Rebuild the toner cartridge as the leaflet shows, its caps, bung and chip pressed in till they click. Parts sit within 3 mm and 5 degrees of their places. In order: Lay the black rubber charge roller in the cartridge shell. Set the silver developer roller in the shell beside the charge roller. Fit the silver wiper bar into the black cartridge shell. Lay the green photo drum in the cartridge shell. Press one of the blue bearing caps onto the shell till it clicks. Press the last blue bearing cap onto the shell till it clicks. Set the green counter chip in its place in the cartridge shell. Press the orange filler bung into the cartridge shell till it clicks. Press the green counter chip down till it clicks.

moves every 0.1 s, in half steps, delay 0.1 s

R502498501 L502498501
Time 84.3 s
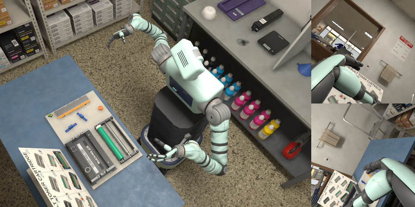C559 R480793515493493400409542503081t513490603i518589604m503590605e549841582 L533793365407492537533530590081t513510603i518411604m503411605e631858366

R504494501 L504492501
R506482502e501486503 L506480502e494494509
R505470504499500502500e502472507 L505468504499500502500e491484518
R505460504e503460510 L505458504e494470521
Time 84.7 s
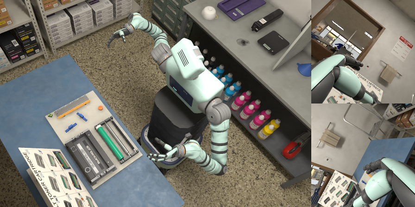C559 R480791515493492401409542503081t513490603i518589604m503590605e549840583 L533790366407492537533530590081t513510603i518411604m503411605e631857366

R505452504e497452512 L505452504e493462517
R504446501e494446515 L504446501e491456512
R500450500e495450513 L501450498e494456510
R501456498e498454510 L501456498500500500500e499458513
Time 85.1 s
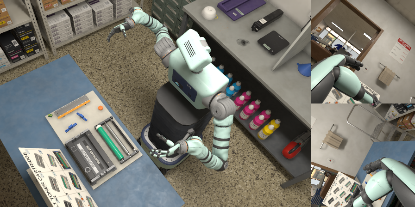C559 R481780516493492401409541503081t513490603i518589604m503590605e549830585 L534779366408491537533530590081t513510603i518411604m503411605e629849369

R503458499e501456509 L502458501e501460513
R504456501e501456509 L504458501e499460513
R502456501e499456508 L502458501e500460511
R502460501e502458507 L502460501e502460512
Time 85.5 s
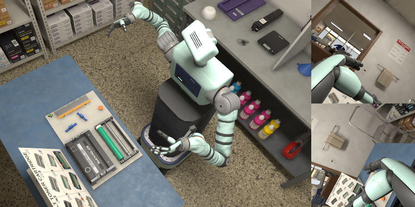C559 R481771516494492401409541503081t513490603i518589604m503590605e548820588 L533770366408491537533530589081t513510603i518411604m503411605e629840372

R502460501e502458507 L503460499e502460512
R502456501e499454508 L501458498e498458510
R501458498e499456508 L500460500e500460511
R501460498e500456506 L502460501e500460511
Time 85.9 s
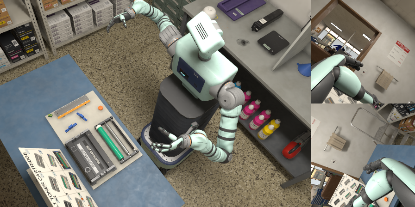C559 R481762516493492401409541503081t513490603i518589604m503590605e548810589 L533762366408491537533530589081t513510603i518411604m503411605e629830374

R502458501e500456506 L503458499e499460508
R502458501e498458506 L501460498e499462508
R501460498e498460506 L501464498e498464510
R501468498e503462503 L501470498501500498500e501466513
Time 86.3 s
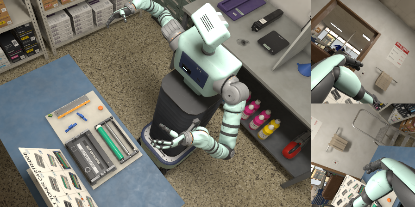C559 R480754516493492401409541503081t513490603i518589604m503590605e547801591 L533753366408491537533530589081t513510603i518411604m503411605e629822376

R501480498e506472500 L501480498e505474515
R501490498501500498500
hold
hold
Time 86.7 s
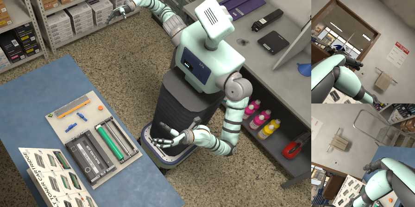C559 R480751515493492401409542503081t513490603i518589604m503590605e548795591 L533751366407492537533530590081t513510603i518411604m503411605e629816379

hold
hold
L502496501 B500499501
B504496509
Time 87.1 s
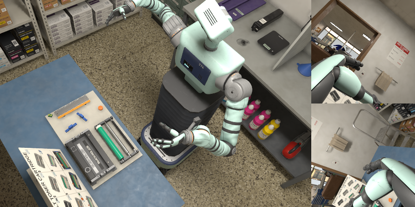C559 R480751515493493400409542503081t513490603i518589604m503590605e548795591 L533751366407492537533530590081t513510603i518411604m503411605e629817379

B510489524
B517481539
B523475553
B527470562
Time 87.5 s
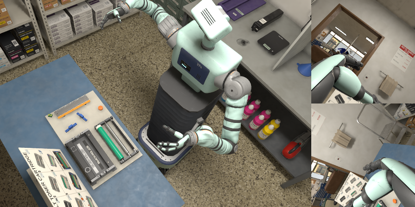C559 R471750506502493400409541495081t513490603i518589604m503590605e534795589 L537750361405491529525530592081t513510603i518411604m503411605e630817382

B529468566
B529469566
B527472561
B523476551
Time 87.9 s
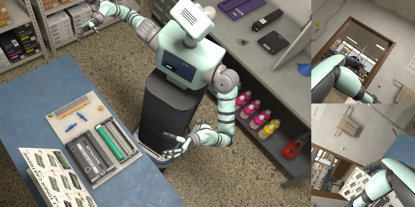C559 R447751482522492403412542477081t513490603i518589604m503590605e496795575 L540750353401492509506530595081t513510603i518411604m503411605e630817391

B516482538
B509489522
hold
hold
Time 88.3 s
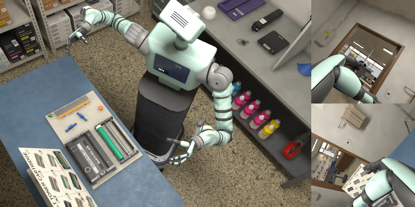C559 R439751467531493405415542469081t513490603i518589604m503590605e475794564 L544751348400492499497529596081t513510603i518411604m503411605e630816397

hold
hold
hold
hold
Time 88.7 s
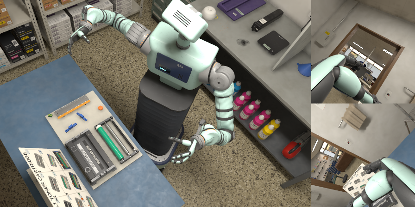C559 R441750468531493405415542469081t513490603i518589604m503590605e474794564 L546750349400492499497530595081t513510603i518411604m503411605e630816397

hold
R503496503
hold
hold
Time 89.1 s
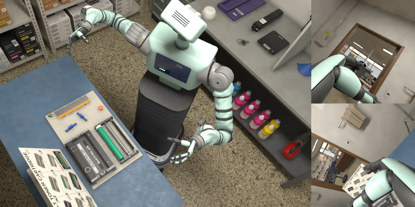C559 R440751468531493405415542469081t513490603i518589604m503590605e474795564 L545750349400492500497530595081t513510603i518411604m503411605e630817397

hold
Ri498500500m500490501
Ri497500500m500463490
Ri496500500m501450470
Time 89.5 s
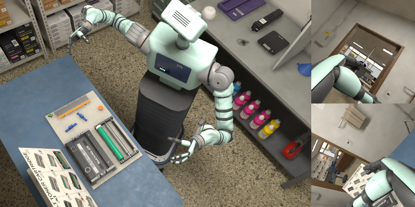C559 R440750468531493405415542469081t513490603i517589604m503584606e475795564 L545750349400492500497530595081t513510603i518411604m503411605e630817397

Rm502461461
Ri498500500m502481469
Rm501495485
Rm500498494
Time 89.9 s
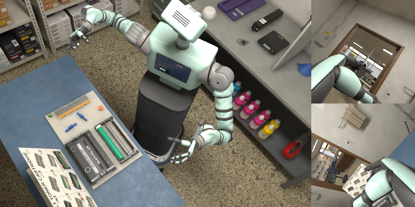C559 R440750468531493405415542469061t513490603i513589604m505538568e475795564 L545750349400492500497530595081t513510603i518411604m503411605e630816397

Rm500500496
Rt500505501i499496501m500500497
R503492500t500510501i500490501
R503490500t500512501i500489501
Rt500513500i500488500
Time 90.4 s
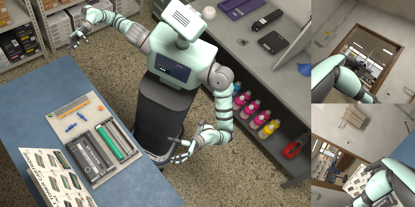C559 R440750468531493405415542469057t513492604i513587605m505537563e474794564 L545750349400492500497530595081t513510603i518411604m503411605e630816397

Rt500512500i500488500
Rt500512500i500487500
R501496501t500513500i500487500
Rt501512499i501490499m500500499
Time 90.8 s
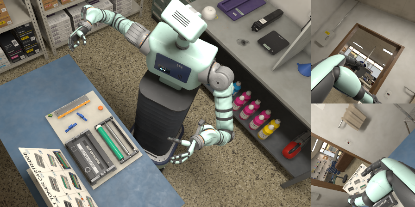C559 R440750468531493405415542469032t513509605i513569605m505537563e474794564 L545750349400492500497530595081t513510603i518411604m503411605e630816397

Rt500499500i500499500m500500499
Rt500501500i500499500m499500500
Rt500509498i500489498m500500499
R501496499499500499500t502528492i503473491m500500498
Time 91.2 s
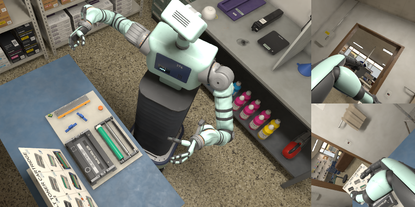C559 R440749468531493405415542469022t513515604i513562605m505537562e474794564 L545750349400492500497530595081t513510603i518411604m503411605e630816397

R500498497496500493500t500501500i499500500m500500501
R497500492490500485500i499510503e501508496
R494500486482500475500i498516505m500500502e501512493
R490502479474498464500e500518489
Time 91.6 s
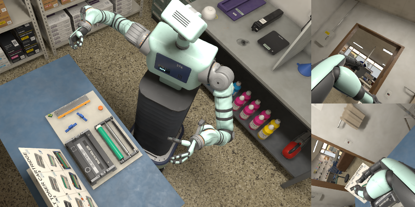C559 R440750467531487406417546467007t513525603i513553604m505537562e474795563 L545750349400492500497530595081t513510603i518411604m503411605e630816397

R487506473466496451500i500502500e500528483
R485510469462496439500e501532479
R484514465456494427500e504538473
R482520461450490416500e505542469
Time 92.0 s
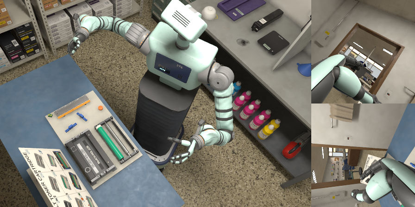C559 R436750461522454414439562451017t513519604i513560606m505537563e474801559 L545750349400492500497530595081t513510603i518411604m503411605e630817397

R481530457447486405500e505544463
R483540451444482397500e506546459
R489550445441476388500e507548455
R499560438439470381500e509546450
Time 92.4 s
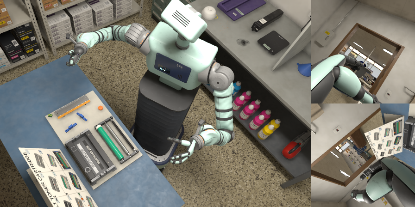C559 R431756452483421441492560421018t513518604i513560605m505537563e475811551 L545750349400492499497530595081t513510603i518411604m503411605e630816397

R510570432436466376500e509544447
R522578427435464371500e511542445
R535586426431464367500e513540440
R541592426432470366500e513538435
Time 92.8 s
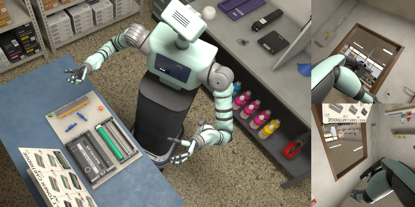C559 R430772438425443467544495410018t513518604i513561605m505537563e477822538 L545751349400492499497529596081t513510603i518411604m503411605e630817397

R547598431436478370500e513534435
R555602437448488378500e513528435
R567606442462496389500e514522436
R581606450475500399500e514520439
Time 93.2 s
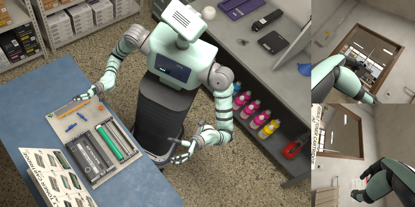C559 R439796422408514464512422439018t513518604i513561605m505537563e481830523 L545750348400492499497529596081t513510603i518411604m503411605e630817397

R595600458488504408500e514516439
R605592465498506421500e514514439
R608576476504506435500e516510443
R606562488510504446500e516508449
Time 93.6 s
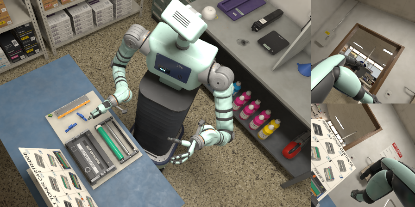C559 R461821411435565460455426450018t513518604i513561605m505537563e484834510 L545750348400492499497530595081t513510603i518411604m503411605e630816397

R600548496513502457500e516506454
R586534502513502469500e513504460
R571524507512502479500e511502466
R558516509511502486500e509500473
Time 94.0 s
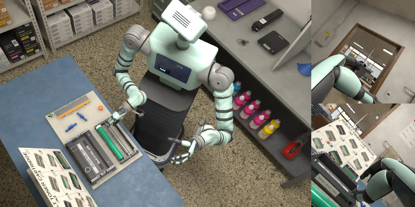C559 R484834409459585467433448447018t513518604i513561605m505537563e487835500 L546750348400492499497529596081t513510603i518411604m503411605e630817397

R543510508510500490500e509500479
R527504506e507500487
R514500505503500497500e504502493
R504498504e501500496
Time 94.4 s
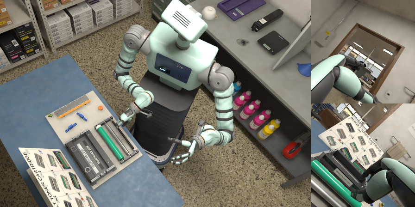C559 R494837411466590473429457444018t513518604i513561605m505537563e489835495 L546751348400492499497529596081t513510603i518411604m503411605e630816397

hold
hold
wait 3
R499496504
hold
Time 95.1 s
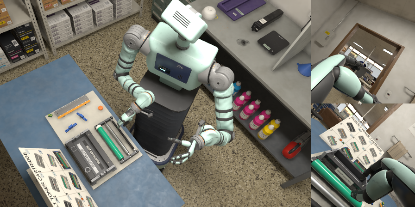C559 R495837411467591474429458444018t513518604i513561605m505537563e489835495 L546750348400492500497530596081t513510603i518411604m503411605e630816397

hold
R500500503
R504520498500500497500
R508544497
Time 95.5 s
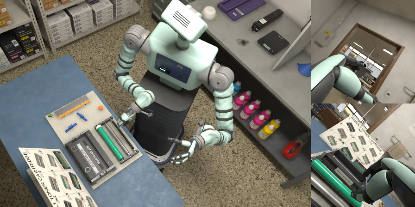C559 R495837411467591474429458444018t513518604i513561605m505537563e489835495 L546750348400492500497530596081t513510603i518411604m503411605e630816397

R510564496501500499500
R508572497501500499500e489498503
R506564500
R501546501
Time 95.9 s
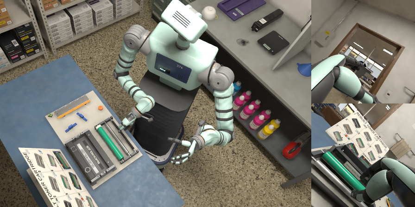C559 R497851410468591475428459444018t513518604i513561605m505537563e488835496 L546750348400492499497529596081t513510603i518411604m503411605e630817397

R501524501
hold
hold
hold
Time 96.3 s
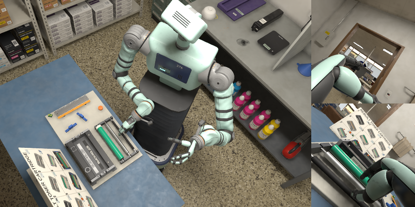C559 R497857410468591475428459443018t513518604i513561605m505537563e487835497 L546750348400492500497530595081t513510603i518411604m503411605e630817397

R499512501t500503500i500497500
R497526500t500505500i500495500
R499528501i500495500
R501524501t500504500i500494500
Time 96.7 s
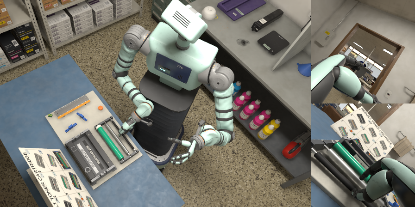C559 R497861409468591475428459443013t513521604i513558606m505537563e487835497 L546750348400492499497529596081t513510603i518411604m503411605e630817397

R500514503t500499500i500494500
R499504501i500494500
Ri500494500
Ri501494500
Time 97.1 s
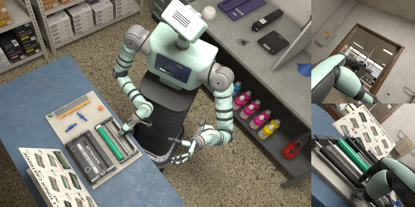C559 R497864409468591475428459443009t513522604i513551606m505537563e487835497 L546750348400492500497530596081t513510603i518411604m503411605e630817397

Ri501494500
Rt500499500i501494499
Rt500504500m500500499
Rt500509499i501492497m500500498
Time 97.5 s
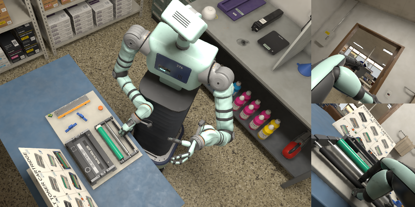C559 R497864409468591475428459443006t513522604i514545606m505537563e487835497 L546750348400492500497530596081t513510603i518411604m503411605e630817397

Rt501513497i502489495m500500497
Rt501513496i502487494
Rt501513496m500500497
hold
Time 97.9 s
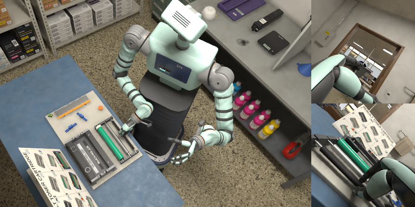C559 R497865409468591475428459443001t513526604i514543605m505537560e487835497 L545750348400492500497529596081t513510603i518411604m503411605e630817397

Rm500500497
Ri502488495
R501494501
R503494503m500500497
hold
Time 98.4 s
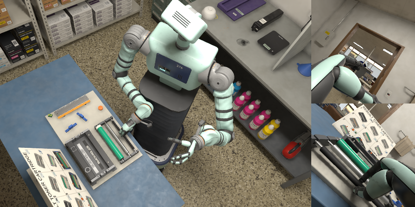C559 R497864409468591475428459443001t513526604i514543605m505537557e487835497 L546750348400492500497530596081t513510603i518411604m503411605e630817397

hold
R501472501t501511497i503487495m500501498e493498496
R499444501500500497500
R487424493503500494500
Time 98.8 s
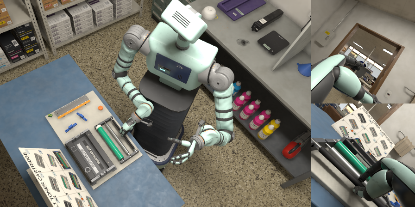C559 R497860409468591475428459443001t514526604i520542605m505537554e487835497 L545750348400492500497530596081t513510603i518411604m503411605e630817397

R473420479508500491500
R448444459514498483500t501513496i494490495e488492455
R427472441519498477500t502511497i494491495e473484441
R415488435522500474500t505511497i495490495e473478433
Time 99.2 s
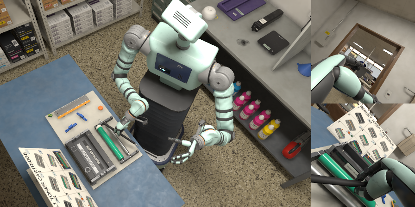C559 R488848403478596482425472440000t511528603i522539604m505538553e486834491 L546750348400492499497530595081t513510603i518411604m503411605e630817397

R414494434522500471500t507510497e472472428
R414494434522500471500t508510497e466464423
R415496435521500473500i500490495e463456420
R421504441519500474500i502491496e464452427
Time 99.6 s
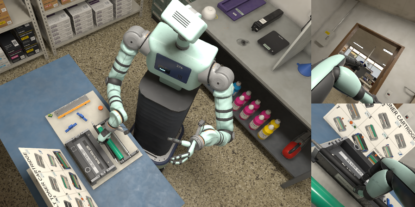C559 R470847388500600500422500437000t515527604i514540604m505538553e480828476 L545751348400492499497529596081t513510603i518411604m503411605e630816397

R432514449518500478500e466452437
R455524468510500487500t501511497i501492497
R479530488503502494500t500512497i500490496
R491520497
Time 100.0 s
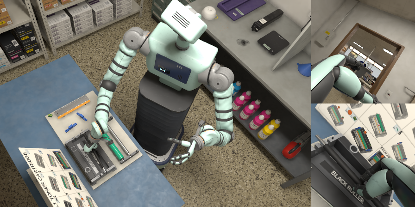C559 R459852379514598511423518438000t516528604i515541605m505538553e473819463 L545751348400492499497529596081t513510603i518411604m503411605e630817397

hold
hold
hold
hold
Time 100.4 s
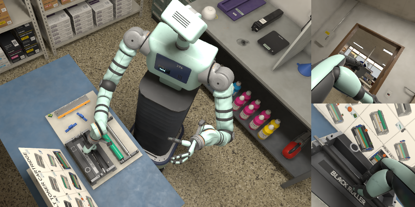C559 R458854378514598510423518439000t515528604i515541605m505538553e473819462 L546750349400492500497530595081t513510603i518411604m503411605e630817397

hold
hold
R500498503
hold
hold
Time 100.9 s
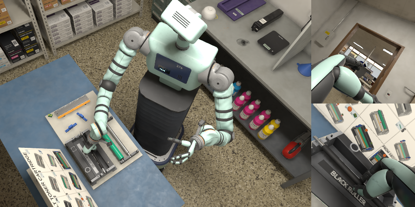C559 R458854378514598510423517439000t515528604i515541605m505538553e473819462 L546750348400492500497530595081t513510603i518411604m503411605e630817397

hold
R497508506496494496500
R497520509491488492500
R499518507491492495500
R499512504
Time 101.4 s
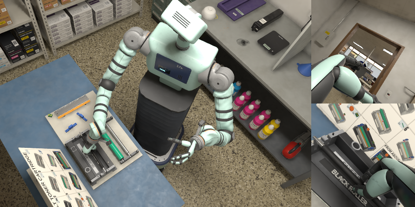C559 R458857379516598508426518435000t515528604i515541605m505538553e471819465 L546751348400492500497529596081t513510603i518411604m503411605e630817397

R500510503
R501510501
hold
hold
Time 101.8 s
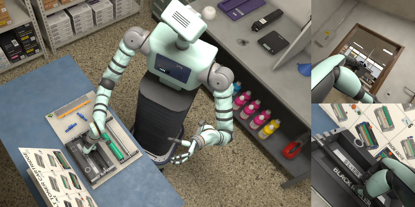C559 R458860379517598507427517434000t515528604i515541605m505538553e471820466 L545750348400492500497530595081t513510603i518411604m503411605e630817397

hold
R501506501
R501514501
R501514501t500512496i501488495
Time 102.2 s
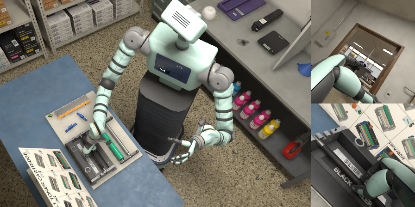C559 R458861379517598506427517434000t515528604i515541605m505538553e471820467 L545750348400492500497530595081t513510603i518411604m503411605e630817397

R500510500
hold
R500498503
hold
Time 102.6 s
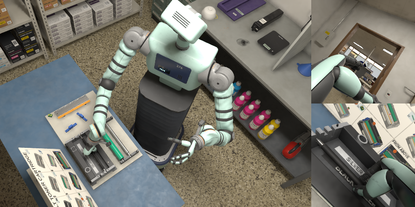C559 R458864379517598507427517434000t515527604i517541605m505538553e471820466 L545750348400492500497529596081t513510603i518411604m503411605e630817397

hold
R500498503t500507498i499493497
Rt499500500i500501500
Rt500499500
Rt500499500i501501501
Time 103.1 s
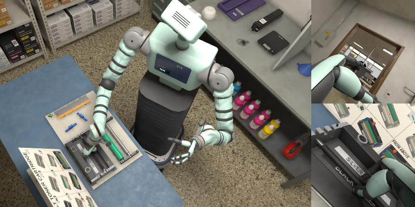C559 R458864379517598506427517434001t515526605i517541605m505538553e471820467 L545750348400492500497530596081t513510603i518411604m503411605e630817397

R499496501t500499500i500502501
R497490500t500498500i500503501
R499484499t499492500i499513500m500499503
R500478500t498485499i498519499m500500505
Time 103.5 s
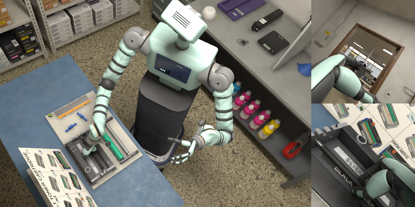C559 R457863379517598506427517434005t515523605i517544606m505538553e471820466 L546750349400492500497530595081t513510603i518411604m503411605e630817397

R500468503t498484499i498517499m500500505
R502460504t498493500i497511500m500500505
R509442508499500504500t499497500i497504500m500500504
R520430517495502509500m500499504e503504508
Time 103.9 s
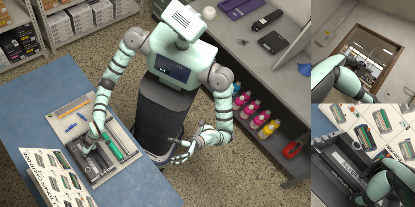C559 R457856379517598506427516434026t513511604i514562606m505537559e471820466 L545751348400492500497529596081t513510603i518411604m503411605e630817397

R539444532489502517500t500503500
R553466543484502523500t500504500
R559484548482504527500t500505500
R562494551482504527500t500504500
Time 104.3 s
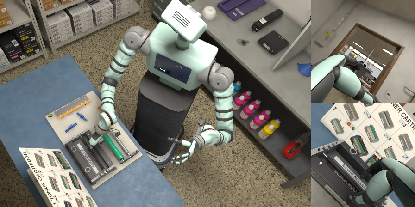C559 R464846384505600498425502434024t513513604i513562605m505536562e474824472 L546750348400492500497530595081t513510603i518411604m503411605e630816397

R563498550481504526500
R562502548481504526500e522524552
R562504548482504527500e519518546
R561508550482504527500e521516545
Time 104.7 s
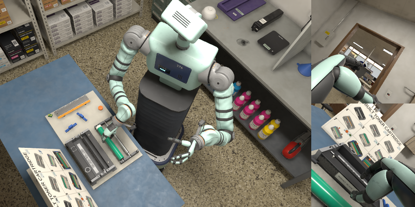C559 R479846395482597482425474439020t513516604i513562605m505536562e480831484 L546750348400492500497530595081t513510603i518411604m503411605e630816397

R555524544484502523500e518512542
R545544534488502519500e515510534
R526548522492502512500e508506521
R510540510e500502508
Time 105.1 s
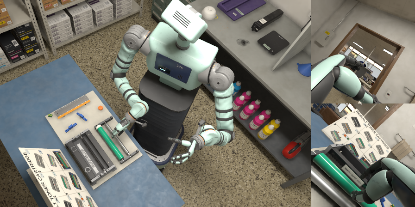C559 R489852403466590472430456444020t513517604i513562605m505536562e484834493 L546750349400492500497530595081t513510603i518411604m503411605e630816397

R504524504
R500506503
R500498503500500500500
hold
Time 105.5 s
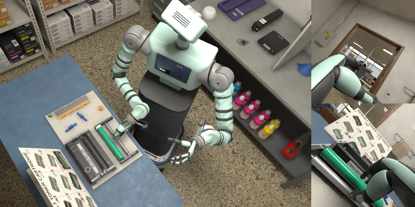C559 R489857403465589472430455445020t513517604i513562605m505536562e484834494 L545750348400492500497529596081t513510603i518411604m503411605e630817397

R500500503t500502500i500497500
R499512501t500504500i500495500
R497524503
R497528503499500501500t500504500i500495500
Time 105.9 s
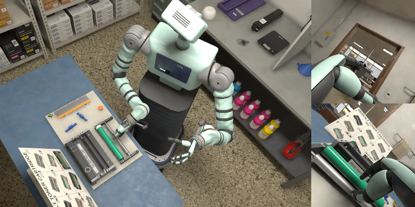C559 R489859404465589472430455445017t513519604i513559605m505536562e484834494 L546750348400492500497530596081t513510603i518411604m503411605e630817397

R500526503t500504500i500495500
R500512503i500495500
R500502503t500504500i500495500
Rt500504500i500495500
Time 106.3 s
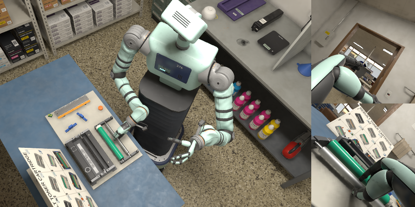C559 R489864404464589471430454445010t513522604i513554605m505536562e484834495 L546750348400492500497530596081t513510603i518411604m503411605e630817397

Rt500504500i501495500
Rt500499500i501494500
Rt500501500i501496500
Rt500506499i500494498
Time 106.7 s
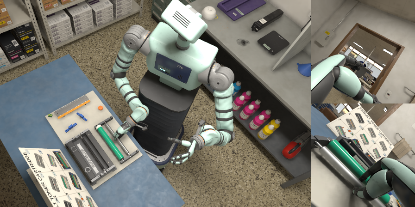C559 R489864404464589471430454445007t513524605i514550606m505536562e484834495 L546750348400492500497530596081t513510603i518411604m503411605e630817397

Rt501512497i501491496m500500498
Rt501516495i502488494m500500497
Ri502488495
Rt501515495i502487495m500500497
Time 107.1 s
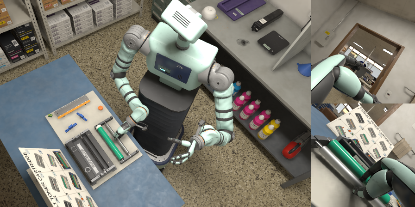C559 R489864404464589471430454445004t513525604i514548605m505536560e484834495 L546750348400492500497529596081t513510603i518411604m503411605e630817397

Rm500500497
R499492501
R499472501
R497450500t501514496m500500497e496498496
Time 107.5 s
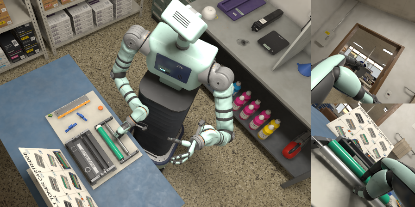C559 R489863404464589472430454445004t513526604i513548605m505537557e484834495 L546750348400492500497530596081t513510603i518411604m503411605e630817397

R488430492501500499500e491496486
R474422481e490494476
R451444461503500497500t502514496m500500498e477488464
R431474445504500496500e462478456
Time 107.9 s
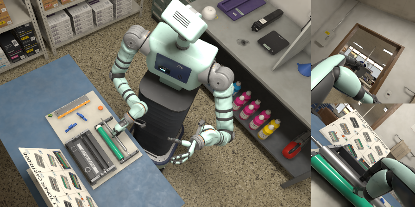C559 R485848400465590472430456444004t513526604i513548605m505537555e483833492 L546750348400492500497530595081t513510603i518411604m503411605e630817397

R422490439504500496500e455472454
R419494440504500496500m500501499e454470453
R419494440504500493500e455466451
R421496438504500493500e458462451
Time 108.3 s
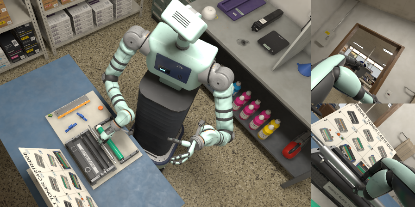C559 R468847387469592476428461443004t513526604i513548605m505537553e474828482 L545751348400492499497529596081t513510603i518411604m503411605e630817397

R428504445503500494500
R438514455501500496500
R458524471
R481528488501498499500
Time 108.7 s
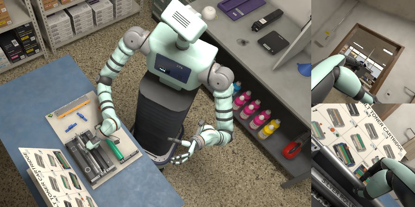C559 R453850375472594479426465442005t513526604i513548605m505538553e467820472 L545750348400492499497529596081t513510603i518411604m503411605e630817397

R494518497
hold
hold
hold
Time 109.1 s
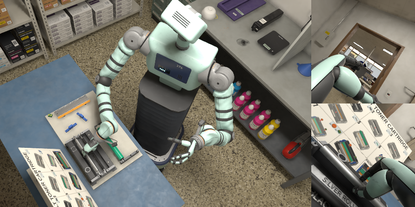C559 R452853374473594479427466441005t513526604i513548605m505538553e466819471 L546750348400492500497530595081t513510603i518411604m503411605e630817397

R501504501
R503512503
R502512504501502501500
R500510503
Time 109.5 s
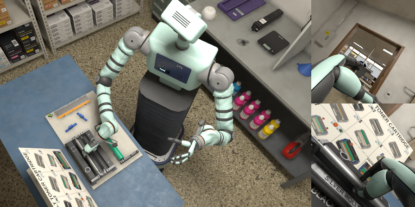C559 R452855374473594479427466441005t513526604i513548605m505538553e467820471 L545750348400492500497530596081t513510603i518411604m503411605e630817397

R501510501
R501508501
R500504503
hold
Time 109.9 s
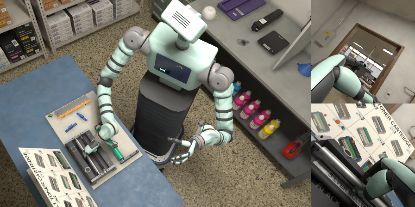C559 R452858374472594480426466442005t513526604i513548605m505538553e468820471 L545750348400492500497530596081t513510603i518411604m503411605e630817397

hold
hold
R499484501e490492499
R499472501
R500478503500498500500
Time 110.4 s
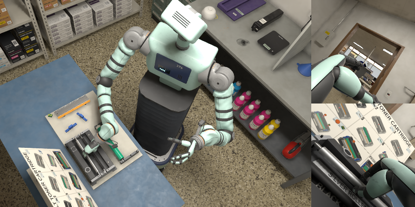C559 R452857374472594480426466442005t513526604i513548605m505538553e467820471 L546750348400492500497530596081t513510603i518411604m503411605e630817397

hold
hold
hold
R500498500499500499500
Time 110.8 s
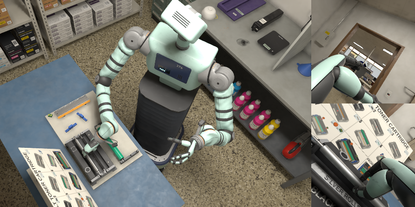C559 R452855374472594480427466441005t513526604i513548605m505538553e466819471 L545750348400492500497530595081t513510603i518411604m503411605e630817397

R499500501
R500504503497500500500
R500508503
R500510503
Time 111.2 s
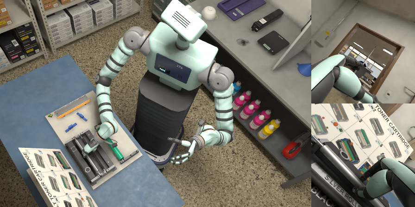C559 R452856374473594479427465441005t513526604i513548605m505538553e466819471 L545750348400492500497530596081t513510603i518411604m503411605e630817397

R501508501
R501504501
hold
hold
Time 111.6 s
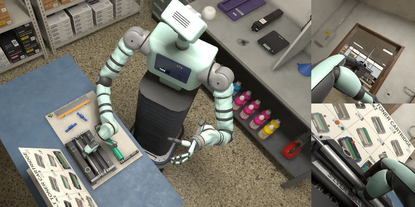C559 R452858374473594478427465441005t513526604i513548605m505538553e466820471 L545750348400492500497530596081t513510603i518411604m503411605e630817397

hold
R500482503
R500472503
R500480503
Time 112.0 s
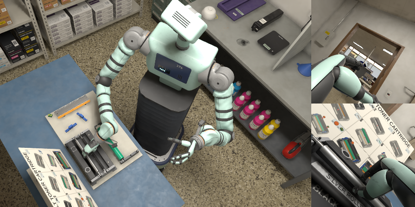C559 R452856374473594478427465441005t513526604i513548605m505538553e466819471 L545750348400492500497530596081t513510603i518411604m503411605e630817397

hold
hold
hold
R501496501501500501500
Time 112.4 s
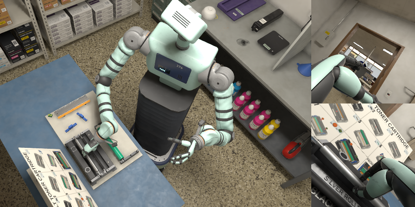C559 R452855374473594478427465441005t513526604i513548605m505538553e466819471 L545750348400492500497530596081t513510603i518411604m503411605e630817397

R501498501504502501500
R501504501504502501500
R501508501501500501500
R501508501
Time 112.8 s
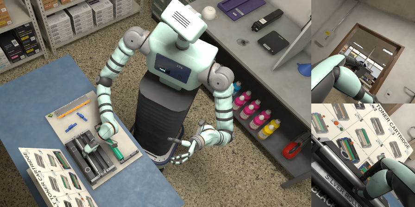C559 R452856374472594481427466441005t513526604i513548605m505538553e467819470 L545750348400492499497530596081t513510603i518411604m503411605e630817397

R500508503
R500504503
hold
hold
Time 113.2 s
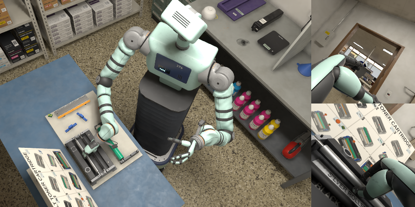C559 R452858374472594481427466441005t513526604i513548605m505538553e467820470 L545750348400492500497530596081t513510603i518411604m503411605e630817397

R500506503
R500514503501500501500
R501514501
R501510501
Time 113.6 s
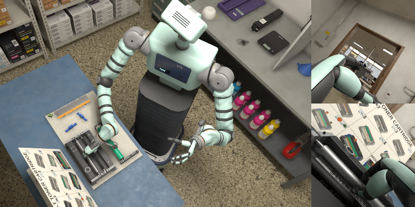C559 R452860374471594481427466441005t513526604i513548605m505538553e468820470 L545750348400492500497530596081t513510603i518411604m503411605e630817397

R500504503
hold
hold
hold
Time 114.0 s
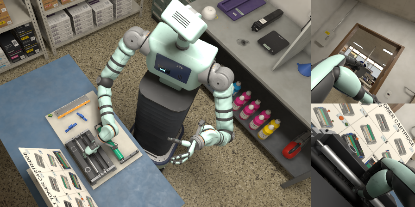C559 R452862374471594481427466441005t513526604i513549605m505538553e468820470 L546750348400492500497530596081t513510603i518411604m503411605e630817397

R500498503t501511497i502490497
R500500503t500504499i500497499
Rt500499500i500501500
R501498501t500498500
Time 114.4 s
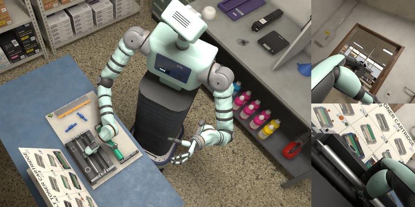C559 R452862374471594481427466441005t513526604i513550606m505538553e468820470 L546750348400492500497530595081t513510603i518411604m503411605e630817397

R501496501t500497500i500501500
R502492504t500497500i500502500
R503486506t501495500i500504500
R506478506t500494500i499504499e493496502
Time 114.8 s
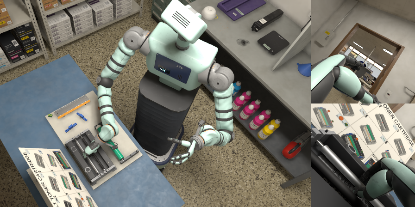C559 R452861374471594482427466441007t513525604i513551606m505538553e468820470 L545751348400492500497529596081t513510603i518411604m503411605e630817397

R506466506t500496500
R502456504t500501500i500503500m500500503
R500446503m500500504
R499440501m500499507
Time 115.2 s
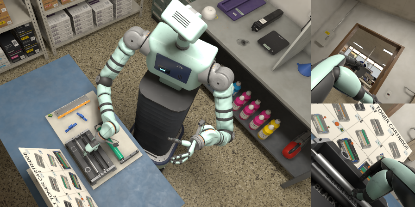C559 R453853375471594481427466441014t513520604i513556605m505538554e467820471 L546750349400492500497530595081t513510603i518411604m503411605e630817397

R501448501t499501500
R501462501m500501503
R500478503m500500502e494494494
Rm500500502
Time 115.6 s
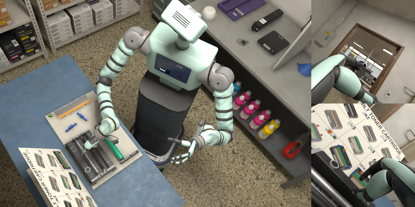C559 R453844375471594481427466441012t513522604i513557605m505537560e467819470 L546750348400492500497530595081t513510603i518411604m503411605e630817397

R499496501m500499502
hold
Rm500500501
hold
Ri500501500m500500501
Rt500493502i500509502m499501510
Rt500481502i502520502m498510528
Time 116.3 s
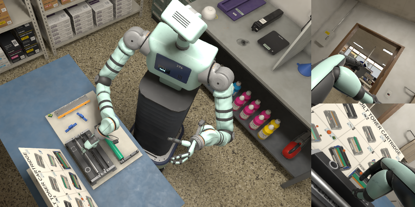C559 R453844375471594481427466441012t513522604i513557605m506536562e466819470 L546750348400492500497530595081t513510603i518411604m503411605e630817397

Rt500472499i506528499m498531539
Rt500474497i505523497m500548533
Ri505514497m501540517
Rm502526503
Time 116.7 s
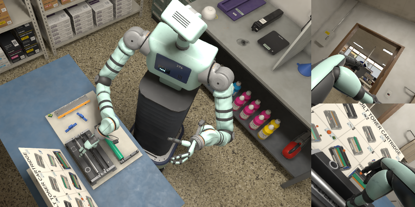C559 R453844375471594481427466441062t512498605i517583606m503561602e466819470 L545750348400492500497530596081t513510603i518411604m503411605e630817397

Rm501513499
hold
hold
R492498520500490500500t500505501i500495501m500492500
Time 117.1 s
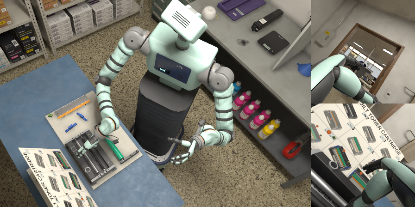C559 R453844375471594481427466441081t512490603i520589604m505589605e466819470 L546750348400492500497530596081t513510603i518411604m503411605e630817397

R484498540500480500500t500511501i500489501m500487500
R476498554501472499500t500513501i500488500m500487500
R472500564503466497500t500513500i500489500m500488500
R470500569503464497500t500512500i500489500m500488500
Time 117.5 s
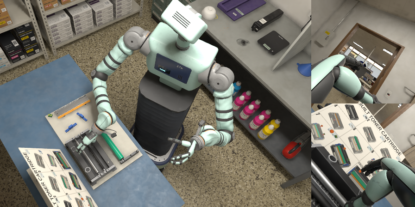C559 R450844382474594478435466432067t513499605i520579606m505578605e458817480 L546750348400492500497530596081t513510603i518411604m503411605e630817397

R469500567501464499500t500512500i500488500m500488500e434444586
R470500566501464499500t500513500i500489500m500488500
R470500566503464497500t500511500i500488500m500488500
R470498566503464497500t500510500i500495500m500495500
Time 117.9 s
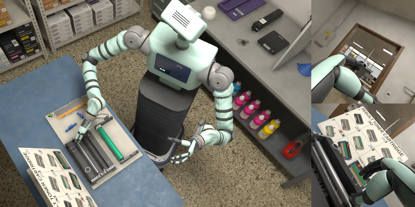C559 R444844396481595474456468416040t512513605i520565605m505565605e445806500 L545750349400492500497530595081t513510603i518411604m503411605e630816397

R470498566504464498500t500503500i500494500m500495500
R472500567504462498500t500503500
R472500567503462497500t501503499i500496499m500497499
R470500566503464497500t501514496i499492498m500493498
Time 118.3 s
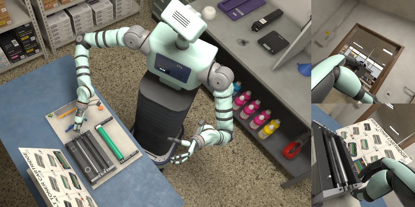C559 R438845410489595472481471406024t512521605i520557606m505557605e436789514 L545750349400492500497530595081t513510603i518411604m503411605e630816397

R472500564503464497500t500503500i500498500m500499500
R470498563503464497500t501508498i500496499m500496499
R466496564501464499500t500494502i501504501m500503501e487396471
R466496567501466499500t500495501e492424479
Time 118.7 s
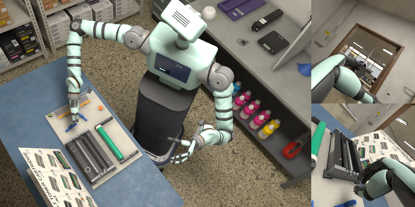C559 R432845424499596472507472404013t513528603i519553605m505553604e432767517 L545750349400492499497530595081t513510603i518411604m503411605e630816397

R470498569504464498500e500452489
R472498567504464498500
R470500569506462497500
R472502567506462497500
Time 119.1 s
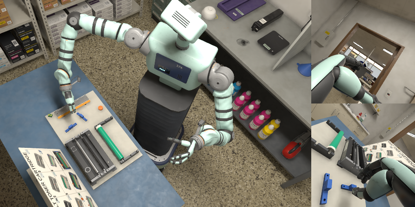C559 R425845438506596474532473409020t513523604i520556605m505555605e431755515 L545750349400492500497530595081t513510603i518411604m503411605e630816397

R472508564504464498500
R476528557504468498500
R480546547504474498500
R488550527503484500500
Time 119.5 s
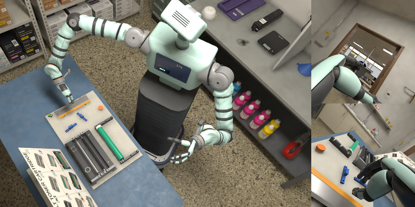C559 R419849452514597479554475420020t513523604i520556605m505556605e431758513 L545750349400492500497530595081t513510603i518411604m503411605e630816397

R497544511501492501500
R503524503
hold
hold
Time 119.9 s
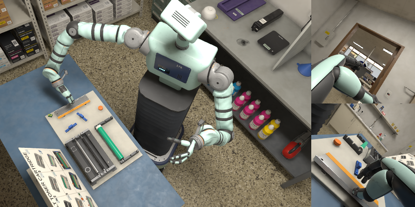C559 R418858456516597481560475424020t513523604i520556605m505556605e430766509 L545750349400492500497530595081t513510603i518411604m503411605e630816397

R501496501
R501498501t500503500i500497500m500498500
R503510503499502501500t500505500i500495500m500496500
R504520501500502503500i500495500
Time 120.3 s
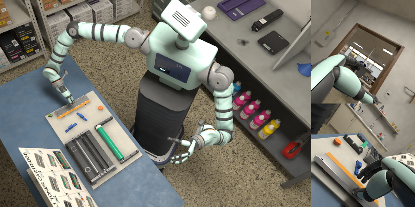C559 R418858456516597481560475424020t513523604i520556605m505555605e430766509 L545750349400492500497530595081t513510603i518411604m503411605e630816397

R504522501t500504500i500495500m500496500
R503518503t500504500i500495500m500496500
R503510500t500504500i500495500m500496500
R503500500t500498500i500494500m500496500
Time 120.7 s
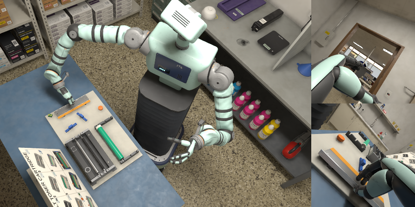C559 R418863456515597481560476424009t513528604i520550605m505551605e430769508 L545750349400492500497530595081t513510603i518411604m503411605e630816397

Ri500494500m500496500
Rm500496500
Rm500495500
Rt500505499i499496499m500499499
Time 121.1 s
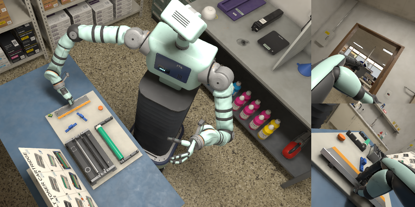C559 R418864456515597481560476424005t513527604i521544606m505546605e430770508 L545750349400492500497530595081t513510603i518411604m503411605e630816397

Rt502520494i497490496m500493496
Rt504534483i494483491m499487491
Rt507540472i493478486m498482487
Rt506538473
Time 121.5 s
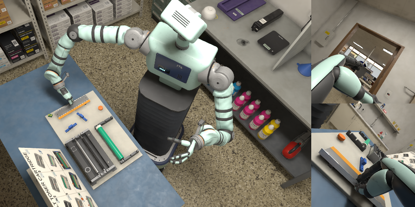C559 R418864456515597481560476424000t513532604i520541605m505542604e430770508 L545750349400492500497530595081t513510603i518411604m503411605e630816397

Ri491477486m498481487
hold
hold
hold
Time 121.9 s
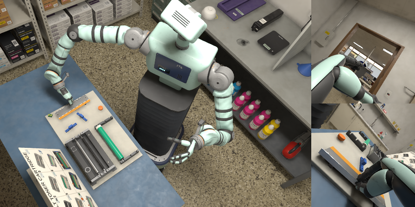C559 R418864456515597481560476424000t512534603i520541605m505543604e430770508 L545750349400492500497530595081t513510603i518411604m503411605e630816397

R503496500
hold
hold
R503470500
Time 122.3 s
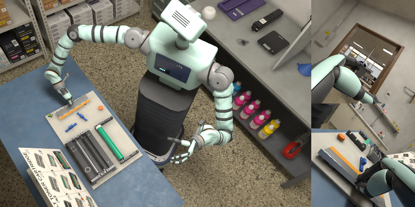C559 R418864456515597481560476424000t512534603i520541605m505543604e430770508 L545750349400492500497530595081t513510603i518411604m503411605e630816397

R504442498499502501500
R513424490499508501500t507536475m498480486
R521416478499516499500
R530440465499526499500
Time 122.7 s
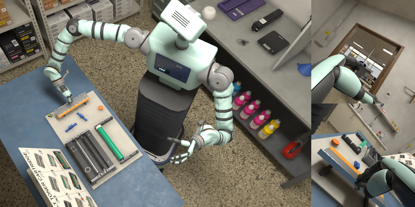C559 R419854455513597480558476422000t512534603i520541605m505543604e430761512 L545750349400492500497530595081t513510603i518411604m503411605e630816397

R540470452499532499500
R543488447499534499500
R543494447499536499500
R544496448497538500500
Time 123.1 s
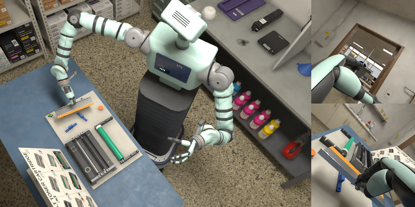C559 R426846445509597477539476411000t512534603i520541605m505542604e432754516 L545750349400492500497530595081t513510603i518411604m503411605e630816397

R543496450499536501500
R539498457500530500500
R536498462500526500500
R536498465499524499500
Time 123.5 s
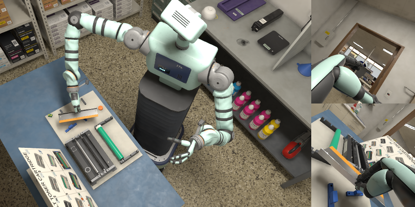C559 R433846435503597476517475405000t512534603i520541605m505542604e432759518 L545750349400492500497530595081t513510603i518411604m503411605e630816397

R534498461497530500500
R536496454499536501500
R536494451499538501500
R540496447497538503500
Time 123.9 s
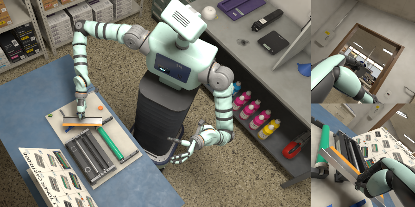C559 R442846424498597476493476403000t512534603i520541605m505542604e436781525 L545750349400492500497530595081t513510603i518411604m503411605e630816397

R543498447497540503500t508536475i491477485m498480485
R543496447497540500500
R543496447497538500500
R544496445499538501500
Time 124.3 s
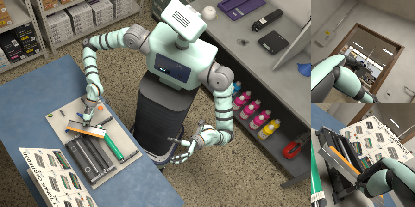C559 R450846413491597477466475410000t513534603i520541605m505542604e446806517 L545750349400492500497530596081t513510603i518411604m503411605e630816397

R545498447499538501500
R545498447499536501500
R545498447499536501500
R544498448499536501500
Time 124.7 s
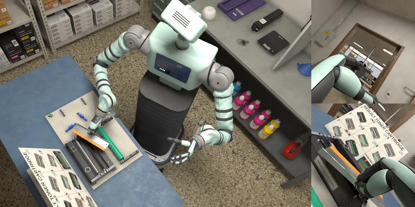C559 R459846401485597479442474423000t513534603i520541605m505542604e461823500 L545750348400492499497530596081t513510603i518411604m503411605e630816397

R543502450499536501500
R540508455500532500500e569516425
R530516468500522500500
R518522481500514500500
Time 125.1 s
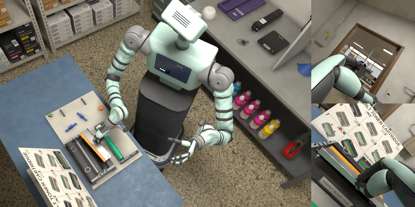C559 R467847390480596483424474441000t513534603i520541605m505542604e478829482 L546750348400492499497529596081t513510603i518411604m503411605e630817397

R508516491
R503504500
R502498504499500501500
Ri491476485m498479484
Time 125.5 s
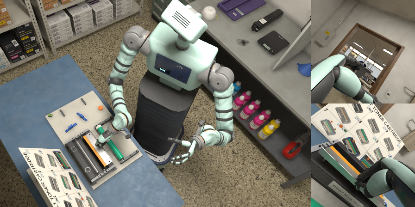C559 R470850387479597485420474446000t513534603i520541605m505542604e482830478 L546750348400492499497530596081t513510603i518411604m503411605e630817397

hold
hold
hold
R499496501
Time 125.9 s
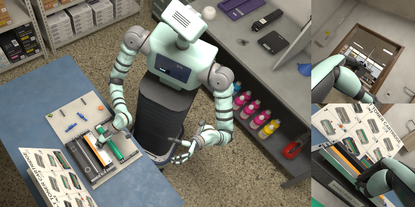C559 R470850387478596485420473446000t513534603i520541605m505542604e482830478 L546750348400492500497530596081t513510603i518411604m503411605e630817397

R497498503
hold
hold
hold
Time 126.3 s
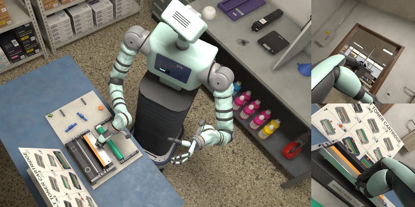C559 R469851387478596485420473446000t513534603i520541605m505542604e482830479 L546750348400492500497530596081t513510603i518411604m503411605e630817397

R496504502503500503500
R490512502504498504500
R493508502503498503500
hold
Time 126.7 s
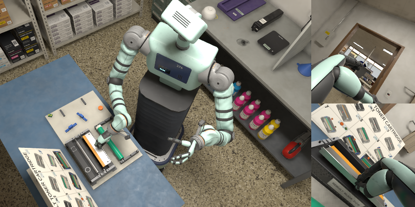C559 R468853387476596487421473445000t513534603i520541605m505542604e481830478 L546750348400492500497529596081t513510603i518411604m503411605e630817397

hold
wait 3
R503496503
hold
hold
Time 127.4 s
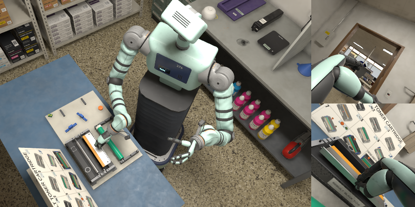C559 R468853387476596487421473444000t513534603i520541605m505542604e481830478 L546750348400492500497530596081t513510603i518411604m503411605e630817397

hold
R499500501501498501500t507536476m498479483
R499502501
R500502500
R500504500
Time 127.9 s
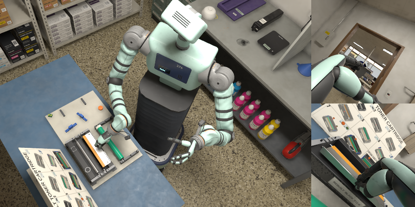C559 R468853387476596487422473444000t513534603i520541605m505542604e481830478 L546750348400492500497530596081t513510603i518411604m503411605e630817397

R500506503
R500508503
hold
hold
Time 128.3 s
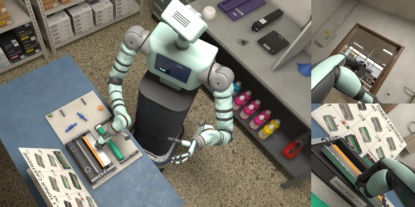C559 R468854387476596487422473444000t513533603i520541605m505542604e481830478 L546750349400492500497530595081t513510603i518411604m503411605e630817397

hold
hold
R500498503t505529484i493481489m498484488
R500500503t502511496i498493497m499494497
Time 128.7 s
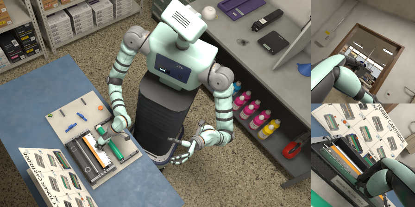C559 R468855387476596487422473443000t513533603i520540605m505542604e481830479 L545751348400492500497529596081t513510603i518411604m503411605e630817397

Rt500499500i500501500m500501500
R500498503t500499500m500501500
R499492501t500498499i499501500m500501499
R499482501t500498500i500502500m500502500
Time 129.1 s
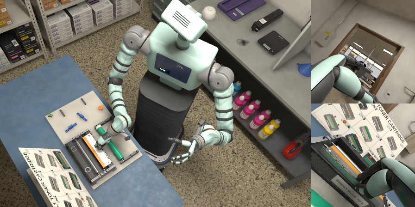C559 R468855387476596487422473444000t513531603i521543606m505544604e481830479 L546750348400492500497530596081t513510603i518411604m503411605e630817397

R500464503t500495500i500506500m500506500
R502450504t500489501i500515500m501512501e498496490
R500450503t500491501i500513500m501510501
R500458500t500496501i500508500
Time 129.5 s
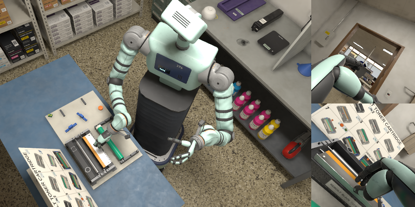C559 R468849387476596487422473444010t513526603i520548605m505550604e481829478 L546750348400492500497530595081t513510603i518411604m503411605e630817397

R500474500
hold
R500496503
hold
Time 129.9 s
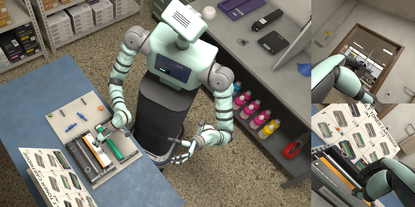C559 R468843387476596487422473444021t513522604i520556605m506556605e482829476 L546750348400492500497529596081t513510603i518411604m503411605e630817397

hold
Rt500497501i499505501m499497498
Rt500487502i498516502m499487488
Rt500476501i496526501m499482474
Rt500472498i493527497m500484466
Rt500478497i495518496m500492472
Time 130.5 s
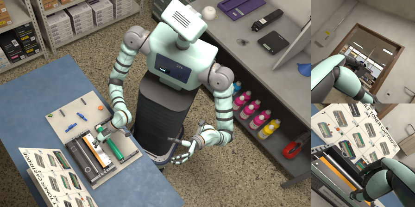C559 R468843387476596487422473444034t513511607i519571608m504544593e482829476 L546750348400492500497530596081t513510603i518411604m503411605e630817397

Ri496508497m501499485
Rm501499493
Rm500500496
hold
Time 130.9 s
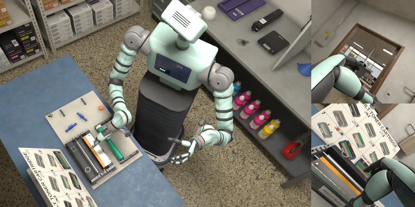C559 R468843387476596487422473444058t513490603i513586605m505536566e482829476 L546750348400492500497530596081t513510603i518411604m503411605e630817397

Rm500501498
hold
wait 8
R520500517497496500500t500507501i500497500
R542506534494494500500t500512501i500492500
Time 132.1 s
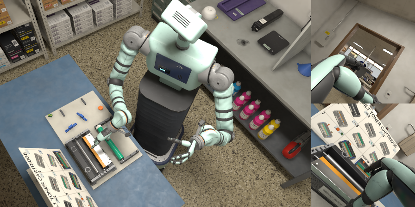C559 R468843387476596487422473444059t513490603i513586605m505537562e482829476 L546750348400492500497530596081t513510603i518411604m503411605e630817397

R552520544493494502500t500515501i500489500
R553536545493494502500t500513500e510514551
R538544533t500506500i500491499e499508538
R516542515499498499500t500506500i500495500
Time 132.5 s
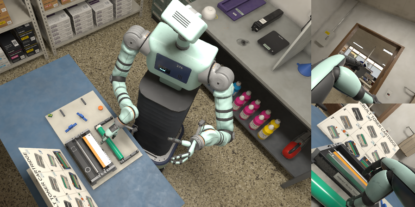C559 R479848395476595481425469441039t513504605i513575605m505537562e485833486 L546750349400492500497530595081t513510603i518411604m503411605e630816397

R506526506t500506500i500496500
R501508501t501519498i501485499m500500498
Rt499500500i500498500m500499500
R500496503t500497500i500502500m500500501
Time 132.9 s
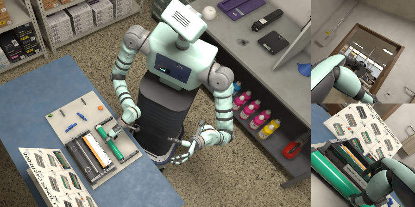C559 R481855396476595481425469441027t513513604i513567605m505537562e484833489 L545751348400492500497529596081t513510603i518411604m503411605e630816397

Rm500500501
hold
R499496501t500499500
hold
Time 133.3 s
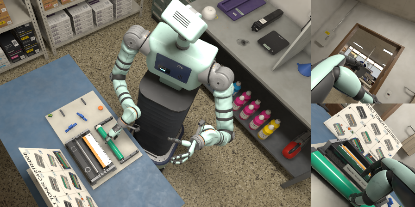C559 R481854397476595481425469441030t513510604i513569605m505537563e484833489 L546750349400492500497530595081t513510603i518411604m503411605e630817397

hold
hold
R499514501t500506500i500495500
R497530503
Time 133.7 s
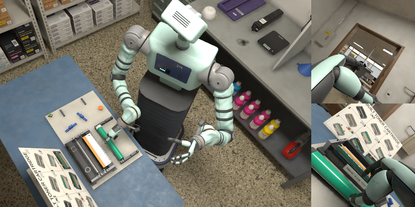C559 R481855396476595481425469441030t513510604i513569605m505537563e484833489 L546750348400492500497530596081t513510603i518411604m503411605e630817397

R497532503499500501500i500495500
R499526501t500504500i500495500
R499516501t500504500i500495500
Ri500495500
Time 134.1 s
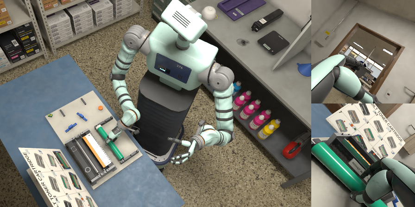C559 R480862396475595480426469441021t513516604i513562605m505537563e484833490 L546750348400492499497530596081t513510603i518411604m503411605e630817397

Rt500504500i500495500
Rt500499500i500495500
Ri500495500
Rt500503499i500498499
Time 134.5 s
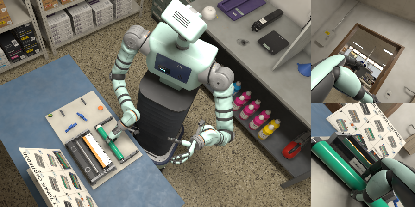C559 R480862396475595480426469441017t513517605i513558606m505537563e484833490 L546750348400492500497530595081t513510603i518411604m503411605e630817397

Rt500510498i500494498m500500498
Rt501515497i501490497m500500497
Rt501515497i502488497
Rm500500497
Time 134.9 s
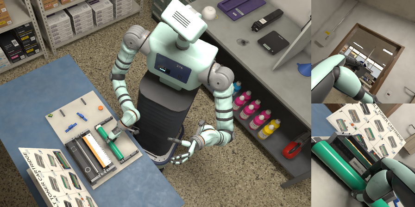C559 R480862396476595480426469441015t513519604i513557605m505537560e484833490 L546750348400492500497529596081t513510603i518411604m503411605e630817397

Ri502487497m500500497
hold
R500492503m500500497
R500472503
R499448501501500499500e501498490
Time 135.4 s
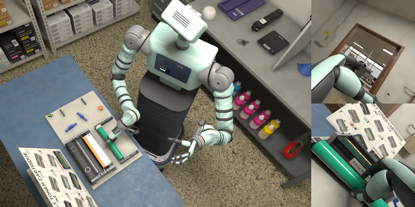C559 R480862397476595480426469441015t513519604i513556605m505537557e484833490 L546750348400492500497529596081t513510603i518411604m503411605e630817397

R490426493504500496500m500500498e502496477
R478416485508500491500e508494460
R464438474514500483500e497488445
R451468461519502477500m500501498e477474434
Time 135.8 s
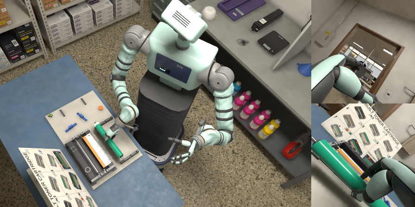C559 R478848395479596484424474440015t513519604i513556605m505537555e485833485 L546750349400492500497530595081t513510603i518411604m503411605e630816397

R445486456522502474500e473468430
R444492457522500471500e476464433
R445494459522500471500e469458434
R445496459521500473500
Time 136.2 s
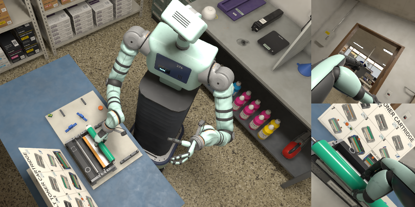C559 R467844386499600500421499438015t513519604i513556605m505538553e480826471 L545751348400492499497529596081t513510603i518411604m503411605e630817397

R448510462518500476500
R457524467515500478500
R471532481511500486500
R484534493
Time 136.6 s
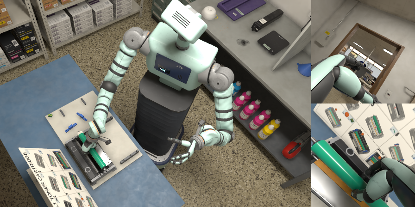C559 R458846378517598513423522440015t513519604i513556605m505538553e474816458 L545750348400492499497529596081t513510603i518411604m503411605e630817397

R494520500500500500500
hold
hold
R500498503
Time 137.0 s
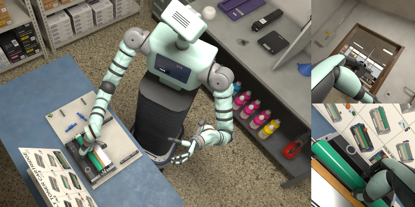C559 R455852376522596517425528440015t513519604i513556605m505538553e473814456 L545750348400492499497530595081t513510603i518411604m503411605e630817397

R500500503
R500506503501500501500
R501510501503498503500
R501510501
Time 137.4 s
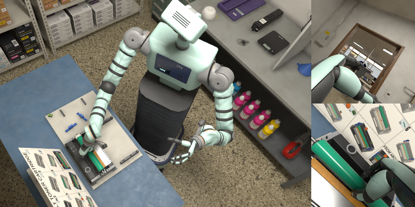C559 R455853377521596518424527441015t513519604i513556605m505538553e473815457 L545750348400492500497530596081t513510603i518411604m503411605e630817397

R502508504
R502508504
R500508503
hold
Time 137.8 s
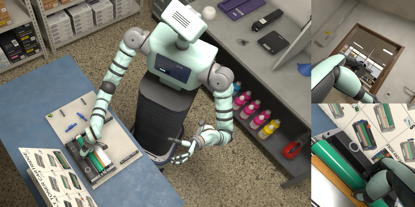C559 R455856377520596519425527440015t513519604i513556605m505538553e473815457 L546750348400492500497530596081t513510603i518411604m503411605e630817397

hold
hold
R501498501t501507499i501494498
Rt500501500i500499500
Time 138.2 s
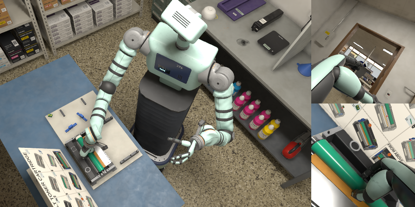C559 R455857377520596519425527440015t513519604i513556605m505538553e473815457 L546750348400492500497530596081t513510603i518411604m503411605e630817397

Rt500499500i500501500
Rt500498500i500502500
Rt500498500i500503500
R500496503t500498500i500504500
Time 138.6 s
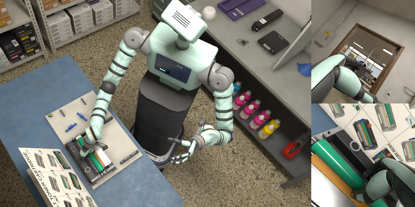C559 R455857377520596518425527440018t513517605i513557605m505538553e473815457 L546750348400492500497530595081t513510603i518411604m503411605e630817397

R502488504t500492500i500512500m500499504
R502478504t500494500i500513500m500500505
R502466504t500496500i499508500m500500505
R499458507i499501500m500500505
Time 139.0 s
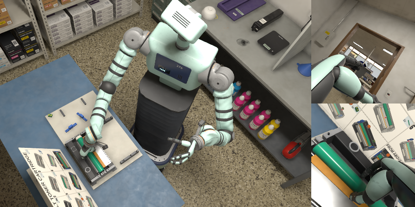C559 R455855377520596518425527440028t513512605i513567605m505537555e473815457 L545750348400492500497529596081t513510603i518411604m503411605e630817397

R481458529496498504500m500500504
R460460553492496509500i500498500m500499504
R445474575489494512500e462524574
R437490586488492513500
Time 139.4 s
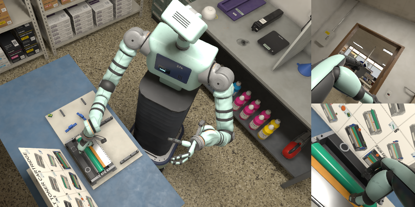C559 R451846382517597515425522438029t512511605i512568605m505537561e471817462 L546751348400492500497529596081t513510603i518411604m503411605e630817397

R434498589486490512500
R434500589486492512500
R435500588488492513500
R435504585488492513500
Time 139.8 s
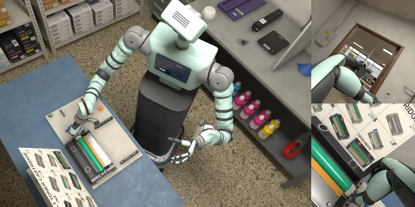C559 R437845401506600505427508432029t512511605i513568605m505536562e463822485 L545750349400492500497530595081t513510603i518411604m503411605e630816397

R445522575489492512500
R457542559492494509500
R475548534494498506500
R492546514
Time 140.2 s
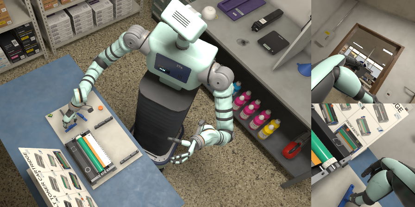C559 R424850417498600497431496427029t512511605i513568605m505536562e459821505 L545750349400492500497530595081t513510603i518411604m503411605e630816397

R502526504
R501506501
hold
hold
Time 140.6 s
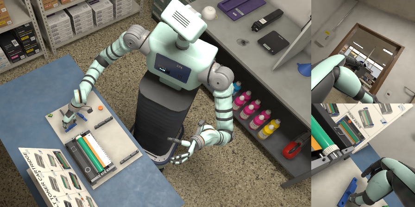C559 R423857418497600496431495428029t512511605i513568605m505536562e461822508 L545750348400492500497530596081t513510603i518411604m503411605e630816397

hold
hold
R503496500
hold
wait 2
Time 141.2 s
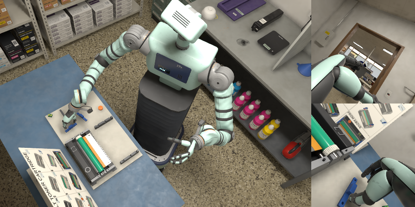C559 R423857418497600496431495428029t512511605i513568605m505536562e461822508 L545750348400492500497530596081t513510603i518411604m503411605e630816397

R501512501500498500500t500505500i500495500
R501526501
R501528501t500505500i500495500
R501524501t500505500i500495500
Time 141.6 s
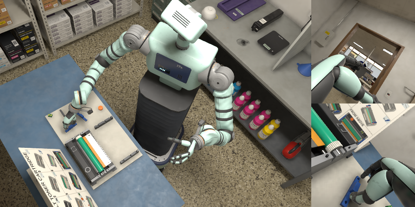C559 R423861418497600496432495427023t513514605i513564605m505536562e461823508 L545750349400492500497530595081t513510603i518411604m503411605e630816397

R501514501t500504500i500495500
Rt500504500i500495500
Rt500505500i500495500
Rt500505500i500495500
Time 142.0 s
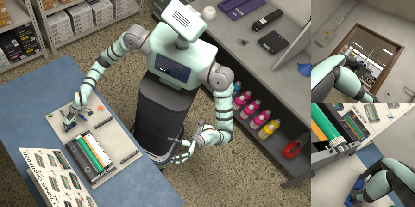C559 R423864418497600496432495427017t513518605i513558605m505536562e462823508 L545750349400492500497530595081t513510603i518411604m503411605e630816397

Rt500505500i500495500
Rt500506500i500494500
Rt500502499i500498499
Rt501506498i501494498
Rt501510497i502491497m500500497
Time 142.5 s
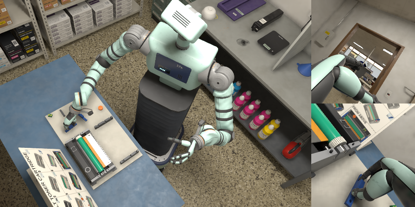C559 R423864418497600496432495427012t512521605i512555606m505536562e462823508 L545750349400492500497530595081t513510603i518411604m503411605e630816397

Ri502490497
hold
Rm500500497
R501492501
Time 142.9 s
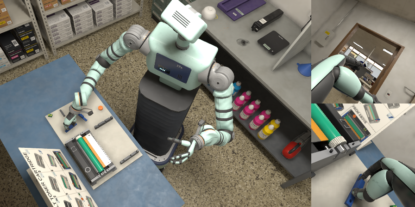C559 R423864418497600496432495427011t513522604i513554605m506536559e462823508 L545750349400492500497530595081t513510603i518411604m503411605e630816397

R501472501m500500497
R501446501
R506418497t501510498m500500497
R512406487e478486479
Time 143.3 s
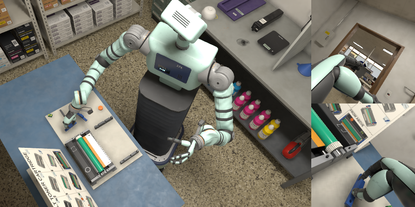C559 R423858418497600496432495427011t513522604i513554605m506536556e461822508 L545750349400492500497530595081t513510603i518411604m503411605e630816397

R533428460500502500500e490496452
R554460432500504500500m500501498e510508426
R566480419500506500500e524512415
R569492416500506500500
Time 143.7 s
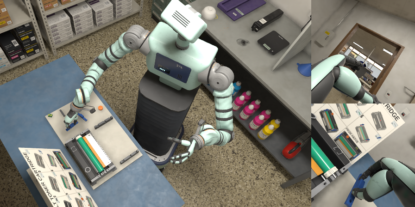C559 R430844410497600496431495428011t513522604i513554605m506537554e460822498 L545750349400492499497530595081t513510603i518411604m503411605e630817397

R569496416500504500500
R570496418499504499500
R569496419499506499500
R569496419499506501500
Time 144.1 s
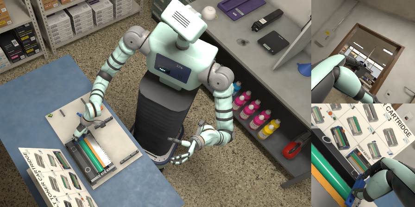C559 R445843391497600496428495431011t513522604i513554605m506538553e468823479 L545750348400492499497529596081t513510603i518411604m503411605e630817397

R569496419499504501500
R567496418499504499500e531472422
R567496418499506499500e514456422
R566496419e508446422
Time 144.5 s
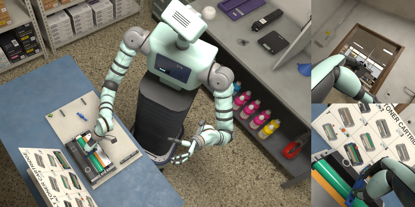C559 R460843372497600497425496434011t513522604i513554605m506538553e476820461 L546750348400492499497529596081t513510603i518411604m503411605e630817397

R559502427497504500500e521446429
R552510437499504499500e535454437
R537520458499504499500e530468457
R519528480
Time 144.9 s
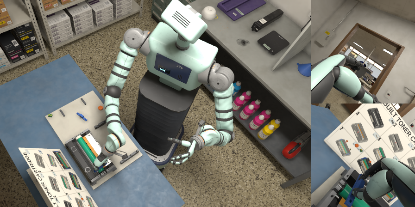C559 R473844355497600497423495437011t513522604i513554605m506538553e481808445 L546750348400492499497529596081t513510603i518411604m503411605e630816397

R504518496
R499504501
hold
hold
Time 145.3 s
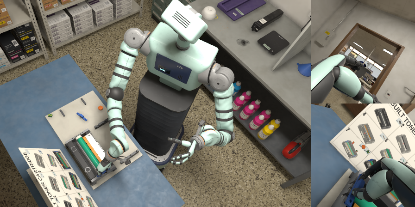C559 R476849352497600496422495438011t513522604i513554605m506538553e484807443 L546750348400492499497529596081t513510603i518411604m503411605e630817397

hold
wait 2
R499498504
hold
hold
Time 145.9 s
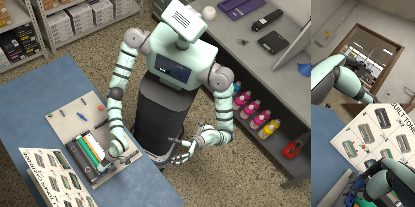C559 R476849352497600496422495438011t513522604i513554605m506538553e484807443 L546750348400492500497529596081t513510603i518411604m503411605e630817397

hold
R499502501501502499500
R497506503501504499500
R497504503501504499500
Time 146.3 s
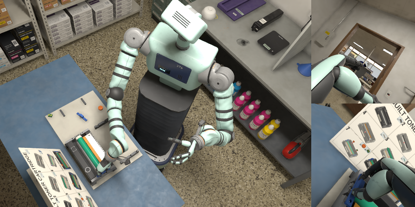C559 R476850352498600497421496438011t513522604i513554605m506538553e484806442 L546750348400492499497530596081t513510603i518411604m503411605e630817397

R497504503
R500504503
R500502503
hold
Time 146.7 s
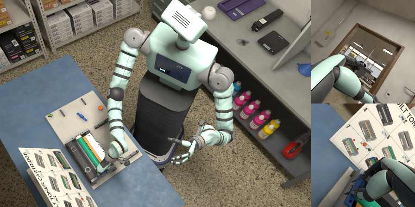C559 R475851352498600498420497440011t513522604i513554605m506538553e485806442 L546750348400492500497529596081t513510603i518411604m503411605e630817397

R499498504
Rt502510498
hold
hold
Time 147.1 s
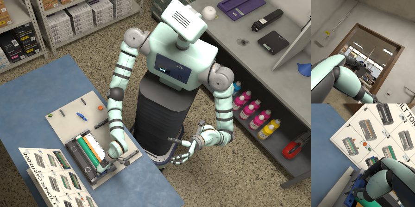C559 R475852352498600498420497440011t513522605i513554605m506538553e485806442 L546750348400492500497529596081t513510603i518411604m503411605e630817397

R500500503
R500504503
R500506503
R497508503
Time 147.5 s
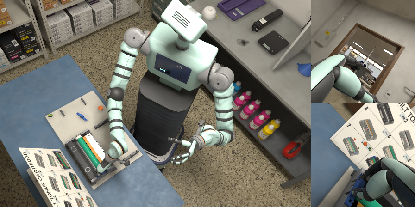C559 R475852352498600497420497440011t513522605i513554605m506538553e485806442 L546750348400492500497530595081t513510603i518411604m503411605e630817397

R497510503
R497514503
R497516503
R497518503t501509498
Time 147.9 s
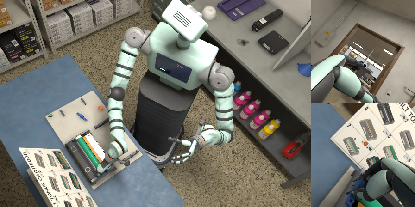C559 R476853352498600497421497439011t513523604i513554605m506538553e485806441 L546750349400492500497530595081t513510603i518411604m503411605e630817397

R497516503
R497514503
R497508503
R497502503
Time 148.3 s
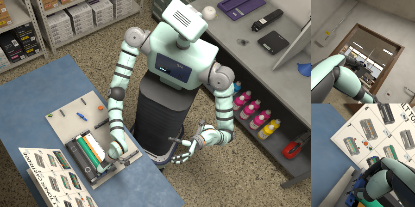C559 R476853352498600498420497439011t513523604i513554605m506538553e485805441 L546750349400492500497530595081t513510603i518411604m503411605e630817397

R497498503
R499494504
hold
R499494504
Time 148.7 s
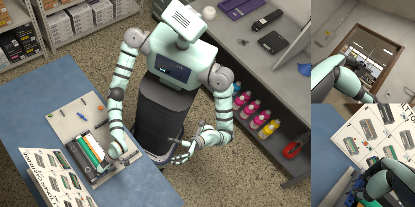C559 R475852352498600498420497440011t513522605i513554605m506537553e485806442 L546751348400492500497529596081t513510603i518411604m503411605e630817397

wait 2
R500496503t500508498i500493498
R500498503t500503500i500498500
Rt500499500i500501500
R499496504t500498500
R499496504t500498500i500502500
R499494504t500497500i500502500
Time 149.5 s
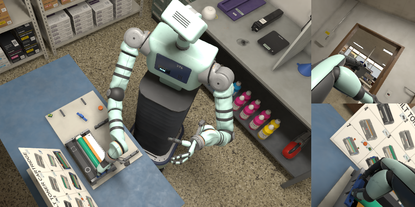C559 R475852352498600498420497440013t513521605i513556605m506537553e485806442 L546750348400492500497530596081t513510603i518411604m503411605e630817397

R500486503t500495500i500506500m500500501
R500476503t500491500i500510500m500499505
R500466503i500509500m500500505
R499464507500498500500i500506500m500500505
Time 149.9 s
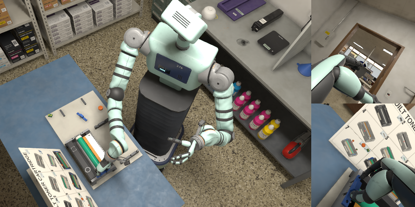C559 R475849352498600497420497440023t513514605i513563605m506537555e485806442 L546750348400492500497530596081t513510603i518411604m503411605e630817397

R489476526500486500500m500500505
R477490547500472500500
R472496559499466499500m500500503e438534568
R470498563499462499500
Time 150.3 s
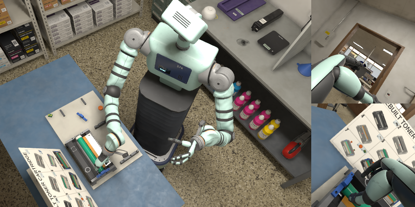C559 R472845358498600497430497429028t513511605i513567605m506537561e479811448 L546751348400492500497529596081t513510603i518411604m503411605e630817397

R470500563500462500500
R473500563500462500500
R473498563500462500500
R472498561500462500500
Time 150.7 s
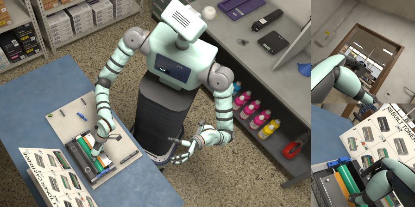C559 R466845372499600495453495412029t513511605i513567605m506537562e466816464 L545750348400492500497530595081t513510603i518411604m503411605e630816397

R472500561501462499500
R472500561501462499500
R472498561499462499500
R470498563499462499500
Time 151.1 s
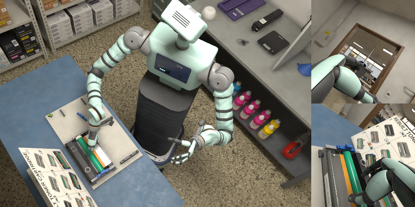C559 R460845385500600495479495402029t513511605i513567605m506537562e455814480 L545750348400492500497530595081t513510603i518411604m503411605e630816397

R472498561501462499500
R472498561501462499500
R472498561500462500500
R472498561500462500500
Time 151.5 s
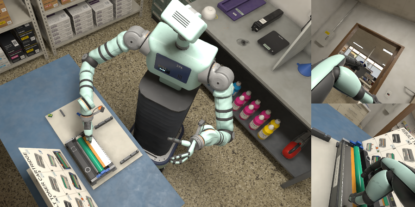C559 R454845398501600495508495400029t513511605i513567605m506537562e446808495 L545750349400492500497530595081t513510603i518411604m503411605e630816397

R472498561500462497500
R473498560500462497500
R473498560500462500500
R470498560500462500500
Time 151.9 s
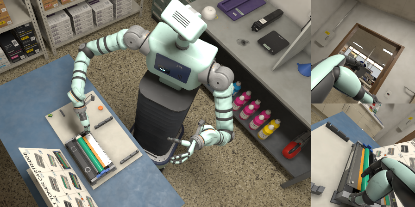C559 R449845410502600495533494406029t513511605i513567605m506537562e441801506 L545750349400492500497530595081t513510603i518411604m503411605e630816397

R472498561501462499500
R473498560501462499500
R473500560500462500500
R472504559500462500500
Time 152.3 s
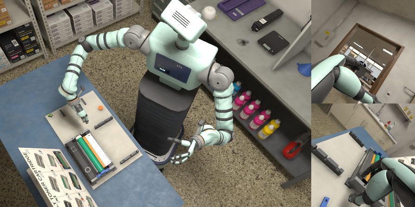C559 R442845424503600496561494421029t513511605i513567605m506537562e439796513 L545750349400492500497530595081t513510603i518411604m503411605e630816397

R474522556500466500500
R477540550500470500500
R487548531501480499500
R496544513
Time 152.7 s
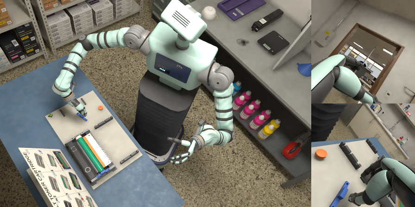C559 R437852436505600496579494438029t513511605i513567605m506537562e440796516 L545750349400492500497530595081t513510603i518411604m503411605e630816397

R502526504501498501500
hold
R501496501
hold
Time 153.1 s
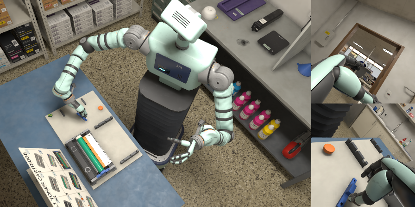C559 R437857436505600497580494440029t513511605i513567605m506537562e441799515 L545750349400492500497530595081t513510603i518411604m503411605e630816397

hold
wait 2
R501496499
hold
hold
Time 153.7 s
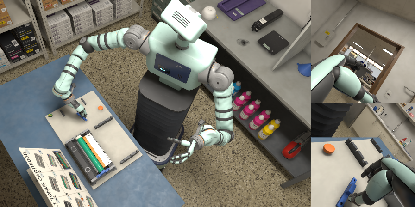C559 R436857436505600497580494440029t513511605i513567605m506537562e441799514 L545750349400492500497530595081t513510603i518411604m503411605e630816397

hold
R503510503t500505500i500495500
R503524503499500501500
R504528501t500505500
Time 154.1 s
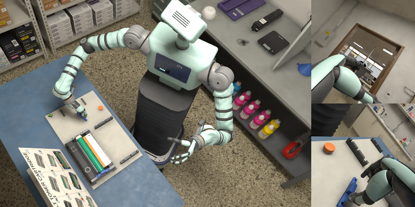C559 R436859436505600497580494440026t513512605i513565605m506537562e442800514 L545750349400492500497530595081t513510603i518411604m503411605e630816397

R503524500t500505500i500495500
R503512500t500505500i500495500
R501502501t500505500i500495500
Rt500505500i500495500
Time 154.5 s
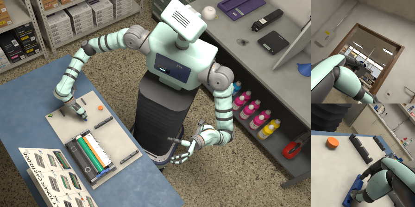C559 R437864436504600496580494440018t513518605i513559605m506537562e443803513 L545750349400492500497530595081t513510603i518411604m503411605e630816397

Rt500505500i500495500
Rt500506500i500495500
Rt500501500i500498500
Rt500505499i500496499
Rt500509497i501492497m500500497
Rt500511497i501491497
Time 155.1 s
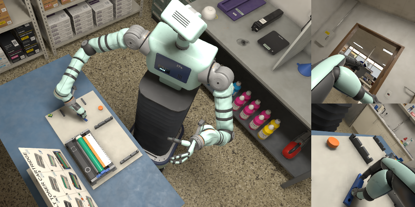C559 R437864436504600496580494440012t513521605i513555606m506537562e443803513 L545750349400492500497530595081t513510603i518411604m503411605e630816397

Rt500511497i501489497
Rm500500497
hold
R503492500m500500497
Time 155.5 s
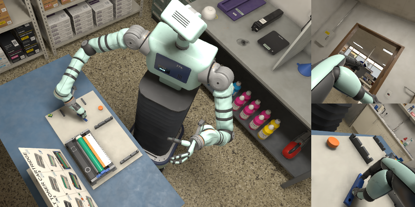C559 R436864436504600496580494440011t513522604i513554605m506537559e443803513 L545750349400492500497530595081t513510603i518411604m503411605e630816397

R501470501
R501444501500502500500t501511497m500500498
R501424496500508500500
R501416490500516500500m500500498
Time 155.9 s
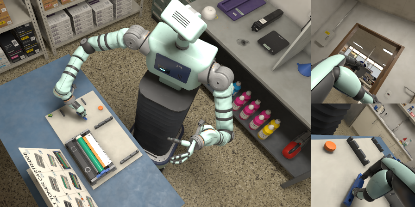C559 R437858436504600496579495439011t513522605i513554605m506537556e442799515 L545750349400492500497530595081t513510603i518411604m503411605e630816397

R503434486500524500500
R502462480500532500500
R501480479501538499500m500501498
R501488479499538499500e504504507
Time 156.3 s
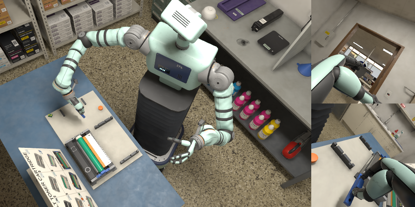C559 R436844433503600496567495426010t513523604i513554605m506537554e439792518 L545750349400492500497530595081t513510603i518411604m503411605e630816397

R502492477499538499500e506508506
R504494476500538500500
R502496477500538500500
R502496477499536501500
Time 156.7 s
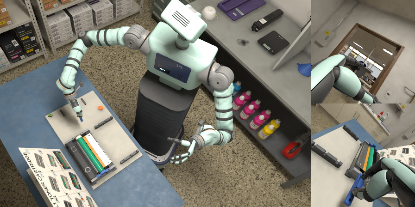C559 R436843428502600496543495410011t513523604i513554605m506538552e439793519 L545750349400492500497530595081t513510603i518411604m503411605e630816397

R502496477499536501500
R502496477500538500500
R502496477500538500500
R502496477499538501500
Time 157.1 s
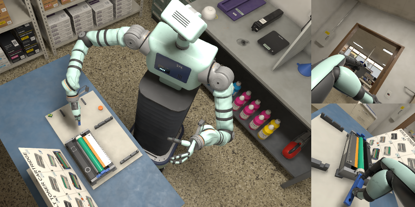C559 R436843422501600496516496401011t513523604i513554605m506538552e439793519 L545750349400492500497530595081t513510603i518411604m503411605e630816397

R502496477499538501500
R502496477500538500500
R502496477500538500500e514536477
R504498476500538500500
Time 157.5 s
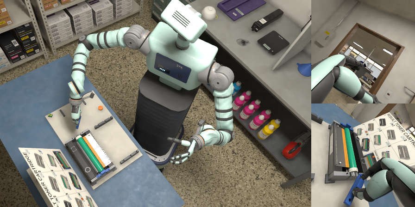C559 R436843417500600496487496401011t513523604i513554605m506538552e440797515 L545750349400492499497530595081t513510603i518411604m503411605e630816397

R502498477500538500500
R502496477499538501500
R502498477499536501500
R502498477500536500500
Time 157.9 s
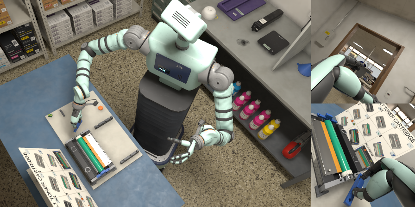C559 R436843411499600496459495409011t513523604i513554605m506538552e444804509 L545750349400492499497530595081t513510603i518411604m503411605e630817397

R502500477501538501500
R502502477501538501500
R502508477500536500500
R502512480500532500500
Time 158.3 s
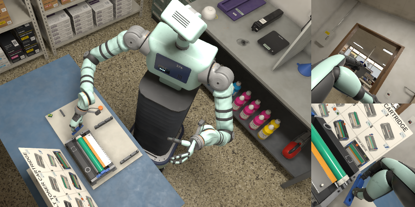C559 R436844406498600497435496424011t513523604i513554605m506538552e448811499 L545750349400492499497530595081t513510603i518411604m503411605e630817397

R503518486501524501500
R501522493500516503500
R501514499499508501500
hold
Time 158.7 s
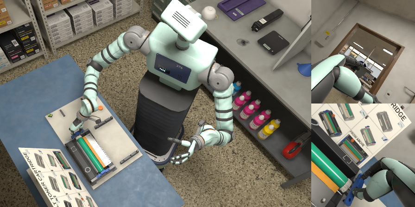C559 R436848402497600497422496438011t513523604i513554605m506538552e453815493 L545750348400492499497529596081t513510603i518411604m503411605e630817397

hold
hold
R501498501
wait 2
R500498503
hold
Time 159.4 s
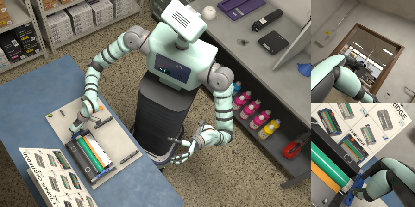C559 R436849402497600497421496439011t513523604i513554605m506538552e453816493 L545750348400492500497530595081t513510603i518411604m503411605e630817397

hold
hold
R499498501499500501500
R496498502496498502500
hold
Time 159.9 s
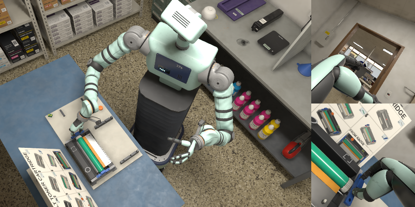C559 R436849402496600496421495438011t513523604i513554605m506538552e453816493 L545750348400492500497530595081t513510603i518411604m503411605e630817397

R499498501
hold
hold
R501500501
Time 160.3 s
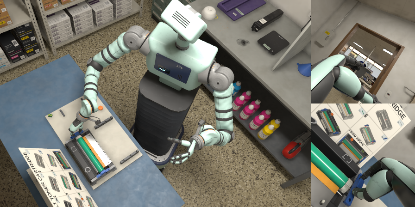C559 R435850402496600495422494438011t513523604i513554605m506538552e453816494 L545750349400492500497530595081t513510603i518411604m503411605e630817397

R501502501
R501502501
R501502501
R501504501
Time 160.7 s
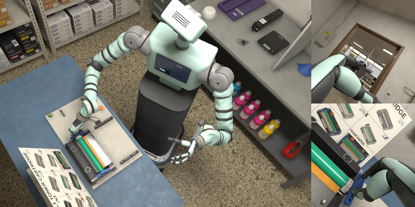C559 R435850402496600495422494438011t513523604i513554605m506538552e453816494 L545750349400492500497530595081t513510603i518411604m503411605e630817397

R501504501
hold
hold
hold
R503500503
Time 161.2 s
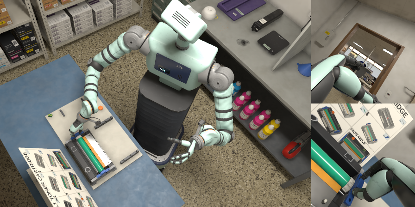C559 R435852402496600495422494438011t513523604i513554605m506538552e453816494 L545750349400492500497530595081t513510603i518411604m503411605e630817397

R503502503
R501504501
R501508501
R501510501
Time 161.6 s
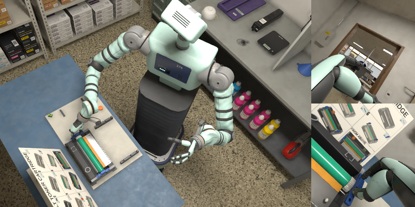C559 R436852402496600495422494438011t513523604i513554605m506538552e454816494 L546750349400492500497530595081t513510603i518411604m503411605e630817397

R500514500t501509498i502489497
R500514500
R499516501
hold
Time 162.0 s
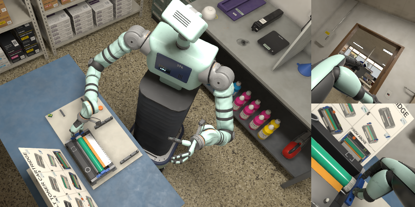C559 R436853402496600495422494438011t512523604i513555605m506538552e454816493 L546750349400492500497530595081t513510603i518411604m503411605e630817397

R499512501
R501508501
R501502501
R500496503
R501492501
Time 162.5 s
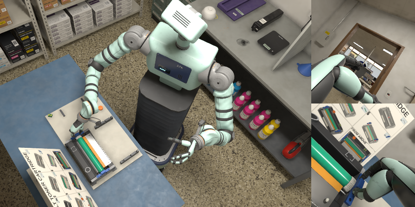C559 R436852402496600495422494438011t512523604i513555605m506538552e454816494 L545751349400492500497530596081t513510603i518411604m503411605e630817397

Rt501511498i502490497
R503494503499500501500
hold
hold
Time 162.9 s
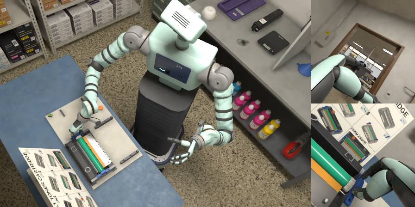C559 R435852402496600495422494438011t513523605i513555605m506538552e454817494 L545750348400492500497530595081t513510603i518411604m503411605e630817397

Rt500508498i500492498
R501496501t500503499i500497499
Rt500499500i500501500
R501496501t500499500i501501500
Rt500498500i501502500
R501494501t500498500i500502500
R501486501t500494500i500505500m500499502
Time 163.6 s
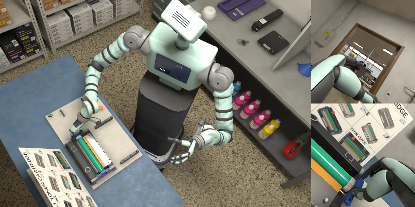C559 R436852402496600495422494438014t513521605i513557606m506538552e454817494 L545750349400492500497530595081t513510603i518411604m503411605e630817397

R501476501t500493500i499507500m500499505
R501468501
R496464504501504501500m499500505
R478474517507514501500m499500505
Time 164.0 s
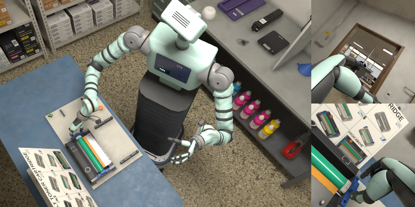C559 R436847402496600495422493438023t512515605i513564606m506537557e453816493 L545750349400492500497530595081t513510603i518411604m503411605e630817397

R457490533513524504500e494492494
R444498541516530504500m500500503
R439498544517532505500
R440500545518532504500
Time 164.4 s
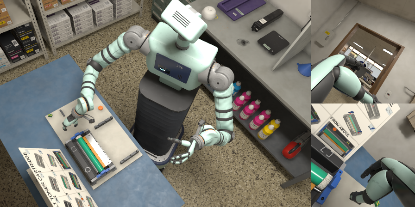C559 R425845410494600505411497454024t512514605i512565606m505537561e452815493 L545750349400492500497530595081t513510603i518411604m503411605e630816397

R440500545518532504500m500500501
R439498544517534505500
R439498544517534505500e494490480
R440498545519534507500e491486480
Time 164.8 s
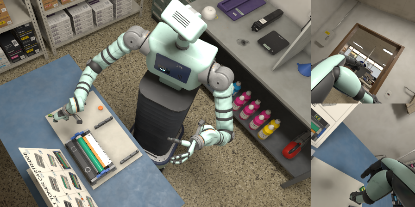C559 R412845420495598520403499477024t512514605i512565606m505537562e452814490 L545750349400492499497530595081t513510603i518411604m503411605e630816397

R440500545519532507500
R439502544517532505500
R440510542517532505500
R450534538516528504500
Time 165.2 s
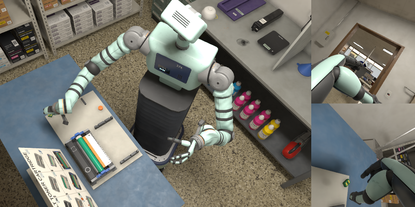C559 R398846430498594534400498501024t512514605i512565606m505537562e450811485 L545750349400492499497530595081t513510603i518411604m503411605e630816397

R462554531511520503500
R481558517506510503500
R494548506
R501526501500500503500
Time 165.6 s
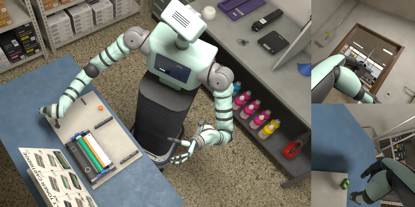C559 R392856435502591541401496514024t512514605i512565606m505537562e450809480 L545750348400492499497530596081t513510603i518411604m503411605e630816397

hold
hold
hold
R500510503t500503500i500496500
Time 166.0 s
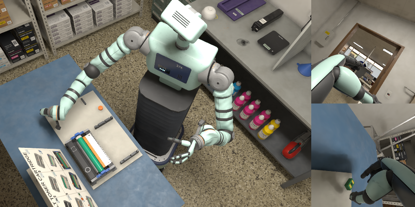C559 R392860435501591541401495514024t512514605i512565606m505537562e450809479 L545750349400492500497530595081t513510603i518411604m503411605e630816397

R499520504500502500500t500506500i500494500
R500522503i500494500
R501518501499502501500t500505500i500493500
R501510501t500505500i500493500
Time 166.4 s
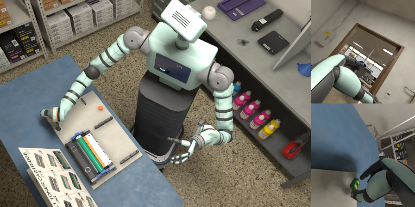C559 R391865435501591541401495515017t513519605i513559606m505537562e451809478 L545750349400492499497530595081t513510603i518411604m503411605e630816397

Rt500505500i500493500
Rt500505500i500493500
Rt500501499i500496499
Rt500505499i501494498m500500499
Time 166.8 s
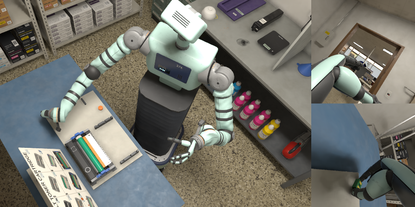C559 R391866435501591541401495515011t512522605i513554606m505537562e451809477 L545750349400492500497530595081t513510603i518411604m503411605e630816397

Rt501509497i502490496m500500497
Rt501512497
Ri501491497m500500497
Rm500500497
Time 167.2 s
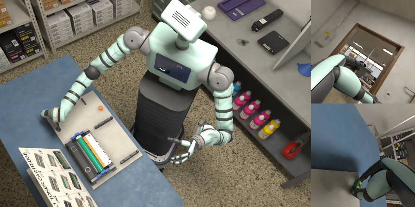C559 R391866435501591541401495515010t512522604i513552605m505537560e451809477 L545750349400492500497530595081t513510603i518411604m503411605e630816397

hold
Rm500500497
hold
R501492501
R501470501m500500498
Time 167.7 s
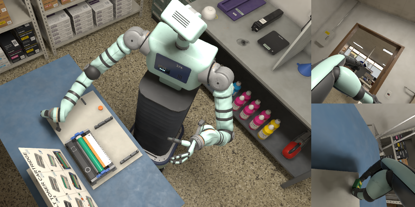C559 R391866435501591541401495515010t512522604i513552605m505537556e451809477 L545750349400492500497530595081t513510603i518411604m503411605e630816397

R501444501e489494514
R506420497499496499500e485492519
R510408493501488499500m500500498e489494517
R517426485501478499500e493496516
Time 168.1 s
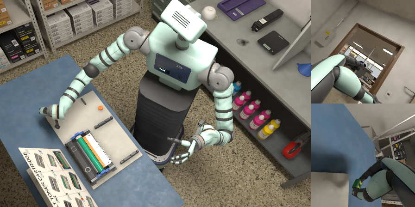C559 R392855435501592540401495514010t512522604i513552605m505537555e449809481 L545750349400492500497530595081t513510603i518411604m503411605e630817397

R525456477500468500500
R528478471500464500500
R526490473501462499500
R526494473501462499500
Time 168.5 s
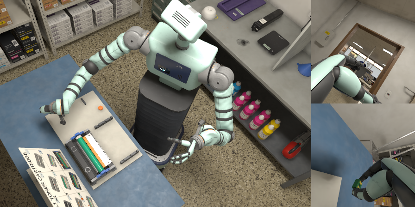C559 R396845430492592539400495492010t512522604i513552605m505537553e448808485 L545750349400492500497530595081t513510603i518411604m503411605e630816397

R528496474500464500500
R528496474500464500500
R528496474500462500500
R528496474499462499500e486486517
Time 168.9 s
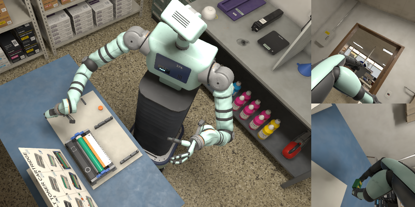C559 R400844424482591537406495467010t512522604i513552605m505537553e447808489 L545750349400492500497530595081t513510603i518411604m503411605e630817397

R528498474499464499500e486484514
R526498475500464500500
R526498473499462499500
R526498473499462499500
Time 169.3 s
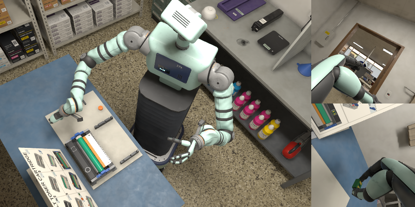C559 R406844418472591531419495442010t512522604i513552605m505537553e444805493 L545750349400492500497530595081t513510603i518411604m503411605e630816397

R526496475500464500500
R526496475500462500500
R525496474499462499500
R525496474500462497500
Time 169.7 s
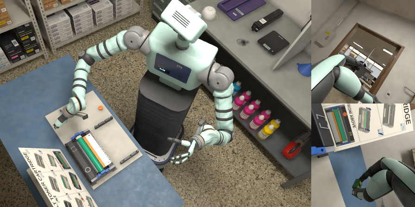C559 R412844410464591521442495419010t512522604i513552605m505537553e442803495 L545750349400492500497530595081t513510603i518411604m503411605e630816397

R525496474500462497500
R525496474499464499500
R528496474499464499500
R526496475500462500500
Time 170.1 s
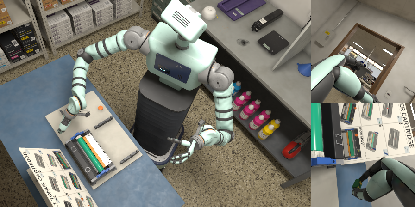C559 R417844404460591510467496406010t512522604i513552605m505537553e440800496 L545750349400492500497530595081t513510603i518411604m503411605e630816397

R523496475500462500500
R525496474499462499500
R525496474499464499500
R525498474500464500500
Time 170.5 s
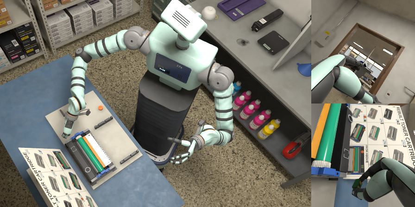C559 R422844397459591498495496400010t512522604i513552605m505537553e439796494 L545750349400492500497530595081t513510603i518411604m503411605e630816397

R525496474500462500500
R525496474499462499500
R525496474499462499500
R525498474500462500500
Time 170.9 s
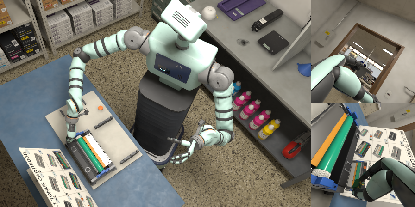C559 R428844391461591487524496403010t512522604i513552605m505537553e437793491 L545750349400492499497530595081t513510603i518411604m503411605e630816397

R523500475501462499500
R524508478501464499500
R522516480500468500500
R515526484500478500500
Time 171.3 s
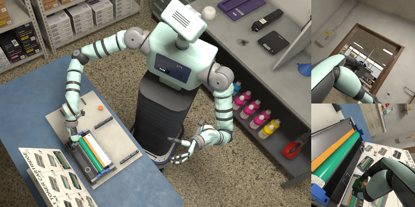C559 R433845385467592477550496413010t513522604i513552605m505537553e437790485 L545750349400492499497530595081t513510603i518411604m503411605e630816397

R510530490500486500500
R506518497
hold
R503498503
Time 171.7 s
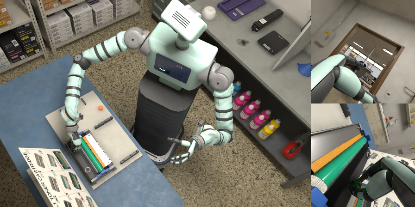C559 R435851382470592473560496420010t512522604i513552605m505537553e439793481 L545750348400492499497529596081t513510603i518411604m503411605e630816397

hold
hold
R499498504499498501500
R499500507
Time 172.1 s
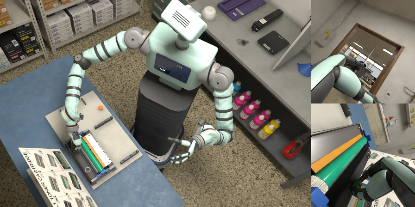C559 R435851382470592473560496420010t512522604i513552605m505537553e439793481 L545750349400492500497530595081t513510603i518411604m503411605e630816397

R499500507
hold
hold
hold
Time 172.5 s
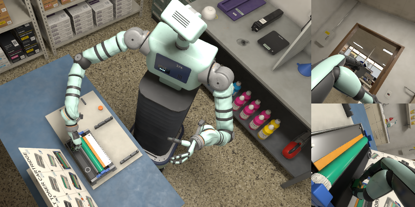C559 R435852383470591472560496420010t513522604i513552605m505537553e439794482 L545750349400492500497530595081t513510603i518411604m503411605e630816397

R501498501
R501498501499500501500
R501498501
R501500501
R501502501
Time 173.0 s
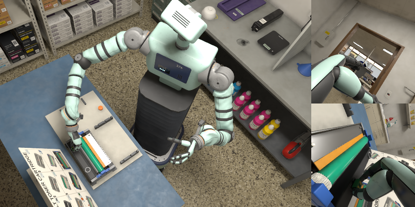C559 R434852382469591472560496420010t513522604i513552605m505537553e439794482 L545750349400492500497530595081t513510603i518411604m503411605e630816397

R501504501
hold
hold
Rt501508498i501493498
R501500501t500503500i500498500
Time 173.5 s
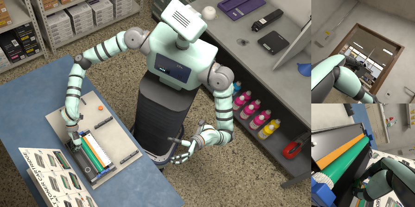C559 R434853382469591472560496420010t512522604i513552605m505537553e439794482 L545750349400492500497530595081t513510603i518411604m503411605e630816397

Rt500499500i500501500
Rt500499500i500501500
R501498501t500498500i500502500
R501494501t500497500i500502500
R501486501t501494500i500507500m500500501
R501478501t501493500i500510500m500498503
R501466501t501495500m500499506
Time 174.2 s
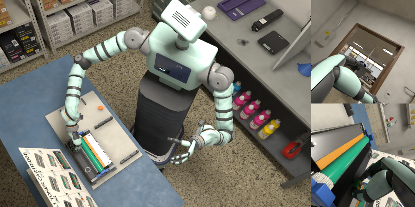C559 R434852382469591472560496420016t512519605i513556605m505537553e439794482 L545750348400492500497530596081t513510603i518411604m503411605e630816397

R501456501m500499506
R501460501m500500505
R501472501m500501504
R501484501
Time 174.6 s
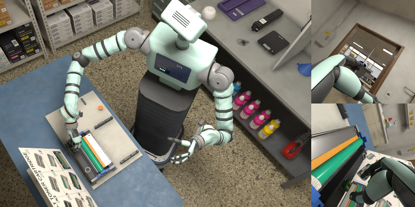C559 R435845383469591472560496420024t513514605i513565606m505536559e437790483 L545750349400492500497530595081t513510603i518411604m503411605e630816397

hold
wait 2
Ri500501500m500500501
Rt500495501i501507501m499501510
Rt500486501i504515501m499511529
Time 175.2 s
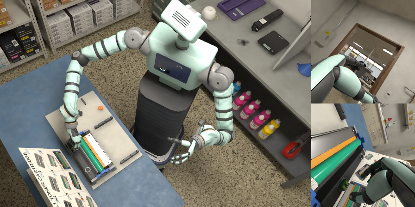C559 R434843382469591472560496420025t513513605i513565606m505537562e437789483 L545750349400492500497530595081t513510603i518411604m503411605e630816397

Rt500479499i505518499m499537540
Rt500481498i503517498m500549533
Ri504511498m501539517
Rm501525503
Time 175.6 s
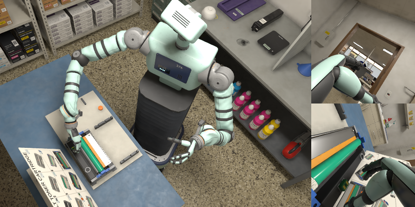C559 R434844382469591472560496420074t513493604i517586605m504574605e437789483 L545750349400492500497530595081t513510603i518411604m503411605e630816397

Rm501510499
hold
R507498515500502497500t500509501i501495501m500495499
R516498541501508493500t500511501i500489501m500489500
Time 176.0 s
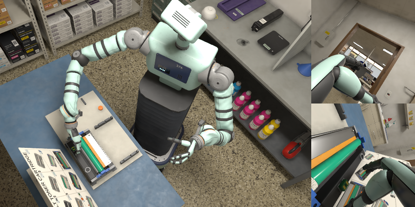C559 R435844383469591472560496420081t513490603i520589604m505589605e437789483 L545750348400492500497530595081t513510603i518411604m503411605e630816397

R524498567505514489500t500513501i500488501m500488500
R533498587508516486500t500512500i500489500m500488500
R539498598507518484500t500510500i500490500m500489500
R540500602508520483500t500512500i500495500m500494500
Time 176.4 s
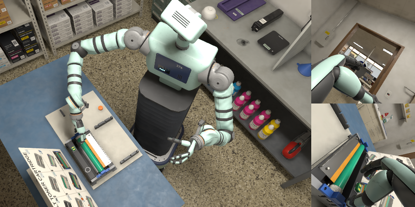C559 R441844398475594478551494414057t513505605i520575606m505575605e434787495 L545750349400492500497530595081t513510603i518411604m503411605e630816397

R539502601508520483500t500502500i500500499m500499500
R539500601508520483500t500501500i500500499m500499500
R539500601509520481500t501516497i500491499m500490498
R540500602509520481500t500499500i500497501m500498500
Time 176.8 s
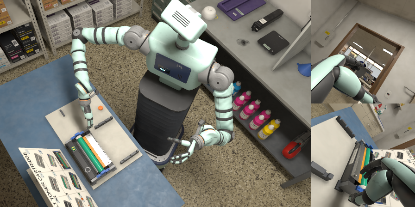C559 R450844421484598487536493407048t513511605i520571605m505571605e434781514 L545750349400492500497530595081t513510603i518411604m503411605e630816397

R540502602508520483500i500499501
R539502601508520483500
R536516593508518483500
R530540576507514487500
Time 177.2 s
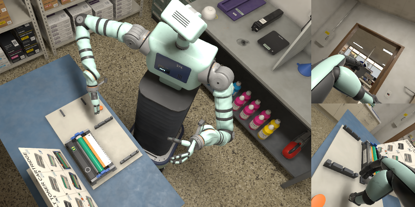C559 R458846443496600494521495402045t513511605i520569606m505569605e436772530 L545750349400492500497530595081t513510603i518411604m503411605e630816397

R521554550505510491500
R510552524
R504536507
R501516501
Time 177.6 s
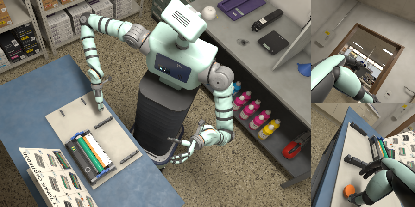C559 R462857452501600497514496401046t513510605i520569606m505569605e441776537 L545750349400492500497530595081t513510603i518411604m503411605e630816397

hold
hold
hold
hold
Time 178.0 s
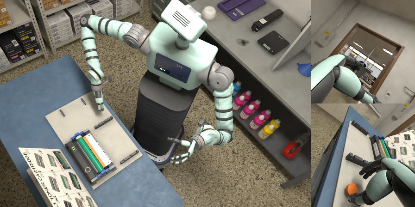C559 R462858452501600497515497401046t513510605i520569606m505569605e441778537 L545750349400492500497530595081t513510603i518411604m503411605e630816397

R500510503t500503500i500497500m500497500
R499522501497500500500t500505500i500495500m500495500
R500524500m500495500
R501522501t500505500i500495500m500495500
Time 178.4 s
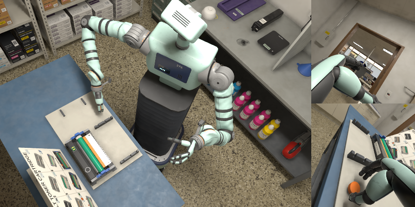C559 R462861452501600496515496401042t513512605i520566606m505567605e442780537 L545750349400492500497530595081t513510603i518411604m503411605e630816397

Rt500504500i500494500m500495500
R501500501t500504500i500494500m500495500
R501498501t500505500i500493500m500495500
Rt500505500i500493500m500495500
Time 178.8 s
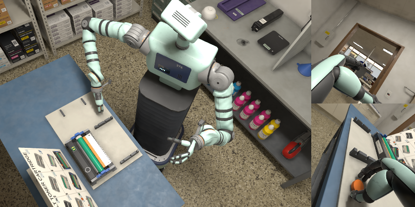C559 R462864452501600496515495401029t513517605i520559606m505560605e443783537 L545750349400492500497530595081t513510603i518411604m503411605e630816397

Rt500505500i500493500m500495500
Rt500505500i500493500m500495500
Rt500503499i500497499m500499499
Rt500508498i499497498m500498498
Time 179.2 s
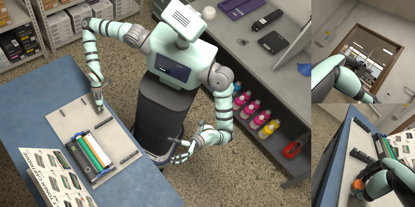C559 R462864452501600496515495401022t513520605i520553606m505556606e443783537 L545750349400492500497530595081t513510603i518411604m503411605e630816397

Rt501512497i499496498m500496498
Rt501511497
Ri499494499m500495499
hold
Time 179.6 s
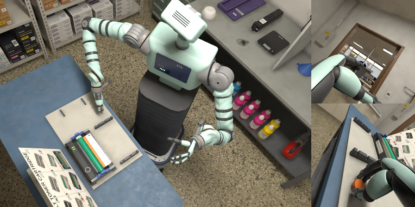C559 R462864452501600496515496401021t513522604i520554606m505556605e443783537 L545750349400492500497530595081t513510603i518411604m503411605e630816397

Ri499493498
hold
R501496501
R501494501
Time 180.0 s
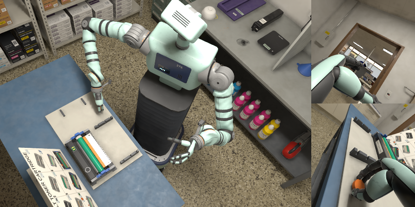C559 R462864452501600496515496401021t513521604i520553606m505556605e443783537 L545750349400492500497530595081t513510603i518411604m503411605e630816397

hold
hold
hold
R501472501
R500442500
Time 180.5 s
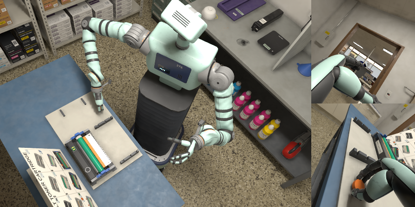C559 R462864452501600496515496401021t513521604i520553606m505556605e443783537 L545750349400492500497530595081t513510603i518411604m503411605e630816397

R501418493
R501408482
R499430449
R498462415
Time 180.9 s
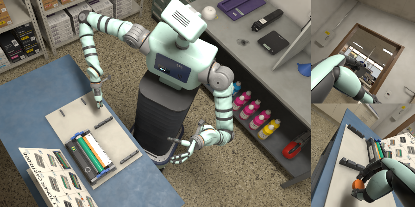C559 R461848450501600496515496401021t513521604i520553606m505556605e439770536 L545750349400492500497530595081t513510603i518411604m503411605e630816397

R495482398
R495492393
R496496394499500501500
R499494394
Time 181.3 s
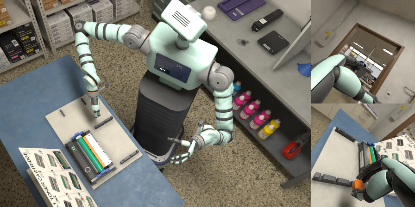C559 R460844429501600496515496401021t513521604i520553606m505556605e435780521 L545751348400492499497529596081t513510603i518411604m503411605e630816397

R499494394
R498496395
R496498394
R496498394
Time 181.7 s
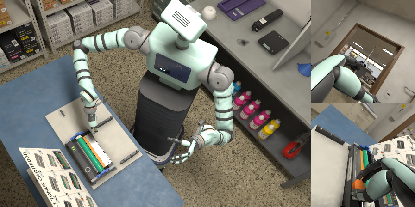C559 R459843405501600496515496401021t513521604i520553606m505556605e435791500 L545750349400492499497530595081t513510603i518411604m503411605e630816397

R496498394
R496498394
R495496395497500503500
R493498397
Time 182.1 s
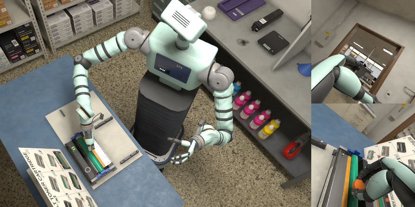C559 R458843381501600496515496401021t513521604i520553606m505556605e441794478 L545750348400492499497529596081t513510603i518411604m503411605e630816397

R495502401
R497508414
R497520442
R498530470497502503500t502511498i499495498
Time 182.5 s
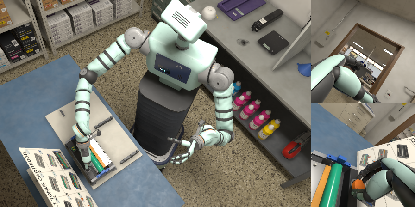C559 R457844359501600496516496401021t513521604i520553606m505556605e451793456 L545750348400492499497529596081t513510603i518411604m503411605e630817397

R498522490
hold
hold
hold
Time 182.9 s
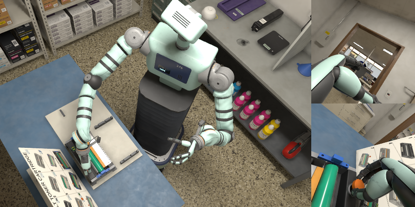C559 R457848355500600495515495401021t514521605i520553605m505556605e456794452 L546750348400492499497529596081t513510603i518411604m503411605e630817397

hold
hold
R499500504500500503500
R499502504502500504500
R499500504503500503500
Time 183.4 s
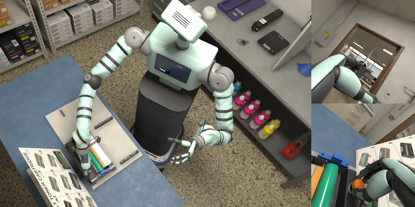C559 R456849355499600495515495401021t514521605i520553605m505556605e456794452 L545750348400492500497530596081t513510603i518411604m503411605e630816397

R502498504
R503500503
R501502501
R500500503
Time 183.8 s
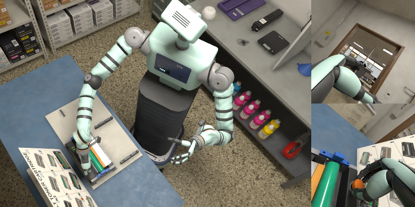C559 R456849355497600496515497401021t514521605i520553605m505556605e456794452 L545750348400492500497530595081t513510603i518411604m503411605e630816397

R500498503
hold
hold
hold
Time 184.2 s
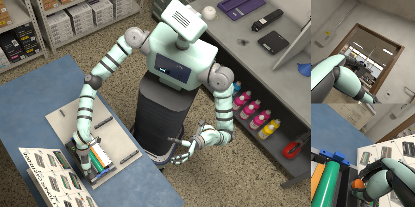C559 R456850355497600496515497401021t514521605i520553605m505556605e456794451 L546750348400492500497530596081t513510603i518411604m503411605e630816397

hold
hold
R500498506
hold
hold
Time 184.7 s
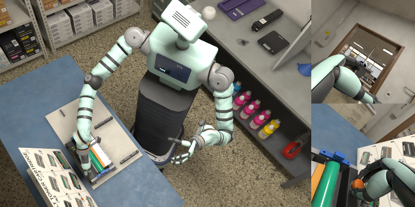C559 R456850355497600496515497401021t514522605i520553605m505556605e456794452 L546750348400492500497530596081t513510603i518411604m503411605e630816397

Rt500510498
R500496503
hold
hold
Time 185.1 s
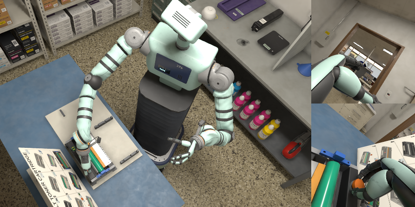C559 R456850355497600496515497401021t514522605i520554605m505556605e456794452 L546750348400492500497530596081t513510603i518411604m503411605e630817397

R502496504
R502494504
hold
hold
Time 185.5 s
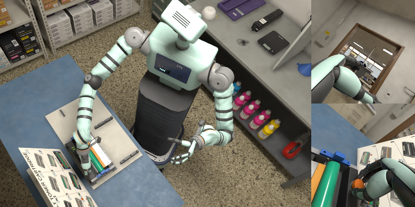C559 R456850355497600496515497401021t514521605i520554605m505556605e456794452 L545750348400492500497530596081t513510603i518411604m503411605e630817397

R500496503
hold
Rt500508498i499496499m500496498
Rt500503500i500499500m500499500
Rt500499500i500501500m500501500
Rt500499500i500501500m500502500
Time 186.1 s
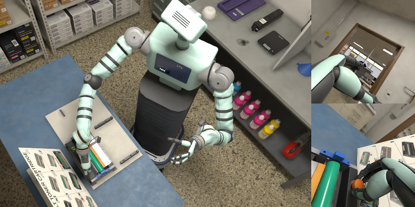C559 R456850355497600496515497401021t514521605i520554605m505556605e456794452 L545750348400492500497530596081t513510603i518411604m503411605e630816397

Rt500498500i500502500m500502500
Rt500498500i500503500m500503500
Rt500495500i500507500m500505500
Rt500494500i500508500m500506500
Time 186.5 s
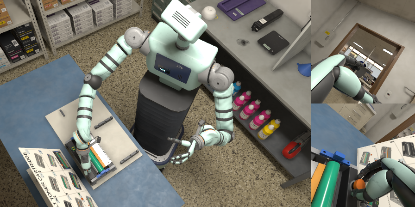C559 R456850355497600496515497401026t513519605i520556605m505559605e456794452 L545750348400492500497530595081t513510603i518411604m503411605e630816397

Ri500507500
Rt499498500
hold
hold
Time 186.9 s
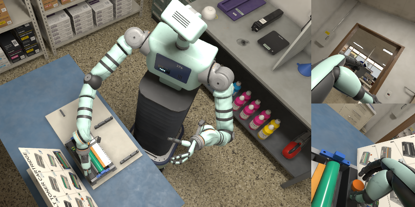C559 R456850355497600496515497401038t513514605i520565606m505564606e456794452 L545750348400492500497530595081t513510603i518411604m503411605e630816397

hold
R500490503
R500482503
R499480501503502497500
R499480501507502496500
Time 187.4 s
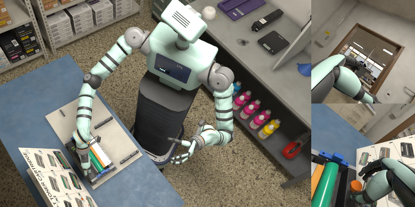C559 R456848355498600497515497401038t513514605i520565606m505564606e455793452 L545750348400492500497530595081t513510603i518411604m503411605e630816397

hold
R500494503501500499500
hold
hold
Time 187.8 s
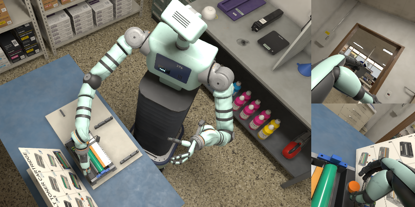C559 R456846355500600500514500401038t513514605i520565606m505564606e455792451 L545750348400492500497529596081t513510603i518411604m503411605e630816397

R504496501502500507500t500499500i500501500m500502500
R507498498505500515500t500496500i500504500m500504500
R508498497506502522500
R511498497508502530500
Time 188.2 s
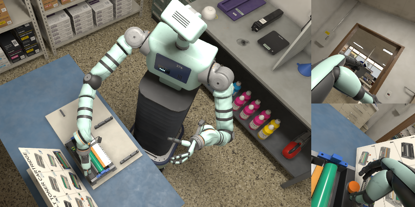C559 R456846355494600501514502401040t512513605i520566606m505566606e456791450 L545750349400492500497530595081t513510603i518411604m503411605e630816397

R513498498508502532500
R511496497506502531500
R511498497506502528500
R510498498506502525500
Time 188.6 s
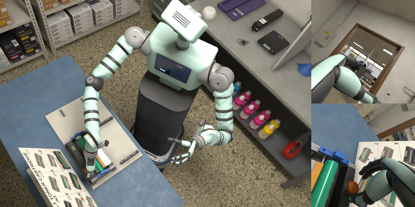C559 R458846354470595508511511401046t512510605i520569606m505568606e459789446 L546750348400492499497530596081t513510603i518411604m503411605e630817397

R506498500506500520500
R506496500503500514500
R503496500502500507500
hold
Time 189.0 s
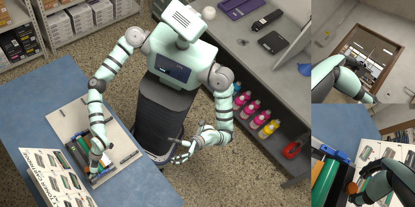C559 R459846353457590511508516402046t512510605i520569606m505568606e462789443 L546750348400492500497529596081t513510603i518411604m503411605e630817397

hold
hold
R494508506500500503500t500505500i500495500m500495500
R492518509502500504500
R493518507502500504500i500495500m500495500
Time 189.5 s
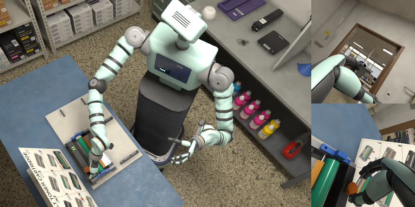C559 R458847353457589512508517402045t513510605i520568606m505568606e463789442 L546750348400492500497530595081t513510603i518411604m503411605e630816397

R492514506t500505500i500494500m500494500
Rt500505500i500494500m500494500
R499500504t500506500i500494500m500494500
Rt500506500i500494500m500494500
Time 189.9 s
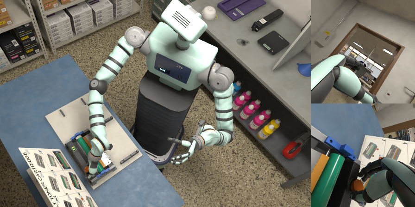C559 R457851354455588512508518402033t513516605i520562606m505561606e464790442 L546750348400492499497529596081t513510603i518411604m503411605e630816397

Rt500501500i500494500m500494500
Rt500500499i500494500m500494500
Ri500494499m500499499
Rm500500499
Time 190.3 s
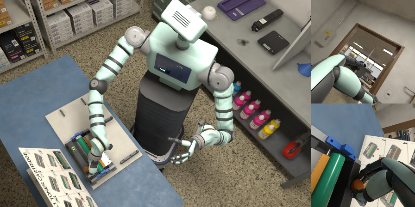C559 R457851354455588512508518402024t513518605i520554606m505555606e464790443 L546750349400492500497530595081t513510603i518411604m503411605e630816397

Rt501509499i499499500m500497499
Rt501514498i499498499m500495499
Rt501510498i499499499m500496499
Ri499496498
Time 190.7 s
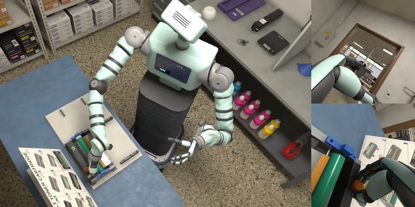C559 R457851354455588512508518402022t513519605i520553606m505554606e464790443 L546750348400492500497530596081t513510603i518411604m503411605e630816397

Rm500495498
Ri499496499
R501490501497500494500
R503486503495500487500
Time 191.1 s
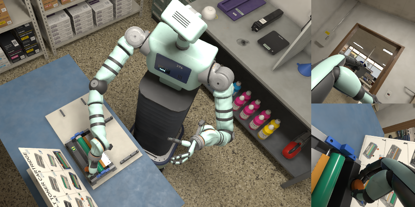C559 R457851354455588512508518402021t513519604i520553605m506554605e464790443 L546750348400492500497529596081t513510603i518411604m503411605e630816397

R500488503492500479500
R496492504489500471500
R494494506488500466500
R494496506488500466500t500510498m499495498
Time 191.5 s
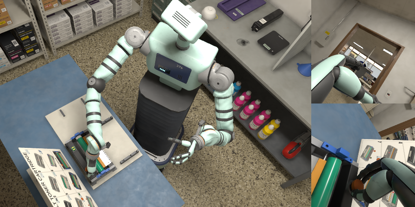C559 R457849354469595507510511401021t513519604i520553605m506554605e460791446 L546750348400492500497530596081t513510603i518411604m503411605e630816397

R492496506488500469500i500496499
R493496504490500473500t500511498m500494498
R496496504492500479500m500494498
R497496503494500486500
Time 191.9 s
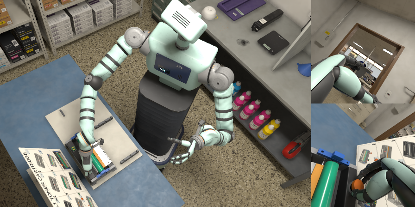C559 R456849354492600499511500401021t513520604i520553605m505554605e457793450 L545750348400492500497530595081t513510603i518411604m503411605e630816397

R499496504497500492500
R500496503
hold
hold
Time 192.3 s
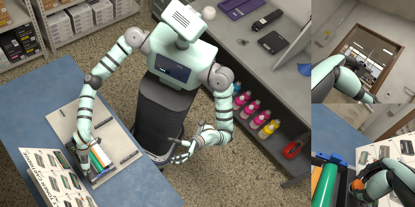C559 R456849354499600496511497401021t513520604i521553605m505554605e456794451 L545750348400492500497530595081t513510603i518411604m503411605e630816397

R502498504502500504500
R502498504502500507500
R502498504
hold
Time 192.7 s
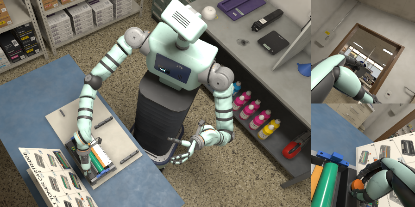C559 R456849355496600497511498401021t513520604i521553605m505554605e456793451 L545750348400492500497530596081t513510603i518411604m503411605e630816397

hold
R501498501
hold
hold
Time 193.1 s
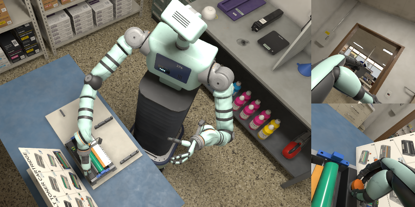C559 R456850355496600497511498401021t513520604i521553605m505554605e456794451 L545750348400492500497530595081t513510603i518411604m503411605e630816397

hold
Rt499510498m500493497
R500496506
hold
R500496503
hold
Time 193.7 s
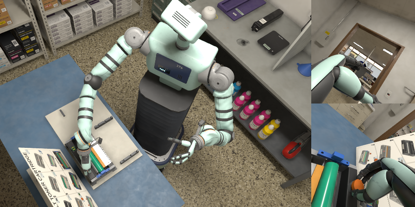C559 R456850355496600497511498401021t512519604i520552605m506554605e456794451 L545750348400492500497530595081t513510603i518411604m503411605e630816397

Rt500511498i499496499
hold
hold
R501496501
hold
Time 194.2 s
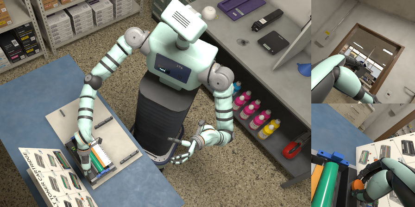C559 R456850355496600497511498401021t512519605i520552605m506554605e456794451 L545750348400492500497530596081t513510603i518411604m503411605e630816397

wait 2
Rt500506499i500498499m500496498
Rt500500499i500499500m500499500
Rt500499500i500501500m500501500
Rt500499500i500502500m500502500
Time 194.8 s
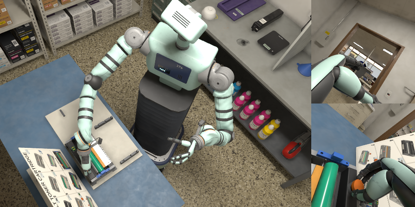C559 R456850355496600497511498401022t512518605i521552605m506554605e456794451 L545750348400492500497530596081t513510603i518411604m503411605e630816397

Rt500498500i500503500m500503500
Rt500498500i500503500m500503500
Rt500494500i500510500m500509500
Rt501496500
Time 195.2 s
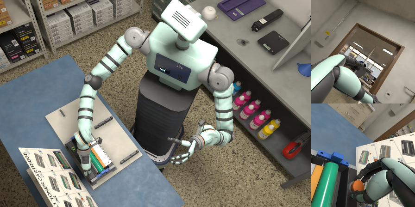C559 R456850355496600497511498401027t512516605i521555605m506557605e456794451 L545750348400492500497530595081t513510603i518411604m503411605e630816397

Rt501498500
Rt501501500
Rt500501500
hold
R500494503
R499486504
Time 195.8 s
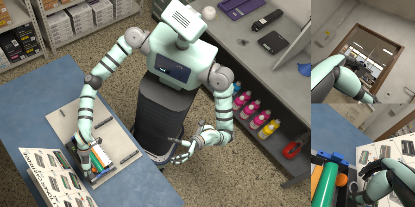C559 R456850355496600497511498401038t513514605i521564605m506565605e456794451 L545750348400492500497530595081t513510603i518411604m503411605e630816397

R497480506501498499500
R497480506504494493500
R499484504504494493500
hold
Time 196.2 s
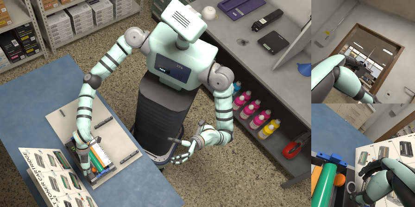C559 R456847355498600499513499401038t513514605i521564605m506565605e455792451 L545750348400492500497530595081t513510603i518411604m503411605e630816397

hold
hold
Ri499502500m500499500
Rt500495501i498508502m499491496
Rt500486501i496516501m498479483
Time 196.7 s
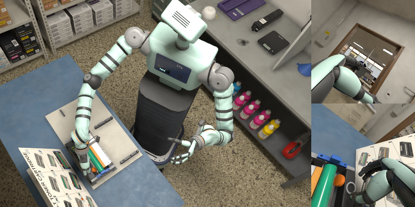C559 R456846355500600499514499401038t513514605i520565605m506564605e455792451 L545750348400492500497530595081t513510603i518411604m503411605e630816397

Rt500479499i495521499m499474466
Rt500481498i494517497m501482467
Rm501492477
Rm501498488
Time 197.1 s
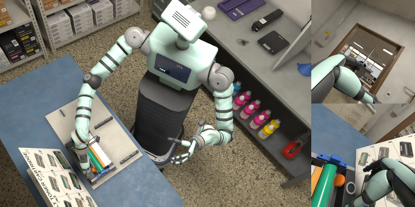C559 R456846355500600499514499401057t513493604i514587605m505537571e455792451 L545750348400492500497530596081t513510603i518411604m503411605e630816397

Rm500499493
Rm500500496
R504496504499496501500t500509501i500495501
R510498507494488503500t500511501i500489501
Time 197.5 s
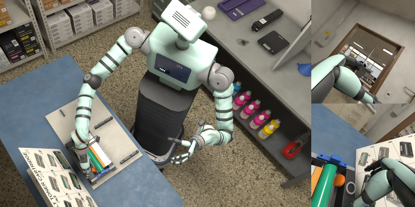C559 R456846355500600499515499401060t512490603i513589604m505536563e455792451 L545750348400492500497530595081t513510603i518411604m503411605e630816397

R514500511490480504500t500513501i500489501
R519500512486474506500t500511500i500488500
R521500512483470506500t500511500i500487500
R523502514483470506500t500512500i500487500
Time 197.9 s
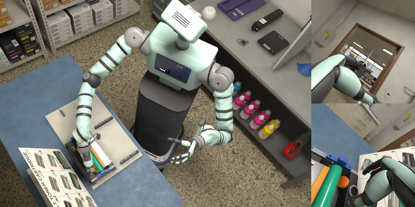C559 R458846356497600492528493404041t513503605i513577605m505537562e454794454 L545750348400492500497530596081t513510603i518411604m503411605e630816397

R521500512485472507500t501512499i501488500m500500499
R519500509486472506500t500499500i500499500m501500500
R516502510489476506500t500501500i500499500m500500501
R513500507492484503500t501511498i501487497m500500499
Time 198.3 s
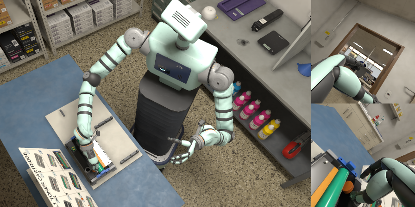C559 R463847358494597478551484415024t513514604i513564605m506537562e453798458 L545750348400492500497530595081t513510603i518411604m503411605e630816397

R507498507494490500500t502528493i503472492m500500497
R504496504497496500500t500502500i500499500m499500500
Rt499491501i498512502m500500501
hold
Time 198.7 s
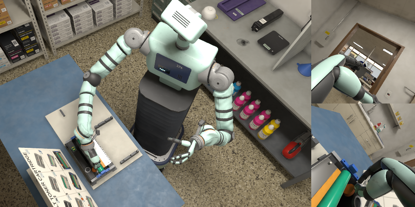C559 R465847359495597475556482419003t514528602i514550603m505536561e453800460 L545750348400492500497530595081t513510603i518411604m503411605e630816397

hold
hold
hold
hold
hold
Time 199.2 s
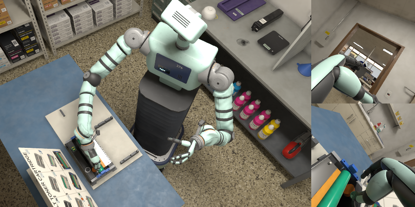C559 R465847359495597475556482419023t513515604i512564605m505537562e454800459 L545750348400492500497530596081t513510603i518411604m503411605e630816397

hold
R499518499500498497500
R496538493
R498538490
R501530493
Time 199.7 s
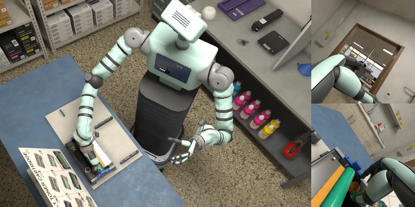C559 R464853357496597475557481420023t512515604i512564605m505537562e456801458 L545750349400492499497530595081t513510603i518411604m503411605e630816397

R501516499
R500502503500500500500
hold
hold
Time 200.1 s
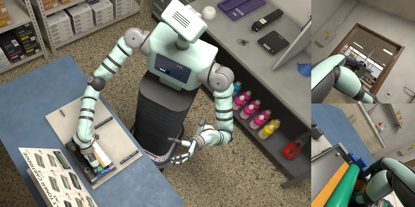C559 R464857357497597475557481420023t512515604i512564605m505537562e459802455 L546750348400492500497530596081t513510603i518411604m503411605e630816397

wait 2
R501496501
R500496500
hold
R501496501
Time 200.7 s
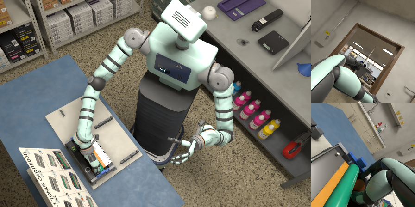C559 R464856356497597475557481420023t512515604i512564605m505537562e459802455 L545750348400492500497530596081t513510603i518411604m503411605e630816397

hold
hold
Rt500505500i500496500
hold
Ri500496500
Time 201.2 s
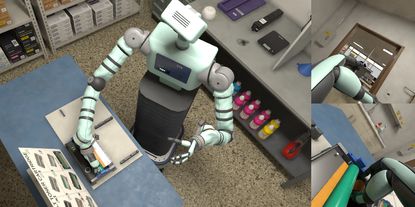C559 R464856356496597475557481420020t513517604i512562605m505537562e460802455 L545750348400492500497530596081t513510603i518411604m503411605e630816397

Rt500504500i500496500
hold
Rt500503500i500496500
Rt501500500i500499500
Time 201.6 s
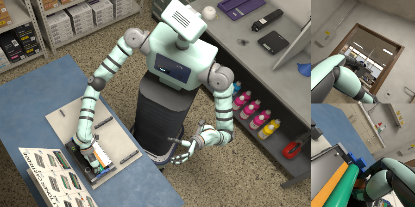C559 R464856356496597475557481420015t513520604i512559605m505537562e460802455 L545750348400492500497530595081t513510603i518411604m503411605e630816397

Rt500504499i501495499m500500499
Rt501508498i502492498m500500497
Ri501492498
Rt501508498i501492498m500500497
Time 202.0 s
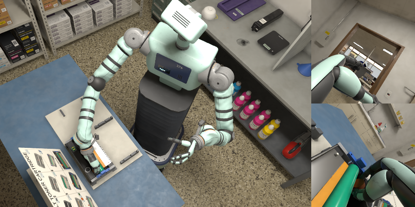C559 R464856356496597475557481420013t513521604i513557605m505537560e460802455 L545750348400492500497530596081t513510603i518411604m503411605e630816397

Rm500500497
hold
Rm500500497
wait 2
R500482503m500500498
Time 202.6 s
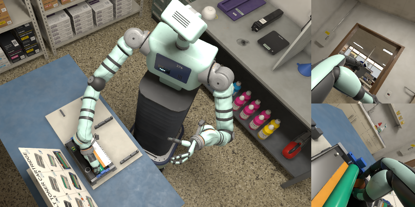C559 R464856356496597475557481420013t513522604i513557605m505537556e460802455 L545750348400492500497530595081t513510603i518411604m503411605e630816397

R500468503
R502462504
R502460504m500501498e480482503
R501462501
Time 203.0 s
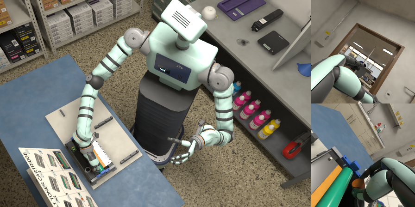C559 R464850356496597475557481420013t513522604i513557605m506537554e457801456 L545750348400492500497530595081t513510603i518411604m503411605e630816397

R501466501
R500478503
R500490503
hold
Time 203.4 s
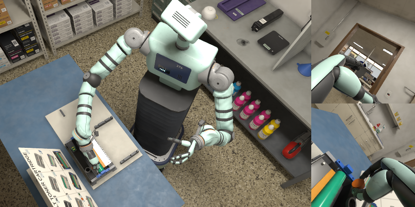C559 R464845356496597475557481420013t513522604i513557605m506538552e454798457 L545750348400492500497530595081t513510603i518411604m503411605e630817397

hold
R505486513500504494500
R510476524500510486500
R514480535501518479500
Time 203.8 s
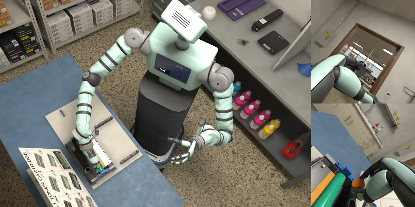C559 R465843358499597475554480419013t513522604i513557605m506538552e453798458 L545751348400492500497529596081t513510603i518411604m503411605e630817397

R517490543504522473500
R517494546504522470500
R519496546504524470500
R519498546504524470500
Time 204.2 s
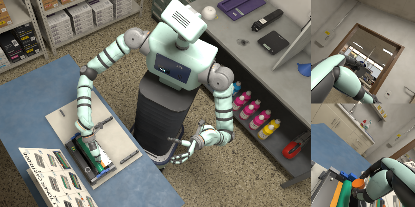C559 R469841367514596476535472411013t513522604i513557605m506538552e448800468 L545750349400492500497530595081t513510603i518411604m503411605e630817397

R519498546502522472500
R519498546502522472500
R521500548504524470500
R519500546504524470500
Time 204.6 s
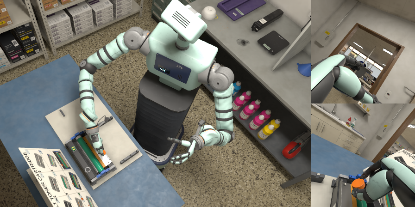C559 R473841376530592474512469406013t513522604i513557605m506538552e446804480 L545750348400492500497530595081t513510603i518411604m503411605e630817397

R519498546502524472500
R521498548502522472500
R521500548504522470500
R521500545504524470500
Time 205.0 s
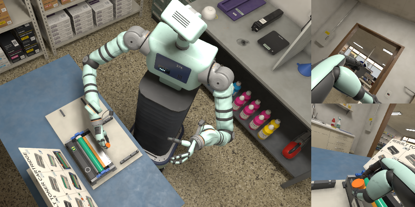C559 R478841385543585469490471405013t513522604i513557605m506538552e447809493 L545750349400492500497530595081t513510603i518411604m503411605e630817397

R522500546502524472500
R521500548502524472500
R521504548502524472500
R522520546502522472500
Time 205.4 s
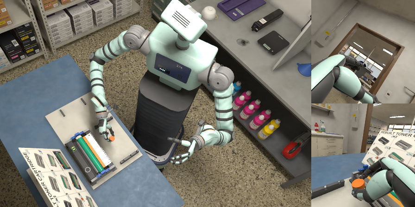C559 R483842396555574461464479409013t513522604i513557605m506538552e455817506 L545750349400492500497530595081t513510603i518411604m503411605e630817397

R521540542502520474500
R513562527501512484500
R504576510500504494500
R501566501
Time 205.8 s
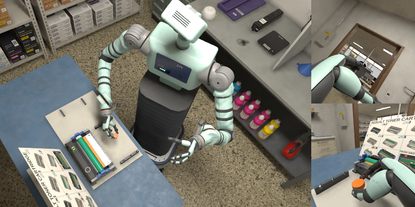C559 R486852403561565455451486414013t513522604i513557605m506538552e465824516 L546750349400492500497530595081t513510603i518411604m503411605e630816397

R501546501
R500522503
R500504503500502500500
hold
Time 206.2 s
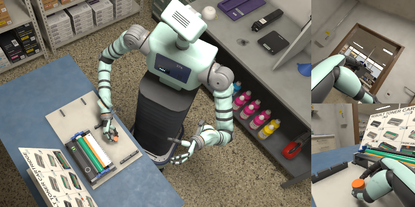C559 R486861403561565455451486414013t513522604i513557605m506538552e466824515 L545750348400492500497530596081t513510603i518411604m503411605e630816397

hold
R501506501
R501516501
R501514501
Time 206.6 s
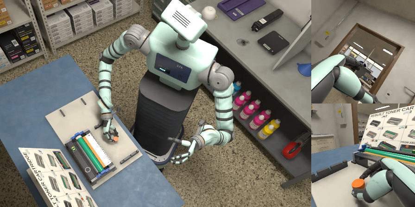C559 R486863403561565454450486414013t513522604i513557605m506538552e466825515 L545750349400492500497530595081t513510603i518411604m503411605e630817397

R501510501
hold
R501500501
hold
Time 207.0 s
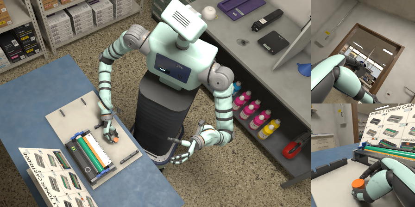C559 R487865403561565454450486414013t513522604i513557605m506538552e466825515 L545750349400492500497530595081t513510603i518411604m503411605e630817397

hold
R499498501t501506499i501494499
Rt500502500i500498500
Rt500499500i500501500
Rt500499500i500501500
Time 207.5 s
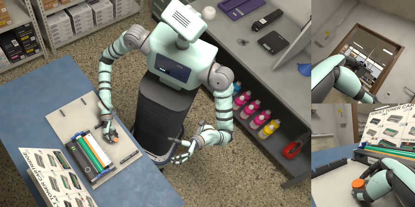C559 R486865403561565454450486414014t513521604i513558605m506538552e466825515 L545750348400492500497530595081t513510603i518411604m503411605e630817397

Rt500498500i500502500
Rt500498500i500502500
Rt500494500i500506500m500500502
Rt500490500i500510500m500499505
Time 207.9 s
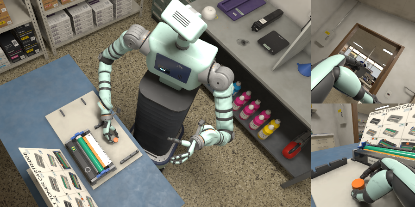C559 R486865403561565454450486414017t513519604i513560605m506538552e466825515 L545750349400492500497530595081t513510603i518411604m503411605e630817397

Rt500490500m500498506
Ri500506500m500499506
Rm500500505
hold
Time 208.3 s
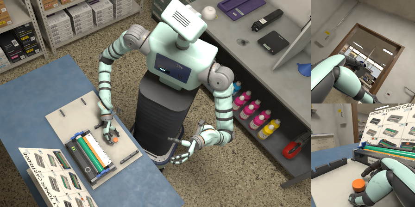C559 R486865403561565454450486414030t513510604i513569605m506536558e466825515 L545750349400492500497530595081t513510603i518411604m503411605e630817397

Rm500500502
hold
R501494501m500500501
R500476503501498501500
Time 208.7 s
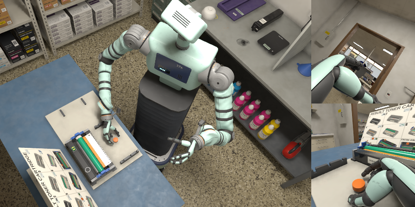C559 R486865403561565454450486414032t513508604i513570605m505536562e466825515 L545750348400492500497530595081t513510603i518411604m503411605e630817397

R499458504502496504500
R499462501503492514500
R501478499508486524500
R503486497509484528500
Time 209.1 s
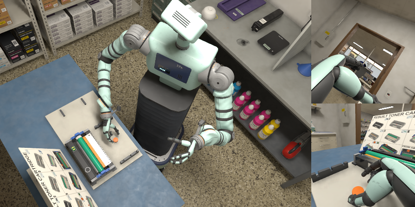C559 R486859403558570459455485412033t513508604i513570605m505536562e465824515 L545750349400492500497530595081t513510603i518411604m503411605e630817397

R506488497511484529500
R506490497511484529500
R504490498511482529500
R504490498511482529500
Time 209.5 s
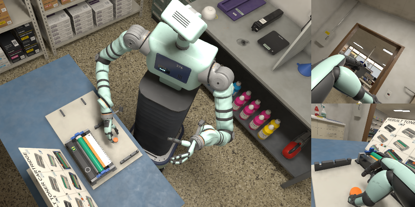C559 R486858403545585471470484406033t513508604i513570605m505536562e462822511 L545750348400492500497530596081t513510603i518411604m503411605e630817397

R506492497511484529500
R506494497510482527500
R506492497509482528500
R507492498511484529500
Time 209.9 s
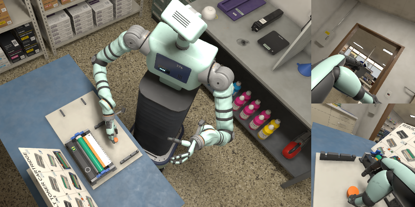C559 R487857402528595483487487402033t513508604i513570605m505536562e457820504 L545750349400492499497530595081t513510603i518411604m503411605e630817397

R507494498511484529500
R506494497510484527500
R504494498510486524500
R503494500507488518500
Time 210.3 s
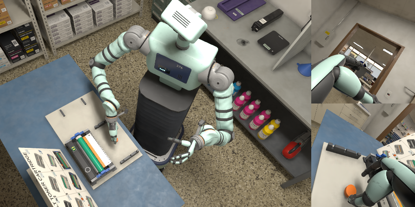C559 R487856402508599493501493400033t513508604i513570605m505536562e455818497 L545750348400492499497530595081t513510603i518411604m503411605e630817397

R503496500505492513500
R503496500502496507500
hold
hold
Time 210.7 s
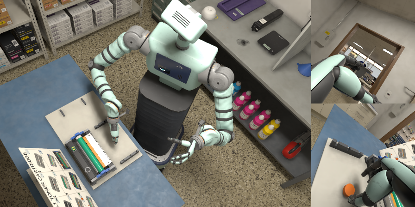C559 R487856402500600496506496400033t513508604i513570605m505536562e454817493 L545750348400492500497530595081t513510603i518411604m503411605e630817397

R500498503
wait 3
R503500503
hold
R500498503
hold
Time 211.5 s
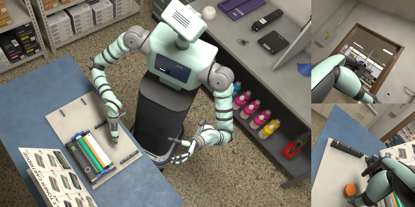C559 R488857402500600496506496400033t513508604i513570605m505536562e455817494 L545750348400492500497530595081t513510603i518411604m503411605e630817397

hold
Rt500499501i500502501m500500501
Rt500496501i501506501m499501510
Rt500489501i504512501m498512529
Rt500485499i505513499m499537540
Rt500486498i506513498m501549532
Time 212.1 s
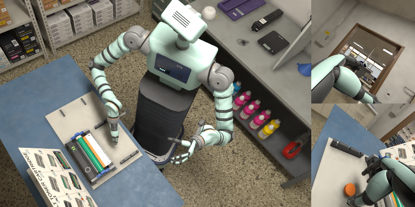C559 R488857402500600496506496400041t513504605i514577606m505537573e454817494 L545750348400492500497530595081t513510603i518411604m503411605e630817397

Rt500491498i504507498m502542515
Rm502524502
hold
Rm500504500
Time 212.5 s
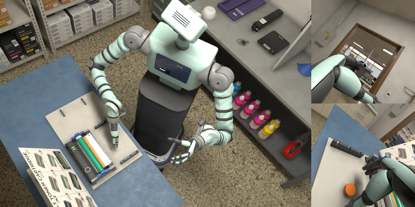C559 R488857402500600496506496400081t513490603i520589605m506586606e454817494 L545750348400492500497530595081t513510603i518411604m503411605e630817397

hold
hold
R501514501t500510501i500495501m500495500
R501530501
R501534501i500495501
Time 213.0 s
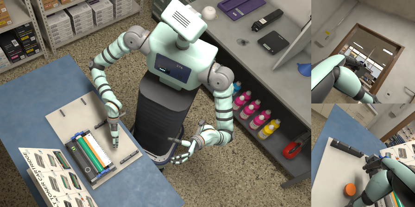C559 R488858402500600496506496400081t513491604i520588605m506589605e455818494 L545750348400492500497530595081t513510603i518411604m503411605e630817397

R500528503t500506500i500495500m500495500
R500516503t500506500i500495500m500495500
Rt500507500m500495500
Rt500507500i500496500m500495500
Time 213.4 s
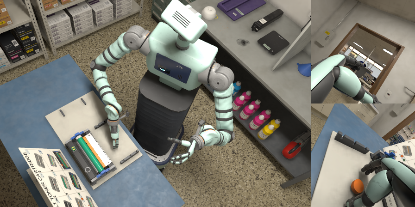C559 R488864402500600496506496400067t513502604i520580606m506582605e457819495 L545750348400492500497530596081t513510603i518411604m503411605e630817397

Rt500507500i500496500m500495500
Rt500506500i500496500m500495500
Rt500505500i500496500m500495500
Rt500505500i500496500m500495500
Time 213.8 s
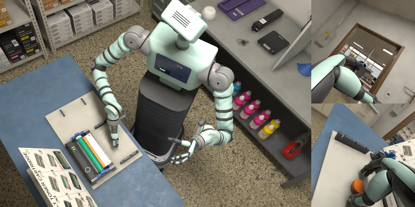C559 R488864402500600496506496400054t513509604i520576605m505576605e457819495 L545750348400492500497530595081t513510603i518411604m503411605e630817397

Ri500496500m500495500
Rt500503500i500496500m500495500
Rt500503500i500495500m500495500
Rt500503500m500495500
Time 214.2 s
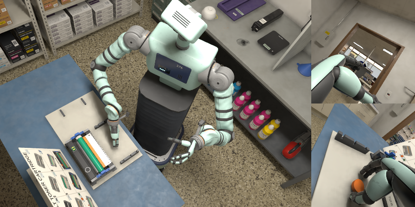C559 R488864402500600496506496400044t513514604i520571605m505571605e457819495 L545750348400492500497530595081t513510603i518411604m503411605e630817397

Rt500503500i500495500m500495500
Rt500503500i500495500m500495500
Rt500503500i500495500m500495500
Rt500503500i500495500m500495500
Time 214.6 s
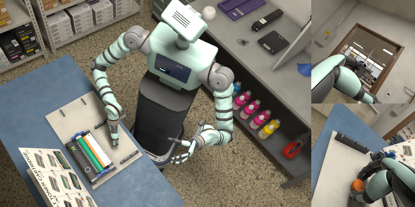C559 R488864402500600496506496400035t513517604i520566605m505565605e457819495 L545750348400492500497530595081t513510603i518411604m503411605e630817397

Rt500503500i500495500m500495500
Rt500503500i500495500m500495500
Rt500503500i500495500m500495500
Rt500504500i500494500m500495500
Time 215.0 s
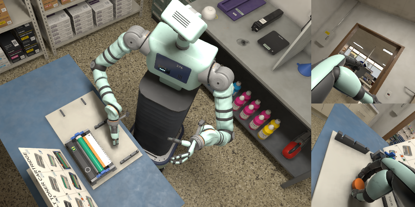C559 R488864402500600496506496400026t513520604i520560605m505559605e457819495 L545750348400492500497530595081t513510603i518411604m503411605e630817397

Rt500499500i500494500m500499500
Ri500496500
Rt501515496i499494498m500492497
Rt503530489i498488495m499486494
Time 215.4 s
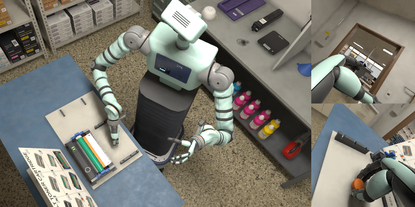C559 R488864402500600496506496400024t513519605i520555606m505557606e457819495 L545750348400492500497530595081t513510603i518411604m503411605e630817397

Rt503530489
Ri498487495m499486494
hold
R501494501
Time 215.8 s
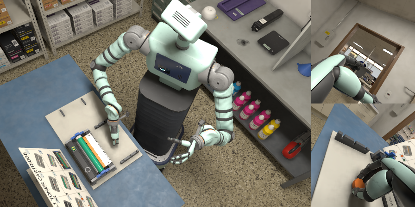C559 R488864402500600496506496400019t513523604i519554605m504555605e457819495 L545750348400492500497530595081t513510603i518411604m503411605e630817397

R501474501
R499448501
R496422499
R493410490t502529488i499486495m500485493
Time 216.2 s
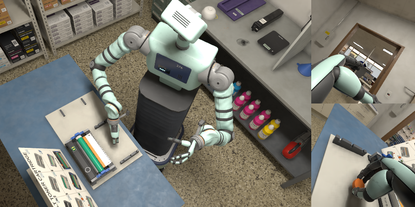C559 R488859402500600496506496400019t513523604i519554605m504555605e455818494 L545750348400492500497530595081t513510603i518411604m503411605e630817397

R477428464501500501500t503532485i498484494m500483492
R458454437t504535483i498482493m500481491
R447478422t504536482
R444490416i497481493e503482439
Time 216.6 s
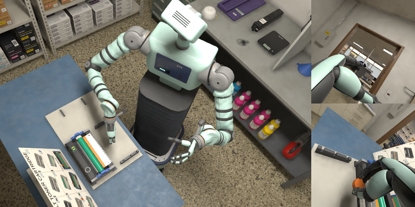C559 R482844394500600497506497400019t513523604i520554605m505555605e450811485 L545750349400492499497530595081t513510603i518411604m503411605e630817397

R444494416499500501500i496482493
R446496418
R443498418
R444498419497500503500
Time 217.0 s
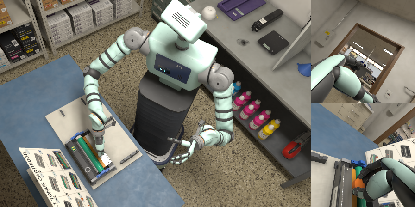C559 R470844375500600498506498400019t513523604i519554605m506555605e451806471 L545750348400492499497529596081t513510603i518411604m503411605e630817397

R449502423
R456510433
R471520455
R484526479
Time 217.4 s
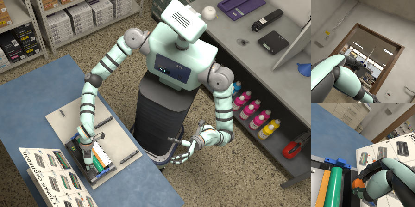C559 R458845358500600497506497400019t513523604i519554605m506555605e456800456 L545750348400492499497529596081t513510603i518411604m503411605e630817397

R493516493
hold
hold
hold
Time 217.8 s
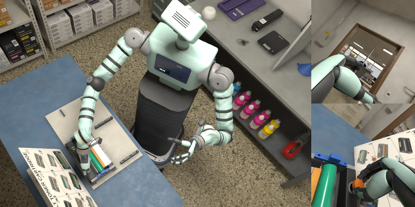C559 R456849355499600497506497400019t513523604i519554605m506555605e459799452 L546750348400492499497530596081t513510603i518411604m503411605e630817397

R502500504501500501500
R502502504
hold
R500500503
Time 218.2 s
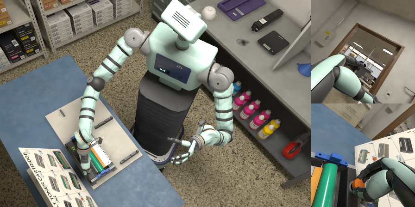C559 R456849355498600497506497400019t513523604i519554605m506555605e459799452 L545750348400492500497530596081t513510603i518411604m503411605e630817397

R500500503
R500502503
R502502504
R500504503
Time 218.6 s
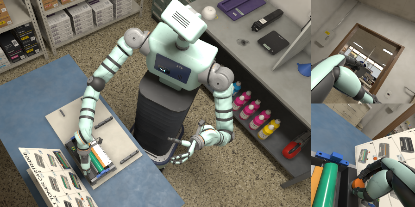C559 R456850355498600497506497400019t513523604i519554605m506555605e459799452 L546750349400492500497530595081t513510603i518411604m503411605e630817397

R500504503
R500504503
hold
hold
R500506503
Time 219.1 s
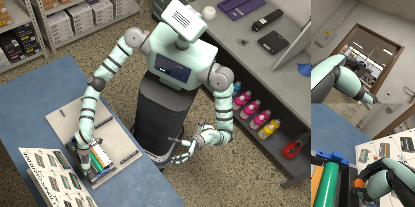C559 R456851355498600497506497400019t513523604i519554605m506555605e460800452 L546750349400492500497530595081t513510603i518411604m503411605e630817397

R500510503
R500512503
R500514503
hold
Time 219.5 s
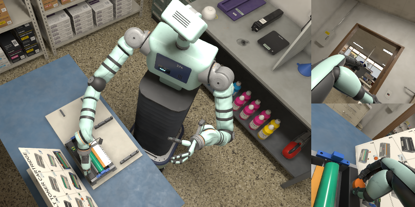C559 R456851355498600497506497400019t513523604i519554605m506555605e460800452 L546750349400492500497530595081t513510603i518411604m503411605e630817397

hold
hold
R497512503
R494512503
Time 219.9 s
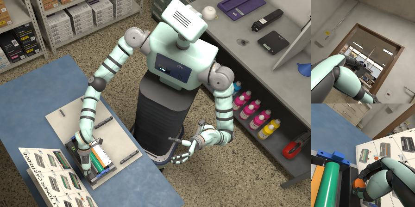C559 R456851355498600497506497400019t513523604i519554605m506555605e460800452 L546750349400492500497530595081t513510603i518411604m503411605e630817397

R494516503
R494518503
R494520503
R494522503
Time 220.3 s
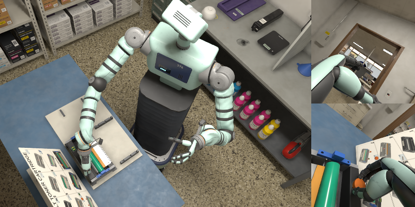C559 R456852355498600497507497400019t513523604i519554605m506555605e461800451 L546750349400492500497530595081t513510603i518411604m503411605e630817397

hold
hold
R493520504503500494500t505540477i498480491m498480490
R490520504504500487500t506543474i498478490m498479489
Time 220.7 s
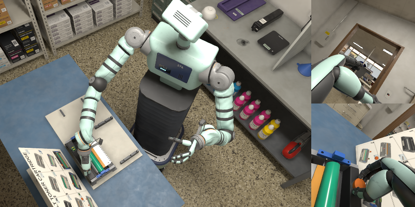C559 R456852355499600496506496400019t513523604i519554605m506555604e461800451 L546750349400492500497530595081t513510603i518411604m503411605e630817397

R492520503505502486500m497478489
R493516504505502486500
R490516504504500487500
R490516504503500489500
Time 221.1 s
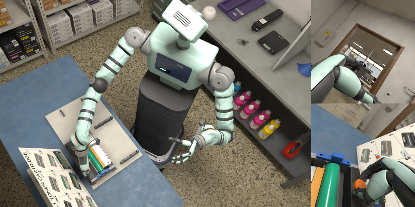C559 R456852355509600499506498400019t511522604i516553604m506555604e462798449 L546750349400492499497530595081t513510603i518411604m503411605e630817397

hold
R490516504501502496500
hold
hold
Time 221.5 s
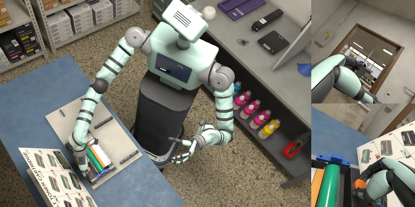C559 R456852355514599499506498400019t511522604i516553604m506555604e463797448 L546750349400492500497530595081t513510603i518411604m503411605e630817397

R493512504
R496508504
R497504503
R500500503
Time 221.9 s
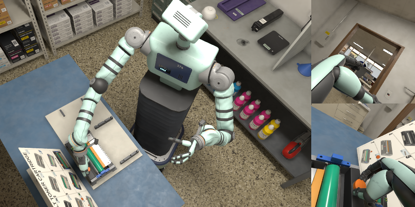C559 R456852355514599499506499400019t511522604i516553604m506555604e463798448 L546750349400492500497530595081t513510603i518411604m503411605e630817397

R500498503
R500496503
hold
hold
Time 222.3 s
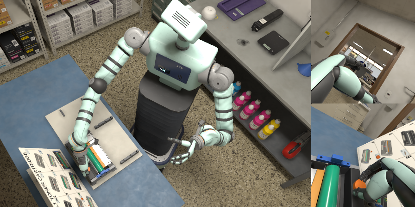C559 R456852355514599500506499400019t511522604i515553604m506555604e462798448 L545750348400492500497530596081t513510603i518411604m503411605e630817397

Rt506536483i501482492m498483492
Rt502513496i501494498m499494498
Rt500499500i500501500m501500500
R499498501t500499500m502501500
Rt500499500i499502500m501502500
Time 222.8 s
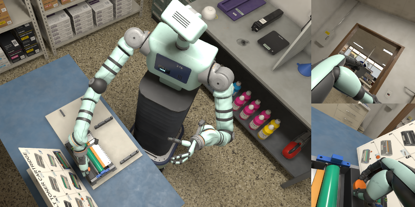C559 R456852355514599500506499400021t511521604i516554605m504556604e462798449 L546750348400492500497530595081t513510603i518411604m503411605e630817397

Rt500499500i499502500m501502500
Rt501495499i499506500m501505500
Rt501493499i501508500m500506500
Rt502495500i502506500
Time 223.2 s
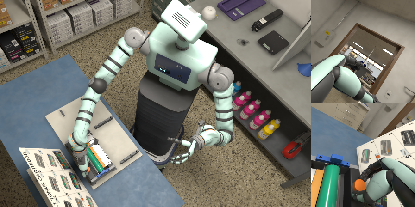C559 R456852355514599500506499400029t511517604i515558605m506560605e462798449 L546750348400492500497530595081t513510603i518411604m503411605e630817397

Rt501498501
R502496504t501501501i503501501m500501501
R502488504
R500480503
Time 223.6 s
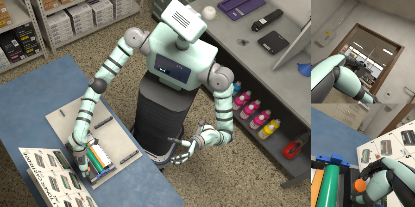C559 R456852355514599500506499400037t512514605i518563605m506564605e462798449 L545750348400492500497530596081t513510603i518411604m503411605e630817397

R500468503i501500500
R500462503
R502474504
hold
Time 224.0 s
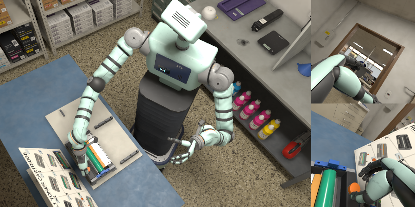C559 R456846355514599500506499400036t513515605i520563606m506564606e460797450 L545750348400492500497530595081t513510603i518411604m503411605e630817397

R500496503
hold
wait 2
R490496516500492503500t500506500i500494500m500494500
R478496532499482504500
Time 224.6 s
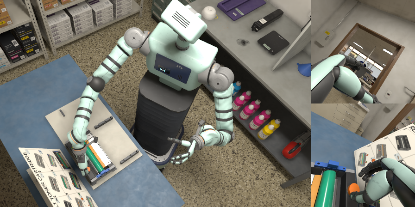C559 R456846355514599500506499400036t513515605i520563606m506564606e459797450 L545750348400492500497530596081t513510603i518411604m503411605e630817397

R468496545497474506500i500494500m500494500
R462498552499468507500t500505500i500494500m500494500
R459498555499466507500t500505500i500494500m500494500
R457498556499466507500i500494500m500494500
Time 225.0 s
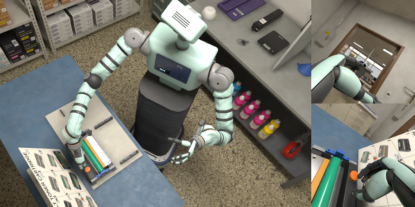C559 R449845363509600501524498403024t513520605i520556606m506557606e455798456 L545750349400492500497530595081t513510603i518411604m503411605e630817397

R457496556499466507500t500505500i500494500m500494500
R459496555499466507500t500505500i500495500m500494500
R463498550499468507500t500505500
R467502546499472504500m500499499
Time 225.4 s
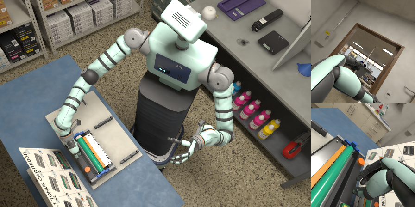C559 R440845375503600501548499413011t513526605i520549606m506550606e450797462 L545750348400492500497530595081t513510603i518411604m503411605e630817397

R477512533500480503500t500507498i500496499m500496498
R488520519500490503500t500503500i500500499m500500499
R496514510500496503500
Rm500501501
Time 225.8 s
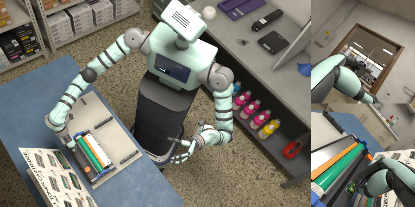C559 R434849382500600500561500421002t513532604i520546605m506546604e449798464 L545750349400492500497530595081t513510603i518411604m503411605e630817397

Ri500501501
R501496501
hold
R501502501
R501506501
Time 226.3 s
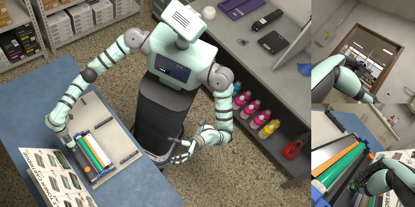C559 R434849383500600500562500421004t513531605i520548606m506547605e449798464 L545750349400492500497530595081t513510603i518411604m503411605e630817397

R501506501
R503506503
R503510503
R501514501
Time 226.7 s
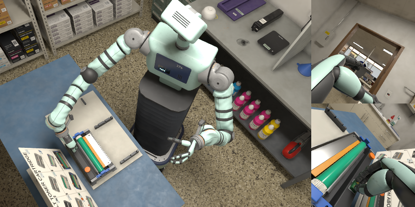C559 R434851382499600500562500421004t513531605i520547606m506547605e449798464 L546750349400492500497530595081t513510603i518411604m503411605e630817397

R500518503501500499500m500501500
R500520503i501501500
Rt500501499
R500520503i501502500
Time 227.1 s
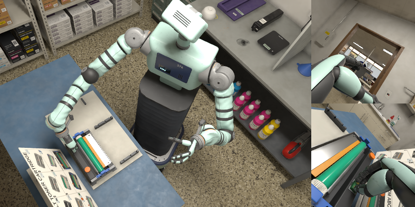C559 R434851382500600499562500421004t512530605i520546605m506547605e450798462 L546750349400492500497530595081t513510603i518411604m503411605e630817397

R500512503t501502499
R502504504
R502492504t501503499i501503501
R502480504t501505499i500501500m500499500
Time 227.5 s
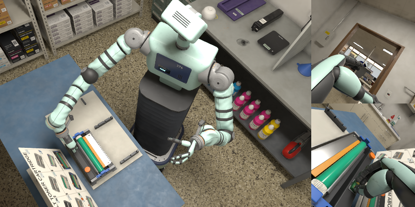C559 R434851382500600500562500421005t513530604i520547605m506548605e450798463 L545751348400492500497529596081t513510603i518411604m503411605e630817397

R502480504t501507498i499498499m500497499
Rt500507498i499496499m500496498
Rt499497501i500500501m500501501
Rm500502501
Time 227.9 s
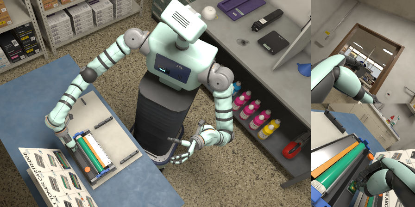C559 R434849383500600500562500421000t513536603i520546604m506545604e449798464 L545750349400492499497530595081t513510603i518411604m503411605e630817397

R501492501t499492502i500505501m500506501
R499466510497500497500t500489501i500509500m500510500
R498440526493502496500t500485500i500514500m500515500
R496442557484508490500t500482500i500517500m500517500
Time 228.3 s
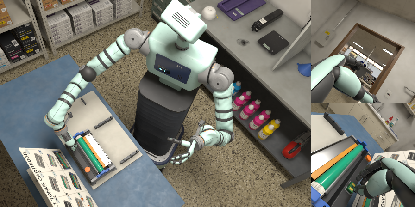C559 R433844384501600499562498421013t513527605i520552605m506553605e447797466 L545751348400492500497529596081t513510603i518411604m503411605e630817397

R491456585477512484500t500481500i500519500m500518500
R489466598473512479500t500484500i500515500m500515500
R489474598471512478500
R489478592474512481500
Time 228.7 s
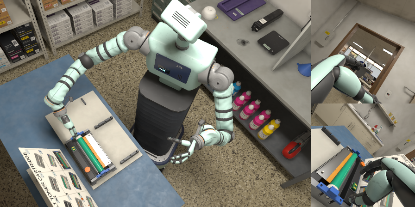C559 R432835401511597480553478418054t512506605i520573606m506573605e442802489 L545750349400492500497530595081t513510603i518411604m503411605e630817397

R492482581477510484500
R496486562483506486500
R497490544487504490500
R499494524493502493500
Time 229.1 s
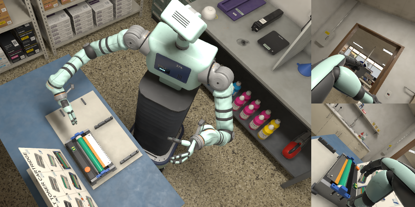C559 R430831416519592465544460420060t512503605i520575606m506575605e445806510 L545750349400492500497530595081t513510603i518411604m503411605e630817397

hold
hold
hold
hold
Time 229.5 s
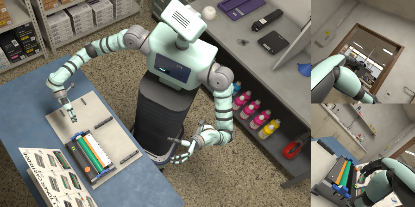C559 R430831418521590463543457420060t512503605i520575606m506575605e446807513 L545750348400492500497530595081t513510603i518411604m503411605e630817397

hold
hold
R503496500
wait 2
R503496503
hold
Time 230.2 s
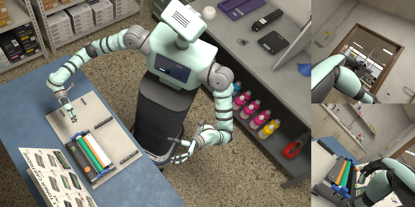C559 R430831418521590463543457420060t512503605i520575606m506575605e446807513 L545750349400492500497530595081t513510603i518411604m503411605e630817397

hold
hold
hold
hold
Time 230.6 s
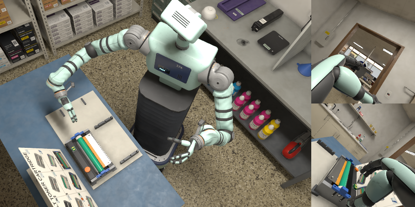C559 R430831418521590463543457420060t512503605i520575606m506575605e446807513 L545750349400492500497530595081t513510603i518411604m503411605e630817397

hold
hold
hold
hold
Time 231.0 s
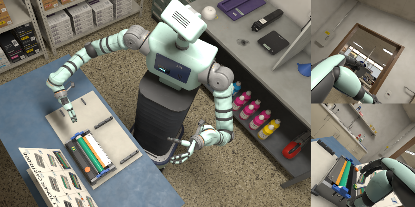C559 R430831418521590463543457420060t512503605i520575606m506575605e446807513 L545750349400492500497530595081t513510603i518411604m503411605e630817397

done
